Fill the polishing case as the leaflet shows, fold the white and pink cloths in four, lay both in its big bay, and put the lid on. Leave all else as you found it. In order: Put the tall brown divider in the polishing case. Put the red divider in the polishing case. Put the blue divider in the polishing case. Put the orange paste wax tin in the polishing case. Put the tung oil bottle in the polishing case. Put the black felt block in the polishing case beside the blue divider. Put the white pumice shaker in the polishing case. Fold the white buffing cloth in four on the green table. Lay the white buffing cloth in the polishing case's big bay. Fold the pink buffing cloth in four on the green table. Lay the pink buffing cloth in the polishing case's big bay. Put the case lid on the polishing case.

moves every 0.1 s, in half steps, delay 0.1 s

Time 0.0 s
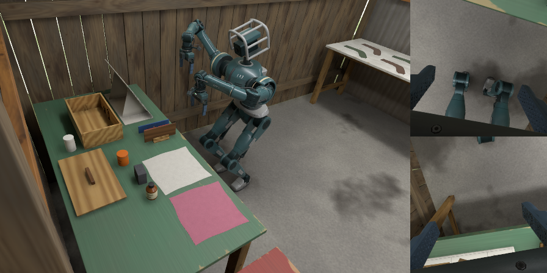C538 R480700687500600499558500419110e493650762 L504725604501600500442501581110e572681574

hold
R500496500 L500496500
R500488500e500488500 L500488500e500488500
R500476500e500474500 L500476500e500474500
R500464500e500462500 L500464500e500464500
R500456500e500458500 L500456500e500458500
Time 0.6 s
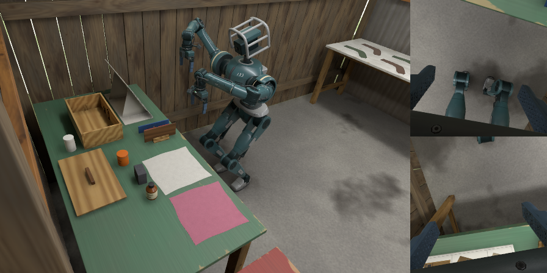C538 R480696687500600499558500419110e493647762 L504721604501600500442501581110e572678574

R500448500e502456498 L500448500e500454502
R500452500e502458498 L500450500e500456502
R500458500e500460500 L500458500e500460500
R500460500e500460500 L500460500e500460500
R500462500e500460500 L500462500e500462500
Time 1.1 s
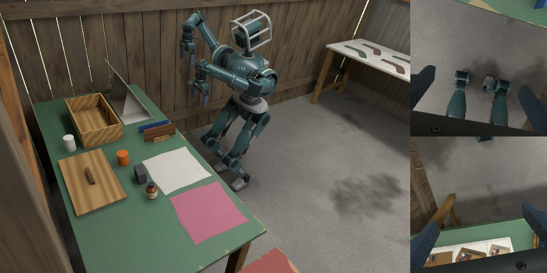C538 R480683687500600499558500419110e493636761 L504708604501600500442500581110e572666575

R500462500e500460500 L500462500e500460500
R500460500e500458500 L500460500e500458500
R500458500e500458500 L500458500e500458500
R500458500e500460500 L500458500e500460500
R500464500e498462500 L500464500e500462500
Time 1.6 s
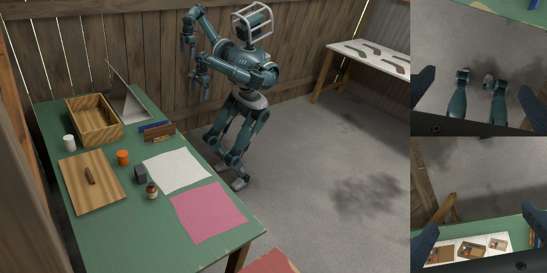C538 R480671687500600499558500419110e493623762 L504696604501600500442500581110e572653575

R500462500e498460500 L500462500e500460500
R500458500e500458500 L500458500e500458500
R500458500e500458500 L500460500e500460500
R500460500e500458500 L500460500e500460500
R500464500e498460500 L500464500e500460498
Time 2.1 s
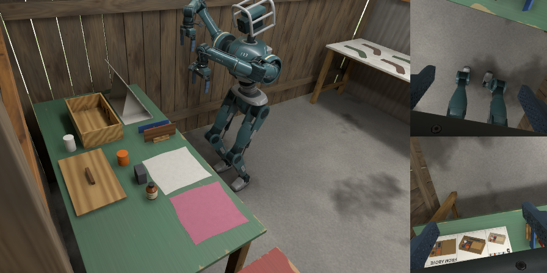C538 R480661687500600499558500419110e493614762 L504686604501600500442501581110e572644574

R500474500e498464502 L500472500e500464498
R500484500e498478502 L500484500e500478498
hold
hold
hold
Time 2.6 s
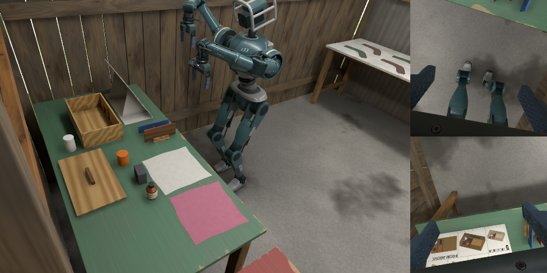C538 R480656687500600499558500419110e492606762 L504681604501600500442501581110e572637574

L500498500
hold
L511500496
R500500500 L530500488500498500500
L558498477500494500500
L584498467500492500500
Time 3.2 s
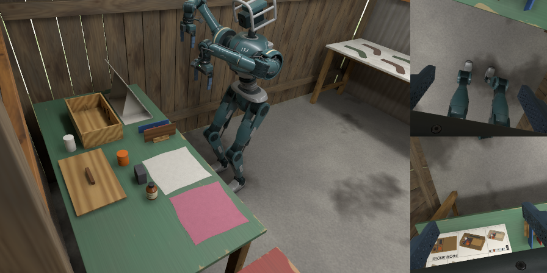C538 R480656687500600499558500419110e492606762 L508681602501600500441501581110e575637573

L601498461500490500500
L608500458500490500500
L610500458500490500500e615514479
L612500459500490500500e619518488
L609500460500490498500e616526496
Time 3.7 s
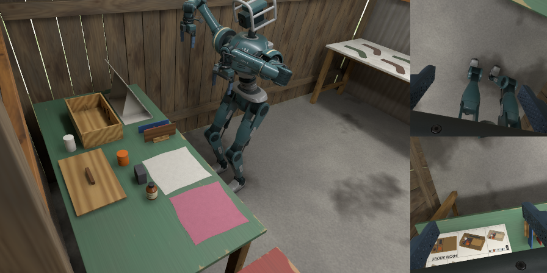C538 R480656687500600499558500419110e492607762 L536681591499600500434500575110e601641564

L603500461500490498500e607528504
L584500467500492498500
L560500477
L535500485500498498500
L513498494500498500500
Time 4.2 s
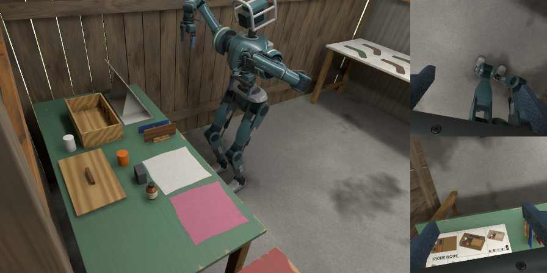C538 R480656687500600499558500419110e492606762 L558681583500600500429500570110e627648565

hold
L500500500
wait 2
R498498502500502500500
R495496503498508502500
R491494507495512503500
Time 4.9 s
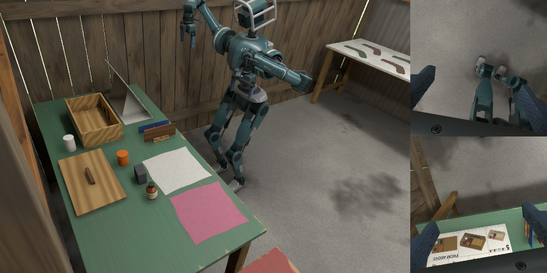C538 R480656687500600499557500418110e492606762 L559681582500600500428500570110e629648566

R487492508493518503500
R480490511491524505500
R478488513489528506500
R475486516485534506500
R473484520483538503500e517512535
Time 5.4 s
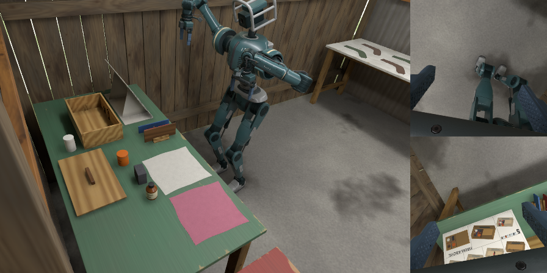C538 R475653690494599491539494408110e494608767 L559681582500600500428500570110e629648566

R468482523481542503500e520514538
R466480525479546503500e518518541
R465480527475550502500e516524543
R463482529473554502500e515530545
R463482531470556499500e515536545
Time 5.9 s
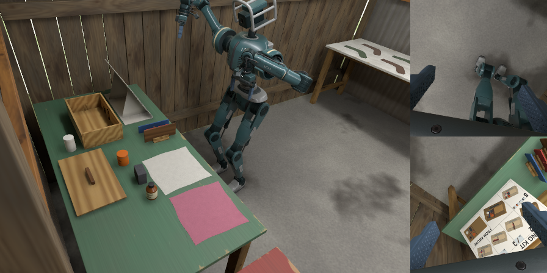C538 R465647698483595474492472404110e500615780 L559681582500600500428500570110e629648566

R463482529466558495500e515540545
R461482528463558492500e512546542
R461484526461558490500e508550540
R464486525458558485500e504556537
R464486521454558481500e501560533
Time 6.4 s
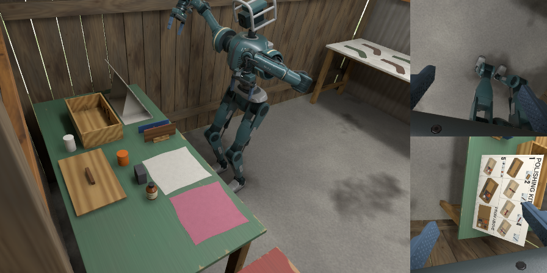C538 R456643705472585456448448432110e502625790 L559681582500600500428500570110e629648566

R464488513453556478500e496562526
R465488505451554476500e491562519
R468488497450550472500e486566514
R472486487446546467500e477568505
R475484478445540465500e472564496
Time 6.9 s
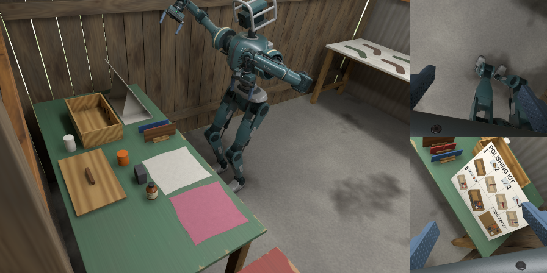C538 R446639707463565433413450500110e499646796 L559681582500600500428500570110e629648566

R479480466447536463500e466560487
R485478453448530459500e461556478
R489480438448522456500e453552466 Le500500502
R496486418452510454500e441548450
R507504392465496454500e430542432
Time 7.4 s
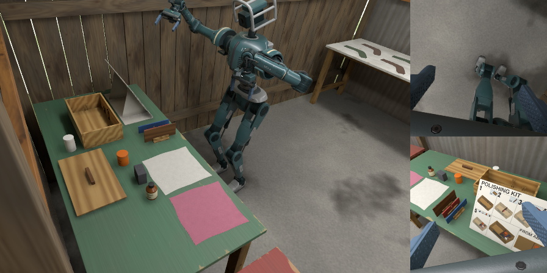C538 R442634695465544417407490535110e490658792 L559681582500600500428500570110e629648566

R518536371482478461500e430536418
R534564360498462471500e430532402
R550588358509452481500e441532400
R566602362512446490500e451530397
R579606371513442496500e460526395
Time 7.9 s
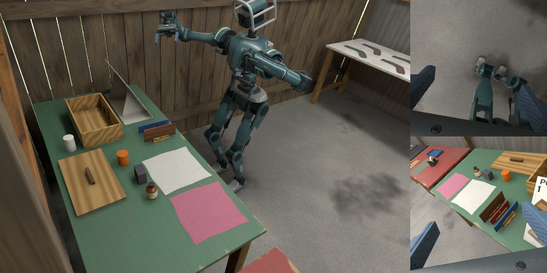C538 R452653655509545411402522501110e470670763 L559681582500600500428500570110e629648566

R587606380514440502500e468520392
R594602389513442506500e476512391
R595596397513446510500e485504388
R589592409512450516500e493496392
R585588420513454522500e500490395
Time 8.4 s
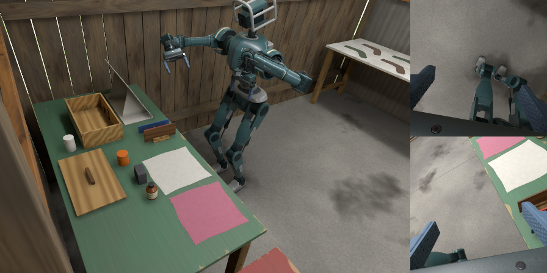C538 R474677628545556430411519458110e464672738 L559681582500600500428500570110e629648566

R577586431512456526500e506480394
R570584440514456528500e514474399
R560580451513458530500e521474404
R551574459513460534500e526470411
R541568468511462534500e529466419
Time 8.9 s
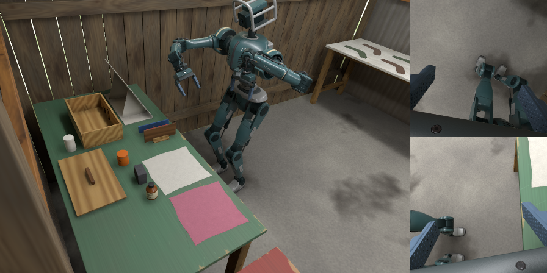C538 R495702609550578463435505424110e468666705 L559681582500600500428500570110e629648566

R530562474511464534500e532466426
R521556479511466534500e535468431 Le500492502
R515548484511468532500e537474441
R506540487509470532500e537474447
R500534490510472530500e538472451
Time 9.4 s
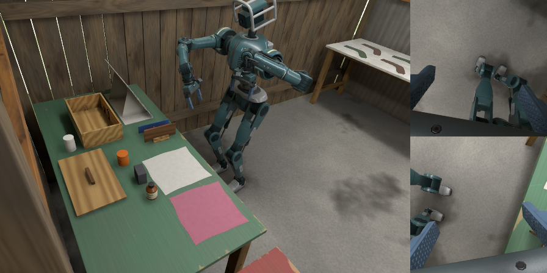C538 R500716604534593483460498408110e476659689 L559681582500600500428500570110e629648566

R496526489508474530500e537472455
R493520491508476528500e536478461
R491514493507480523500e531482468
R491510493505482521500e529484472
R489506492505484519500e525488480
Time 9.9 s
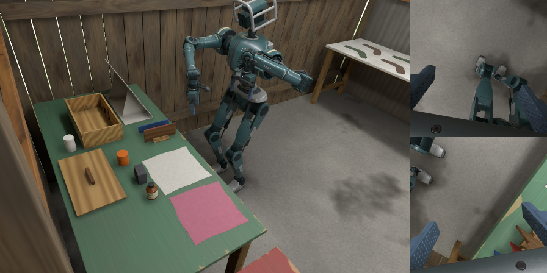C538 R499722602512599496482498402110e485653678 L559681582500600500428500570110e629648566

R491504495504488515500e521490479
R493502495504492511500e518492487
R494500497503494509500e514492490
R496500497501496506500
hold
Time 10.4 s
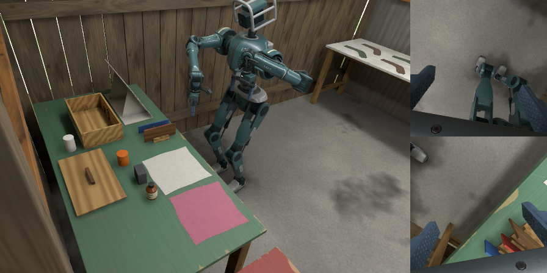C538 R497723600501600500491500400110e491650673 L559681582500600500428500570110e629648566

R500500500
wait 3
B501498502
B503495505
B505491508
B506488512
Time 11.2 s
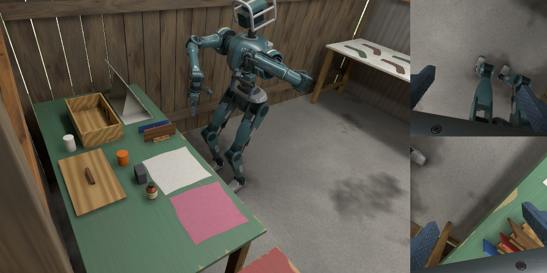C538 R497723600500600500493500400110e490650673 L559681583500600500428500569110e629648567

B508484515
B510481518
B512478521
B513476523
B514473526
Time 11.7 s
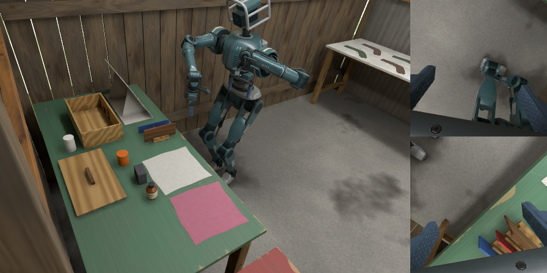C538 R493723599500600500498500400110e482650672 L556681586500600500424500565110e628648574

B516471528
B517469530
B518467532
B519465534
B520463535
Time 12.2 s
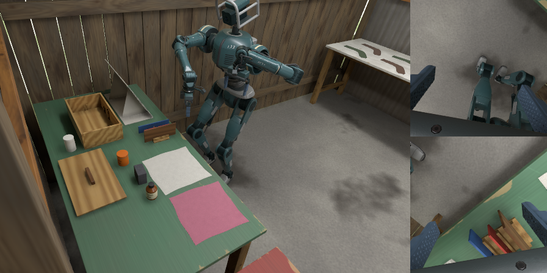C538 R487723598500600500509500400110e469650668 L551681591500600500417500556110e623648587

B521462536
B521462537
B522462538
B521462537
B521462537
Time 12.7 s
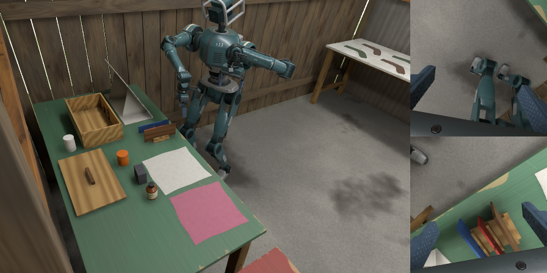C538 R480723594500600500523500403110e452650662 L544681597500600500410500544110e616648602

B521463536
B521463536
B520464534
B518466533
B517468531
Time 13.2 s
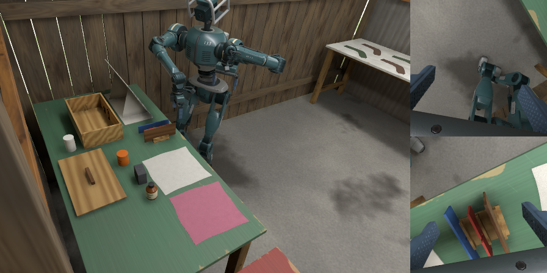C538 R473723590500600500536500407110e436650653 L536681601500600500405500532110e607648617

B516470529
B515472527
B514474525
B513477522
B511480519
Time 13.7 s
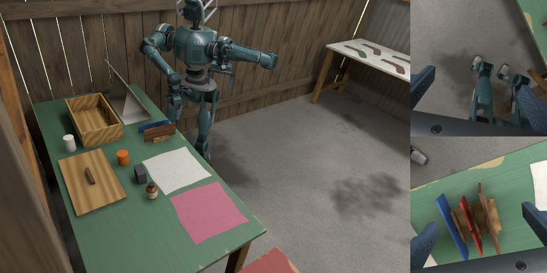C538 R468723586500600500546500411110e424650645 L530681604500600500402500521110e598648627

B509483517
B507486514
B506490510
B504493506
B502496503
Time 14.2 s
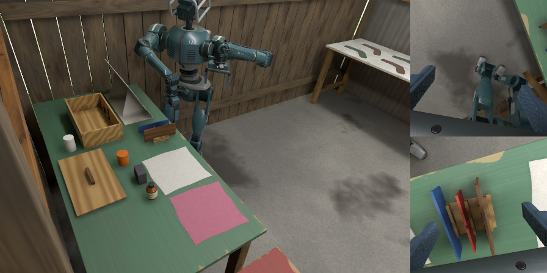C538 R465723584500600500551500414110e419650640 L526681605500600500401500516110e593648632

hold
hold
hold
hold
hold
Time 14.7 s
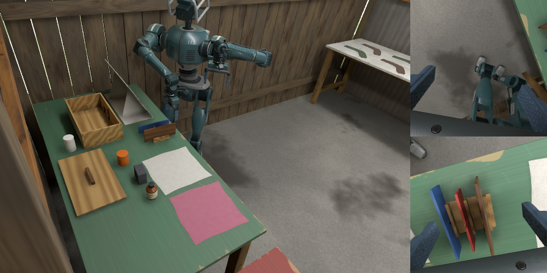C538 R465723583500600500551500414110e418650639 L526681605500600500401500515110e593648633

R500500500500500500460
R500500500500500500460
R500500500500500500460
R500500500500500500460
R500500500500500500460
R500500500500500500460
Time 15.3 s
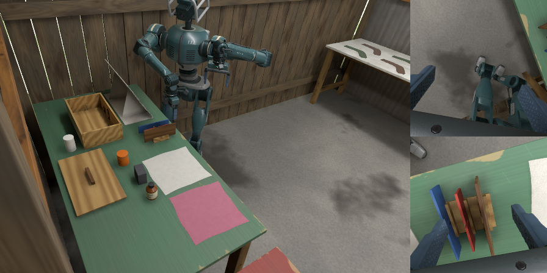C538 R465723583500600500551500414080e418650639 L526681605500600500401500515110e593648633

R500500500500500500460
R500500500500500500466
hold
hold
hold
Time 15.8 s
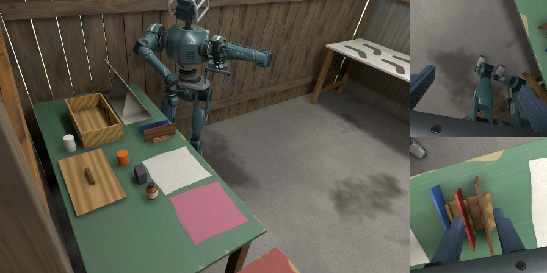C538 R465723583500600500551500414030e418650639 L526681605500600500401500515110e593648633

hold
R496506497
R482526487
R469546479500502500500
R471554479
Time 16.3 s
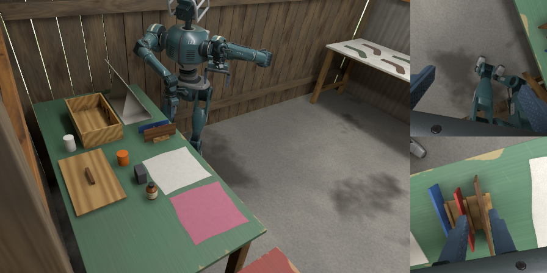C538 R463725582500600500551500414028e418652639 L526681605500600500401500515110e593648633

R480554485
R489552492
R496550497
R500546498
R500540498
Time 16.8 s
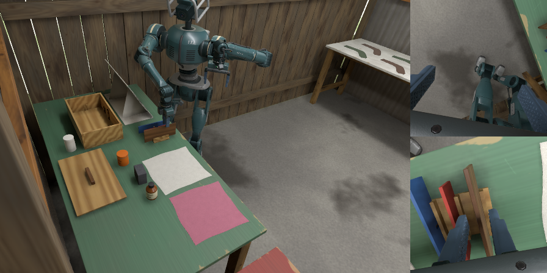C538 R458739579500600500551500414028e419662639 L526681605500600500401500515110e593648633

R500524500
hold
hold
R500500500500500500472
R500500500
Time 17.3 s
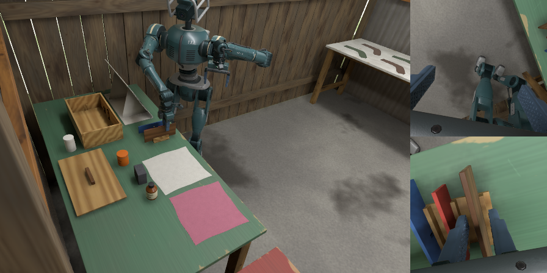C538 R458745579500600500551500414024e420665639 L526681605500600500401500515110e593648633

hold
hold
hold
hold
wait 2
R500470500
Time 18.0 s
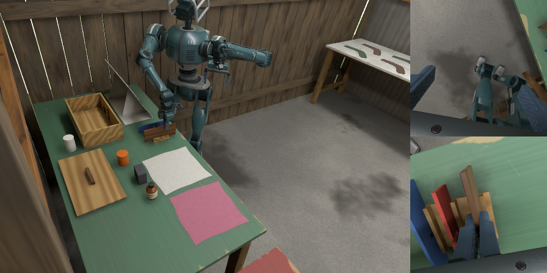C538 R458745579500600500551500414005e420666639 L526681605500600500401500515110e593648633

R500438500
R498406500
R492388501
R464392500
R431410503502502500500
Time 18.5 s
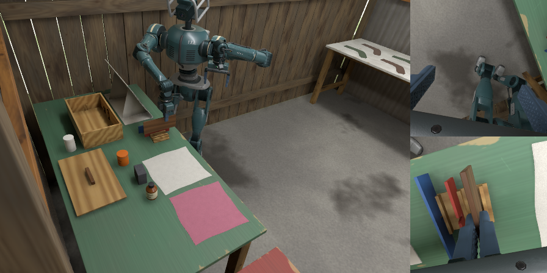C538 R458727579500600500551500414005e416654639 L526681605500600500401500515110e593648633

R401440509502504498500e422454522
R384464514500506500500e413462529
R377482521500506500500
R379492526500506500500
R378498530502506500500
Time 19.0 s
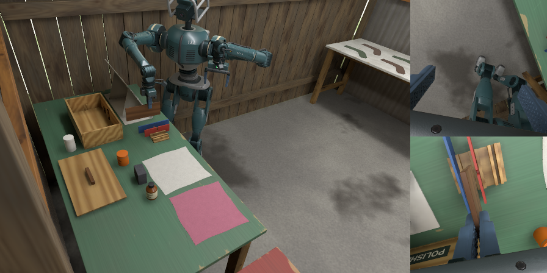C538 R432711582501600500548499412005e395643646 L526681605500600500401500515110e593648633

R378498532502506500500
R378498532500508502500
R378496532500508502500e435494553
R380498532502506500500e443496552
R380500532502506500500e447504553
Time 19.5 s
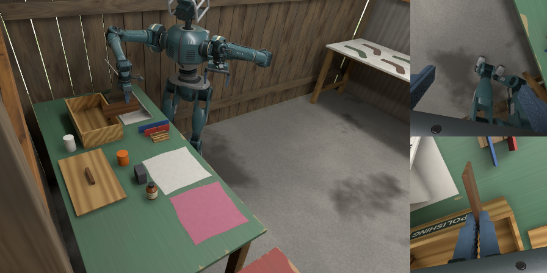C538 R399711591500600499542499409005e373641660 L526681605500600500401500515110e593648633

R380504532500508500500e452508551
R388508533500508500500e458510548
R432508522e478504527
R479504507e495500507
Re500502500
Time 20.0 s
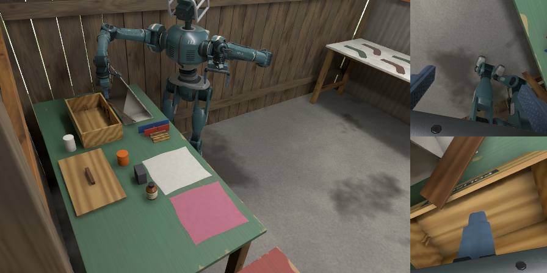C538 R370712599501600500536500407000e362643672 L526681605500600500401500515110e593648633

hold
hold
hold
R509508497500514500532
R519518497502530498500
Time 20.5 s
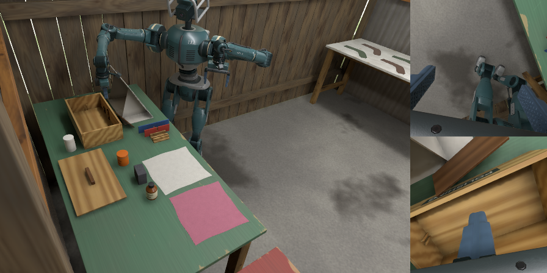C538 R370712599500600500537500407000e362643672 L526681605500600500401500515110e593648633

R527528496505544497500
R533532493505556497500
R537536494504562499500
R537538494504562499500
R537538494506564499500
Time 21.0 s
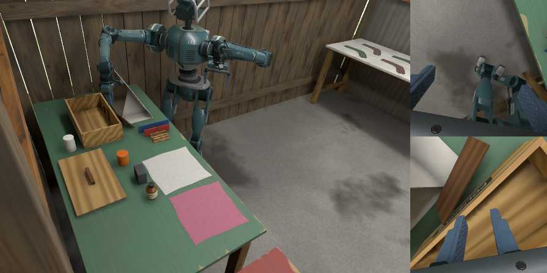C538 R379720597503600503489503401032e365647667 L526681605500600500401500515110e593648633

R538536492506564499500e522506473
R536534491506560499500
R531532493506556499500
R525526496506542499500
R516516499504528501500
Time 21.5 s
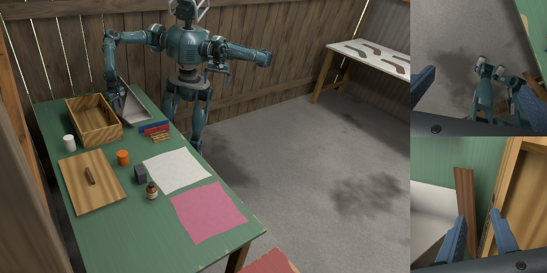C538 R387729595507600506442509419032e370649661 L526681605500600500401500515110e593648633

R508508499500514500500
hold
hold
hold
R505516505502500500500
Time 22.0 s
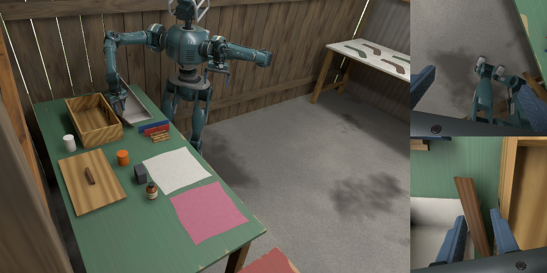C538 R390731595508599506431510428032e371650660 L526681605500600500401500515110e593648633

R513534510504502499500
R513540510
R509534507
R507532505
R505532505
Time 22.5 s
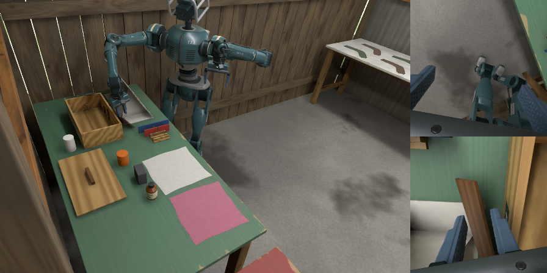C538 R392739597509599508431512429032e371654659 L526681605500600500401500515110e593648633

R502532502
R502532502
R504530503
R504526503500500500496
R505514507503500496500
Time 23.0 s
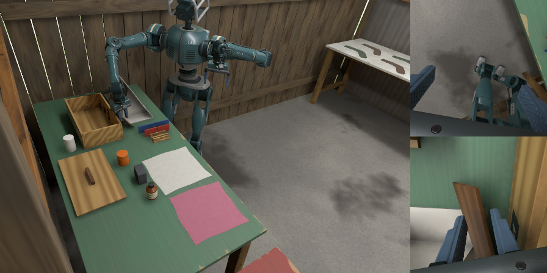C538 R393748598509599508431512429031e372659658 L526681605500600500401500515110e593648633

R509500509505500493495
R509492509509500491500
R509490507512500490495
R509492507512500490500
R507494509510500489496
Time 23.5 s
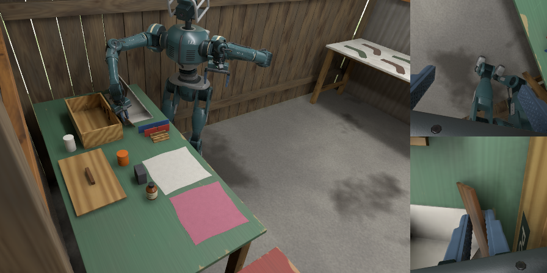C538 R395748600516597515432522430018e373661657 L526681605500600500401500515110e593648633

R507494507509500491500
R505496505507500493500
R504498503
R500500502502500498500
hold
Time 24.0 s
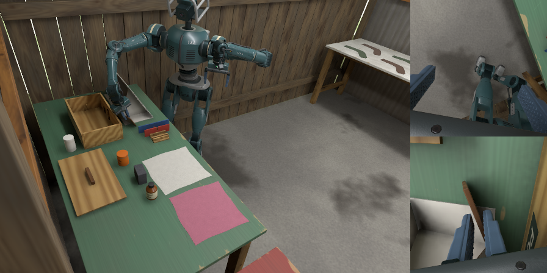C538 R397747601522595521434531431014e373663657 L526681605500600500401500515110e593648633

hold
hold
R500500500500500500486
hold
hold
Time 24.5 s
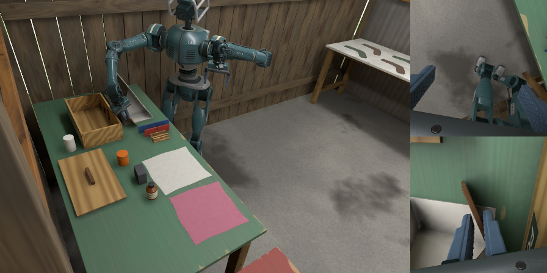C538 R396747601522595522434531432014e373663657 L526681605500600500401500515110e593648633

R500502500
hold
hold
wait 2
R495480495
R488454488
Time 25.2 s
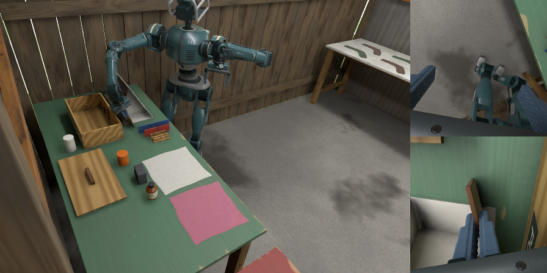C538 R397746601523595522434531432005e374663657 L526681605500600500401500515110e593648633

R484430483
R482416483e502456500
R479400481
R473394478500498502500
R463416488495482503500
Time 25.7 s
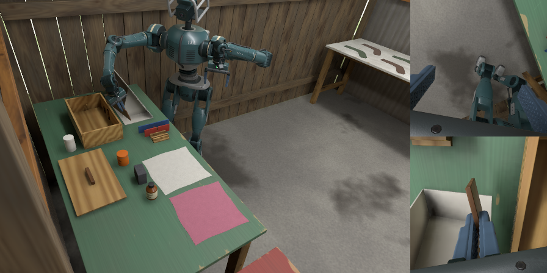C538 R391724596522595521434531431005e374651657 L526681605500600500401500515110e593648633

R451450503491464505500
R441480513489452506500
R439496517485444506500
R438502519483442503500
R438504519484442501500
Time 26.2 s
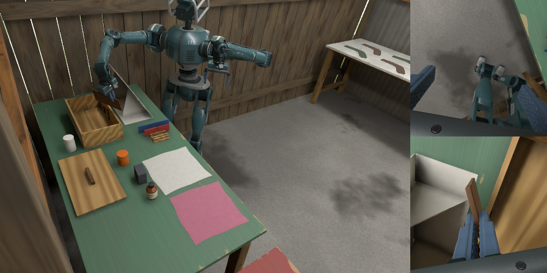C538 R379715598511598518460521411005e370647662 L526681605500600500401500515110e593648633

R440504519484442500500e465494541
R442502519484442500500e467492541
R447500518484444498500
R451502517486450496500
R464502511490462496500
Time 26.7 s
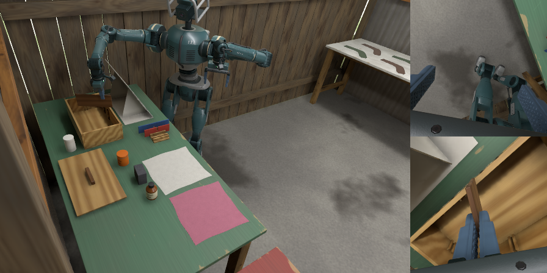C538 R363715603504600506512506401005e360646673 L526681605500600500401500515110e593648633

R477502507494476497500
R490500502498488500500
R498500502500496500500
hold
hold
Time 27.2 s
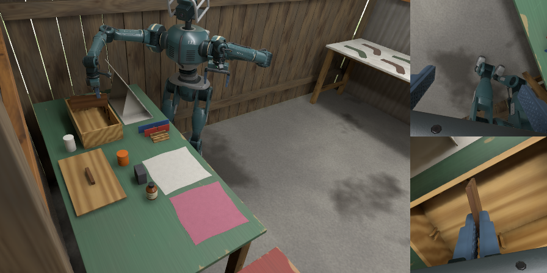C538 R357715605505600502532500405005e357647677 L526681605500600500401500515110e593648633

R501500496498514500500
R499504494498524498500
R499520496
R500534500500500500500
R497530506500484502500
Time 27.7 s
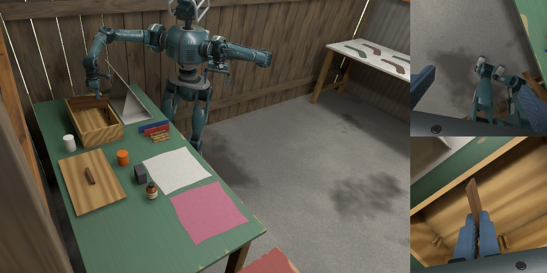C538 R357718604507600501522500403005e357648677 L526681605500600500401500515110e593648633

R494520511498470500500
R494514515498464500500
R494514515500466500500
R496516512500472500500
R497520508500480500500
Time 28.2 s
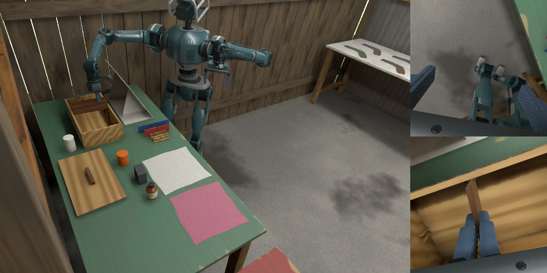C538 R356724607506600502548499412005e356651679 L526681605500600500401500515110e593648633

R499528506500488500500
R500536502
R502546500
R502552500e506516487
R502554500
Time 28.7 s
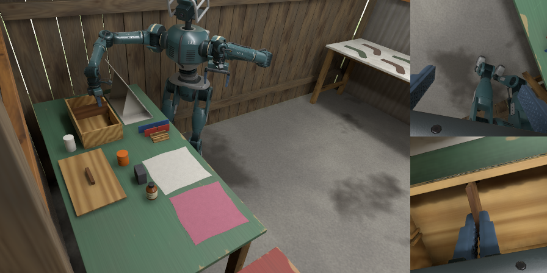C538 R355735608505600502554499416005e356656678 L526681605500600500401500515110e593648633

R502548500
R502538500
R502528500
hold
hold
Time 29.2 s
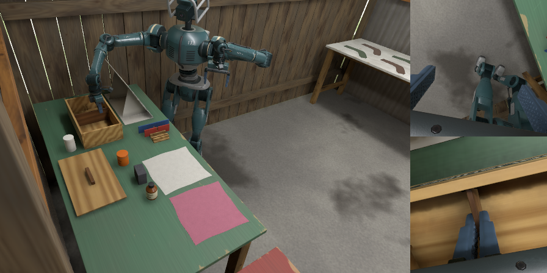C538 R355744608506600502554499416005e357660676 L526681605500600500401500515110e593648633

R502500500
hold
R502500500500500500515
hold
hold
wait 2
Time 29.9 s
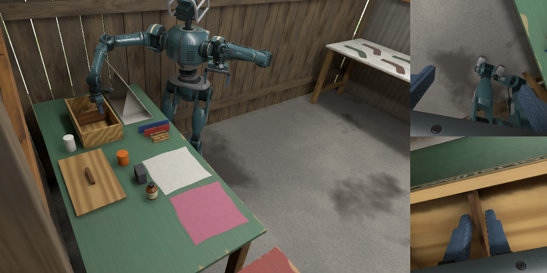C538 R356744608506600502554499416020e357660676 L526681605500600500401500515110e593648633

hold
hold
hold
hold
hold
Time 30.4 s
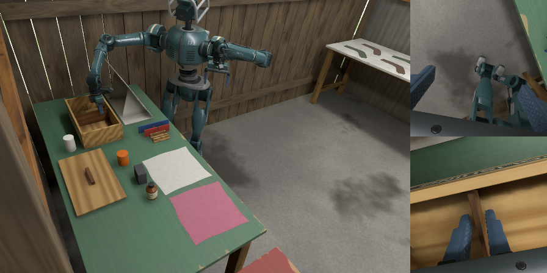C538 R356744608506600502554499416020e357660676 L526681605500600500401500515110e593648633

hold
R502468500
R507436495500500500508
R528414478
R553414460500502502500
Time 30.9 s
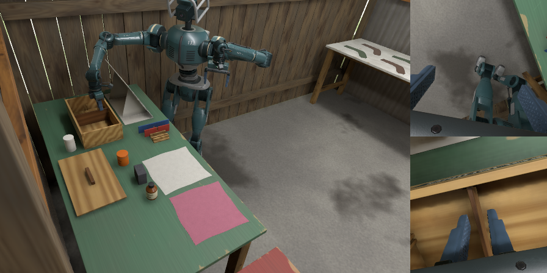C538 R357735607505600502554499416028e356657677 L526681605500600500401500515110e593648633

R576432439
R592456431500502502500
R604472431499502504500e559482432
R611480438499504504500e565482433
R617488453
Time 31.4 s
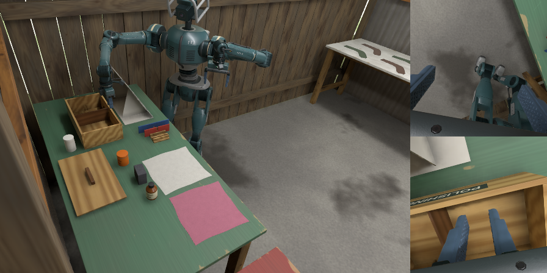C538 R380721590503600501553500415028e367650664 L526681605500600500401500515110e593648633

R622496468498502502500
R626504483
R628510496
R628516510500500502500
R625520517
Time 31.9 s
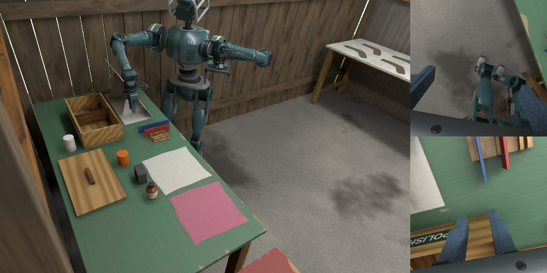C538 R414721585502600501551500414028e382648652 L526681605500600500401500515110e593648633

R624520521e555498472
R622522523498502500500e559494475
R618520522
R610520521
R584516517
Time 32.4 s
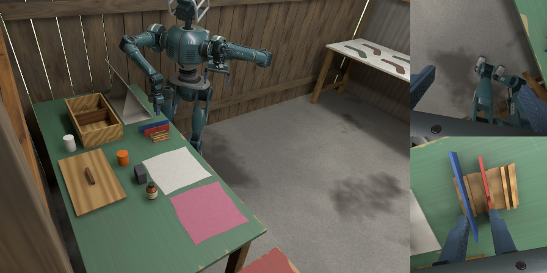C538 R450727591500600500550500414028e401649643 L526681605500600500401500515110e593648633

R555510511
R526504504
hold
hold
R485520492
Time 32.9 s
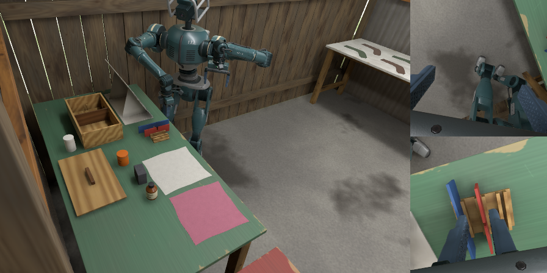C538 R457729592501600500550500414028e406650641 L526681605500600500401500515110e593648633

R474540484
R469554481
R471556481
R480552487
R489544492
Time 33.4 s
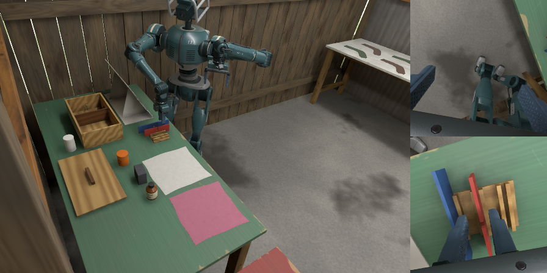C538 R451740588501600500550500414028e405657641 L526681605500600500401500515110e593648633

R494542497
R498542500
R500540500498500500500
R502534500
R500520500
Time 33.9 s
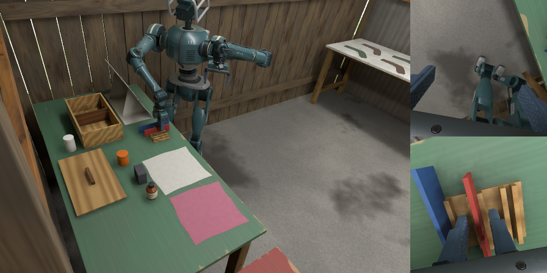C538 R450752587501600500550499414028e406665640 L526681605500600500401500515110e593648633

hold
hold
R500500500500500500472
hold
hold
hold
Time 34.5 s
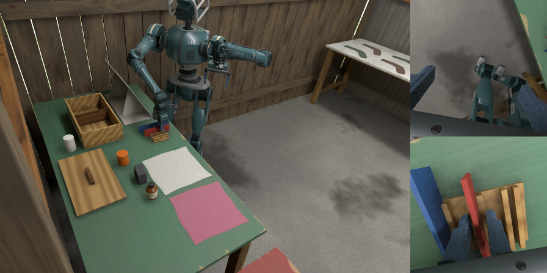C538 R450753587501600499550499414017e407666640 L526681605500600500401500515110e593648633

hold
hold
hold
hold
R500472500
R500438500
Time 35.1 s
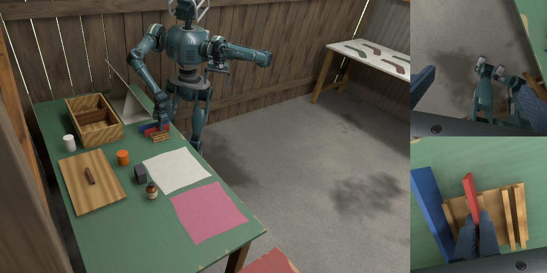C538 R450753588501600500550499414005e407666640 L526681605500600500401500515110e593648633

R494406499
R486392498502502500500e478428509
R455400491502508500500
R423422486500516500500
R396452482500522500500
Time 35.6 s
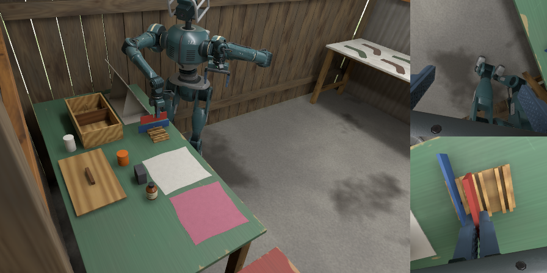C538 R443728586501600499547499412005e401651642 L526681605500600500401500515110e593648633

R384476480500526500500
R377486483502528500500
R376484489500530500500
R375482497500538502500
R376480503500548502500
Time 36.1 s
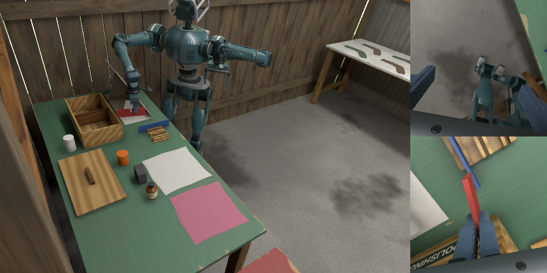C538 R411721583501600499522499403005e385648650 L526681605500600500401500515110e593648633

R379482510500552500500
R380484518500550500500e454492535
R380488528500548500500e453490541
R383494538500546500500e451496545
R387506551502540500500e449500555
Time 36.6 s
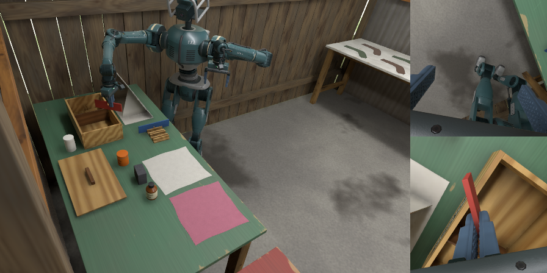C538 R378717588501600499476499403005e372646660 L526681605500600500401500515110e593648633

R391514560502534500500e450500561
R398518567500530500500
R402522572500530500500
R408522571500530500500
R415522564502528500500
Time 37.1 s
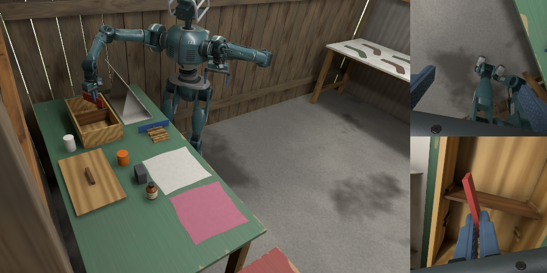C538 R350722605501600499447500415005e358647676 L526681605500600500401500515110e593648633

R436516547502520500500e478520539
R459510532500512502500
R479504515500506502500
hold
R500500500
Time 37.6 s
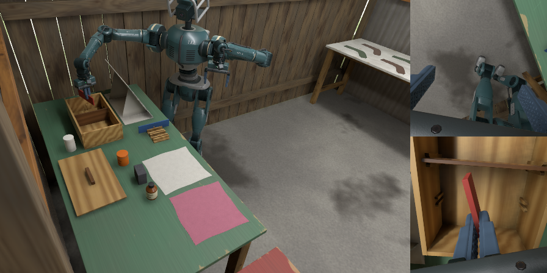C538 R337725615501600499436500424005e352651686 L526681605500600500401500515110e593648633

R500500500
R500504500
R500520498
R501540496500502500500
R501546496500506500500
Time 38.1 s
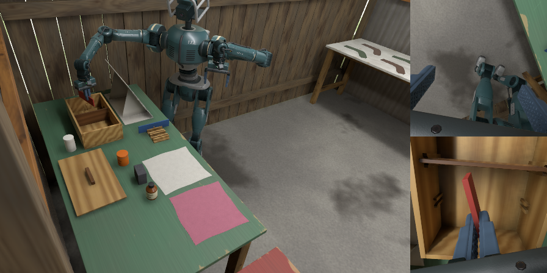C538 R337728615501600499436500424005e352652686 L526681605500600500401500515110e593648633

R499542496498512500500
R499534496498520500500
R497528495500528500500
R495526495500532500500
R495524495500530500500
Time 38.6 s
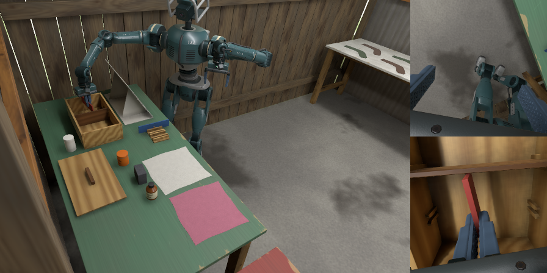C538 R337738613501600499423500436005e353657683 L526681605500600500401500515110e593648633

R498526498500518500500
R500530498500508500500
R500534500
R500534500
R500536500
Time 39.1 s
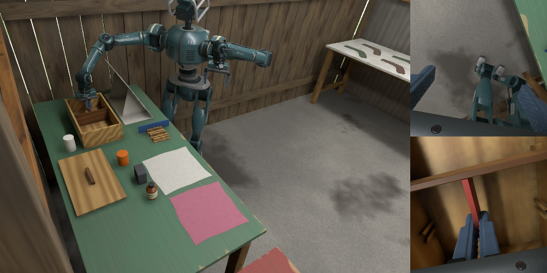C538 R336746613501600499416500446005e355661680 L526681605500600500401500515110e593648633

R500534500
R500528500
R500520500
R500512500
hold
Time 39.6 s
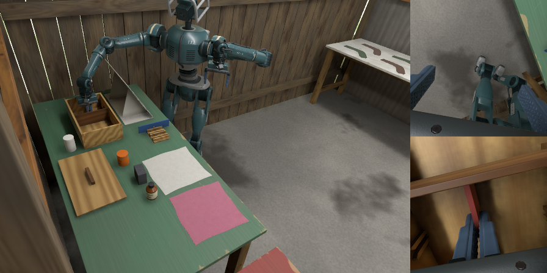C538 R336753613501600499416500446005e356666678 L526681605500600500401500515110e593648633

hold
R500500500500500500515
hold
hold
hold
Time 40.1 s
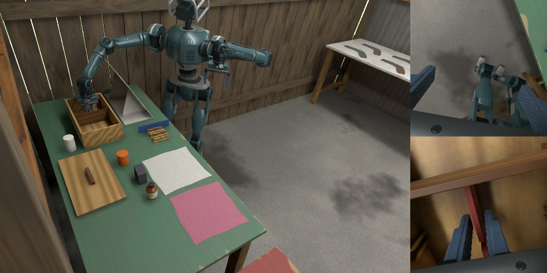C538 R336753613501600499416500446020e356666678 L526681605500600500401500515110e593648633

hold
hold
R500470500
R502438500
R505406497e491444517
R516394488500498500508
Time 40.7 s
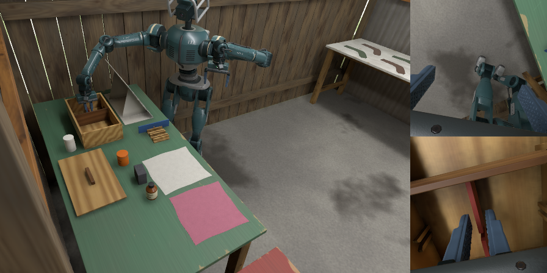C538 R336747613501600499416500446020e355662680 L526681605500600500401500515110e593648633

R546410467500494500500
R575440447500490500500
R595470434500488500500
R604486431500484500500
R609494440502474500500
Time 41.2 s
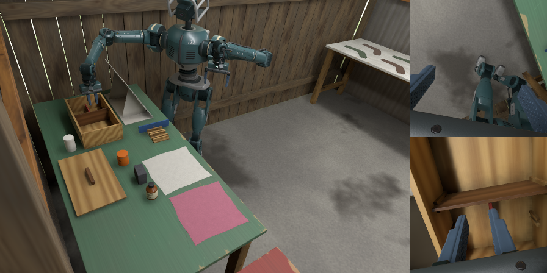C538 R351727602501600498420499441028e358652675 L526681605500600500401500515110e593648633

R614492445500462500500
R617490451500456500500e549492447
R618488456500454500500e552490449
R619488464500454500500e551492455
R622490472500452500500e551494461
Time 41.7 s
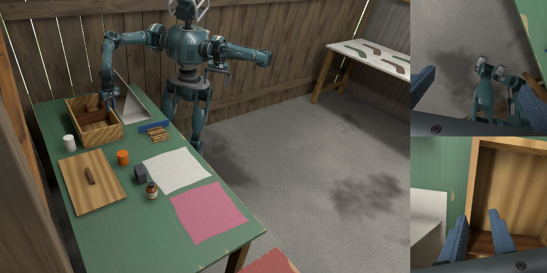C538 R385724587500600499448499415028e374650657 L526681605500600500401500515110e593648633

R623494487500450500500e548494465
R623500503500448498500
R623504519500444498500
R620510535500440500500
R616512546500442500500
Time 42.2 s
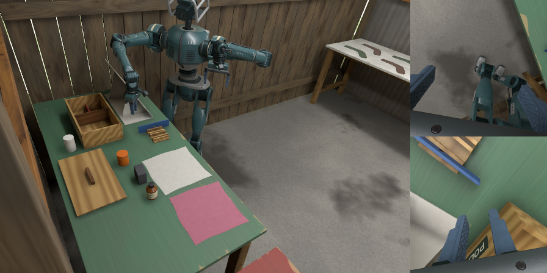C538 R415724586501600500490500401028e383649651 L526681605500600500401500515110e593648633

R611514554500444498500
R605516555500446498500
R595516553500452500500e535498483
R573510540500464500500e532492487
R547506525500476500500e522498491
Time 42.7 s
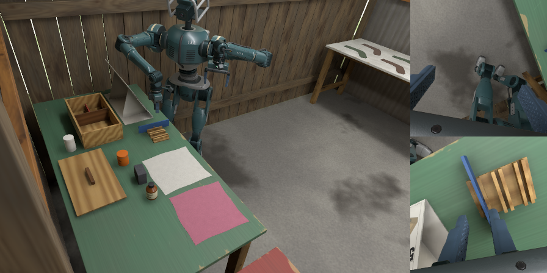C538 R447728600500600499543499410028e393648646 L526681605500600500401500515110e593648633

R522504512500488498500e511500496
R508502503e502502498
hold
hold
R489522494
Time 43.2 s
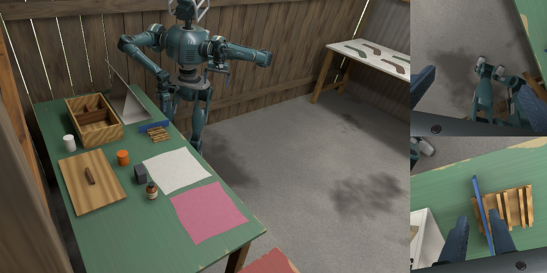C538 R452728603501600500551499414028e394648645 L526681605500600500401500515110e593648633

R479544489
R478556486
R483556489
R489552494
R492544497
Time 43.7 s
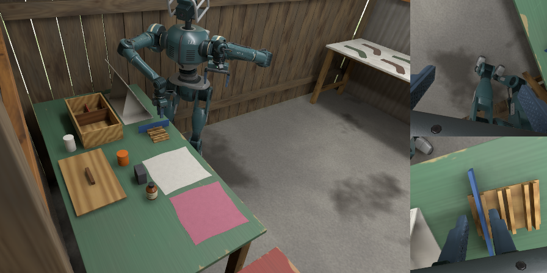C538 R447741600501600500550499413028e394657644 L526681605500600500401500515110e593648633

R498540498
R500540498
R500538500
R500534500
R500520500
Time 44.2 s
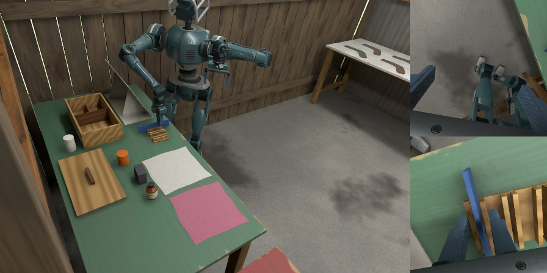C538 R446751599501600500550499414028e395662644 L526681605500600500401500515110e593648633

hold
R500500500
R500500500500500500472
hold
hold
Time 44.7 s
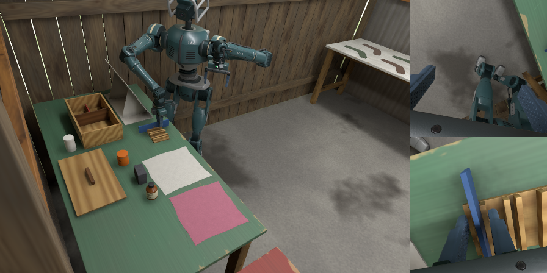C538 R446753599501600499550499414023e396664644 L526681605500600500401500515110e593648633

hold
hold
hold
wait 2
R500470500
R500438500
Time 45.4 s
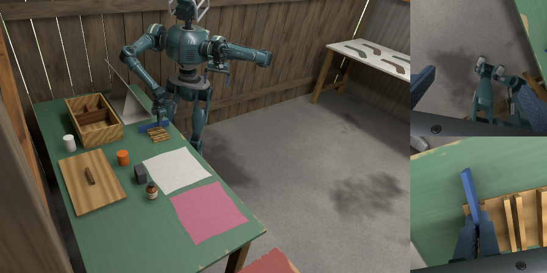C538 R446753599501600500550499414005e396664644 L526681605500600500401500515110e593648633

R496406497
R487390494
R464392482e473440518
R436410468500502500500e468452521
R412436456500506500500
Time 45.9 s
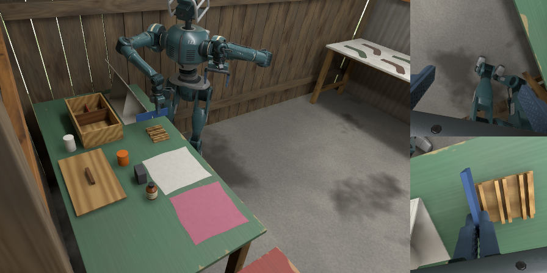C538 R443729598501600499550499414005e390650646 L526681605500600500401500515110e593648633

R398456452500506500500
R389470457500506500500
R382474463500506502500
R380478475500508502500
R379482487500510500500
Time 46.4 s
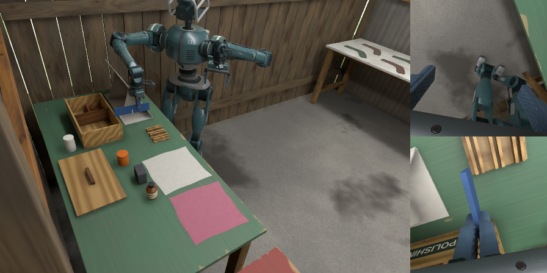C538 R412716586501600499545499411005e379647654 L526681605500600500401500515110e593648633

R376486501500512500500
R376492515500510502500
R382500532500508502500e453494543
R386508545500508500500
R395516561500506500500
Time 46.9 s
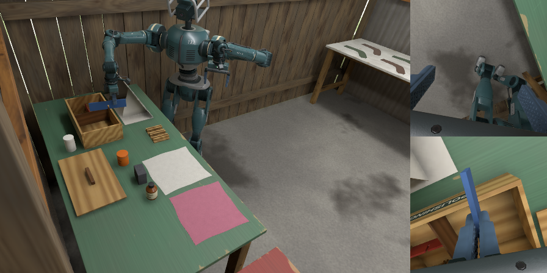C538 R379714590501600499537499407005e366647666 L526681605500600500401500515110e593648633

R402524574502504500500
R407528579
R411528579500502500500
R415526578
R422524571502504500500
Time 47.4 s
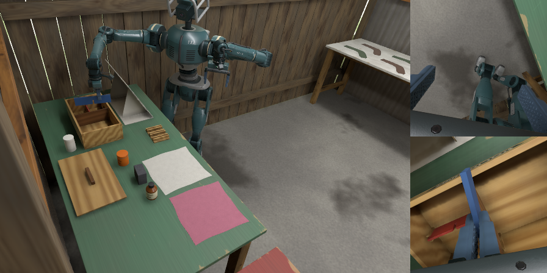C538 R355720608501600499534499406005e354650682 L526681605500600500401500515110e593648633

R441518554
R460512534
R481506515
hold
hold
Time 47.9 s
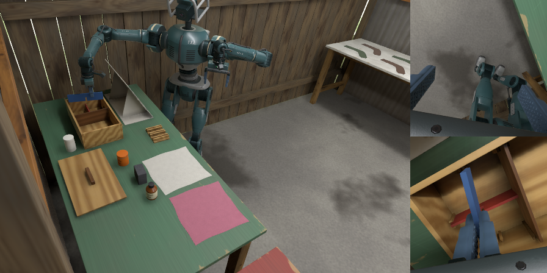C538 R341725621501600500532500405005e349653694 L526681605500600500401500515110e593648633

hold
hold
R500522502e501502496
R500544502500498500500e501510492
R497550506500484500500e501514496
R497544508498470500500
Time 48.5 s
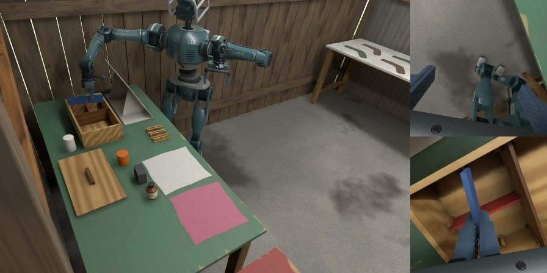C538 R341731621501600500534500406005e350654693 L526681605500600500401500515110e593648633

R496536510498468500500
R497534508500474500500
R497536504500484502500
R500538500
R500536500500500500500
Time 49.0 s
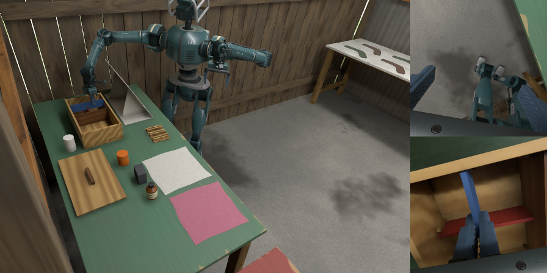C538 R340741623500600499554499416005e350658693 L526681605500600500401500515110e593648633

R500536500
R500538500
R500538500
R500532500
R500524500
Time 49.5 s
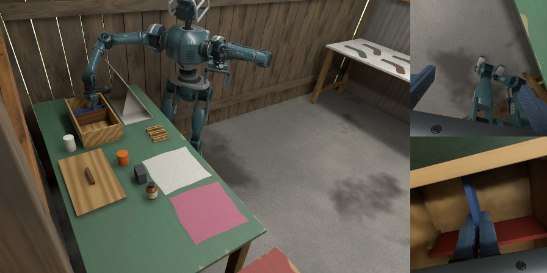C538 R340751623500600500554499416005e350662690 L526681605500600500401500515110e593648633

R500512500
R500504500
hold
hold
R500502500500500500515
hold
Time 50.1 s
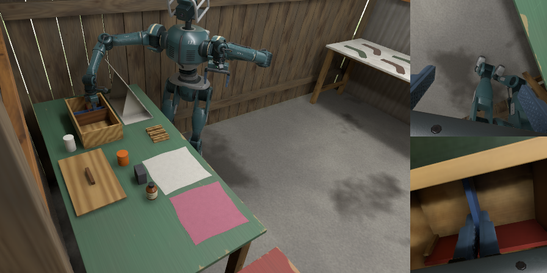C538 R340753623500600499554499416007e351664689 L526681605500600500401500515110e593648633

hold
hold
hold
hold
R500476500
R500448500
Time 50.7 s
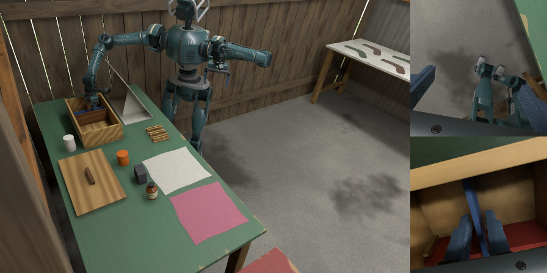C538 R340753623500600500554500416020e351664689 L526681605500600500401500515110e593648633

R500420500
R502406500500498500540e493460521
R516410499498492502540e494458523
R535428499495486503540
R542460501495482503540
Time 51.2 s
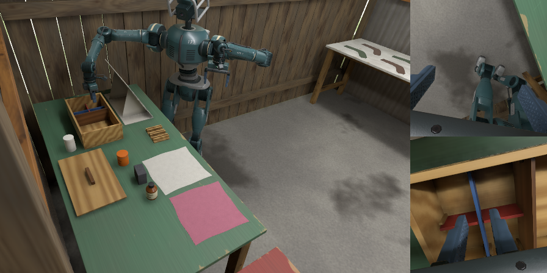C538 R343732623499600498557499418034e349655695 L526681605500600500401500515110e593647633

R539484496493480505540
R525500498495486503537
hold
hold
hold
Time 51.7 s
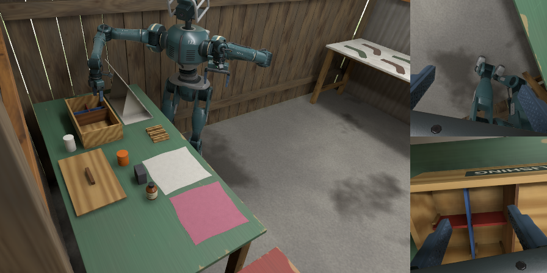C538 R349728622497600494566498425084e348653698 L526681605500600500401500515110e593648633

hold
B502502500
B505505499
B508509498
B511513498
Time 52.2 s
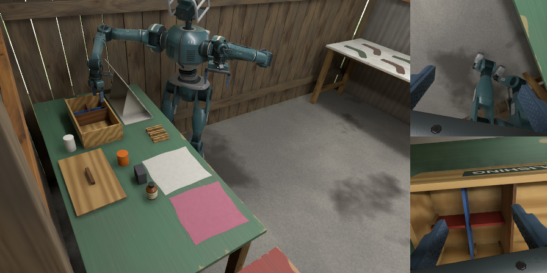C538 R350728621497600494566497425085e349653697 L526681604500600500401500515110e593648631

B514516497
B518520496
B520523496
B523526496
B525528495
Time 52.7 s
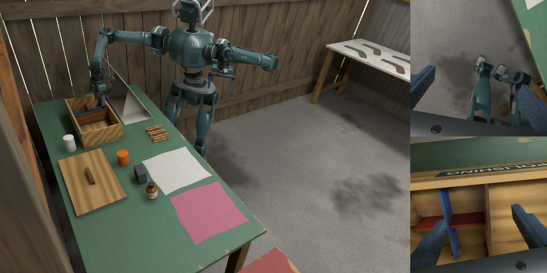C538 R356728611497600494565497424085e355653688 L532681591500600500401500516110e598648619

B528530494
B530533494
B531535494
B532536493
B534537493
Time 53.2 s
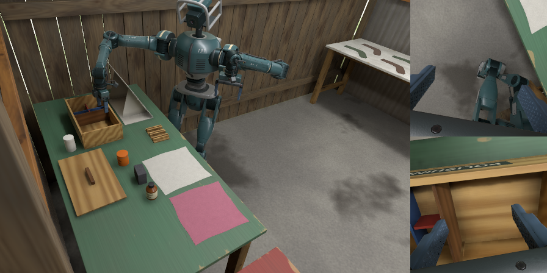C538 R365728593497600494564497423085e366653670 L541681569500600500402500519110e608648597

B535538493
B535539493
B534539493
B534538493
B534537493
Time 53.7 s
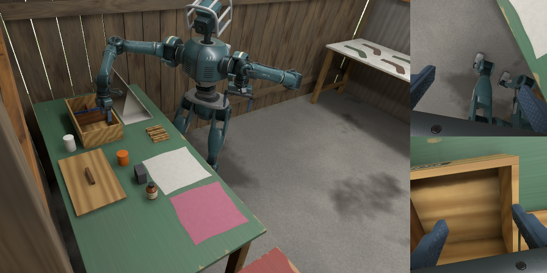C538 R376728572497600494561498421085e378653649 L551681543500600500402500521110e618648569

B533537493
B532535494
B530534494
B528532494
B527530494
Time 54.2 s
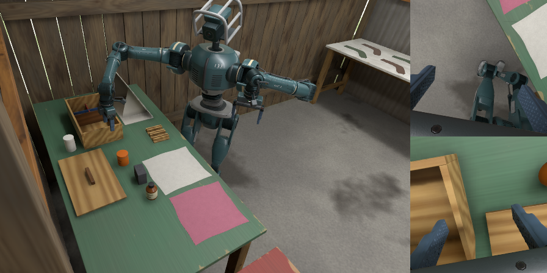C538 R386728550497600494559498419085e392653625 L560681517500600500403500524110e629648538

B524526495
B522524496
B519521496
B516518497
B512514497
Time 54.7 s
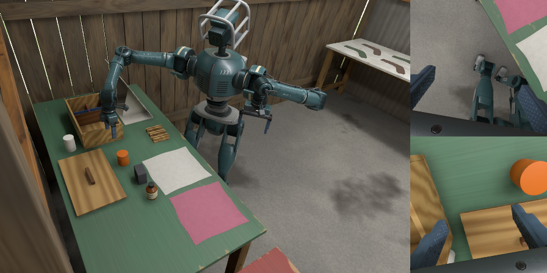C538 R391728538496600495558498419085e397653614 L565681502500600500403500525110e634648523

B509510498
B506507499
B503504500
hold
hold
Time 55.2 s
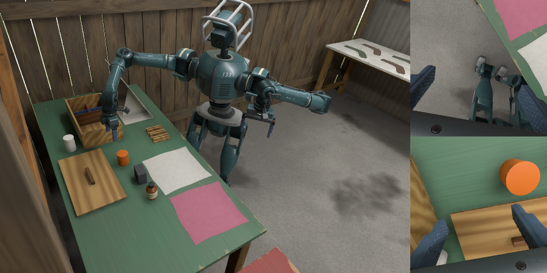C538 R393728533496600495558498418085e400653608 L567681496500600500403500526110e636648517

hold
hold
hold
R525500496497488504500
R552500490493476507500
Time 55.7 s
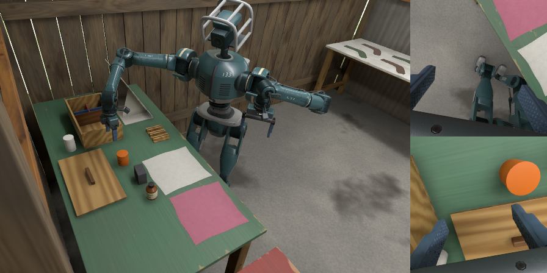C538 R394728533496600494558498419085e400653608 L567681497500600500403500526110e636648517

R575498485490464511500
R586498483490460513500
R573500485492466513500
R552500490495476509500
R527500496497486504500
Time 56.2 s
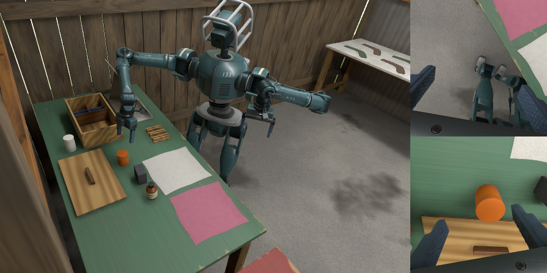C538 R414728529488598484582500442085e401652607 L567681497500600500403500526110e636648517

hold
hold
hold
R500500500
R498502498
R489514482
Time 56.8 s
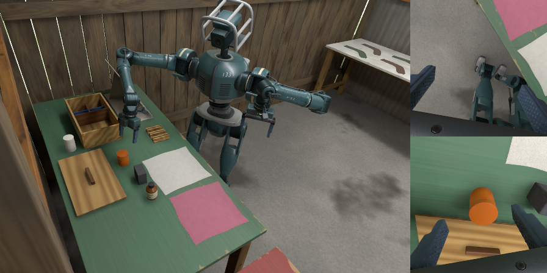C538 R415728529489598483583500444085e401652607 L567681497500600500403500526110e636648517

R479526464e505504466
R476536458e509506455
R476542460
R482544471
R491540482
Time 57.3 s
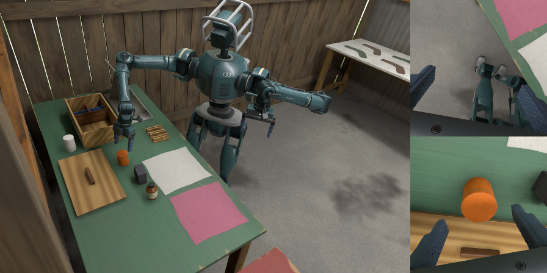C538 R409737520489598483583500444085e402654598 L567681497500600500403500526110e636648517

R495538491
R497538495
R498540498
R500536500
R500520500
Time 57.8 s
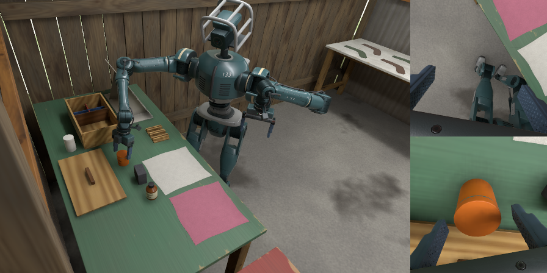C538 R408747518489598483583500444085e403659593 L567681497500600500403500526110e636648517

hold
R500500500
R500500500500500500468
hold
R500500500
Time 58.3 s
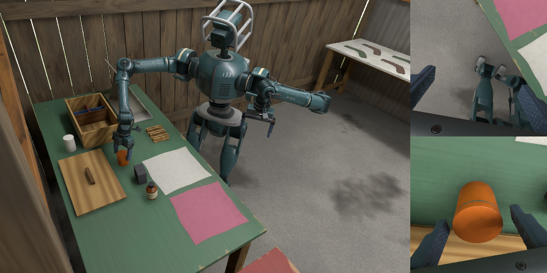C538 R408749518488598483583500444077e404661593 L567681497500600500403500526110e636648517

hold
hold
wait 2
R500500502500500500495
hold
R500500500
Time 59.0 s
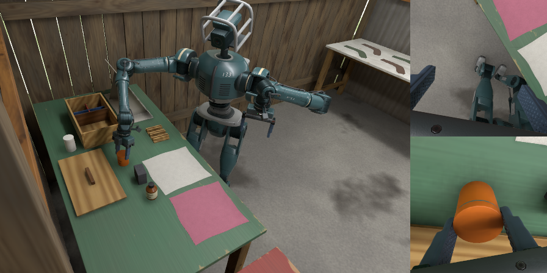C538 R408749518488598483583500444057e404661593 L567681497500600500403500526110e636648517

hold
hold
hold
R500472500
R500440500
R498406500
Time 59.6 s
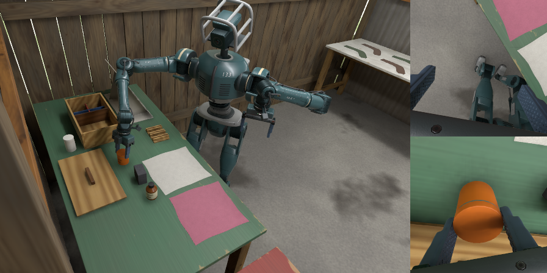C538 R408745518488598483583500444057e403660594 L566681497500600500403500526110e636648517

R495388505500502500500e496450528
R476390525500512500500
R452412549500524500500
R428448570500534500500
R416480582500542500500
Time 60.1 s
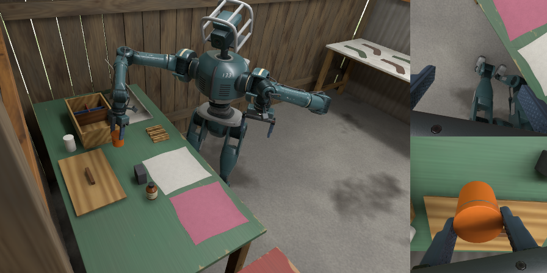C538 R401719525487598484575500434057e401650605 L567681497500600500403500526110e636648517

R413496590500546500500
R411496591500546502500
R411496589500544502500e502512567
R412498587502544500500
R411500589502546500500
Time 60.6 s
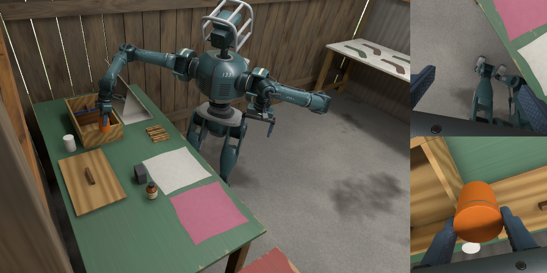C538 R377718550481598491542500409057e400653626 L567681497500600500403500526110e636648517

R413498590500546500500
R413496592500544500500
R413496590500544502500
R411498591500546502500
R411498589500546500500
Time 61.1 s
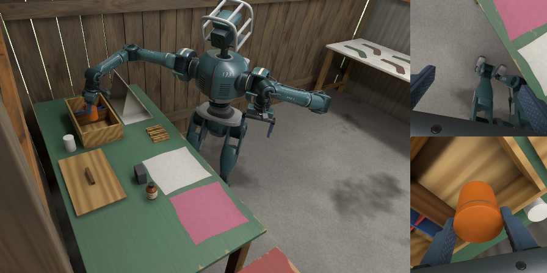C538 R354718575480598499500499400057e402658639 L567681497500600500403500526110e636648517

R413498590502544500500
R415498588502542502500
R425496577500538502500
R440498563500532502500
R457498542502522502500
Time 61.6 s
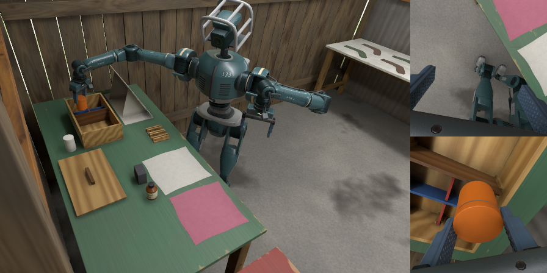C538 R332718598481598507462499408057e402658639 L567681497500600500403500526110e636648517

R474498522502512500500e495490481 Le498500500
R489496508500504500500
hold
hold
hold
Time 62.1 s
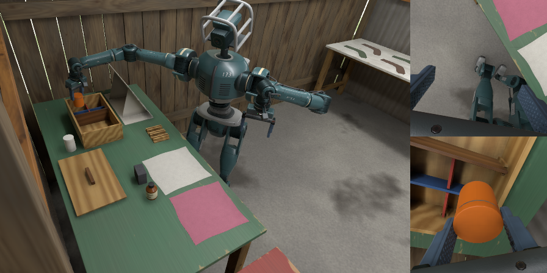C538 R327717603482598509454500411057e402657636 L567681497500600500403500526110e636648517

R502524500498500498500
R502550502499502496500
R502566502
R500568498
R500568500
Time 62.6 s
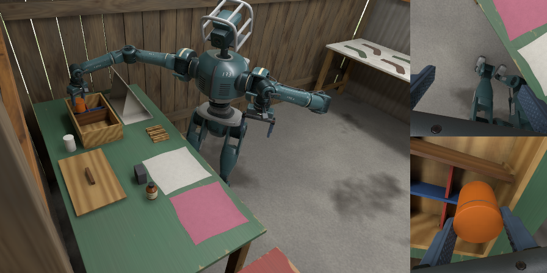C538 R327728603484598509454500411057e401658634 L566681497500600500403500526110e636648517

R502566500
R502556500
R500546500
R500534500
R500526500
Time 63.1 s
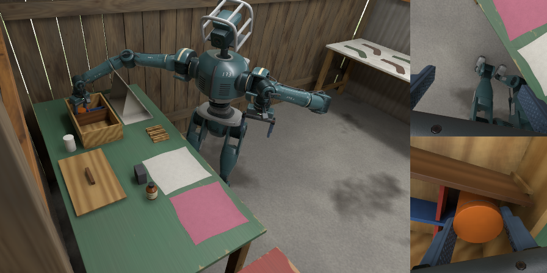C538 R327745603483598509454500411057e400664628 L567681497500600500403500526110e636648517

R500512500
hold
hold
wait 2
R500500500500500500510
hold
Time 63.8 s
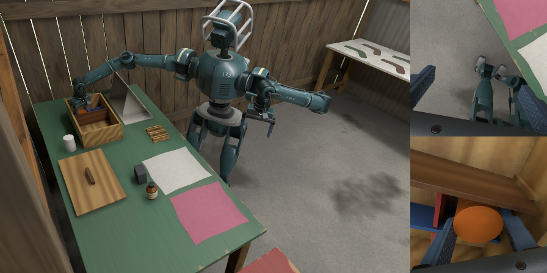C538 R327747603483598509454500411057e400664627 L567681497500600500403500526110e636648517

hold
hold
hold
hold
R500470500
R503438496498500500486
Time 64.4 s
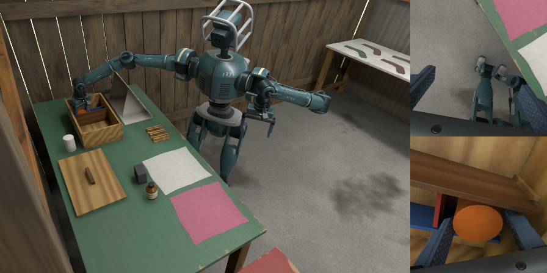C538 R327746603483598509454500411067e400664627 L567681497500600500403500526110e636648517

R519414479498500498500
R539410459497502495500
R561436435495504493500
R580470417493506491500
R589490409493506491500
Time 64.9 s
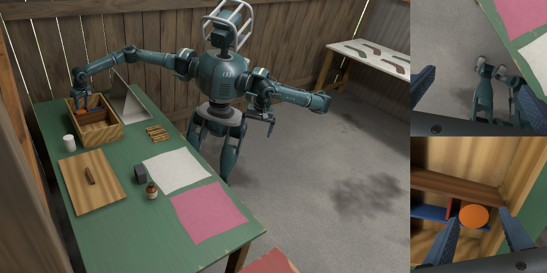C538 R340727590488599505452498413053e402659636 L567681497500600500403500526110e636648517

R591496407491506491500
R592498405492506489500
R591498407492506489500
R589498407492506489500e497488467
R589498407492506489500e494486459
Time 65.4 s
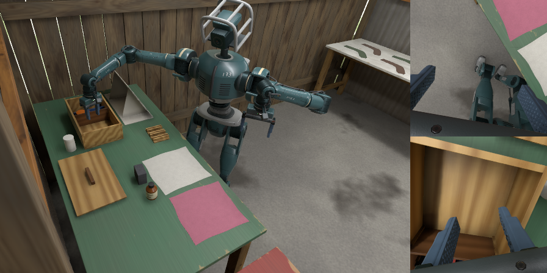C538 R361726567496600498447496415053e401658633 L567681497500600500403500526110e636648517

R589496407491504491500e495488455
R591498409493504491500
R589496407492506489500
R589496407492506489500
R589496407492506489500
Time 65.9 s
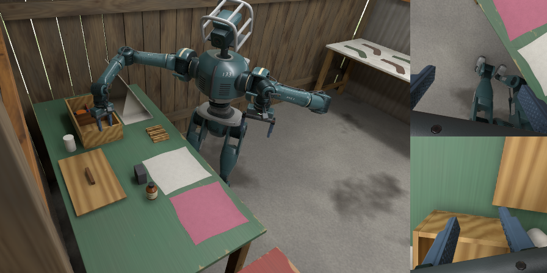C538 R385725541505599491442496419053e400655620 L567681497500600500403500526110e636648517

R589496407494506489500e507492428
R587496406493506491500e512490425
R587496408491506491500e515492427
R589496409492506489500
R589494407494504489500
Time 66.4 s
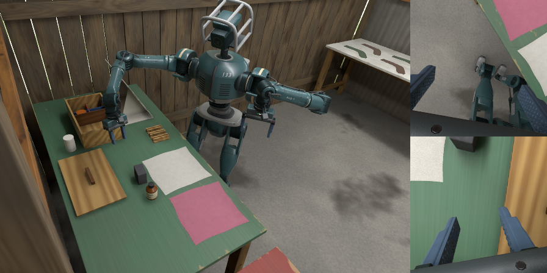C538 R410724516514598484437496422053e402654600 L567681497500600500403500526110e636648517

R589496407493504491500
R587496406491506491500
R587496406492506489500
R589496409494506489500
R587496408494506489500
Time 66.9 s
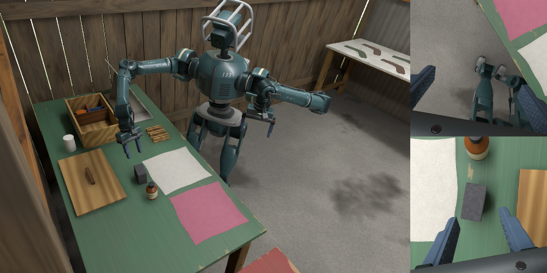C538 R436722488523594477433498426053e414656574 L567681497500600500403500526110e636648517

R580494415493504491500e557508430
R563496435495504493500
R544498454495502495500
R527500470497502495500
R518498478
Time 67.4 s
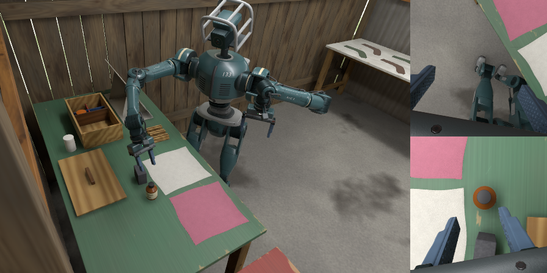C538 R451722472528592473431500428053e424658561 L567681497500600500403500526110e636648517

R510498489
R505500497498500500500
hold
R498500502
R500504498
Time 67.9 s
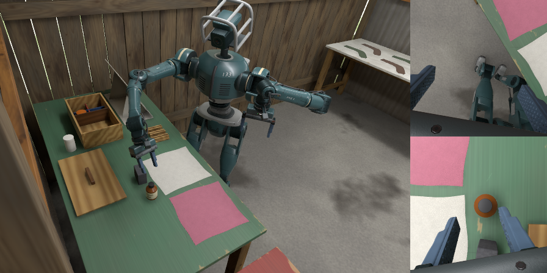C538 R453721470529591472430500428053e427659559 L567681497500600500403500526110e636648517

R504526486
R510550477
R510558477
R507554483
R504550490
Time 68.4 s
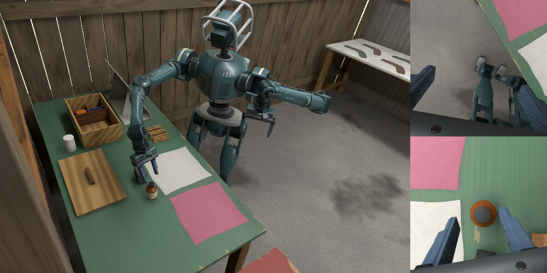C538 R454731466529591472430500428053e432665555 L567681497500600500403500526110e636648517

R503548494
R503546496
R503542496
R502526498
hold
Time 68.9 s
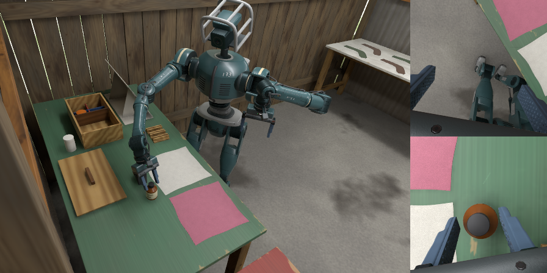C538 R455744465529591472430500428053e437673553 L567681497500600500403500526110e636648517

hold
R500498500500500500468
hold
hold
hold
hold
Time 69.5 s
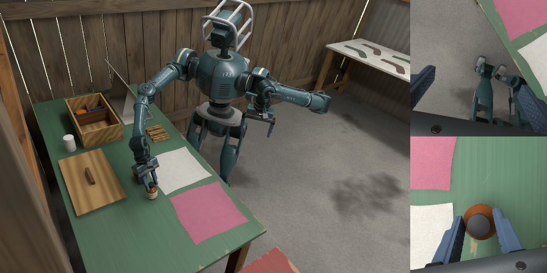C538 R455744465529591472430500428029e438674553 L567681497500600500403500526110e636648517

hold
hold
hold
R498470500
R498434500
R496398501
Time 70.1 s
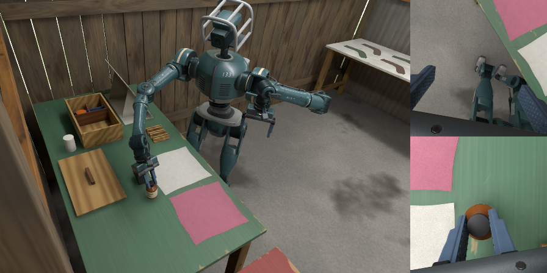C538 R455737465529591472430500428027e435670553 L567681497500600500403500526110e636648517

R492384511500502500500
R466394535500512500500
R442422562500522500500e421432569
R420458585500530498500
R412486596502532498500
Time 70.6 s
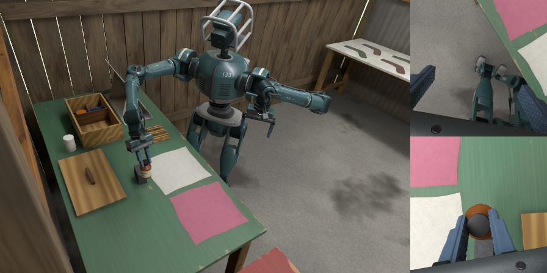C538 R444714477525591467421500439027e418653568 L567681497500600500403500526110e636648517

R410498599502532500500
R410500597500534500500
R410500599500534500500
R410500597502534500500
R410500597502534500500
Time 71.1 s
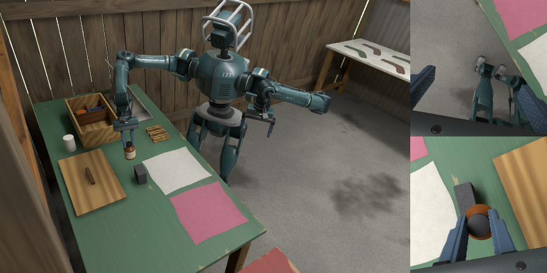C538 R422714501515591462407500464027e405650592 L567681497500600500403500526110e636648517

R410500597500532498500e479504608
R410498597500532498500
R410498597500534500500
R410500597502534502500
R410500597502532500500
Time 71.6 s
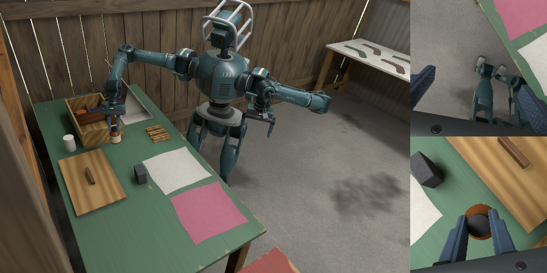C538 R397714528502591459400500495027e400653622 L567681497500600500403500526110e636648517

R410498597500532500500
R410498597500532500500
R408498597500534500500
R410498597500534500500
R410498599502534502500
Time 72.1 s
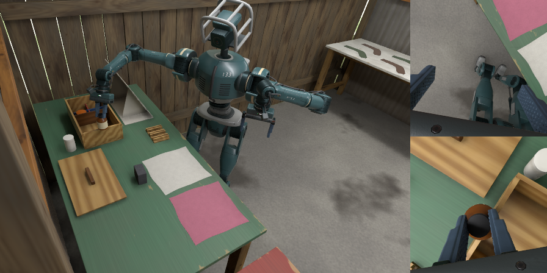C538 R373713555490591460403501526027e404660645 L567681497500600500403500526110e636648517

R410498599502534502500
R410498599500532500500e521520536
R408500599500532500500e518522529
R410500599500534500500
R412498600500534500500
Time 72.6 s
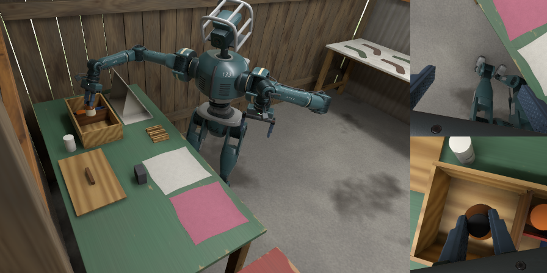C538 R349713582479591465416501554027e410665657 L567681497500600500403500526110e636648517

R410496599500534502500
R410498599502534502500
R412498596502532500500
R420496587500528502500
R439496565500522502500
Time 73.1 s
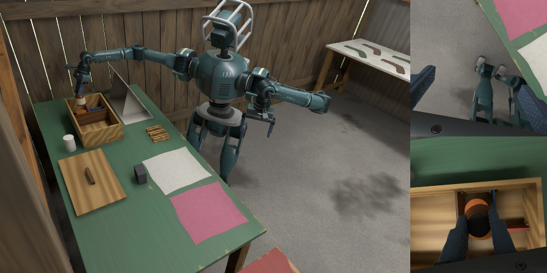C538 R325713609469591474436501577027e410665657 L567681497500600500403500526110e636648517

R459498542502516502500
R472498526502510502500
R481498519500506500500
R490498513500504500500
hold
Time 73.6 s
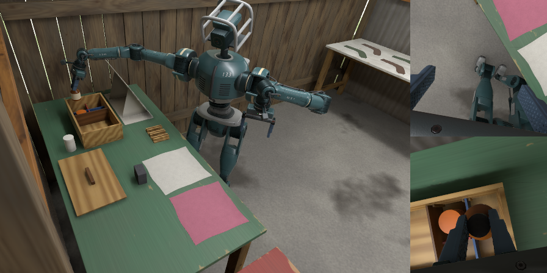C538 R316713620466591477446501584027e407662652 L567681497500600500403500526110e636648517

hold
hold
R496524497
R494550497500500502500
R496562499
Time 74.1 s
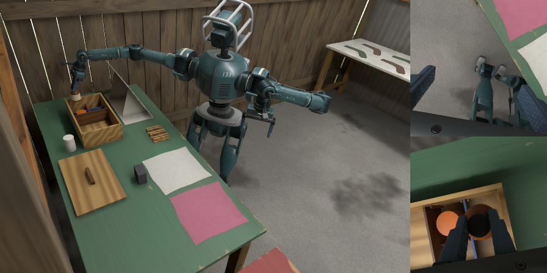C538 R315716620465591478446500584027e407662651 L567681497500600500403500526110e636648517

R500566500
R500568500
R500566500
R500556502
R500544502
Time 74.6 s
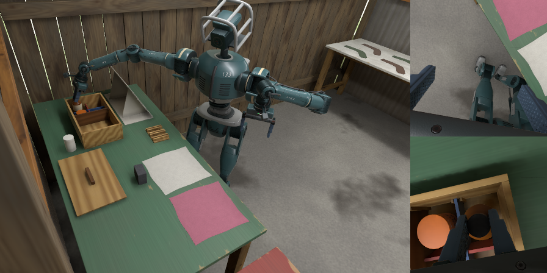C538 R315734619465591478446500584027e405662647 L567681497500600500403500526110e636648517

R500532500
R500524500
R502514500
hold
hold
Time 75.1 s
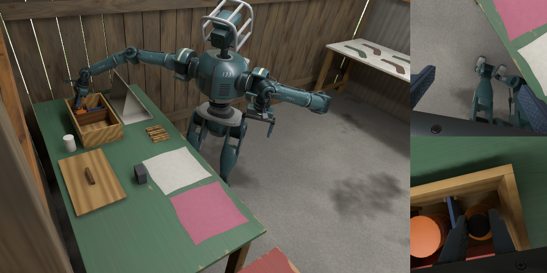C538 R315741619464591478446499584027e403663642 L567681497500600500403500526110e636648517

hold
R500498500500500498510
R500498500500500498508
R500500500500500500500
hold
hold
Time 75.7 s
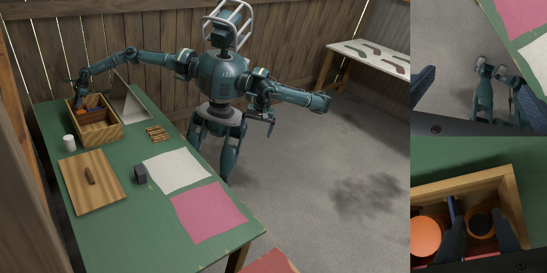C538 R315741619465591478446500584035e403663642 L567681497500600500403500526110e636648517

hold
R503470496
R510440489500500500535
R531434468506492501500
R551442445512484500500e521496550
R566460427516478500500e515494535
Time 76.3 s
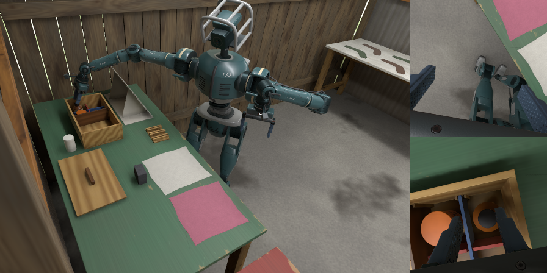C538 R320730615466592479443498582053e407662652 L567681497500600500403500526110e636648517

R580484417518474501500
R589500411518472501500
R589502409516474499500
R589502409516474499500
R587504408517472497500
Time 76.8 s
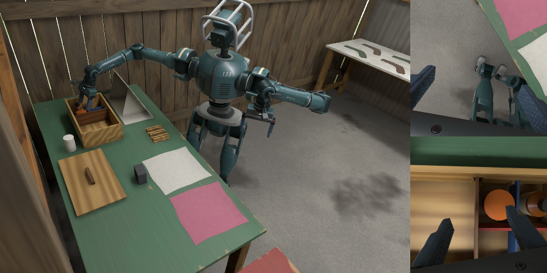C538 R339727594469594486427486567070e408661654 L567681497500600500403500526110e636648517

R587502408517472497500
R589502411517472497500
R589502411515472496500
R587500408515472496500
R587500410515474496500
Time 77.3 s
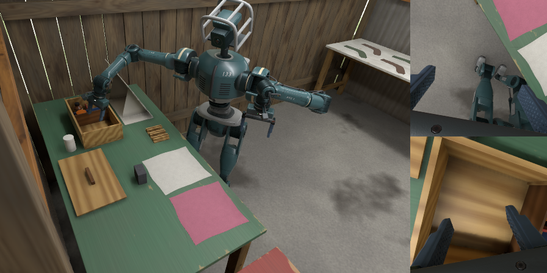C538 R363727569474596493412479543070e403660642 L567681497500600500403500526110e636647517

R587500410515474494500
R587502410515472494500
R587502408515472494500
R587502410515472494500e502494393 Le498500500
R585500410513472494500
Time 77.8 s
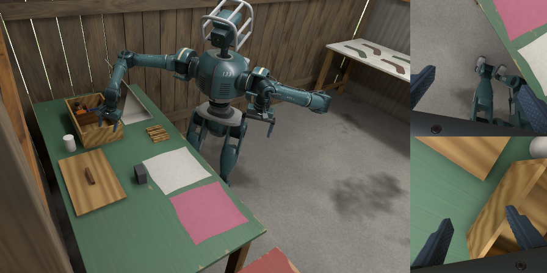C538 R387727544479598501404479517070e399660617 L567681497500600500403500526110e636647517

R587498408513472494500
R587500408513472492500
R587500408513472492500
R587500410511472492500
R587500410511472492500
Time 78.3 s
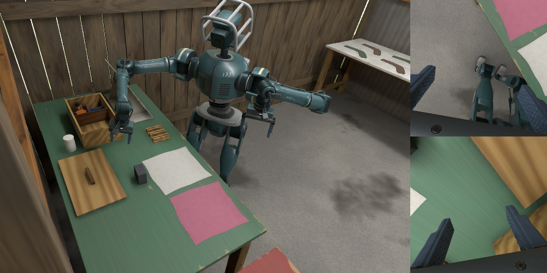C538 R412727516485598510402486485070e409661581 L567681497500600500403500526110e636648517

R587502410511474492500e573500396
R585500410511474492500e587496398
R580498413509474491500
R565500433507478493500
R546500452505486495500
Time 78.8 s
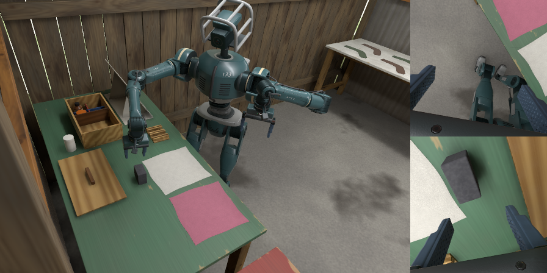C538 R433727495489598517407496463070e427661559 L567681497500600500403500526110e636647517

R529500468502492498500
R520500477500494498500
R510500487500496498500
R503500494500498500500
hold
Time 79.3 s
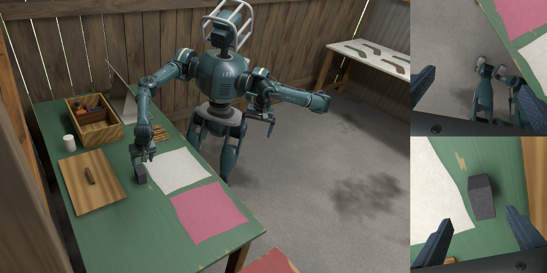C538 R441727486491598519411500455070e440663550 L567681497500600500403500526110e636648517

R500500500
R500502502
R490518515
R477540529500502500500
R475552531
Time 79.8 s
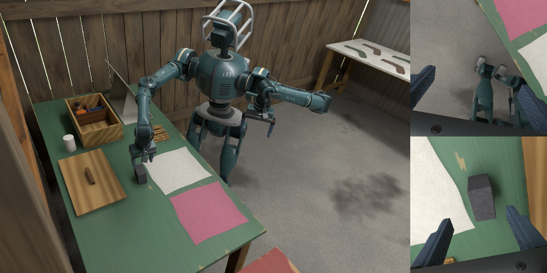C538 R441729487490598519411500454070e438664551 L567681497500600500403500526110e636648517

R482554524500502500500
R492552513500502500500
R497550508
R497548504
R498544502
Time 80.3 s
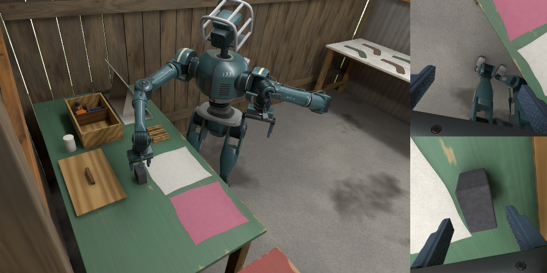C538 R436744493490598519410500456070e434672554 L567681497500600500403500526110e636648517

R500528500
hold
hold
R500500500500500500468
hold
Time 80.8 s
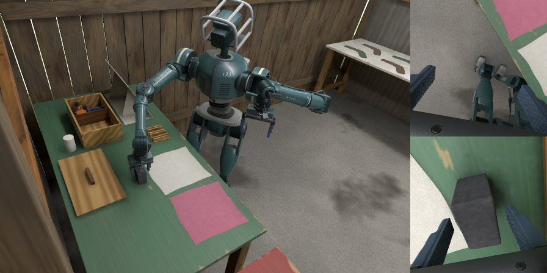C538 R436749493490598519410500456070e435674554 L567681497500600500403500526110e636648517

R500500500
hold
hold
hold
hold
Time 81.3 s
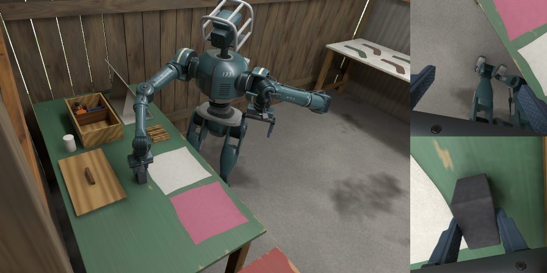C538 R436749493490598519410500456044e435674554 L567681497500600500403500526110e636648517

hold
R500470500
R500438500
R498406500
R497390506500502500500
R482390527500508500500
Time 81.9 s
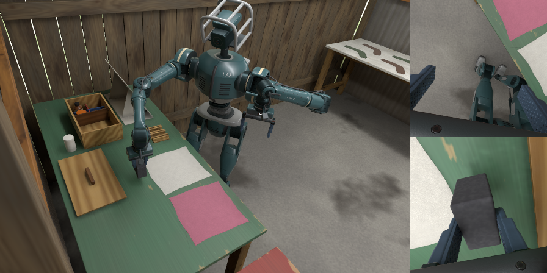C538 R436734493490598518410499456043e432667555 L567681497500600500403500526110e636648517

R463408553500516498500
R443444578500526498500
R432476597502534500500
R427496604502536500500
R427500604500536500500
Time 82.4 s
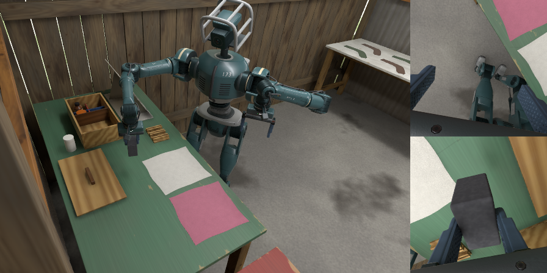C538 R421717514495598520402499479043e411656577 L567681497500600500403500526110e636648517

R427500602500534500500
R427498602502534500500e460492603
R427500602502534498500
R430498600500534498500
R427498602500534500500
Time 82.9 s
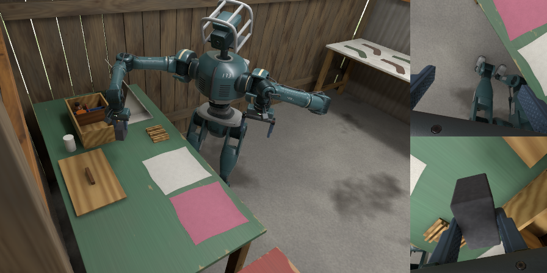C538 R402717542503598520401500511043e401656606 L567681497500600500403500526110e636649517

R427500602500534502500
R428498600502534500500
R428498600502534500500e505500588
R428498600500534500500
R428500600500534500500
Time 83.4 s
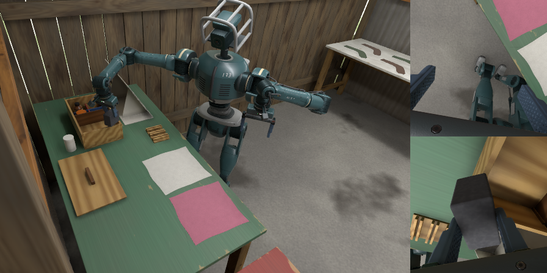C538 R384717567508598519408500540043e400658627 L567681497500600500403500526110e636648517

R428500600502534500500
R428498600502534502500
R428498600500534502500
R428498600500534500500
R428498598500532500500
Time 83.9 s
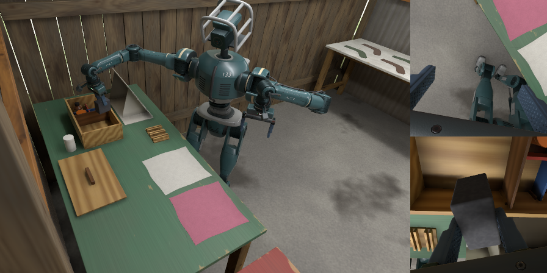C538 R363717598514598514428500569043e405660646 L567681497500600500403500526110e636648517

R431498593502532502500
R444498576502526502500
R459500556500520500500
R472500536500512500500
R482498524502508502500
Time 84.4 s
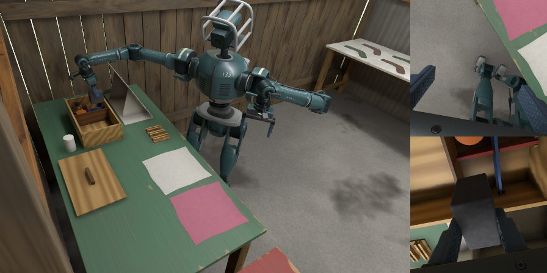C538 R350717616517598511445500583043e405660648 L567681497500600500403500526110e636648517

R490498511
R497500504
hold
hold
R500524498
R499550496500498498500
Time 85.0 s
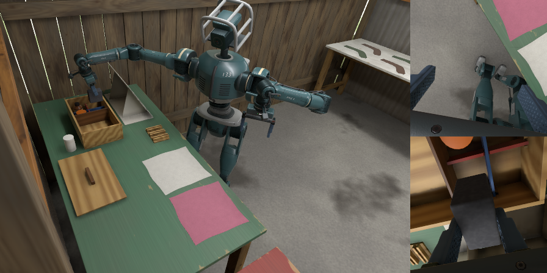C538 R348717618516598511446499584043e405660648 L567681497500600500403500526110e636648517

R498566498
R500570500
R500572500
R500570500
R500560500
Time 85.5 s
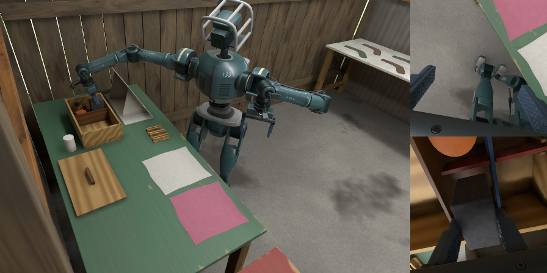C538 R348734618517598512446499584043e404662644 L567681497500600500403500526110e636648517

R500548500
R500536500
R500526500
R500514500
R500504500
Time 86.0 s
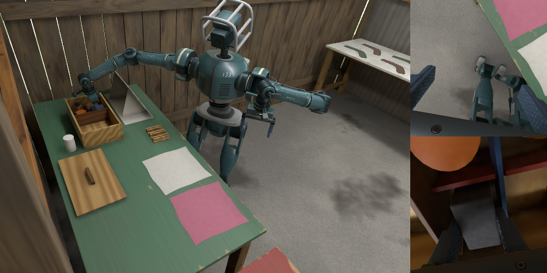C538 R348747618517598512446499584043e402664639 L567681497500600500403500526110e636648517

hold
hold
R500500500500500500510
R500500500500500500509
hold
hold
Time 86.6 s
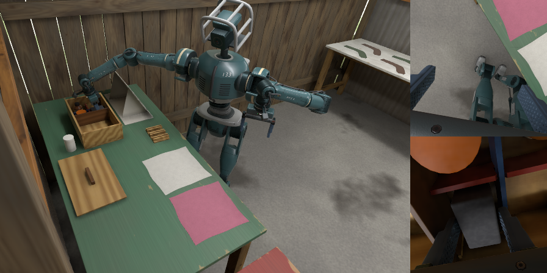C538 R348747618517598512446499584052e402664639 L567681497500600500403500526110e636648517

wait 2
R500470500
R499438496500500500526
R498416475497502504500
R494412450497504508500
R489434417495508517500
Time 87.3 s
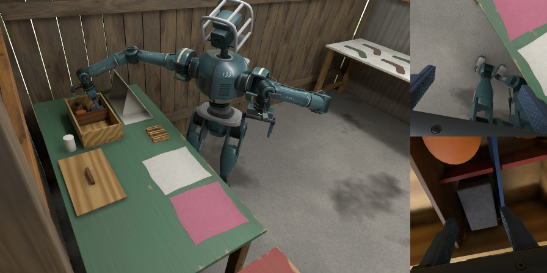C538 R347733614515598510446499584067e403662643 L567681497500600500403500526110e636648517

R485464388492512527500
R483484374489514531500e489490464 Le498500500
R481492372487514528500e487490451
R481494372487514528500e489494444
R483496374487514528500e491496440
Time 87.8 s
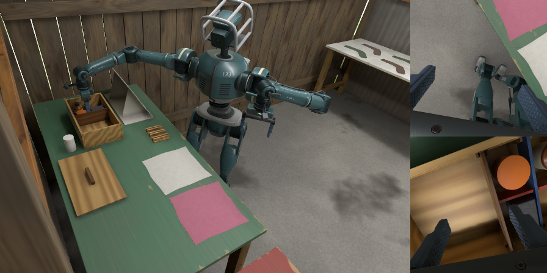C538 R343725587494600502456495590078e401660636 L567681497500600500403500526110e636648517

R483492376486514528500e492494436
R483490378484512526500
R484492384486512524500
R486494397486510522500
R491496426489506517500
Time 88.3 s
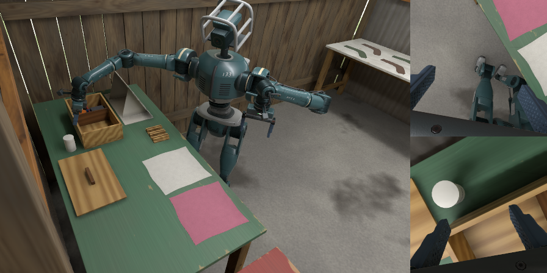C538 R338723554470595493469497595078e399659617 L567681497500600500403500526110e636648517

R495496455492504511500
R497498479
hold
R500500500
hold
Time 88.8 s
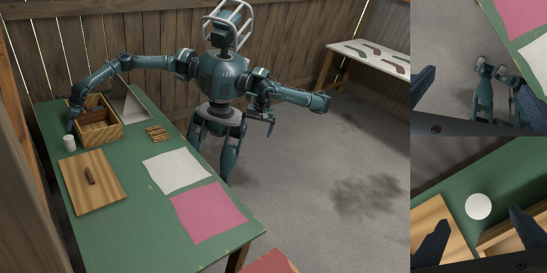C538 R337723542461591489473500596078e400660609 L567681497500600500403500526110e636648517

R498504500
R489528494
R482552487
R482558487
R487554492
R490550496
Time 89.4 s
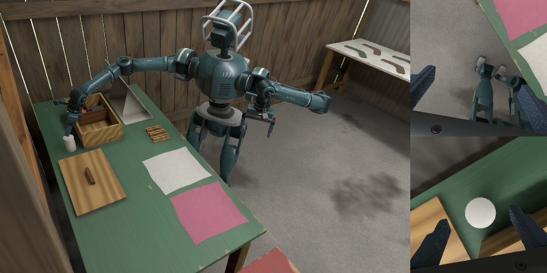C538 R334731540461592489472500596078e401664603 L567681497500600500403500526110e636648517

R494548497
R497546495
R496540497
R498524500
hold
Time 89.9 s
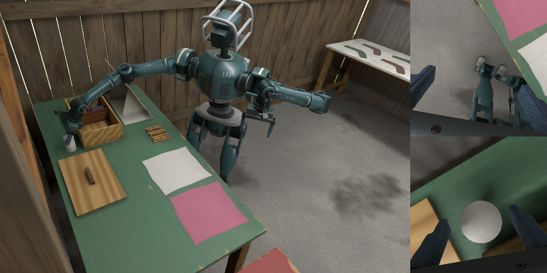C538 R332744539461592489473500596078e403671597 L567681497500600500403500526110e636648517

R500500500
R500500500500500500468
hold
hold
hold
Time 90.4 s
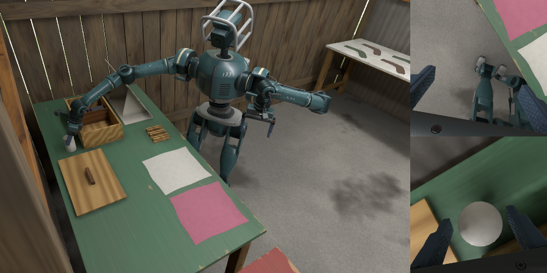C538 R332745539461591489473500596063e403672597 L567681497500600500403500526110e636648517

hold
hold
hold
R500500500500500500495
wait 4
R500470500
R500438500
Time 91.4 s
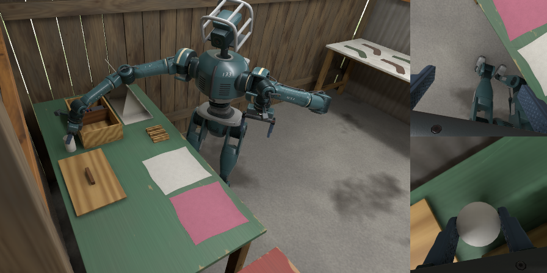C538 R332745539461592489472500596051e403672597 L567681497500600500403500526110e636648517

R500404502
R501388508500504500500e487440530
R499394532500514500500e489444543
R499418559500528500500
R501452585500544500500
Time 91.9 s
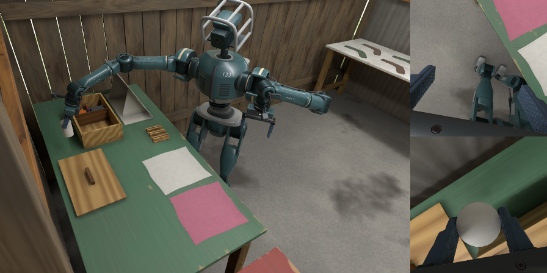C538 R332719544460591492480500598051e400659605 L567681497500600500403500526110e636648517

R502478602500558500500
R503494612500562500500
R504498616502564500500
R504498618502564500500
R504498616500562500500
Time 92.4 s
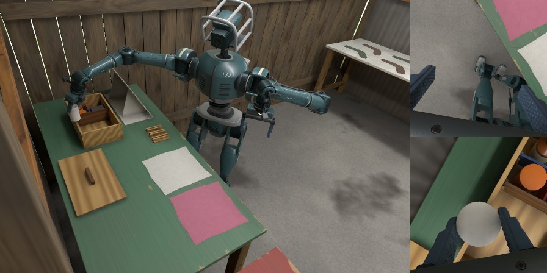C538 R333715573462591514533500594051e400657623 L567681497500600500403500526110e636648517

R506498616500564500500
R508498619500564502500
R508498617500562500500
R507498614500562500500
R509498615502562500500
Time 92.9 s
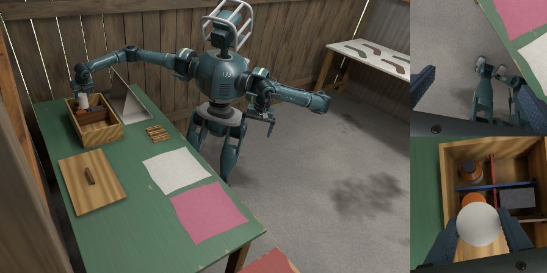C538 R335714604476592532580501560051e402659638 L567681497500600500403500526110e636648517

R509496613502562500500
R508496602500558500500
R507498588500550500500
R504498563502534500500
R502498537502520500500
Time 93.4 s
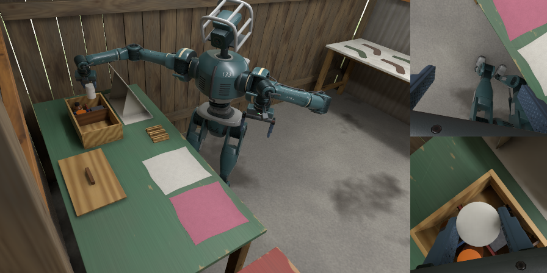C538 R338714633496591540600500510051e405660648 L567681497500600500403500526110e636648517

R501498516500510500500
hold
hold
hold
R500524502
R501550504500502500500
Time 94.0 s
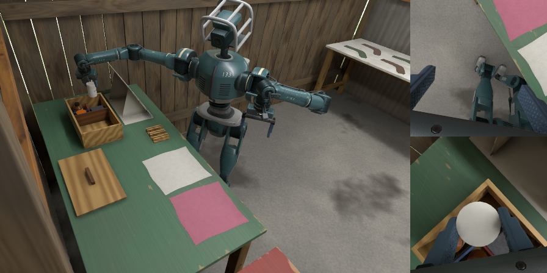C538 R338714635498591540600500505051e405661648 L567681497500600500403500526110e636648517

R501564504
R500568500
R500568500
R500566500
R500558500
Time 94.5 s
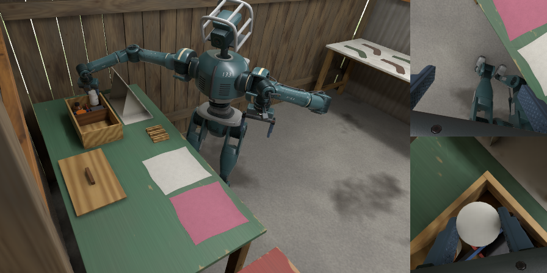C538 R338731636498591541600500504051e404662645 L567681497500600500403500526110e636648517

R500546500
R500534500
R500526500
hold
R500502500
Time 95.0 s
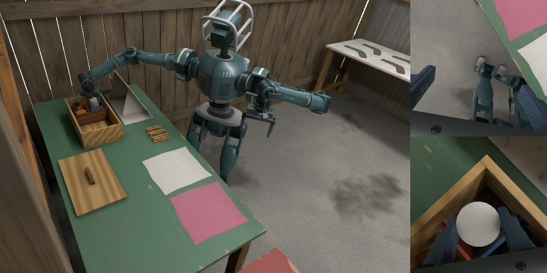C538 R338743636498591540600500504051e403663640 L567681497500600500403500526110e636648517

hold
hold
R500500500500500500510
R500500500500500500509
hold
hold
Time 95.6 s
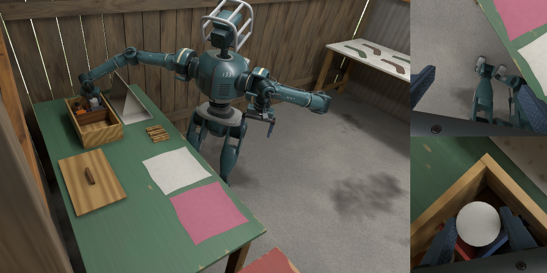C538 R338743636498591540600501504060e403664640 L567681497500600500403500526110e636648517

hold
hold
R502468498
R509436491500498500494 L498502500500502500460
R534422475499488496500 L492508497500514500460
R564428455498478490500 L484514496500528500460
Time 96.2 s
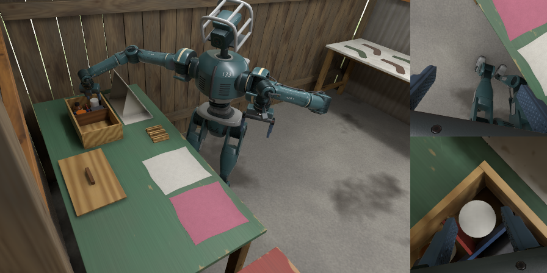C538 R341732633497592540600499508054e405662647 L566682496500600500405500530098e635648516

R587456437496470485500 L477518492500538500460
R602484427496466485500 L473522490500542500464
R607500424496464485500 L471524489500544500500
R609502424495462483500 L471524489498546500500
R611502422495462483500 L473522492498546500500
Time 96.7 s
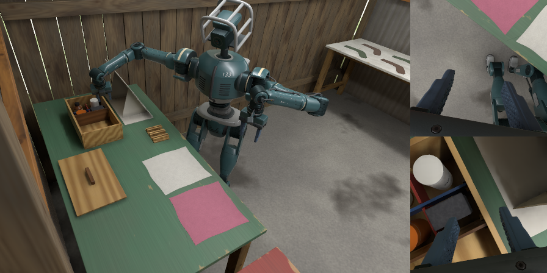C538 R367727614497593535591488539054e409661656 L559688494500600500424500564054e630648511

R609502422495464483500 L473522492500544500500
R609504422495462483500 L473522492500544500500
R609504422494462485500 L473522490500544500500e480498485
R609502424496462485500 L473522490500544500500e480500485
R609502424496462485500 L473522492498544500500e478502484
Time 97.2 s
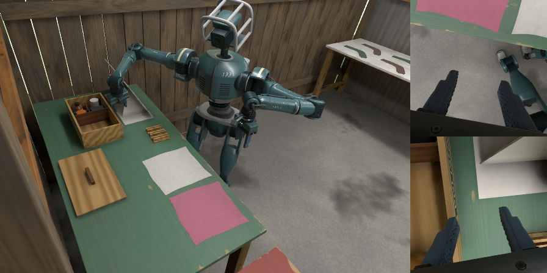C538 R396727593497595530570480568054e406661649 L552694492500600500456500590053e624649507

R611504424494462487500 L471524491498544502500e476506484
R609502426494462487500 L471524489500546500500e478504484
R613502426496462487500e477496411 L473524490500546500500e485500490
R610502428494462487500 L473524490500544500500e478504486
R612500432494462489500 L471522491500544500500e474510484
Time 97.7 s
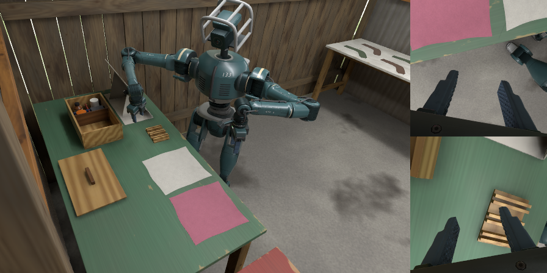C538 R422728574498597526543478588054e401661633 L545700489500600500493500600053e619650503

R615502437496462489500 L471522491500546500500
R615502439494460489500 L471524489498550500500
R612502443494456489500 L469526489498552500500
R612502446494450487500 L465530489500556500500
R609502448492446487500 L461532488500562500500
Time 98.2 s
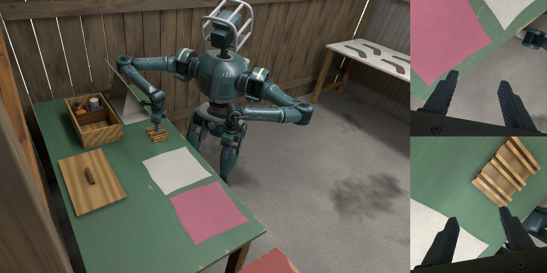C538 R453728557498598520503480598054e401661602 L536707487500600500539500592053e612652499

R609502452492444489500 L459532488500564500500
R608502454491444491500 L459532488498566500500e460510486
R610502456491444491500 L462534486498566500500e463508488
R612502459491444491500 L462534486500564502500e465508491
R613500463491444493500e576504413 L461532488500564500500e463514490
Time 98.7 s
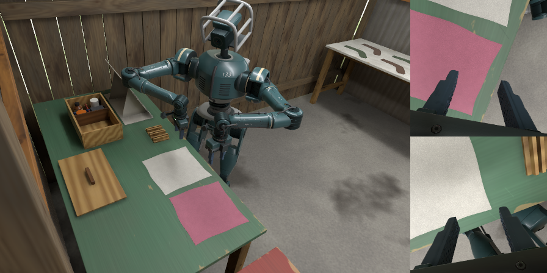C538 R483728545499599512452489587054e414663572 L526716483500600500585500553053e601656495

R613500463491444493500e588500418 L462530486500564500500e461518490
R613500463491446495500 L461532488500564500500e461518492
R615504465493446495500 L461536488498564500500e461514492
R606502468492448497500 L461530488498562502500
R594500470492452497500 L467526489500554502500
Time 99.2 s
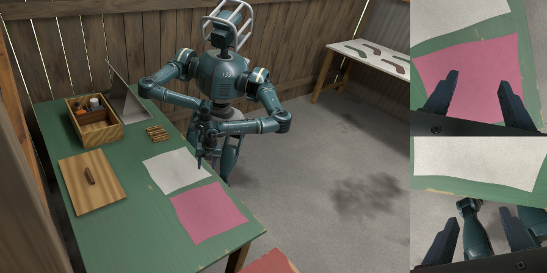C538 R516729534499600504412497547054e444665548 L514725480500600500600500491053e588661493

R570500479494466497500 L477520492500540500500
R543500486496480497500 L485512494498526500500
R519500493498490500500 L492506497
R505500497498496500500
L500500500500500500500
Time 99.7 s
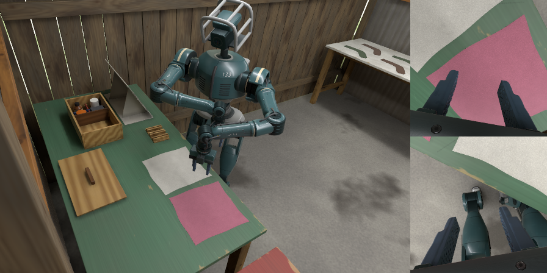C538 R527729531499600501405499530054e454665544 L510728478500600500595500470053e584663492

hold
hold
hold
B500502494
B500505482
B500509469
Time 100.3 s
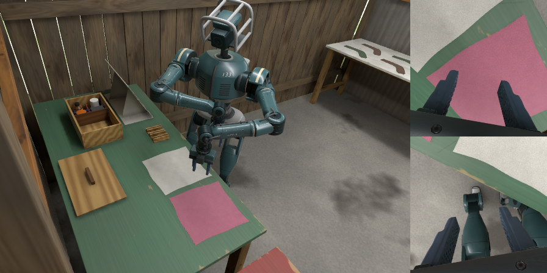C538 R527729530500600500405500530054e454665544 L510728478500600500595500469053e583663492

B500512458
B501515448
B502518438
L500500500 B502520431
B501522427
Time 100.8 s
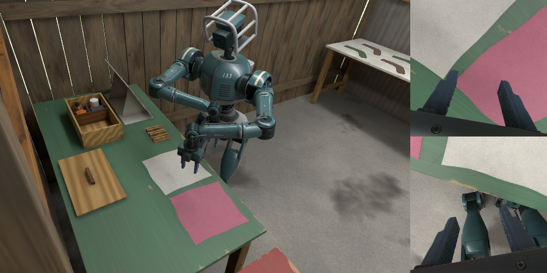C538 R520729529500600500411500546054e451665555 L495728481500600500589500454053e569663482

B501522424
B502522424
B502522425
R500502500 B502521430
B501519436
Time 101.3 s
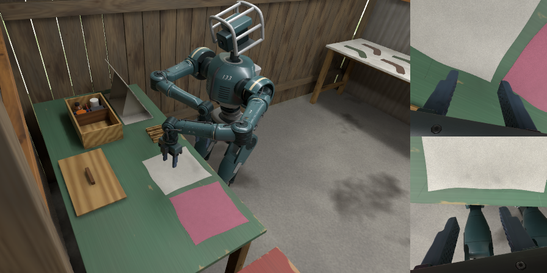C538 R508729530500600500430500571054e450665578 L469728491500600500570500429053e538663469

B501516443
B501513452
B501510463
B500507476
B500504488
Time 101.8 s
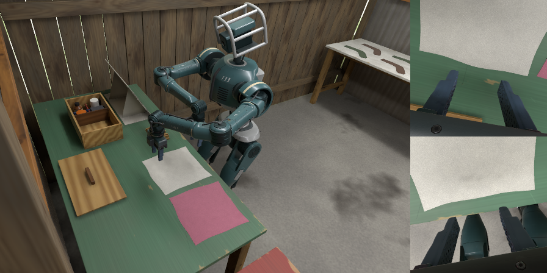C538 R502729532500600500443500582054e453665587 L457728501500600500557500418053e523663467

hold
hold
R501532496 L500532498
R501566492 L501568496
R500592488500502500500 L501596492500502500500
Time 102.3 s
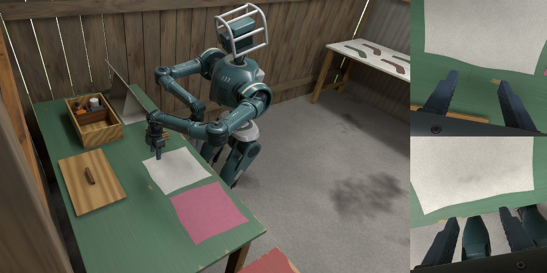C538 R501731532500600500445500583054e453667588 L456731502500600500555500417053e521664467

R500602488 L501606492
R501590492 L503594494
R501570496498500500500 L503572496e494530511
R500556498 L500554498
R500546498 L500546500
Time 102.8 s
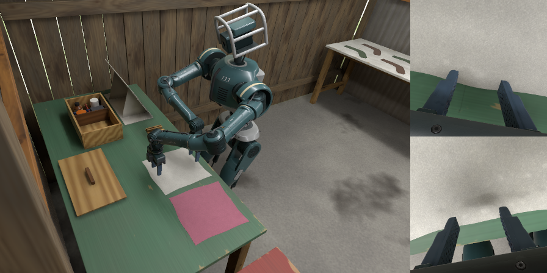C538 R501755529500600500446500584054e457679586 L456755500500600500554500416053e520676469

R500528498 L500528500
hold
hold
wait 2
L500500500
L500502500
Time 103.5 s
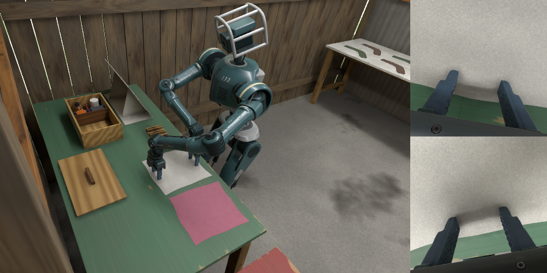C538 R501761529500600500446500584054e459683586 L456761500500600500554500416053e520679471

R500504500 L500506500
L500508500
R500506500 L500508500
L500508500
hold
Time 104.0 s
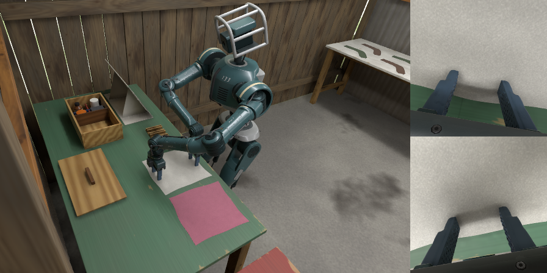C538 R501762529500600500446500584054e459683586 L456762500500600499555500416053e520679471

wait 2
R500506500500500500490 L500508500502502498490
R500506500500500500490 L500508500502502498490
R500506502502500500490 L500508500500500500490
R500508502502500500490 L502508500500500500490
R500506502500500500490 L502508500500500500490
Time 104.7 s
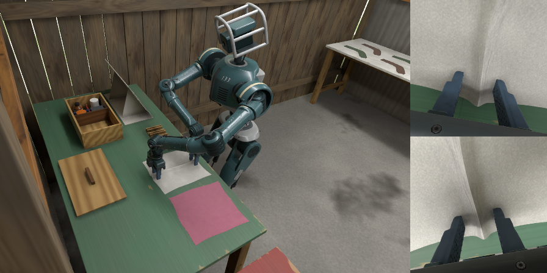C538 R501762529500600500446500584035e459683586 L456762500500600500554500416037e519679471

R500506502500500500490 L502508500500500500490
R500506502502500500490 L500508500502500500490
R500506500502500500490 L500508498502500498490
R500506500500500500490 L502508498500500498490
R500508502500500500493 L502508500500500500493
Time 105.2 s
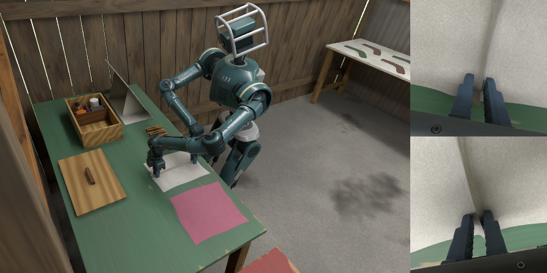C538 R502762529500600500446500584011e459683586 L456762500500600500554500416012e520680471

R498506502500500500495 L502506500500500500494
hold
R500506500 L500508500
hold
hold
hold
R500508500
hold
R500506500
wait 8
R500508500
hold
R500506500
hold
hold
hold
hold
hold
hold
R500508500
hold
R500506500
hold
hold
hold
hold
hold
R500508500
hold
R500506500
hold
hold
hold
hold
hold
R500504500 L502504500
R500496500 L502496500
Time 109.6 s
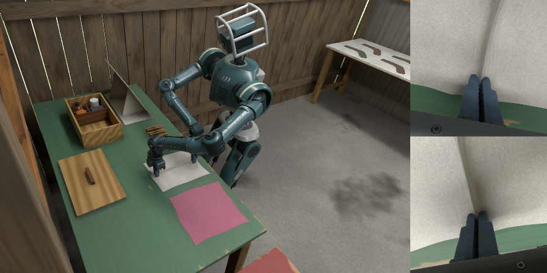C538 R501762529500600499446500584003e459683586 L456762500500600500554500416003e520679471

R500474498502502498500 L502474498
R503450494 L503450494
R510438485 L509436483
R518434473 L518434473
R524434461 L526434464502500500500
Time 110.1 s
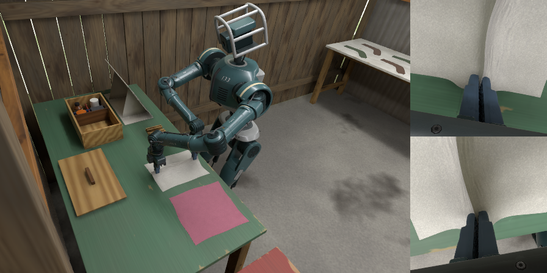C538 R502752528500600500446500584003e458679585 L457753499500600500554500416003e522675468

R527436456 L529436456
R530438452 L530438452
R529438454 L529438454e540462474
R527442458498500500500 L527444458498500498500
R519456469496500497500 L521456469497500495500
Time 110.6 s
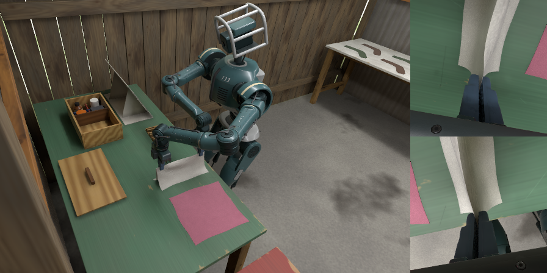C538 R510735516501600501446500584003e465671575 L465735487500600501554501416003e533666459

R500494500491500495500 L500492500491500495500
R479530529485500492500 L479530531485500492500
R469548546483500489500 L469550546484500487500
R470550548484500487500 L468550548484500487500
R473550546486500488500 L473548546483500489500
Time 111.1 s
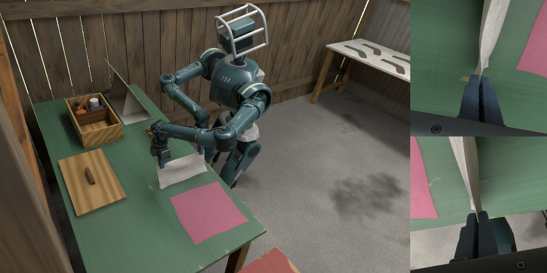C538 R508735518506599491447511584003e459672581 L463736489506599491554489416003e527665463

R473548544485500490500 L471548544483500491500
R473548546483500489500 L471548546483500491500
R473546546483500489500 L471546546483500489500
R473546546483500489500 L471548546483500489500
R473546546485500490500 L471546546485500492500
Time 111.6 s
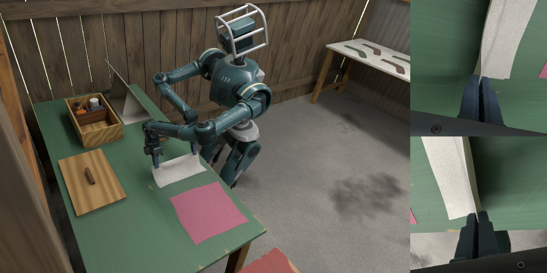C538 R501748530516596476449529581003e449682603 L456749501516596476552471419003e509672480

R473542542485502490500 L473544542487500492500
R475538541487500492500e491516573 L474538538487500492500
R481530533493500495500 L479528533
R484520526 L484520526
R492510513 L490512513
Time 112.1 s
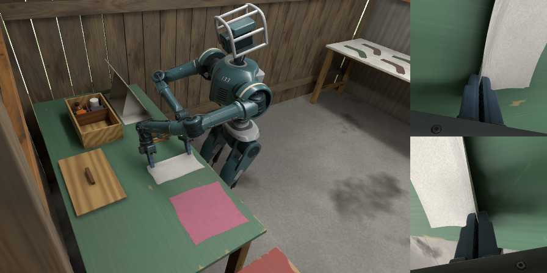C538 R494759541523591465451542577003e445688623 L449759513523591465549458424003e498681501

hold
hold
hold
R500500500500500500515 L500500498500500500515
hold
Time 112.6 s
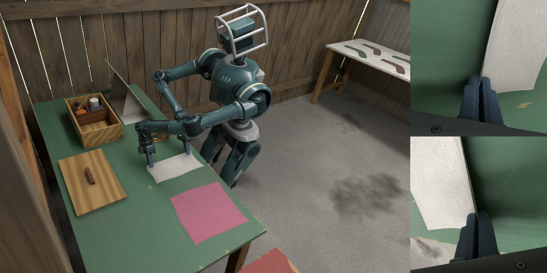C538 R493760543523591465452542577004e445688625 L447761514523591465549458424008e498682504

L500500500
hold
hold
hold
R495492507 L494494511
R485476520502500500500 L484478524e491484519
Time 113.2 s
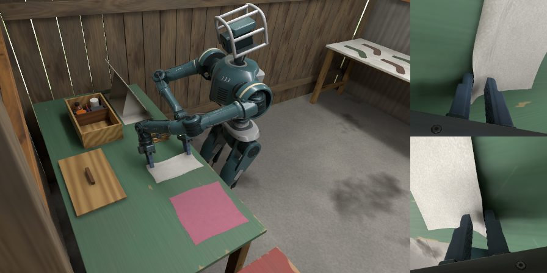C538 R493760543523591465452542577018e445688625 L448760514523591465549458424017e498682504

R484460522513500508500 L484462522513500508500e499470482
R493450507531500521500 L495450507531500521500
R499446492544500529536 L510446487544498529536
R492446487548504532500 L521444479548496532500
R485454492537520522500e515450413 L532452477538480526500
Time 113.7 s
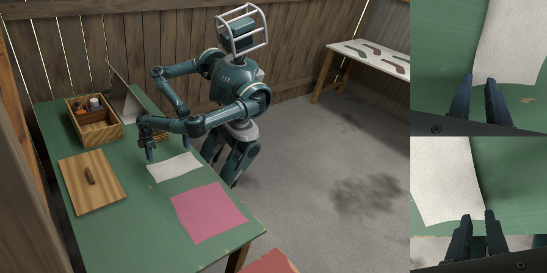C538 R490749546511598483448520583018e444678615 L446750516511598483553480418018e502675490

R479466495517542507500e505472470 L545464471522456516500
R472480498502558498500 L556480468509440505500
R464488498497564495500 L562488467506436501500e563490447
R462492494497566495500 L568492468506436499500e564488451
R463492490497566495500 L569490472508436499500
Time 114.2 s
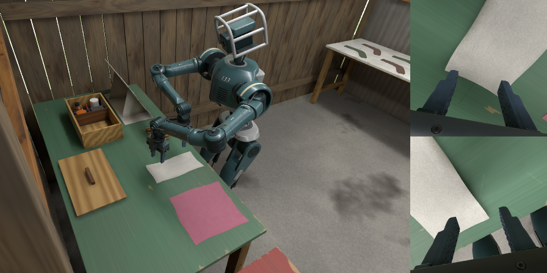C538 R483741544503600497490503599054e444672610 L460742508497600504586504449054e526671464

R466492485497564495500 L564490482508436499500
R469492479497562493500 L552492490509436497500
R472492471499564494500 L545494495509436497500
R475492464499564492500 L543494499509436495500
R478492460499562492500 L542492501509436495500
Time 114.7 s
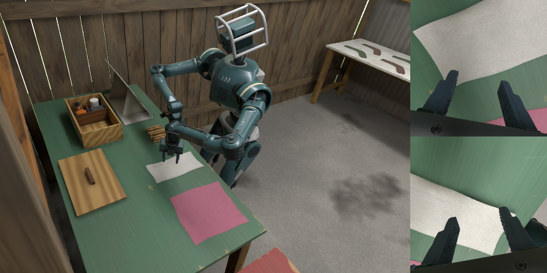C538 R475739539505600493544504590054e444674612 L474739504495600508600505501054e539671458

R480492458499562492500 L542492502509438495500
R483494465499552494500 L536494506507448497500
R488494472499538496500e504496486 L526496504507460497500
R493496483500524498500 L516498502505476497500
hold
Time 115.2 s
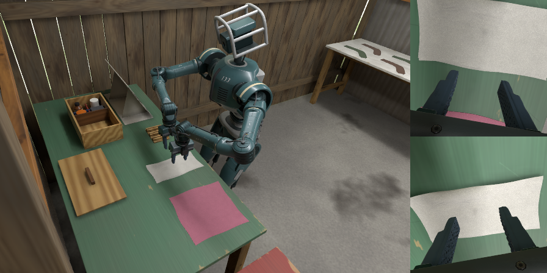C538 R470737530508599489582500557054e445675608 L484737505492599512586501551054e549672454

L502500502500498500500
hold
hold
R503528496 L499526506
R505554493 L496554514500502500500e483518507
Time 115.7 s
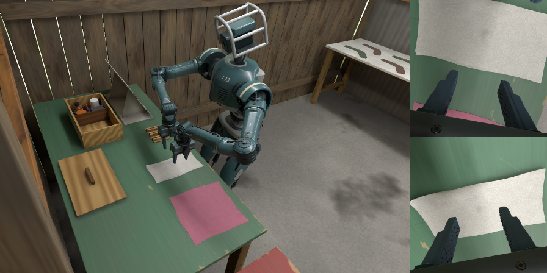C538 R470737529507599489584500553054e445675607 L485737505492599512584500554054e549672454

R505570493 L495572517
R503572492498502500500 L496572516
R503566494 L500566514
R503554496500500500500 L499554506
R502546498 L500546502
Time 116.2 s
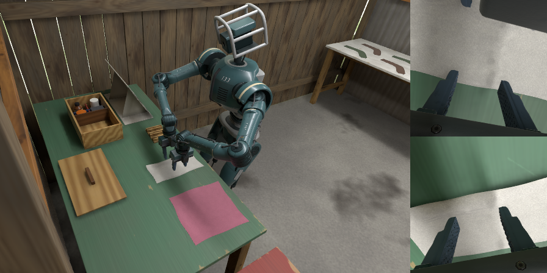C538 R471754527508599489585500553054e449684605 L484754509493599512584500554054e545679457

R500540500 L500540500
R500524500 L500524500
L500508500
hold
hold
L500508500
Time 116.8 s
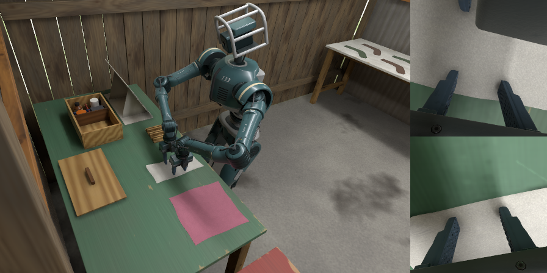C538 R471761527507599489585500553054e451688604 L484762509492599512584500554054e544683458

L500506500
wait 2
R500506502500500498490 L500504500500500500490
R500506502500500498490 L500504500500500500490
R502506502500500498490 L500506500500500500490
R502506502500500500490 L500506498500500500490
R500506500500500500490 L500506498500500500490
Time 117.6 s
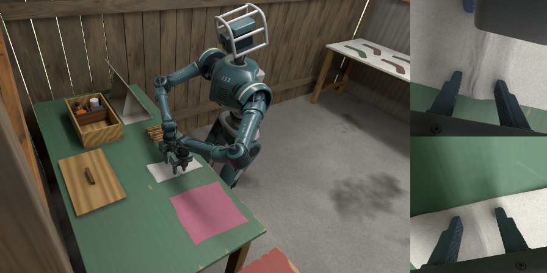C538 R471761527508599488585500553044e450688604 L484762509493599512585500553044e544683458

R500506500502500498490 L500506498500500500490
R500506500502500498490 L500506498500500500490
R500506502500500500490 L502506498500500500490
R502506502500500500490 L502506498500500500490
R502506502500500498492 L502506498500498500492
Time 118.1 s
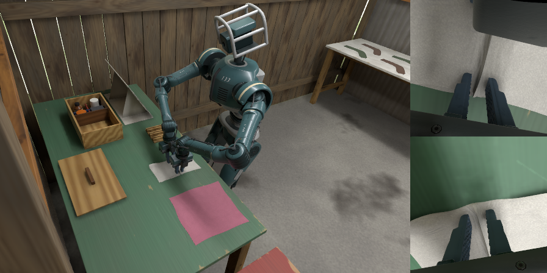C538 R471761527507599488585500553017e450688604 L484761509492599512585500553016e544683458

R500506502502500498492 L500506498500498500492
R500506502
R500506502500500500495
hold
hold
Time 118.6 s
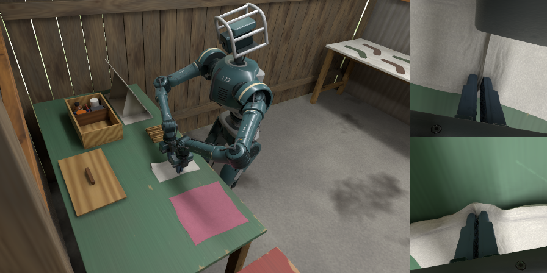C538 R471761527508599488585500553002e450688604 L484761509492599512584500554006e544683458

R500508500
hold
R500506502
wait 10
R500508500
hold
R500506502
hold
hold
hold
hold
hold
hold
R500508500
hold
hold
R500506502
hold
hold
hold
hold
hold
hold
R500508500
hold
R500506502
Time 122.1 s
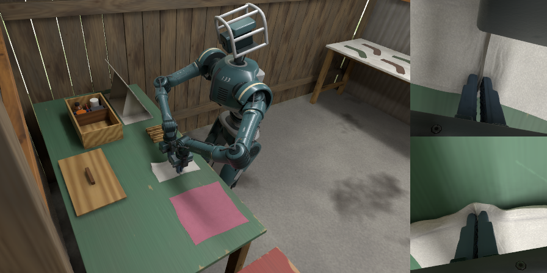C538 R471761527507599488585500553002e450688604 L484761509492599512584500554006e544683458

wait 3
R498502500 L500504498
R498494500 L500496498
R500472500 L500472498
R500444500 L500444500500500500495
R500416502 L500414500
R498396500 L500396500
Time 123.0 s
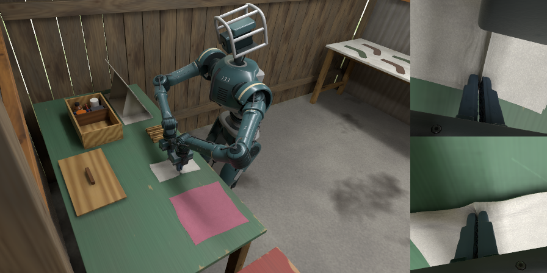C538 R471753527508599488585500553002e448683605 L484753509492599512584500554003e546678457

R498382500 L500382500
R496374501502500500500 L498374502e497440491
R487372508 L487372508
R471380518500502502500 L469380517500502500500
R440406533497504506500 L438406533497504506500
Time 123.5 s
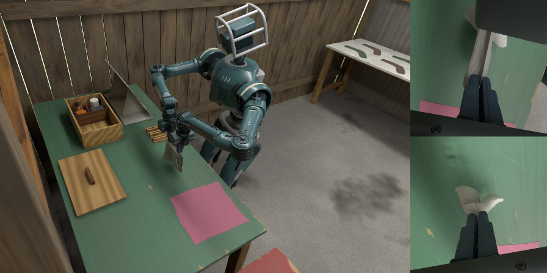C538 R469720528507599488585500553002e444666608 L482720510492599512584501554003e543664455

R413432549494506511500 L408430546492506511500
R400454559492508515500 L390452556492508515500
R395464563492508515500 L385464561491508517500e404474560
R393468562494506515500 L383470561491508517500
R393468562494506515500 L383470561492506515500
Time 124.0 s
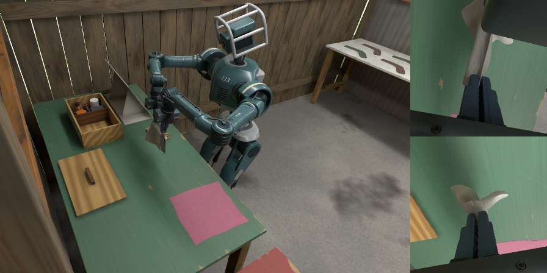C538 R445704543495598482587513548002e440659629 L456704524482598506587513548003e517657470

R398470559492508515500 L388472557492506515500
R407472554492506513500e504488563 L397474553492506515500
R429478542494504511500e505486545 L423480539494506513500
R456488525497504508500 L450488523496504510500
R480494511 L474496508
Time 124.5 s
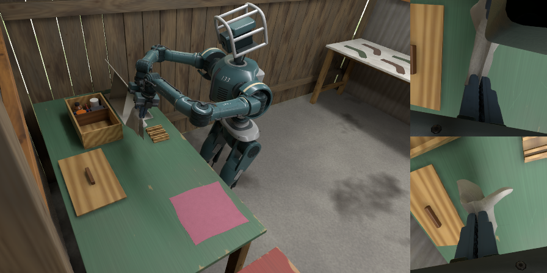C538 R422697556484596476587525542002e441656642 L432698537472596502587524542003e503653486

hold
R500500500
hold
hold
hold
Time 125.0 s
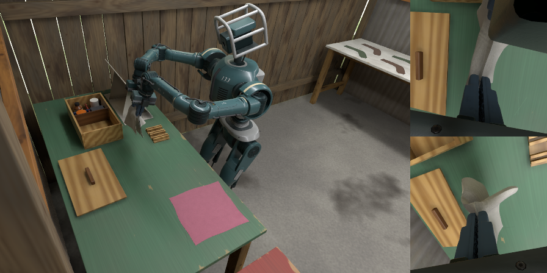C538 R420696558482595476587527541002e441656644 L429697538470595501587527541003e502653488

hold
hold
B501498500
B503494501
B504489502
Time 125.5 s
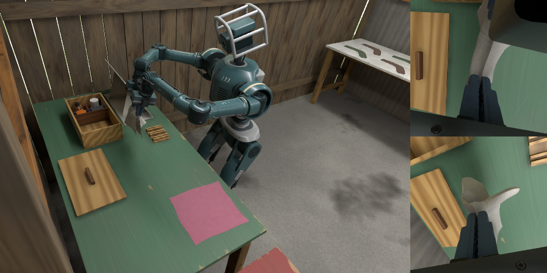C538 R420696558482595476587527541002e441656644 L429697538470595501587527541003e502653489

B506485503
B508481504
B509477505
B510474506
B511472507
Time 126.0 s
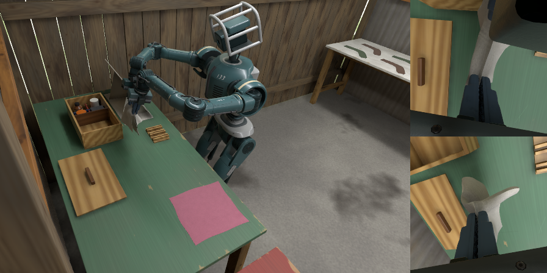C538 R412696563482595476586527543002e430656650 L421697544470595501586526543003e494653496

B513470507
B514467507
B514465508
B514463509
B515462509
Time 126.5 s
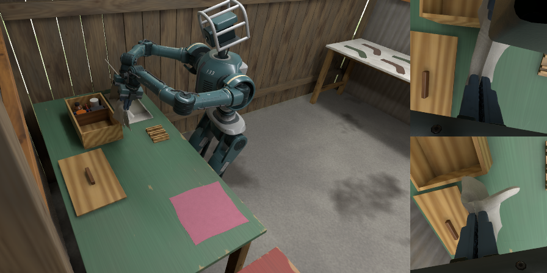C538 R398696572483595476585527545002e414656660 L408697553470596500585526545003e482653507

B516462508
B516462508
B516462509
B515463509
B514465508
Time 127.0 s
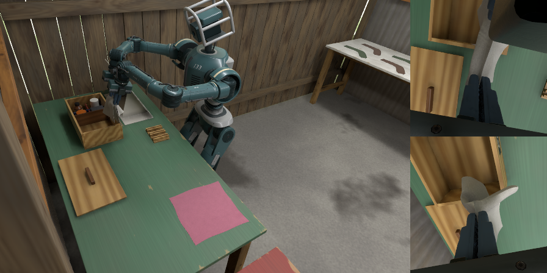C538 R383696580484595475584527547002e398656668 L394697562470595499584526548003e470653517

B513467507
B513468507
B512470507
B511474506
B510477505
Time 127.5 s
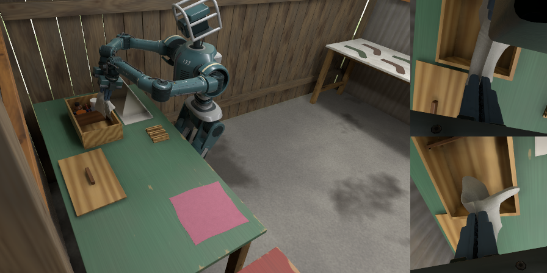C538 R369696588485595474583527550002e382656676 L380697570470596498583526550003e458653528

B508480505
B506483504
B505488503
B503492502
hold
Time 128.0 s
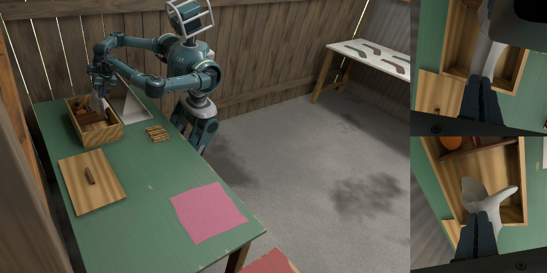C538 R361696593485595474582527551002e372656681 L372697575470596498582526551003e451653534

hold
hold
hold
hold
hold
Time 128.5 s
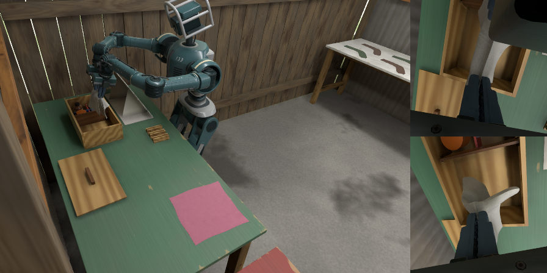C538 R360696593485595474582527551002e371656681 L372697575470595498582526551003e450653534

hold
hold
hold
hold
hold
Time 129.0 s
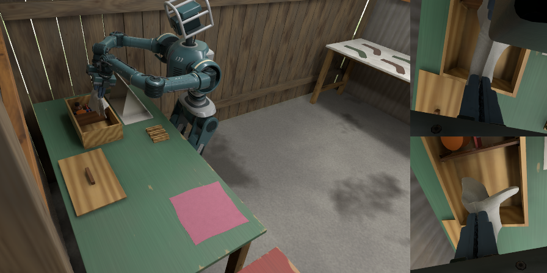C538 R360696593485595474582527551002e371656681 L372697575470595498582526551003e450653534

hold
hold
hold
hold
hold
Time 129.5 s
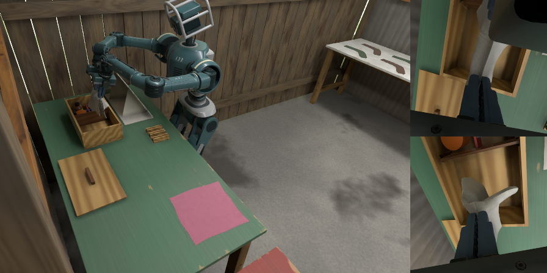C538 R360696593485595474582527551002e371656681 L372697575470595498582526551003e450653534

hold
hold
hold
hold
hold
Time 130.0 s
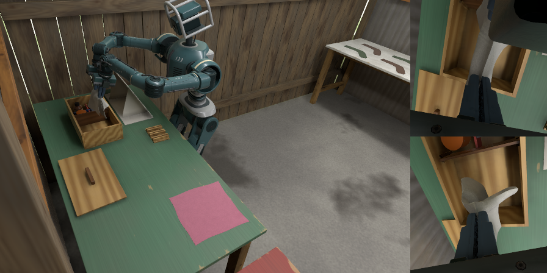C538 R360696593485595474582527551002e371656681 L372697575470595498582526551003e450653534

hold
hold
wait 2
Re501482504
Re503460505
Re506450503
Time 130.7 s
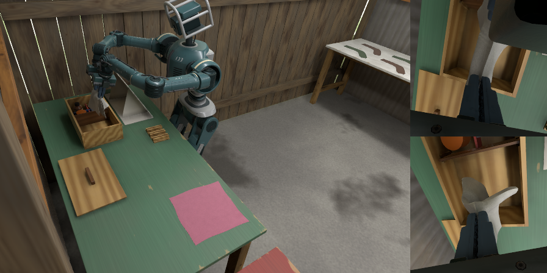C538 R360696593485595474582527551002e371655681 L372697575470596498582526551003e450653534

Re508450503
Re510450504
R500500502e510452500
Re510458498
hold
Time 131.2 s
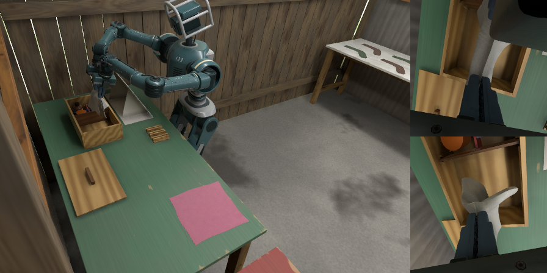C538 R360696593485595474582527551002e373642682 L372697575470595498582526551003e450653534

hold
hold
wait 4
R482520487497500504500 L484520487497500504500
R464542472495500507500 L466542474495500507500
R449560462495500509500 L451562464495500509500
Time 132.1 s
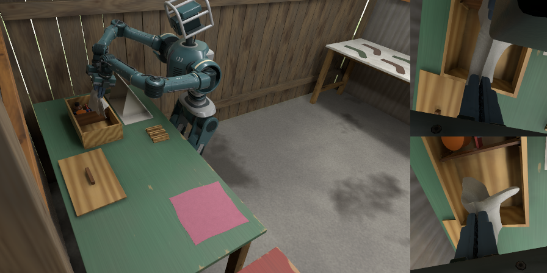C538 R359697592484595473581528551002e374639681 L371698574469595497581528551003e450654534

R442564457495498509500 L444566457494498511500
R440566454492498511500 L444568457494498511500
R440568454492500513500 L444570457492500513500
R440568456492500513500e499540451 L444570457492500513500
R448568459492498511500e501540452 L449568462492498511500
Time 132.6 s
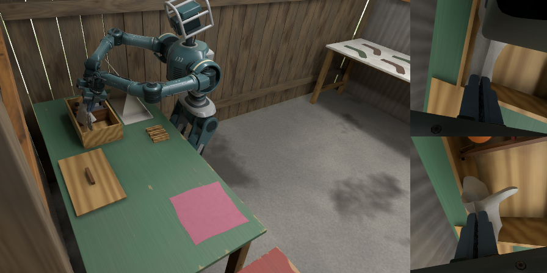C538 R344715581476592469578538550002e372650670 L356716563461592492578538550003e447664538

R477564480497500504500 L476566482497498504500
R508562503503500496500 L509564505503500496500
R529558519505500491500 L531560521507500491500
R540554527508500487500 L540554527508500487500e509522493
R546552531511500483500 L546552529511500483500e505516495
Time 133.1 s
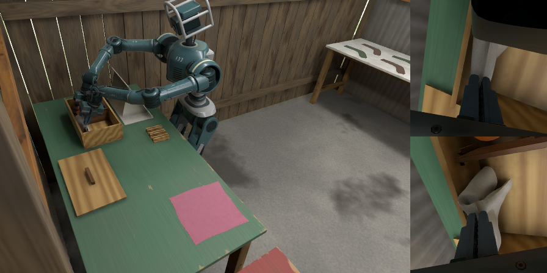C538 R340732578476592468578538550002e372659664 L353734560461591491578538550003e446674542

R549550536513500480500 L550550532513500480500
R553548535514500478500 L551548534513500480500
R553546535513500480500 L551548534513500480500
R550542532513500482500 L550544532513500482500
R544536529511500483500 L544536529511500483500
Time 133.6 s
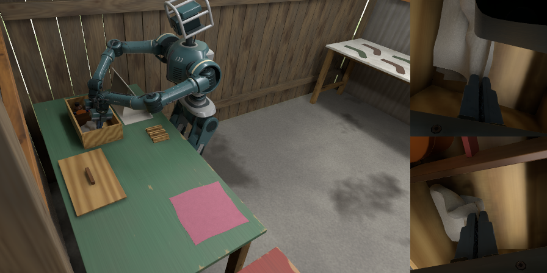C538 R355747587494598480583516553002e372665666 L368749570479598503583517553003e449681541

R538526526508500489500 L539526524508500487500
R533516521505500493500 L533518521505500493500
R520508513 L520508513503500496500
hold
R500500500500500498500
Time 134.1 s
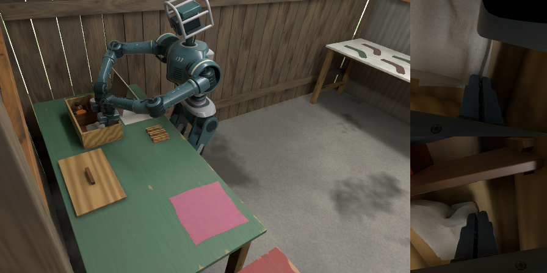C538 R363752592501599485584507554002e372667668 L376754575486599508584507554003e450684540

hold
hold
R485480490497500506500 L485480490497500504500
R471458481495500509500 L473458482495500507500
R465442478492500511500e498464498 L467440479492500511500e491462495
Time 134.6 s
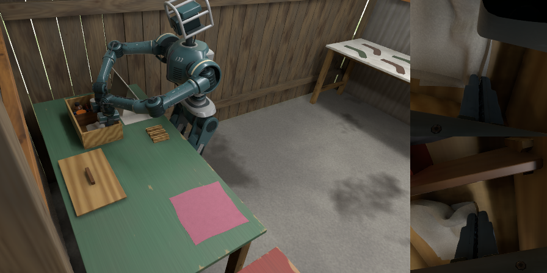C538 R362751592501599484584508554002e372666668 L375752574485599507584508554003e450683540

R465432478492500513500e500460502 L465432478492500513500e493458493
R463414476492500515500e499458504 L463414476492500515500e493452491
R462400474489500517500e501454508 L462400474489500517500
R460396473489500517500e503450507 L460392473487500518500
R456394471489500519500 L458392471487500518500
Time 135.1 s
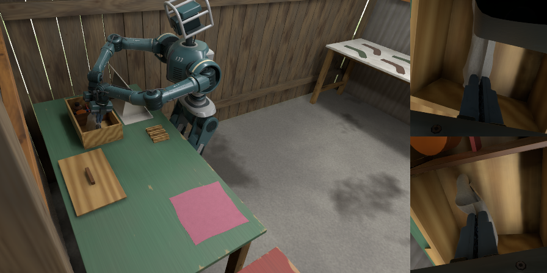C538 R351727585487596475581525552002e372653669 L364729567471596498581525552003e448668537

R449402466487500518500 L451402466487500518500
R439412460487500520500 L439412460487500520500
R430428455484500524500 L430428457486500522500
R425442450484500526500 L427440450484500524500
R423454448484500524500 L425452450484500526500
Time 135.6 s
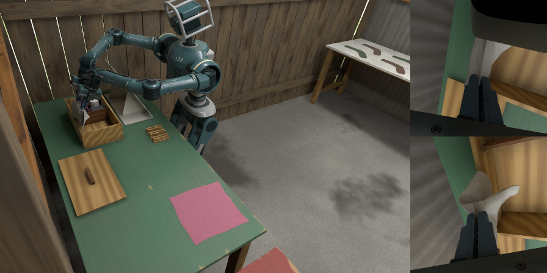C538 R337705576471589465576544549002e373647667 L350706559456589488576543549003e445660540

R425466448484500522500 L425466450484500524500
R434494455487500520500 L432494455487500520500
R449522466489500517500 L447520465489500517500
R473548482 L471548481494500511500
R493562495497500504500 L491564495
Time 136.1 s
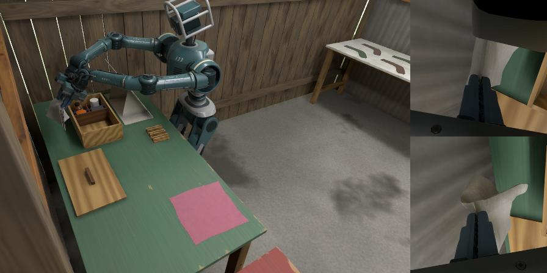C538 R318701563455577455565563542002e375652656 L331702546440577478565563542003e440662552

R504562503 L502564502e502526498
R505554505 L505554505
R506532503 L506532503
R502512500 L502512500
hold
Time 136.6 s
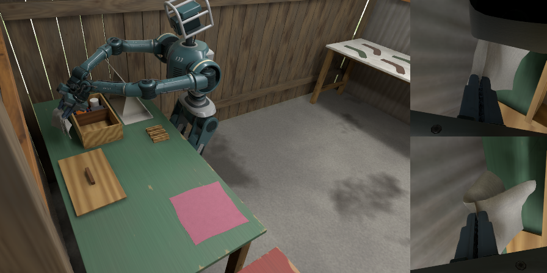C538 R319713564454576454565564542002e374657656 L332715547439576478564564542003e440667551

hold
hold
hold
hold
hold
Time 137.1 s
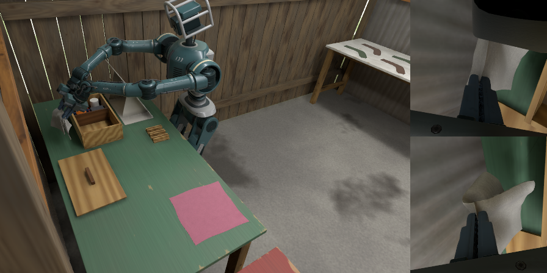C538 R319714564454576454565564542002e374657656 L332715547439576478564564542003e440667551

hold
hold
hold
hold
hold
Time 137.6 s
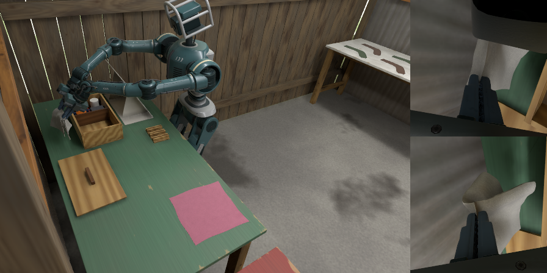C538 R319714564454576454565564542002e374657656 L332715547439576478564564542003e440667551

hold
hold
hold
hold
hold
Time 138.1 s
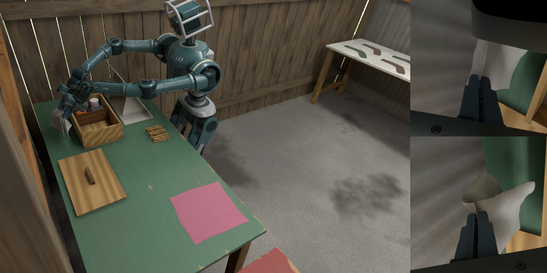C538 R319714564454576454565564542002e374657656 L332715547439576478564564542003e440667551

hold
hold
hold
hold
hold
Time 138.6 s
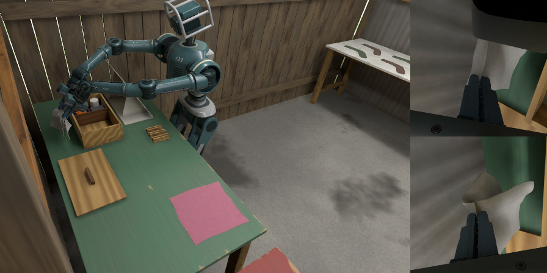C538 R319714564454576454565564542002e374657656 L332715547439576478564564542003e440667551

hold
hold
hold
hold
hold
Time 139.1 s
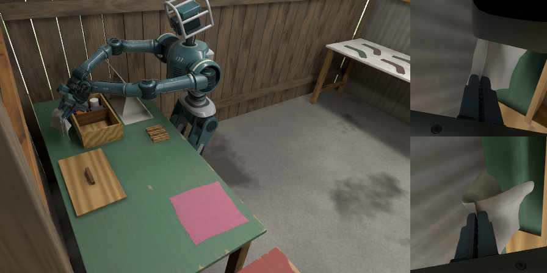C538 R319714564454576454565564542002e374657656 L332715547439576478564564542003e440667551

R518512513502500498500e496490512 L519514511501500496500
R536526526505500495500 L537528524503500492500
R546534531505500491500 L546534529505500493500
R548536532505500491500 L548534532505500491500
R548536532505500491500 L548536532507500491500
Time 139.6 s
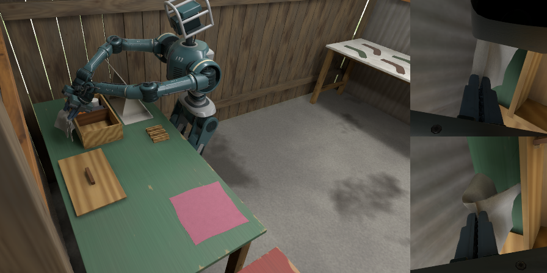C538 R325718568457579456567560543002e373656660 L338720551442579479567561543003e443668545

R548534532506500489500 L548536532507500491500
R548538532508500487500 L548540530508500487500
R548542532510500485500 L546542529509500483500
R548546530513500480500e499506506 L544544531513500480500e503508496
R546546531516500478500e500508500 L544546529516500478500e502512498
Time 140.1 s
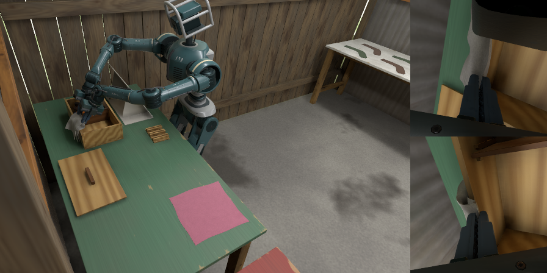C538 R338728576466586462573550547002e372657667 L351730559451586485573550547003e447672539

R544546529516500476500e501512496 L544546527516500476500
R544548529516500476500 L546548529516500476500
R542544527514500478500 L542544529514500478500
R540540527513500480500 L538542526511500479500
R535536524511500481500 L535538524511500481500
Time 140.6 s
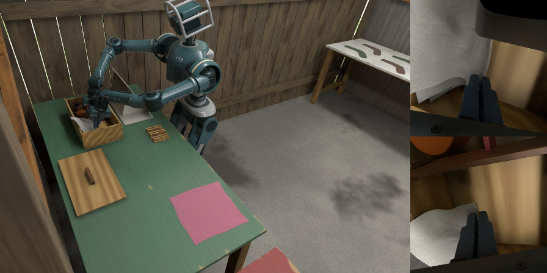C538 R351742585487596475582525552002e372662667 L364743567472596498581525552002e448678540

R533534521510500485500 L533534521510500485500
R531528521508500487500 L531530521510500487500
R531524521508500489500 L531526519508500489500
R527516518505500491500 L527518518505500491500
R527512518 L527512518
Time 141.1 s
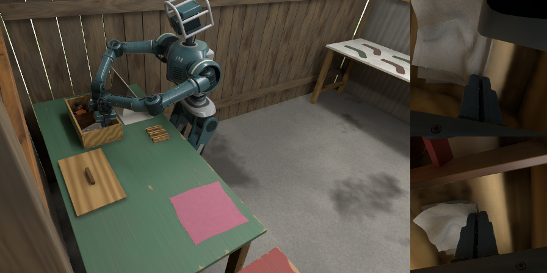C538 R359750590498598483584511554002e372665667 L372751573483598506584511554002e449682540

R526510518503500496500 L526508516503500496500
R526508516503500496500 L524508516503500496500
R515504510 L515506510
L506502503
R500500500
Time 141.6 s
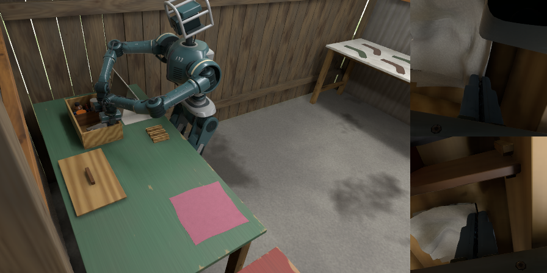C538 R366752594502599485584507554002e372666670 L378754577486599508584507554002e451684538

hold
L500500500
R500500500500500500516 L500500500500500500515
hold
hold
hold
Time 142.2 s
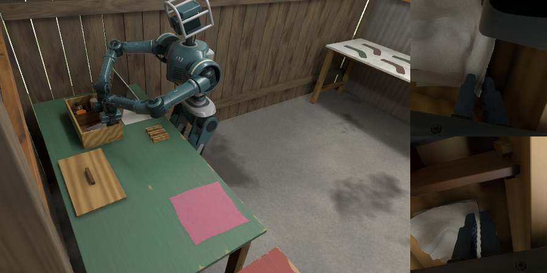C538 R366752594502599485584507554016e372666670 L379754577487599508584507554017e451684538

hold
hold
R500478500 L502478502
R496458497500500502482 L504456503e498472488
R473458480500500512500 L504440499
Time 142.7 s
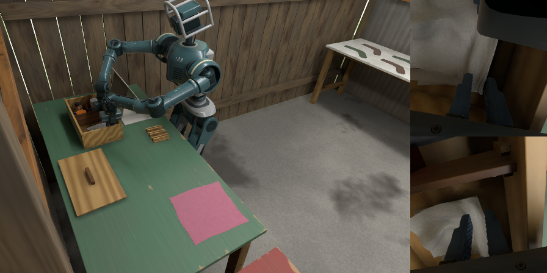C538 R365749594502599485584507554018e372665670 L379751577486599508584507554017e451683538

R447476461500502524500 L505434497
R429490449501504533500 L507416493502500498500
R425502448501504533500e512494437 L512400486500500498522
R432514455499502522500 L526402466500500498500e524450461
R445526463 L539418441e540454450
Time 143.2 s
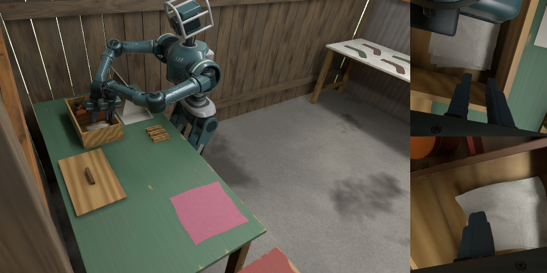C538 R348746582478596485581527552000e374662657 L382726573487599508584506554029e454670530

R460536472500500502500 L548442424
R474542482 L553468421
R487540492 L545482434
R496536497 L529486454
R500522500 L516492478
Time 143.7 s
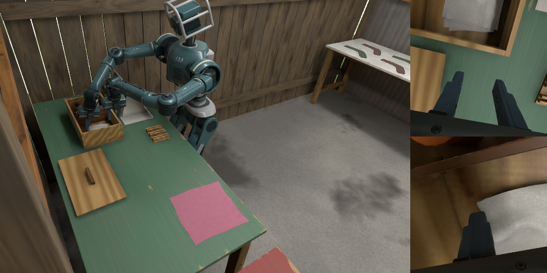C538 R342755578477596485581527552000e377669650 L393717556487599509584506554039e467666518

L505498493500500498500
hold
hold
hold
R500502500
hold
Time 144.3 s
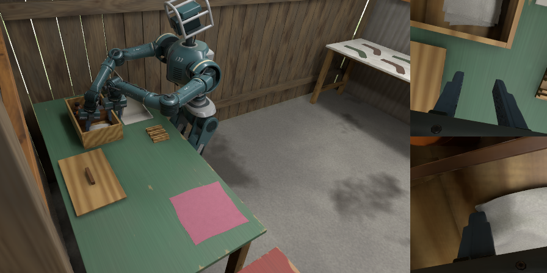C538 R342757578477596485581527552000e377671650 L394716554488599509584505554039e469665517

hold
R500502502
R495504509
R489504517
R487502518
R487502518
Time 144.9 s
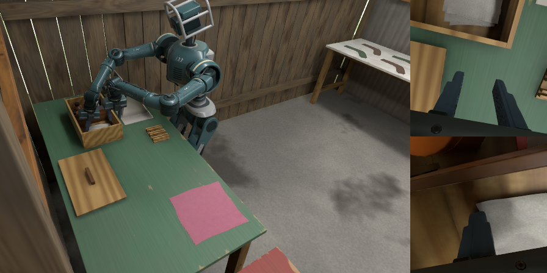C538 R340757580477596485581527552000e376672652 L394716554488599509584505554039e469665517

R487502518
R487502518
R492502513
hold
hold
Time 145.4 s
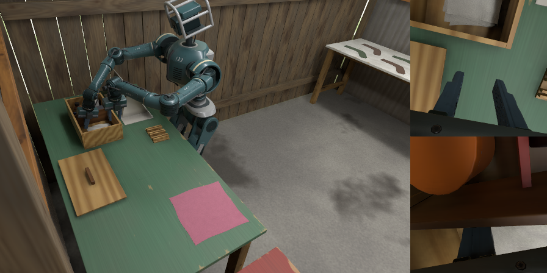C538 R338758584477596485581527552000e376672655 L394716554488599509584505554039e469665517

hold
R506480503
R509460505
R511450508 L500500500
R515448508500500500530
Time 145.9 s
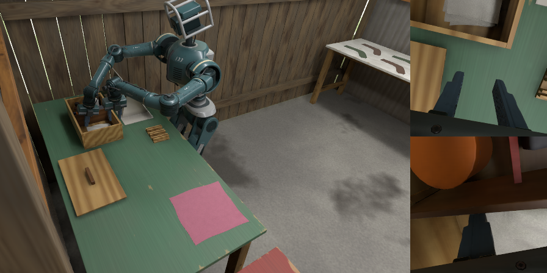C538 R339752585477596485581527552000e375669657 L394716554488599509584505554039e469665517

R521440511
R530430515
R536422518
R538422518
R530436513
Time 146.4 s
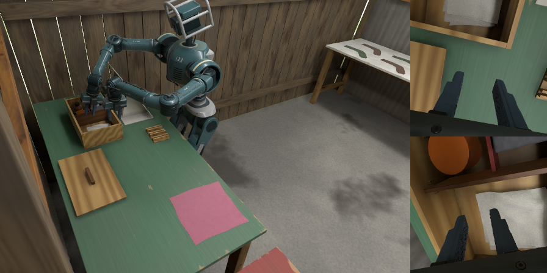C538 R347734589476596485581528552030e372657665 L394716554488599509584505554039e469665517

R521456509
R512478504
hold
R500500500
hold
R504500499502498500524 L500500500500502500514
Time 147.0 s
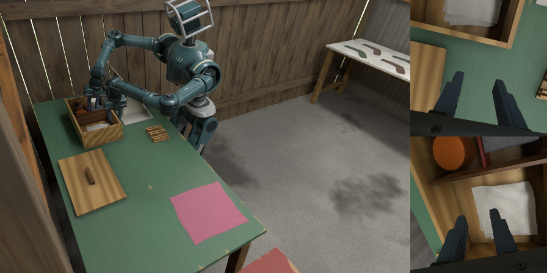C538 R351726590477596485581527552030e372651670 L394716554488599509584505554039e469665517

R525502496504486501500e502492490 L503504494498510500500
R552502492508474499500e504486486 L505508491496522499500
R581502486512460500500 L508512485494534501500
R600502483516448500500 L511512481492542501500
R608502480516442499500 L512514478492546499500
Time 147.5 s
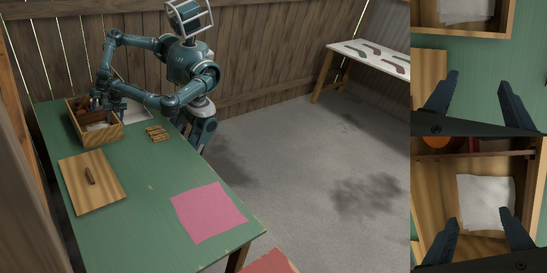C538 R364726588480597487566523571054e373649667 L396718552489599508593507537053e470666517

R610504481516442499500 L511514479492548499500
R610504481514444498500 L511514479492548499500
R610502481513442496500 L513514480494548499500
R610502483513442496500 L511516479494546499500
R610504483513442496500e524496439 L511516479492546497500e507496495
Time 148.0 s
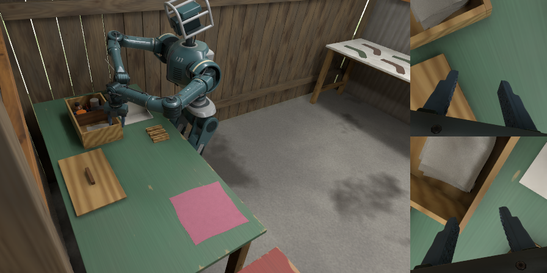C538 R394727582487599492519511598054e376647654 L399722546493600505599507492053e472667515

R610504481511442494500 L511514479492548497500e509494495
R610504481511442494500 L511512479494548497500e509498495
R610504481509442493500 L511514479496548497500e509500495
R610502481507442493500 L511514479496548497500
R604502482507444493500 L511514479494544497500
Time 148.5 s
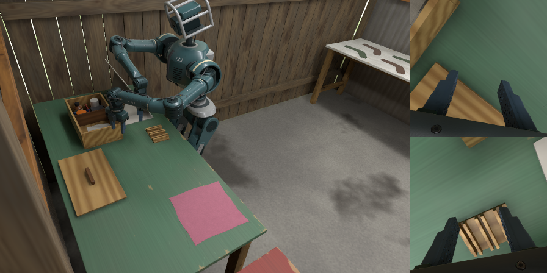C538 R424728577495600497465501594054e384648637 L402726540497600502586503449053e474667514

R598502483507448493500 L511514481494542497500
R575502487505462495500 L506510487498532498500
R550502492501474496500 L504506490498522498500
R523500495500486498500
hold
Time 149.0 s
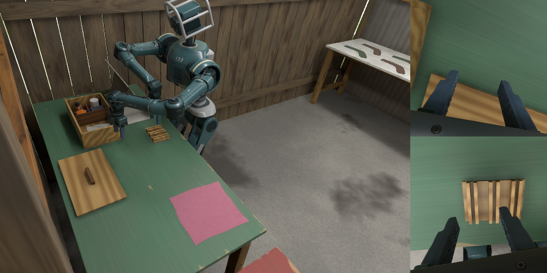C538 R445729574500600500433500574054e393651624 L404729537500600500567500426053e475667513

L500500500500500500500
hold
R500500500
B500501500
B499503499
B498506499
B497508498
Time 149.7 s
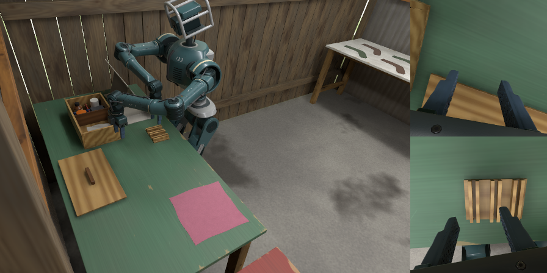C538 R445728573500600500433500574054e395651623 L404729536500600500567500426053e476667513

B497510498
B496512497
B496514497
B495516497
B494519496
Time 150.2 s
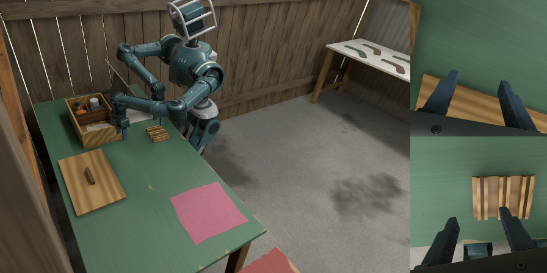C538 R450728569500600500433500575054e400651619 L409729533500600500566500425053e480667508

B493521496
B493522495
B493524495
B492526494
B491528494
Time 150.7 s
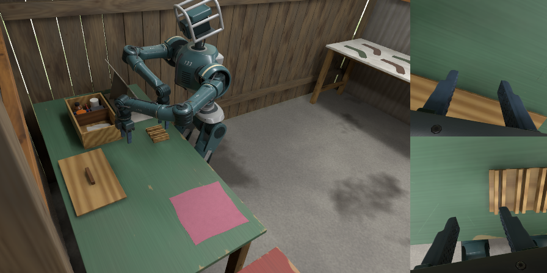C538 R457728563500600500435500576054e408651614 L415729527500600500565500424053e486667502

B491530494
B490531494
B490532493
B490533493
B489535492
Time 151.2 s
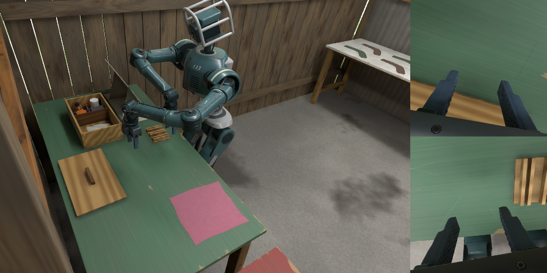C538 R469728552500600500436500577054e420651605 L426729518500600500563500423053e496667491

B489537492
B489537492
B488538492
B488539492
B488539492
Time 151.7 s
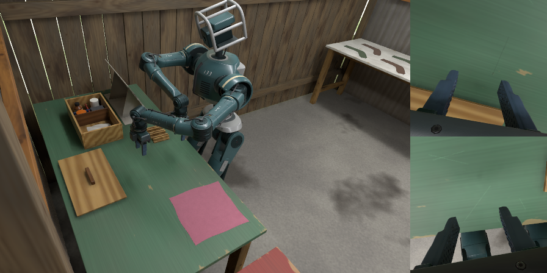C538 R482728540500600500439500579054e435651594 L438729506500600500561500421053e507667478

B488540492
B487540491
B487540491
B487540491
B488541492
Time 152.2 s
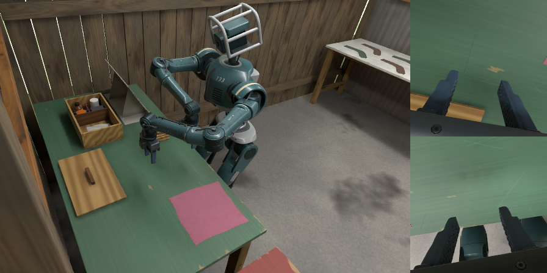C538 R496728525500600500441500581054e451651581 L451729493500600500558500419053e520667462

B488541492
B488540492
B487540491
B488540491
B488539492
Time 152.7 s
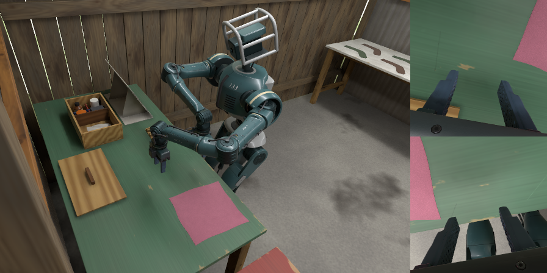C538 R511728509500600500444500583054e470651565 L466729478500600500556500417053e534667443

L500500500 B488537492
B488537492
B489536492
B490535493
B490534493
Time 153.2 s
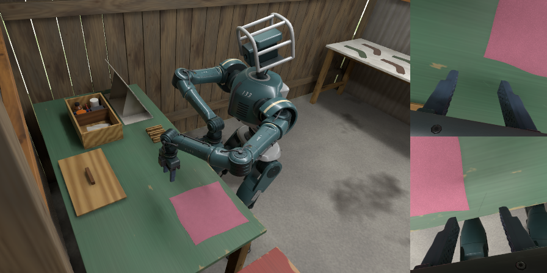C538 R523728496500600500447500585054e482651554 L476728467500600500553500415053e542667432

B490533493
B490531493
B490529494
B491528494
B492526494
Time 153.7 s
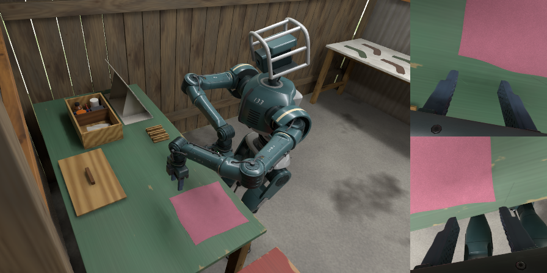C538 R534728482500600500449500586054e495651541 L486728454500600500551500414053e552667416

B493524495
B493523496
B493521496
B494519496
B495516496
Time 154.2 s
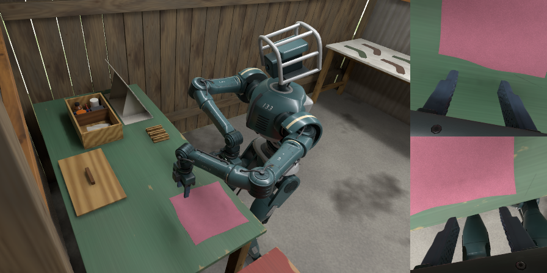C538 R540728474500600501450499587054e502651534 L493728447500600500549500413053e557667408

B496514496
B496512497
B497511498
B497508499
B498506499
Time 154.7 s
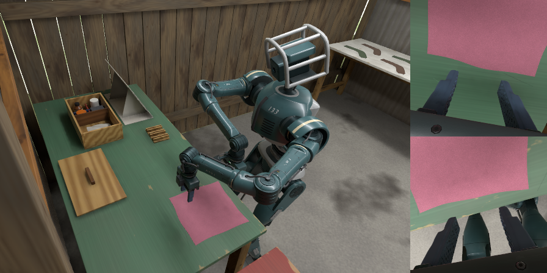C538 R545728468500600500451500587054e507651529 L496728442500600500548500413053e560667403

hold
hold
hold
R499532496 L498532498
R498566490500502500500 L499566494500502500500
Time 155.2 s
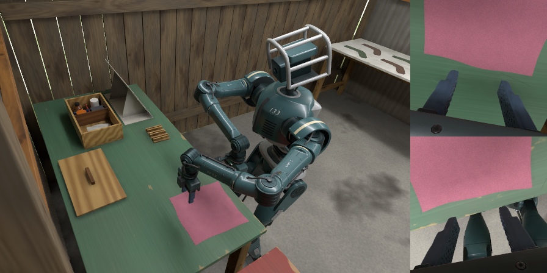C538 R545728467500600500452500587054e508651528 L497728441500600500548500412053e561667402

R496594485 L499596492
R495604483498502500500 L497606491500502500500
R498592490 L499594494
R499570494 L499570496
R501554496 L500554498e496520510
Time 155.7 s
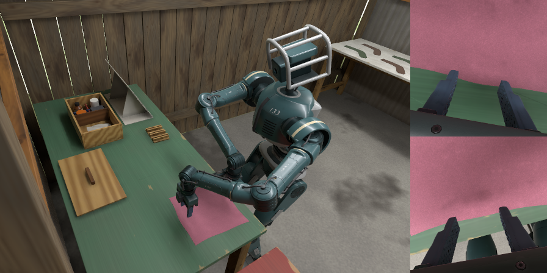C538 R544752464500600500453500588054e510665523 L497752439501600500547500412053e561679404

R500546498e507536497 L500546498e496516510
R498528500e504528501 L498528500
L500510500
hold
hold
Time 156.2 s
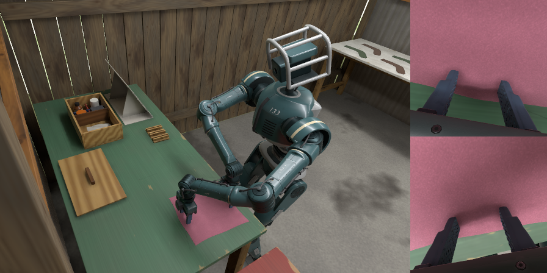C538 R544761463500600500453500588054e512673522 L497761439500600500547500412053e560683406

R500500500
R500502500 L500502500
R500504500 L500506500
R500506500 L500508500
L500508502
L500508500
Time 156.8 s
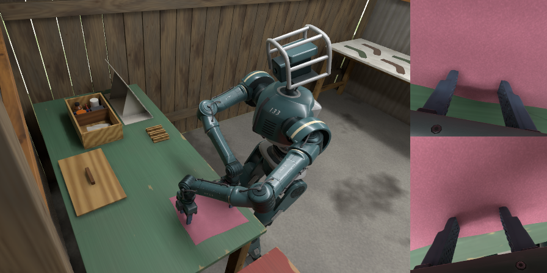C538 R544761463500600500453500588054e512673522 L497762439500600500547500412053e560683407

L500510500
R500508500
R500506500502502500490 L500508500500502500490
R500506500502500500490 L500508500500502500490
R500506502500500500490 L500508500502500500490
R499506504500500500490 L502508500502500500490
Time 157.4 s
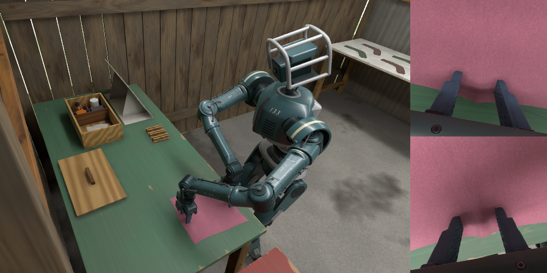C538 R544761463500600500453500588042e512673522 L497762439500600500546500411042e560683407

R500506502502500500490 L502508500500500498490
R500506500502500500490 L500508500500500498490
R500506500500500500490 L500508500500500500490
R500508502500500500490 L502508498500500500490
R500506502502500500490 L502508498500500500490
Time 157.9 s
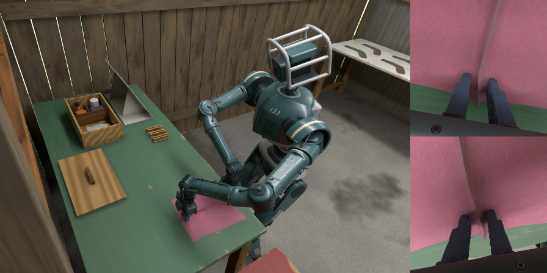C538 R544761463500600499453500588018e512673522 L497762439500600500547500412018e560683407

R500506502502500500493 L502508498500500498493
R500506502500500500494 L500508500500500498494
L500508502
R500508502 L500508500502500500495
hold
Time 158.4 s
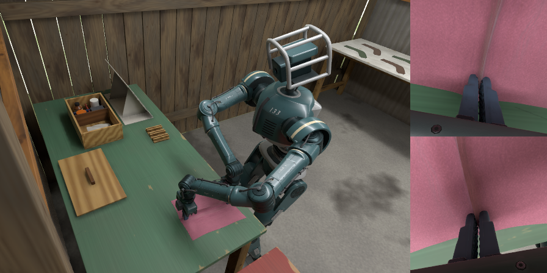C538 R544761463500600499453500588005e512673522 L497762439500600500547500412002e560683407

R500506502
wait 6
R500508502
hold
hold
R500506502
hold
R500506500502500500495
hold
R500508502
hold
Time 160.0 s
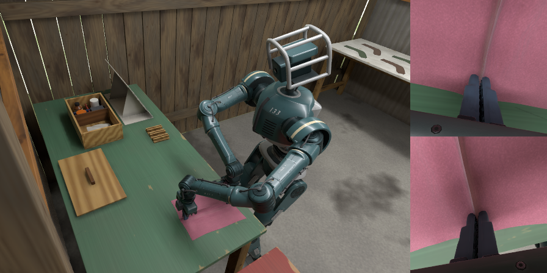C538 R544761463499600500453500588003e512673522 L497762439500600500547500412002e560683407

R500506502
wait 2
R500502500 L502504500
R500494500 L502496498
R500472498 L503472496
R503448496500502498500 L503446494
R508432485 L510430485
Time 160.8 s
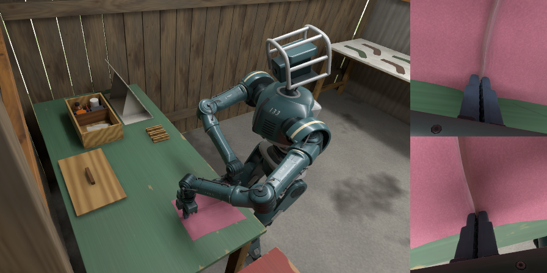C538 R544757463500600500453500588002e512671522 L497758438500600500547500412002e561682406

R514426474 L514426474
R518424464 L520424463
R521426459 L522424461
R523426457 L523424459e531458470
R520432463 L520432463498500498500
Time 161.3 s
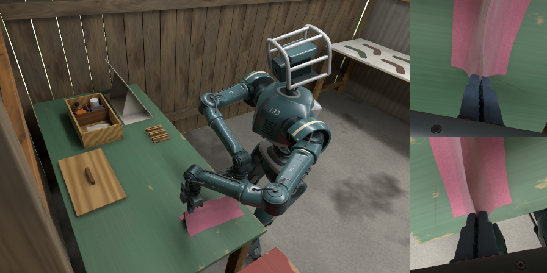C538 R549735453501600500454500589002e515660517 L502736429500600500547500412002e569670396

R506466489494500497500 L506466487493500495500
R491504517487500494500 L489502517487500492500
R476532537483500491500 L478532539483500491500
R475546547483500489500 L475546547481500491500
R476550551483500489500 L474552549481500491500
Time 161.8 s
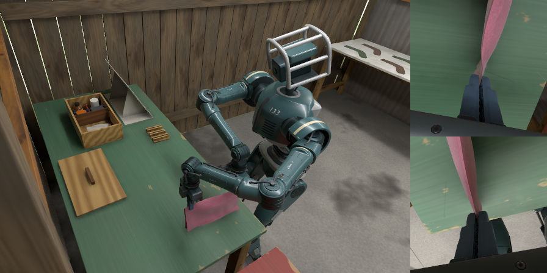C538 R547735456505599491454511588002e511659523 L500735432505599490547489412002e564669399

R476550551481500489500 L474552551481500491500
R474550551481500489500 L474552553483500491500
R474550551483500489500 L474550551481502491500
R476550551483500491500 L474550551481502491500
R476548551481500491500 L472550550483500491500
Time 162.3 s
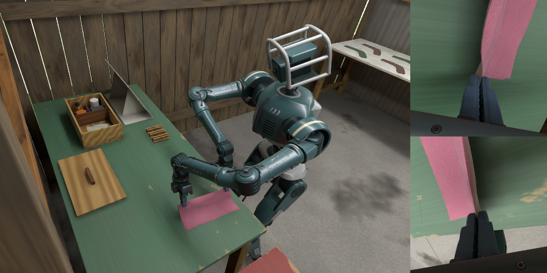C538 R541748470514596475456529585002e500669544 L493749445514595473544470415002e548676418

R476546549483500489500e489532581 L474548549483500491500
R477542547485500492500e495524572 L475542545485500492500
R480532537491500495500 L480532535490500496500
R486522528 L486520526
R492512515 L492510513
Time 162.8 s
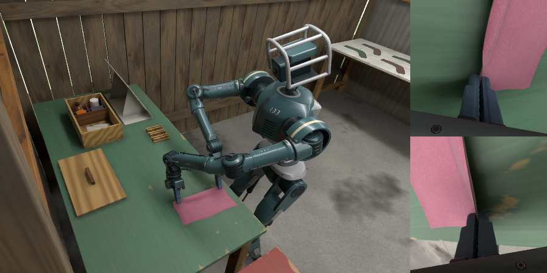C538 R534759482520591463458542580002e498676564 L487760457520590462542457420002e539684445

hold
R500500500
L500500500
R500500500500500500516 L500500500500500500516
hold
hold
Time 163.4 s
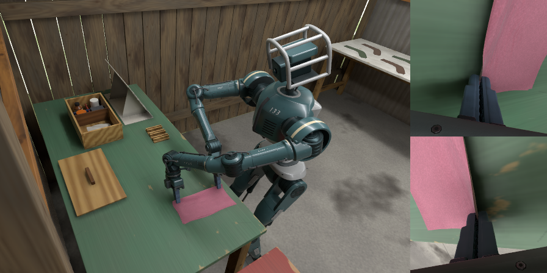C538 R534760483520591463458542580002e498677566 L487761459520591462542458420006e539685448

hold
hold
hold
R498498502 L497500504
R492484515 L491488517502500500500
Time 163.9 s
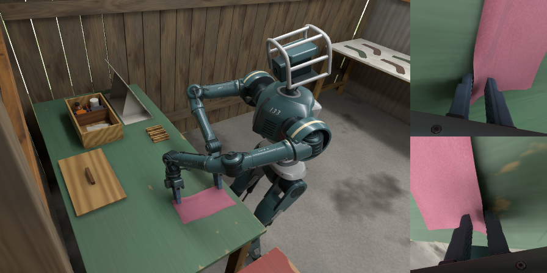C538 R534760483520591463458542580018e498676566 L487760458520590462542457420018e539684448

R486468526504500503500 L486472528506500503500
R491460519519500511500 L489460519519500509500
R498456502533500519500e496442433 L498454500532500517500e514466395
R500454490543502523536e503436401 L508452485541498523536e533466365
R491450491547504523500e512436395 L517448480549494526500
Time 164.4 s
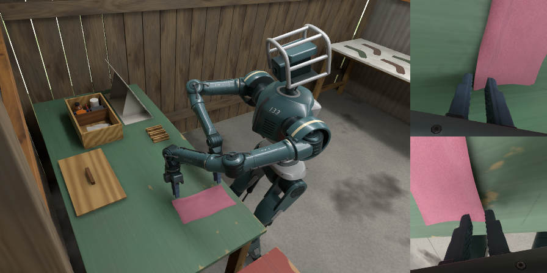C538 R532752487514596475456529585018e496668563 L485753462514596474544471415018e540680439

R483454493538520518500 L530452474541480523500
R479468495517542507500 L544466466522456514500
R474482498502558498500 L554480462510440504500
R463488502497564495500 L559486461506436501500
R462490500497564495500 L562490463506436499500
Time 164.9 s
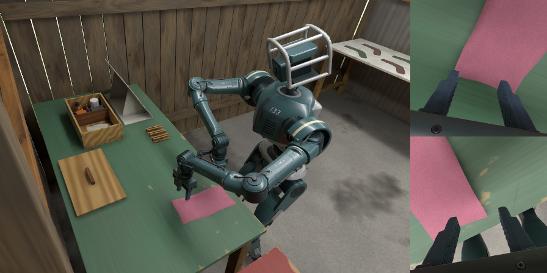C538 R528742485502600498480502598055e498658549 L494742454499600502570502428054e555676410

R462492494497566495500 L564492467508434499500
R465492489497564495500e498498514 L561492475508436499500
R467492481497564495500e499496506 L553492484507436497500
R470492473497564493500 L546492491507436495500
R473492465497564493500 L541492494509436495500e540496476
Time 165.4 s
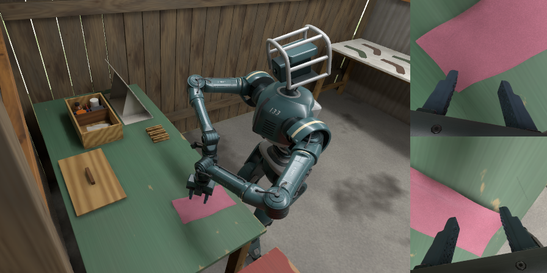C538 R518739483504600493540504592054e497658554 L510740446496600507598505481054e571677396

R476492462499562492500 L543494499509436497500e540496478
R476492460499562492500 L542492501509438495500e537498482
R479494466499554494500 L536492502507446495500
R486494474499538496500 L526494502507460497500
R492496485499522496500 L516498502504478499500
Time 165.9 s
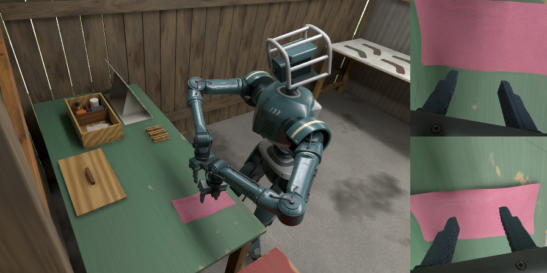C538 R511737473506599489583501555054e498659550 L521737446494599511593501537054e581677391

R495500493500510498500 L508500501502490498500
R498500500
hold
hold
R501528496 L499526508
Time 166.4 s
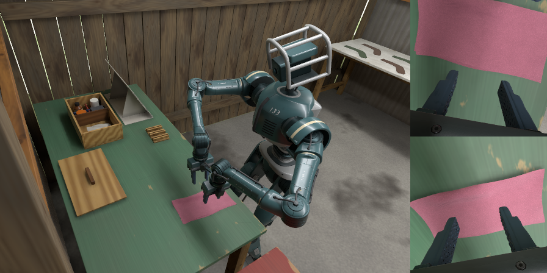C538 R510736471507599488589499546054e498660549 L523737446494599512588500547054e583677390

R504556490 L498554514500502500500
R505570491 L500572516
R504570490 L500572514
R503566494 L500564510
R503554496 L499552506
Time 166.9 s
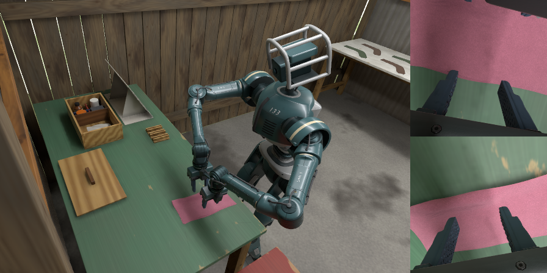C538 R511750470507599489589499546054e500668545 L523751449494599513589499546054e581683392

R502546498 L500546502
R500540500 L500542500
R500524500 L500524500
hold
hold
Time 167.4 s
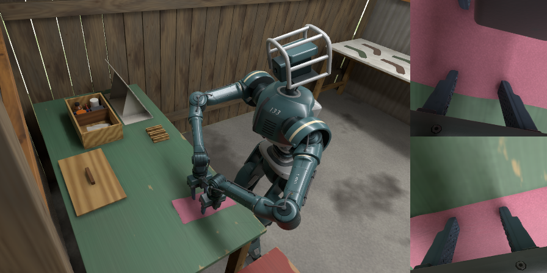C538 R511761469506599488589500546054e501675543 L523761450494599512589500546054e581688395

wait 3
R500508500 L502508500
hold
R500506500500500498490 L502506500500500500490
R500508500500500498490 L502506500500500500490
R502508502500500498490 L502508500500500500490
R504508503500500498490 L500508498500500500490
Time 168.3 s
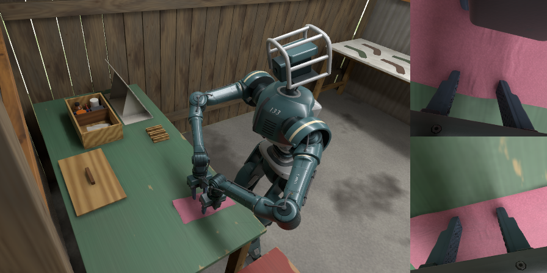C538 R510761469506599488589500546045e501675543 L523761450494599512589500546045e581688395

R502508502500500500490 L500506498500500500490
R500508502500500500490 L500508498498500500490
R502508502502500498490 L500508498498500500490
R500508502502500498490 L500506498500500500490
R502508502500500498490 L500506498500500500490
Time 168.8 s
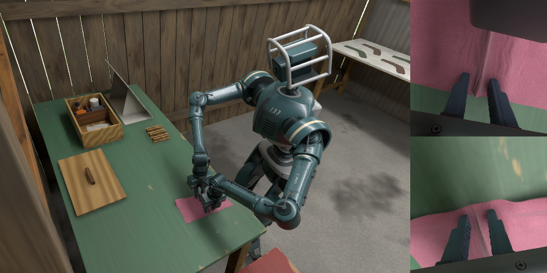C538 R511761469506599488589500546023e501675543 L523762450494599512589500546025e581688395

R502508502500500498492 L500508498500500500492
R502508502502500498493 L500508498500500500492
hold
hold
L502506498
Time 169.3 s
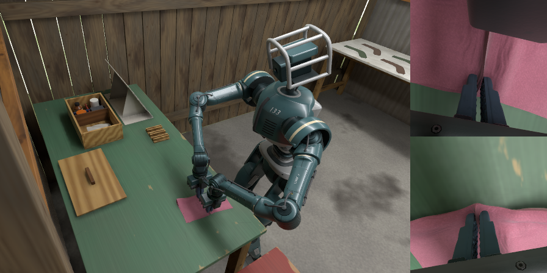C538 R511761469507599488589500546005e501675543 L523761450493599512589500546007e581688395

hold
L500508498
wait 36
R502506502 L502502498
R502498502 L502496498
R500474502 L500474498
R498446500500502500495 L500444500500500500495
R500420500 L500418500
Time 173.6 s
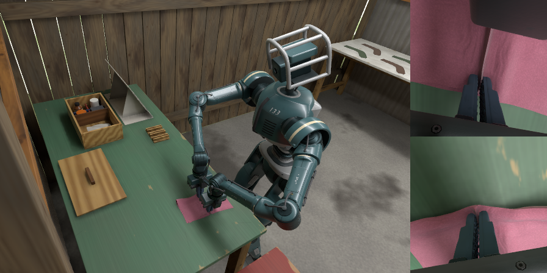C538 R511759469507599488589499546004e501673543 L523759450494599512589500546005e581688394

R500404502500500500500 L500402500
R498388500 L498386500
R498378502 L498378502
R493374509 L491376507e478448499
R481382517500500500500 L479382517e462448508
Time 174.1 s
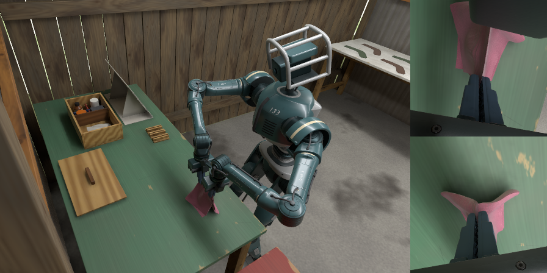C538 R510728469507599488589500546002e498655549 L523728450493599512589501546003e579674391

R456402536497504506500 L450402535497504506500e439456525
R433424556494508513500 L425424553494508511500
R418448570494508515500 L407448566494508515500
R411462575494508515500 L398462573493508517500
R409470575494510515500 L398470573493508517500
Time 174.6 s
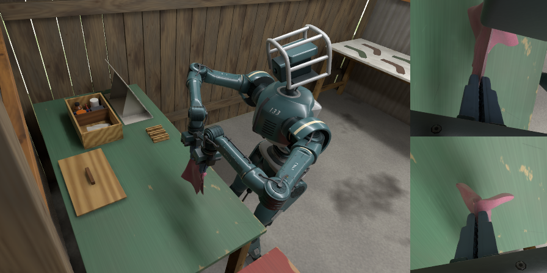C538 R497707481498599484590508542002e498645564 L508707461487599509590508542003e563666400

R409470577494510515500 L398470573493508517500
R414470574494508515500e513488575 L402472570493508517500
R423472567494508515500 L409474563494508515500
R442478550496506512500 L430480546496506512500
R463488533499504508500 L455490529496504510500
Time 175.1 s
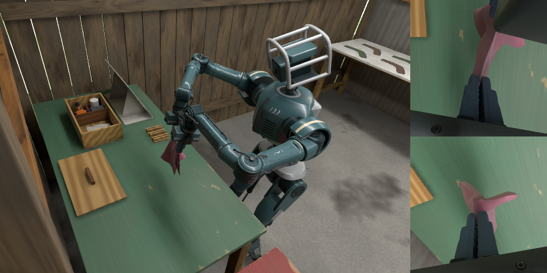C538 R472698503482596478591524533002e501642588 L480698481474596505591523534003e543659425

R479494515 L478496513
hold
L498500500
hold
hold
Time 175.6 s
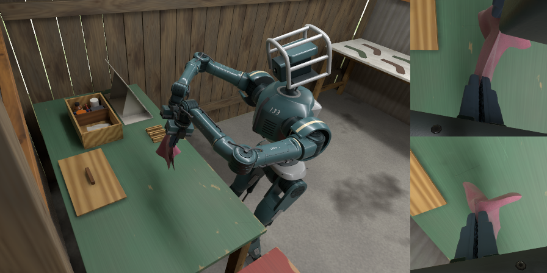C538 R469697506480595478591527532002e501643589 L476697484471596504591526532003e541659427

hold
hold
B501498500
B502495501
B502492502
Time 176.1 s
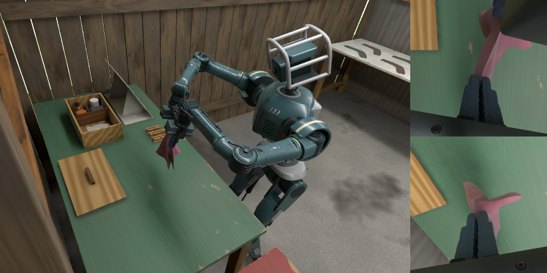C538 R469697506480596479591527532002e501642590 L476697484471596504591526532003e541659428

B503491502
B504489502
B504486503
B505484504
B506482504
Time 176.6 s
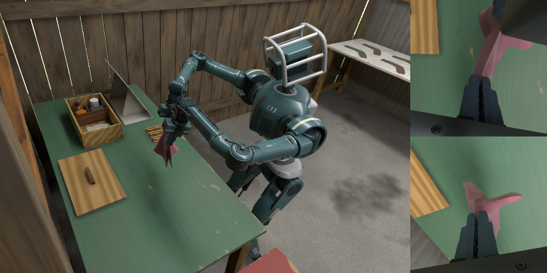C538 R465697509480596478591527533002e497642593 L472698488471596504591526533003e539659432

B507480504
B507478505
B507476505
B508474506
B509472506
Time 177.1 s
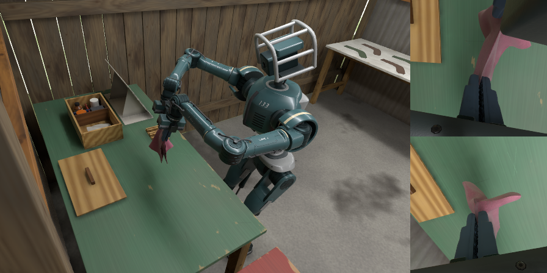C538 R458697516480596478590527534002e488643601 L466697495471596503590526535003e533659440

B510471506
R500500500 B510470506
B510468507
B511466508
B511465508
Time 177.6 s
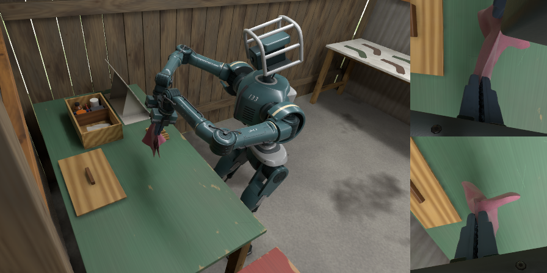C538 R448697526481596478589526536002e476642611 L456697505471596502589526537003e524659451

B512465508
B512464508
B512462508
B512461508
B513461508
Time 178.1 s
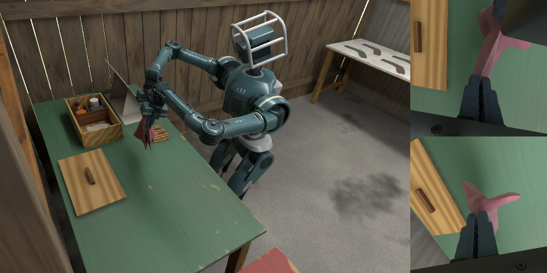C538 R435697537481596477588526539002e460642624 L444697517471596502588526539003e514659465

B513461508
B513460509
B513459509
B514459509
B514460509
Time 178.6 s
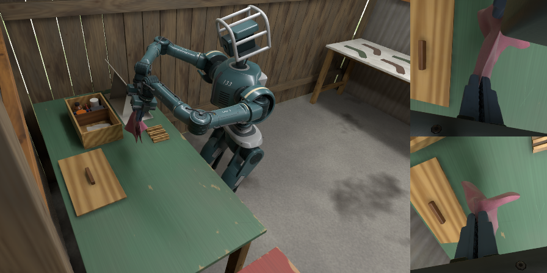C538 R419697551482596476587527542002e439642639 L428697531471596500587526542003e499659483

B513460509
B513460509
B513460508
B513461508
B512462508
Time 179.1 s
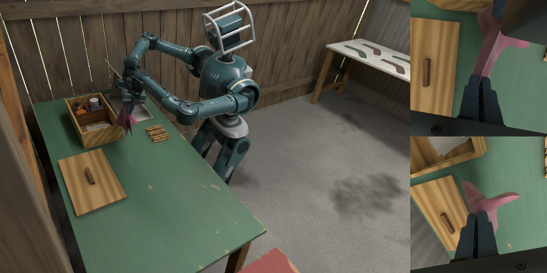C538 R404697563483596476585527545002e421642652 L414697543471596500585526545003e486659498

B512462508
B512463508
B512464508
B512465508
B511467508
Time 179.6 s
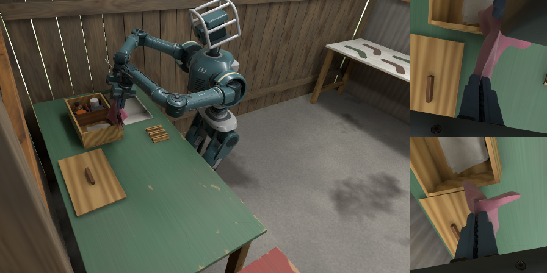C538 R389697574484596475584527547002e404642663 L400698554471596499584526548003e473659511

B510468507
B510469506
B510470506
B509472506
B508474506
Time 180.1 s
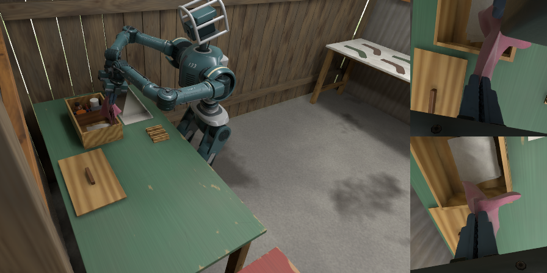C538 R378697581484595475583527549002e393642670 L389697562471596498583526550003e465659519

B508476505
B507478505
B507480505
B506482504
B505484503
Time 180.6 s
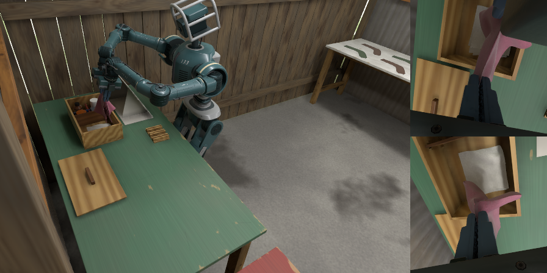C538 R369697587485595474582527551002e382642676 L380698568471596497582526551003e457659527

B504486503
B504487503
B503490502
B503493502
B502495501
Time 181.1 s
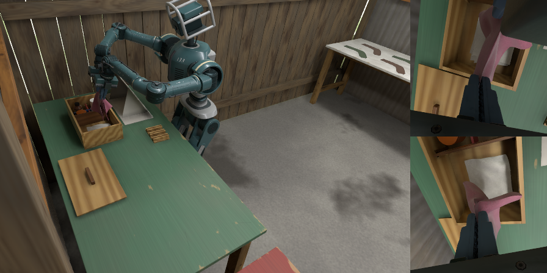C538 R363697591485595474581527552002e375642680 L375698572471596497581526552003e452659532

B501497501
hold
hold
hold
hold
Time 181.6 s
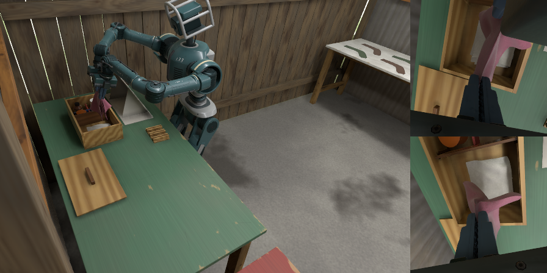C538 R362697591485595474581527552002e374642681 L374697572471596497581526552003e451659533

hold
hold
hold
hold
hold
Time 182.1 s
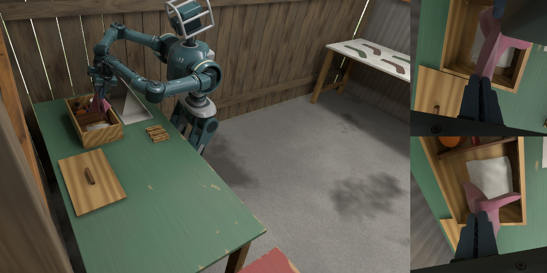C538 R362697592485595474581527552002e374642681 L374697572471596497581526552003e451659533

hold
hold
hold
hold
hold
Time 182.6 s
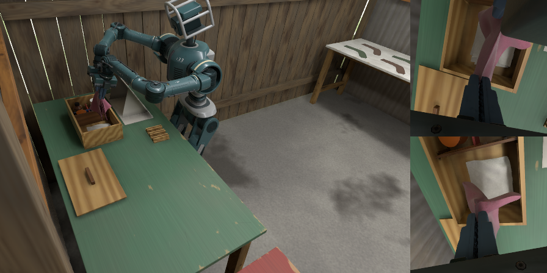C538 R362697592485595474581527552002e374642681 L374697572471596497581526552003e451659533

hold
R476500484497500506500 L478500486497500506500
R448500468492500511500 L452500470492500511500
R423500450487500518500 L424502452489500519500
R405500437484500522500 L408502441486500524500
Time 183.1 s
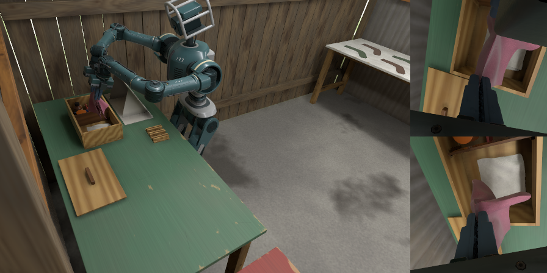C538 R355697587480594471580533551002e374643678 L367697568466594494579532551003e450659534

R396498429484498526500 L399500436484500526500
R392498429484498526500 L395500435482500526500
R392500429482500527500e504522438 L395504435482500527500
R397512433482500526500e508524438 L400514438484500526500
R427544450487500520500 L428544452487500520500
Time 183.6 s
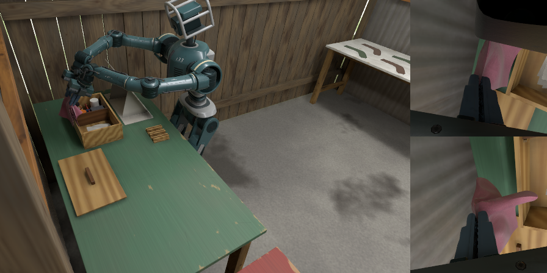C538 R327697569461582458569556545002e374648664 L339699551446582481570556545003e443660544

R458574471492500515500 L458574471492500515500
R483576489495500507500 L483578489
R498560500 L498562500497500504500
R504530501 L504532503
R504510501
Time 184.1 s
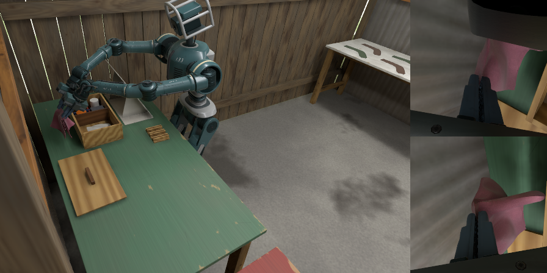C538 R319713564454576454564564541002e374658656 L332715546439576477564565541003e440669552

hold
hold
hold
hold
hold
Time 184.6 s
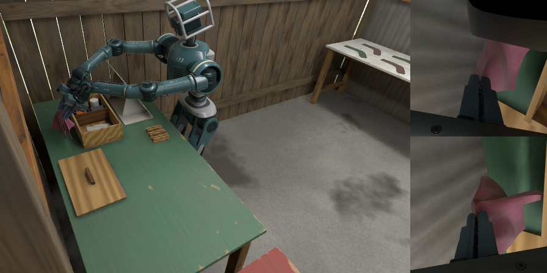C538 R319714564454576454564564542002e374659657 L332715546439576477564564541003e440670552

hold
hold
hold
hold
hold
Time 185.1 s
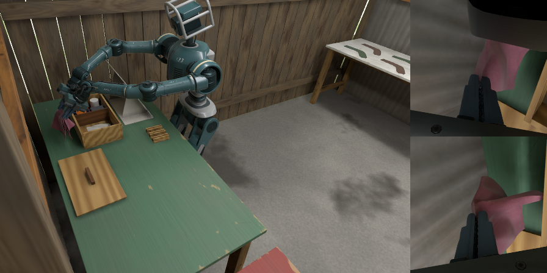C538 R319714564454576454565564542002e374659657 L332715546439576477564564541003e440670552

hold
hold
hold
hold
hold
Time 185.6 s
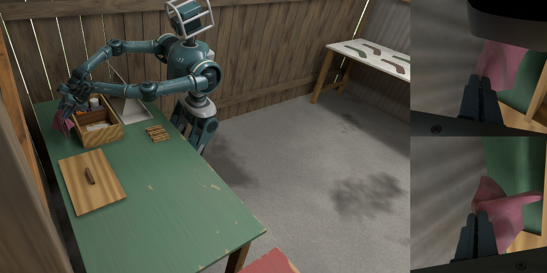C538 R319714564454576454564564542002e374659657 L332715546439576477564564541003e440670552

R505524505 L505524505e503506494
R515546510 L513546510e506514487
R529550521503500496500 L529550519503500494500e518522473
R544538529505500491500 L544540527507500491500e518516462
R553528537508500489500 L553528535508500489500e525512459
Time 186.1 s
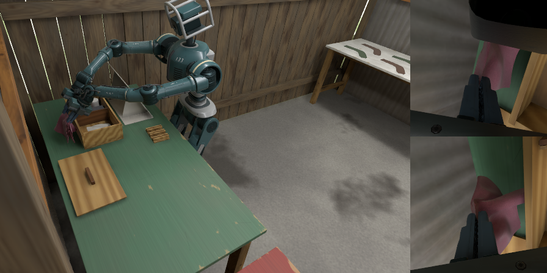C538 R325723568457578455566561543002e373661661 L338725550441578479566561543003e443673547

R557524539508500489500 L557524537508500487500e522512465
R557526537508500485500 L557526537510500485500e519510471
R555528537511500483500 L555530537511500483500
R553534535515500480500 L553534535513500480500
R551538534518500474500 L551538534516500476500
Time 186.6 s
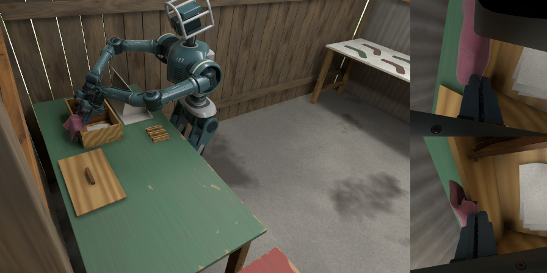C538 R339729577466586462573550547002e372661668 L352731559451586485573549547003e448675540

R550540532516500472500 L550542532518500473500
R550540532516500474500 L548542532516500472500
R546540529516500478500 L544538529516502476500
R540538527513500480500 L540538527513500482500
R535538522511500481500 L535538522511500483500
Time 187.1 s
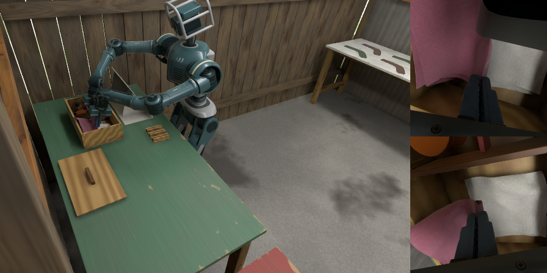C538 R352740585487596475582525552002e372664669 L365742567472596499582524552003e449680540

R529534521510500485500 L531536521510500485500
R529530519508500487500 L527530520508500487500
R529526519508500489500e500502498 L529526519506500489500
R527518518505500493500e499500506 L527518518505500493500e507506495
R527512518503500496500e498502512 L528514516505500495500e510502489
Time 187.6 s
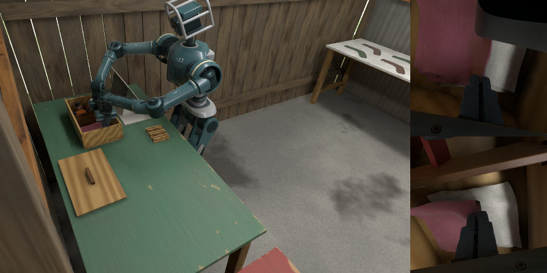C538 R360749590499599483584510554002e372667669 L373750573484599506584510554002e450685541

R527510518503500496500 L527510518
R524508518503500496500 L526508516501500496500
R515504510 L515504508
hold
hold
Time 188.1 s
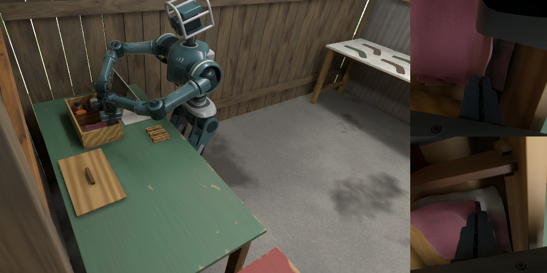C538 R366750594501599484584507554002e372668672 L379752577487599507584507554003e452687538

L500500500
R500500500500500500516 L500500502502500500515
hold
L500500500500500500500
hold
hold
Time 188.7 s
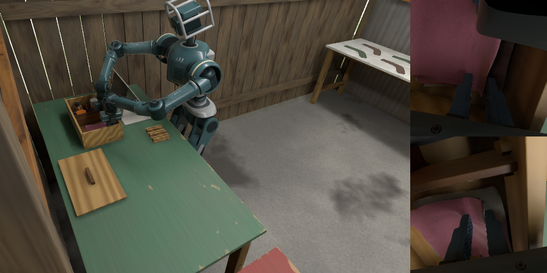C538 R366751594501599484584507554018e372668672 L379752577487599508584507554018e453687538

hold
R502478500 L500478500
R502456502 L502454500
R502440502 L504436501
R502432502500500498500 L504430501500500498500
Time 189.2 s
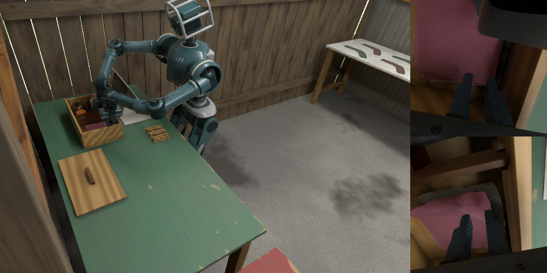C538 R366744594501599484584507554018e372665673 L379746577486599508584507554018e452685537

R501410504 L509408497
R502392512502500498500 L520394487503498496526
R507390535504502499500 L551422459503490496500e535462447
R509398560506506499500 L577462431501484496500
R509410582508508499500e513452575 L594490415501480494500
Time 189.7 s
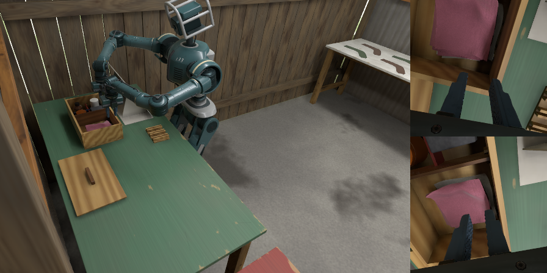C538 R367718600502599486585505553018e372654680 L387724571488599508581505558034e456675529

R508416594510510500500 L598502414501480494500
R509422599510510500500 L598508414501480496500
R509422599508508501500 L601510412501480496500
R513424601508508501500 L601508412501482494500
R517426602510510500500 L598508414501482494500e613488463
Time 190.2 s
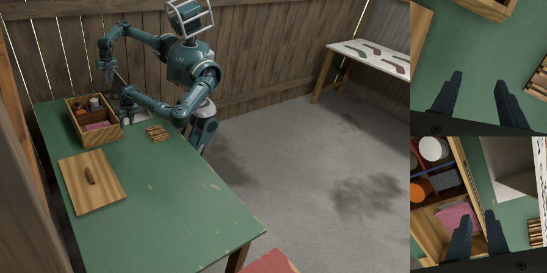C538 R370696625501600493589503546018e377645701 L413724547490599507569502572044e482675511

R527438601510510500500 L596506414501480496500
R535450599508508501500 L598506414501480496500
R534464580506506501500 L598506414499482496500
R525478559 L596506414499482496500
R513490530504502499500 L594506413501480496500
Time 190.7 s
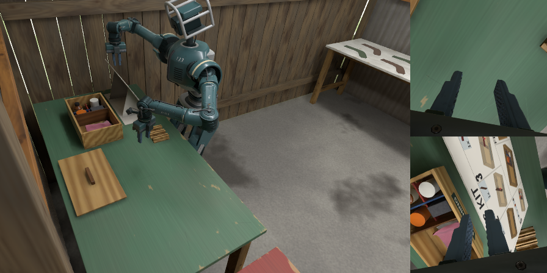C538 R378682650499600499592501540018e388645721 L439725524492600505556500583044e514671504

L596506414501480496500
L596506414499482496500
L596506414499482496500
L598506414499480496500
L598504416499480496500
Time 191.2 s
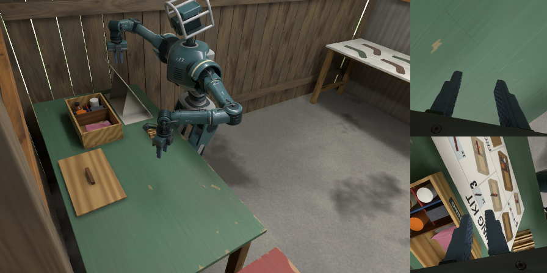C538 R379681652500600500592500539018e389646724 L468727498495600504538498592044e544663510

L596504414499480496500
L596506414498482498500
L596506414498482498500
L596504414499480496500
L596506414499480496500
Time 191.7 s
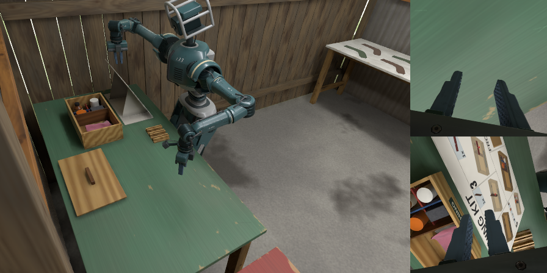C538 R379681652500600500592500539018e389646724 L492728477496600503523498597044e554658516

L598506414498480498500e511500506
L598504414498480498500e506504503
L596504416498482498500e493508495
R500500500 L592506419499482496500
L584506426499484496500
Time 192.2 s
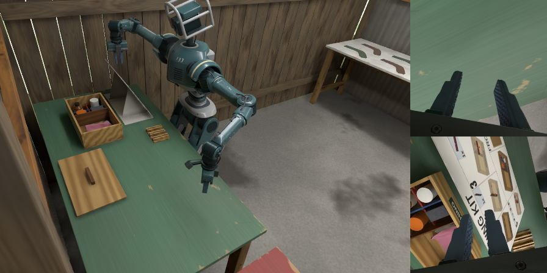C538 R379681652500600500592500539018e389646723 L518730454498600502504499600044e556658517

L563502443496488497500
L540502462496492497500
L524502475498494498500
L519502483
L512502490500498500500
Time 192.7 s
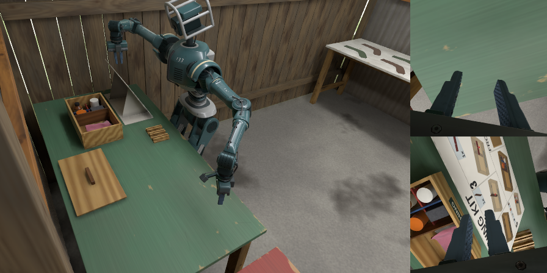C538 R379681652500600500592500539018e389646724 L531730442500600500495500600044e550662513

hold
hold
hold
B498501497
B494502487
B487504472
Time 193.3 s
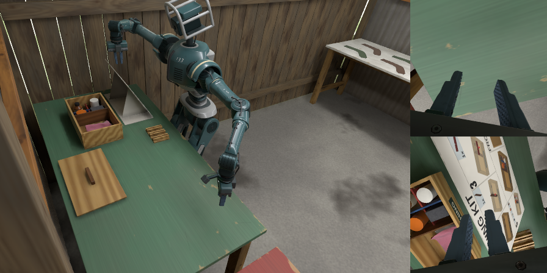C538 R379681652500600500592500539018e390646724 L532730441500600500495500600044e549662513

B481506458
B475508446
B471509437
B469510431
B467511427
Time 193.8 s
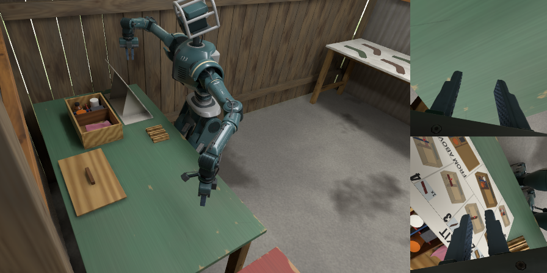C538 R394681673500600500597500523018e417646742 L510731439500600500511500599044e539662507

B467512427
B469511431
B472510438
B476508447
B481506458
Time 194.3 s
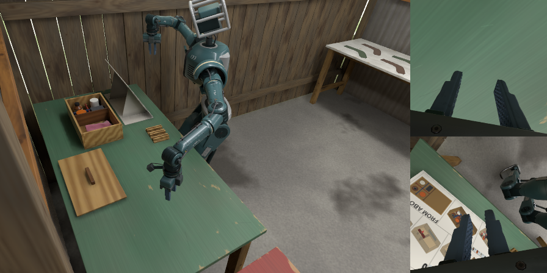C538 R426681700500600500600500497018e465646761 L476730444500600500537500593044e522662502

B487504472
L498500500 B494502486
B499502492
B500504485
B498508470
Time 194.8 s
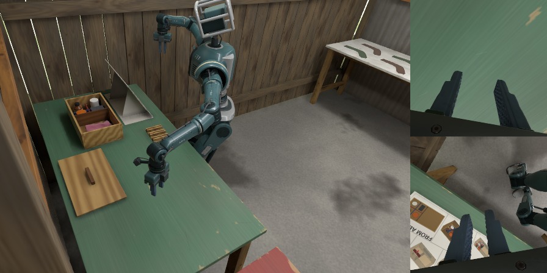C538 R438681708500600500599500487018e483646764 L464730448500600500546500589044e515662502

B496511455
B496514443
B496517435
B495519430
B495519428
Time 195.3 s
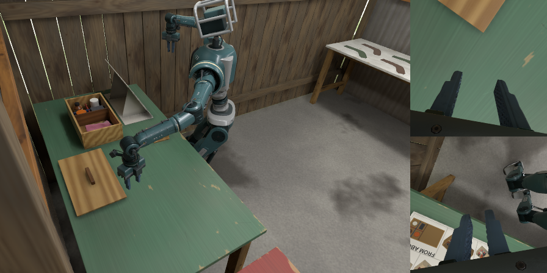C538 R454681716500600500595500470018e508646764 L433730456500600500561500580044e493662499

B496518428
B496518432
B496516439
B496513449
B497510461
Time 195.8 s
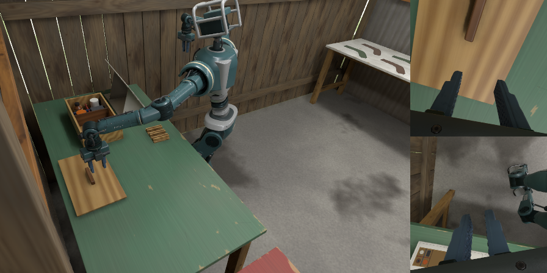C538 R480681722500600500584500445018e548646753 L389730478500600500580500560044e456662504

B499506475
B500503488
hold
hold
L497524504 B500500500
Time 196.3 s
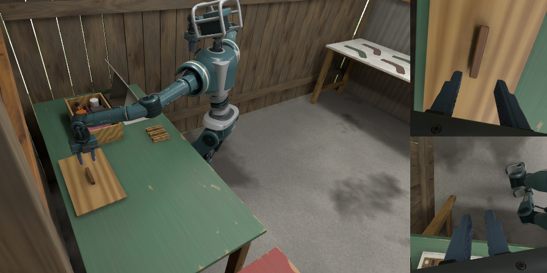C538 R487681723500600500580500440018e554646750 L380730485500600500584500554044e451662506

L493548507
L490568511
L490574511
L493566507
L495550503
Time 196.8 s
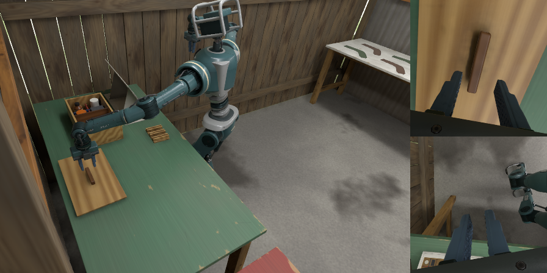C538 R487681723500600500580500440018e554646750 L378745487500600500584500554044e445668510

L498542502
L500540502
L500538500
L500534500
L500520500
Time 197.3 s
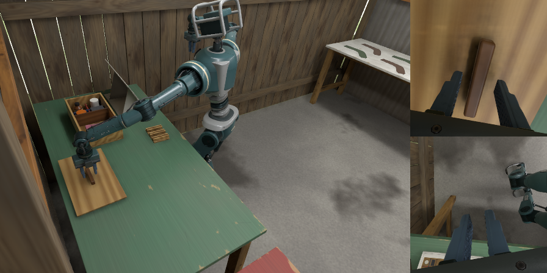C538 R487681723500600500580500440018e554646750 L377756487500600501584500554044e442673513

hold
hold
L500500500500498500460
L500500500500498500460
L500500500500500500460
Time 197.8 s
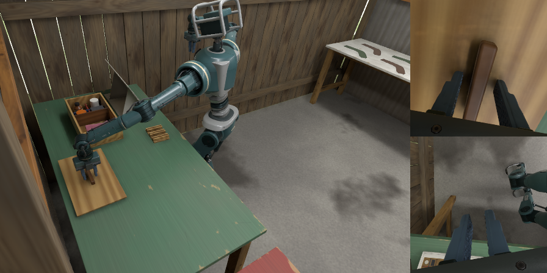C538 R487681723500600500580500440018e554646750 L377758488500600500583500555037e441674514

L500500498498500500467
hold
L500500500500500500500
hold
hold
L500472500
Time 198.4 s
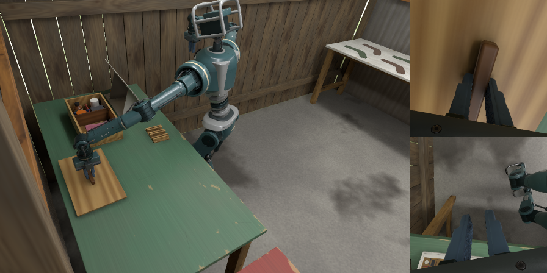C538 R487681723500600500580500440018e554646750 L377758487500600500584500555018e441674514

L500440500
L500404498
L499382506
L494378523
L487394547
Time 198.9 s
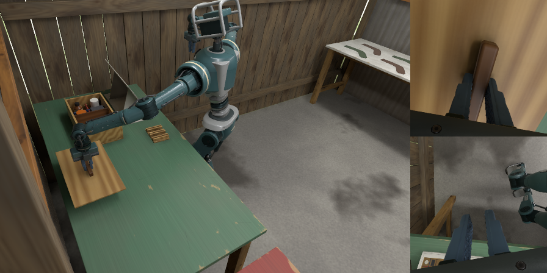C538 R487681723500600500580500440018e554646750 L377741488500600499584500555018e447666509

L478428579
L469464607
L465488620502502500500
L467496622
L467498622e461512530
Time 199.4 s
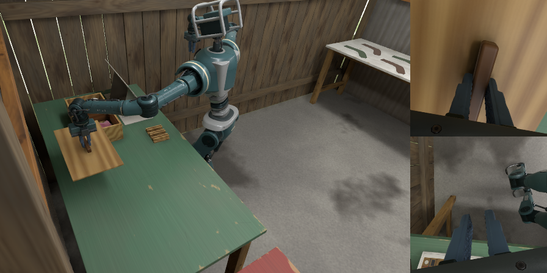C538 R487681723500600500580500440018e554646750 L371725510500600499583500555018e446664509

L467496622e458508536
L467496620
L467496620
L467496620502502500500
L467496620
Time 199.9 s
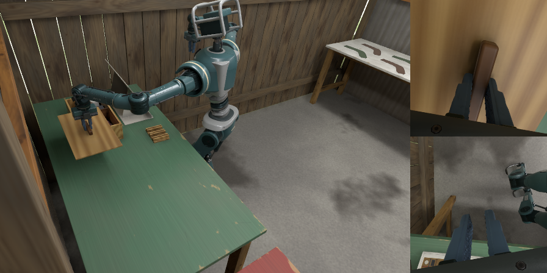C538 R487681723500600500580500440018e554646750 L362725543500600499584500555018e434667520

L467496620
L467496620
L467494620
L470496617e459496593
L472496605
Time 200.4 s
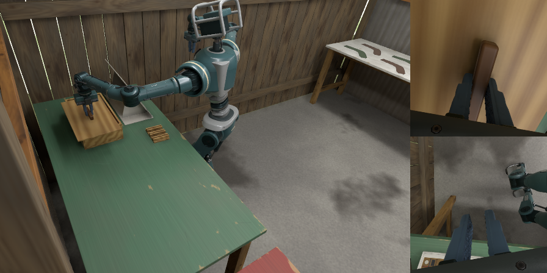C538 R487681723500600500580500440018e554646750 L353725575500600500584500555018e420670541

L476496587
L485496558
L493496533
L496494514
hold
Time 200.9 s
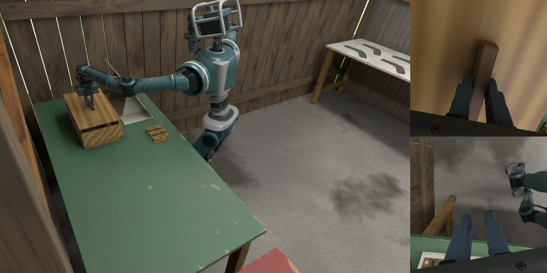C538 R487681723500600500580500440018e554646750 L348725596500600500584500554018e415669561

hold
hold
L502514502
L501530506
L499530506498500500500
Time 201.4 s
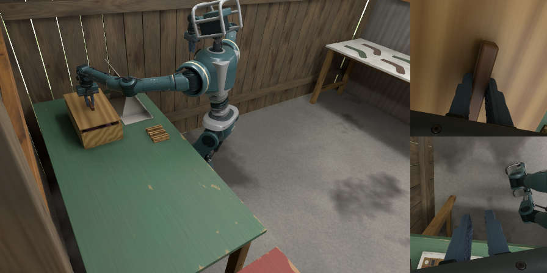C538 R487681723500600500580500440018e554646750 L348727596500600500584500554018e415670561

L499518504
L502512502
L502510500
L500506498
hold
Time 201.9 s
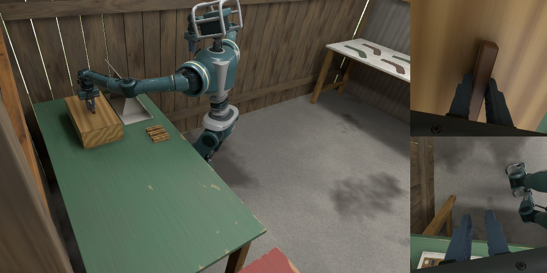C538 R487681723500600500580500440018e554646750 L348732597500600500584500554018e415673563

hold
hold
L500500502500500502518
hold
hold
L500502498500500500500
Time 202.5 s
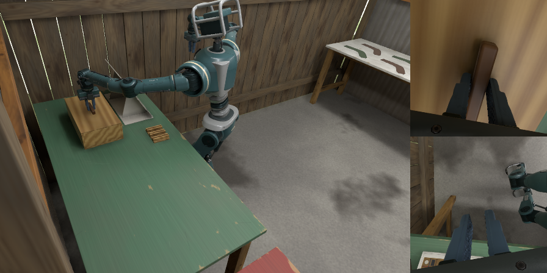C538 R487681723500600500580500440018e554646750 L348733597500600499584500554026e415673564

L500502498
hold
L500494500
L502468498
L509438495500500500540
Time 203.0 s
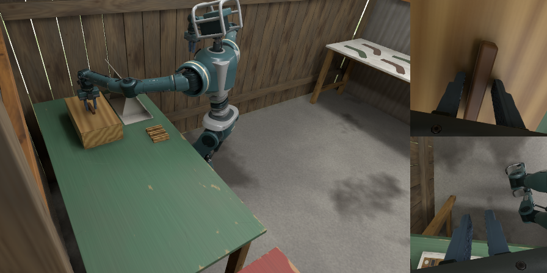C538 R487681723500600500580500440018e554646750 L348733597500600499584500554036e415673564

L532424479500500500540
L559426459500500500539e522472398
L582438442
L598450432
L600460431
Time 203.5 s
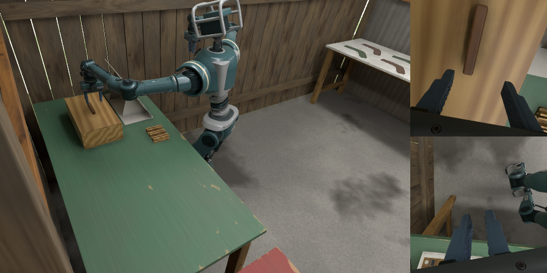C538 R487681723500600500580500440018e554646750 L362714587499600499584501554072e422666537

L598464432
L579470446
L556480462
L529492480
L511498494
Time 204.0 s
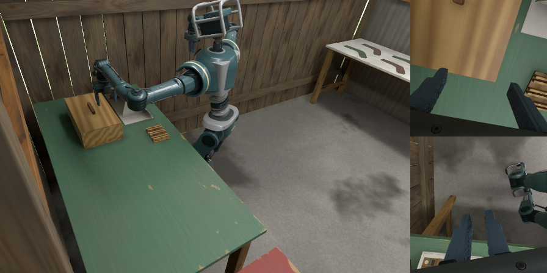C538 R487681723500600500580500440018e554646750 L381706573499600499584501554080e433664521

hold
hold
hold
hold
hold
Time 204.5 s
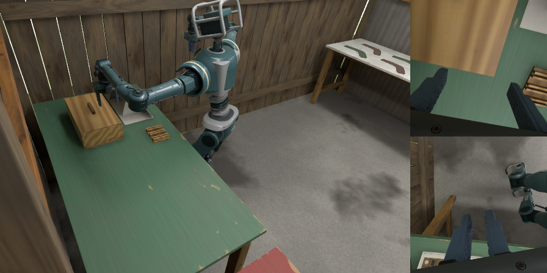C538 R487681723500600500580500440018e554646750 L383706573500600499584500554080e434664520

hold
hold
hold
hold
hold
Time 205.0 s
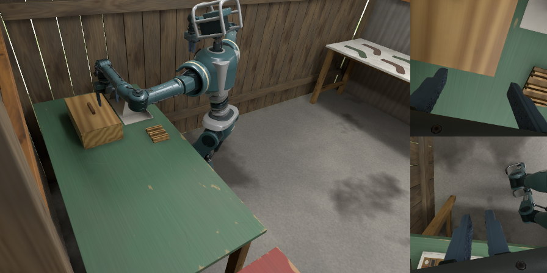C538 R487681723500600500580500440018e554646750 L383706573500600499584500554080e434664520

done
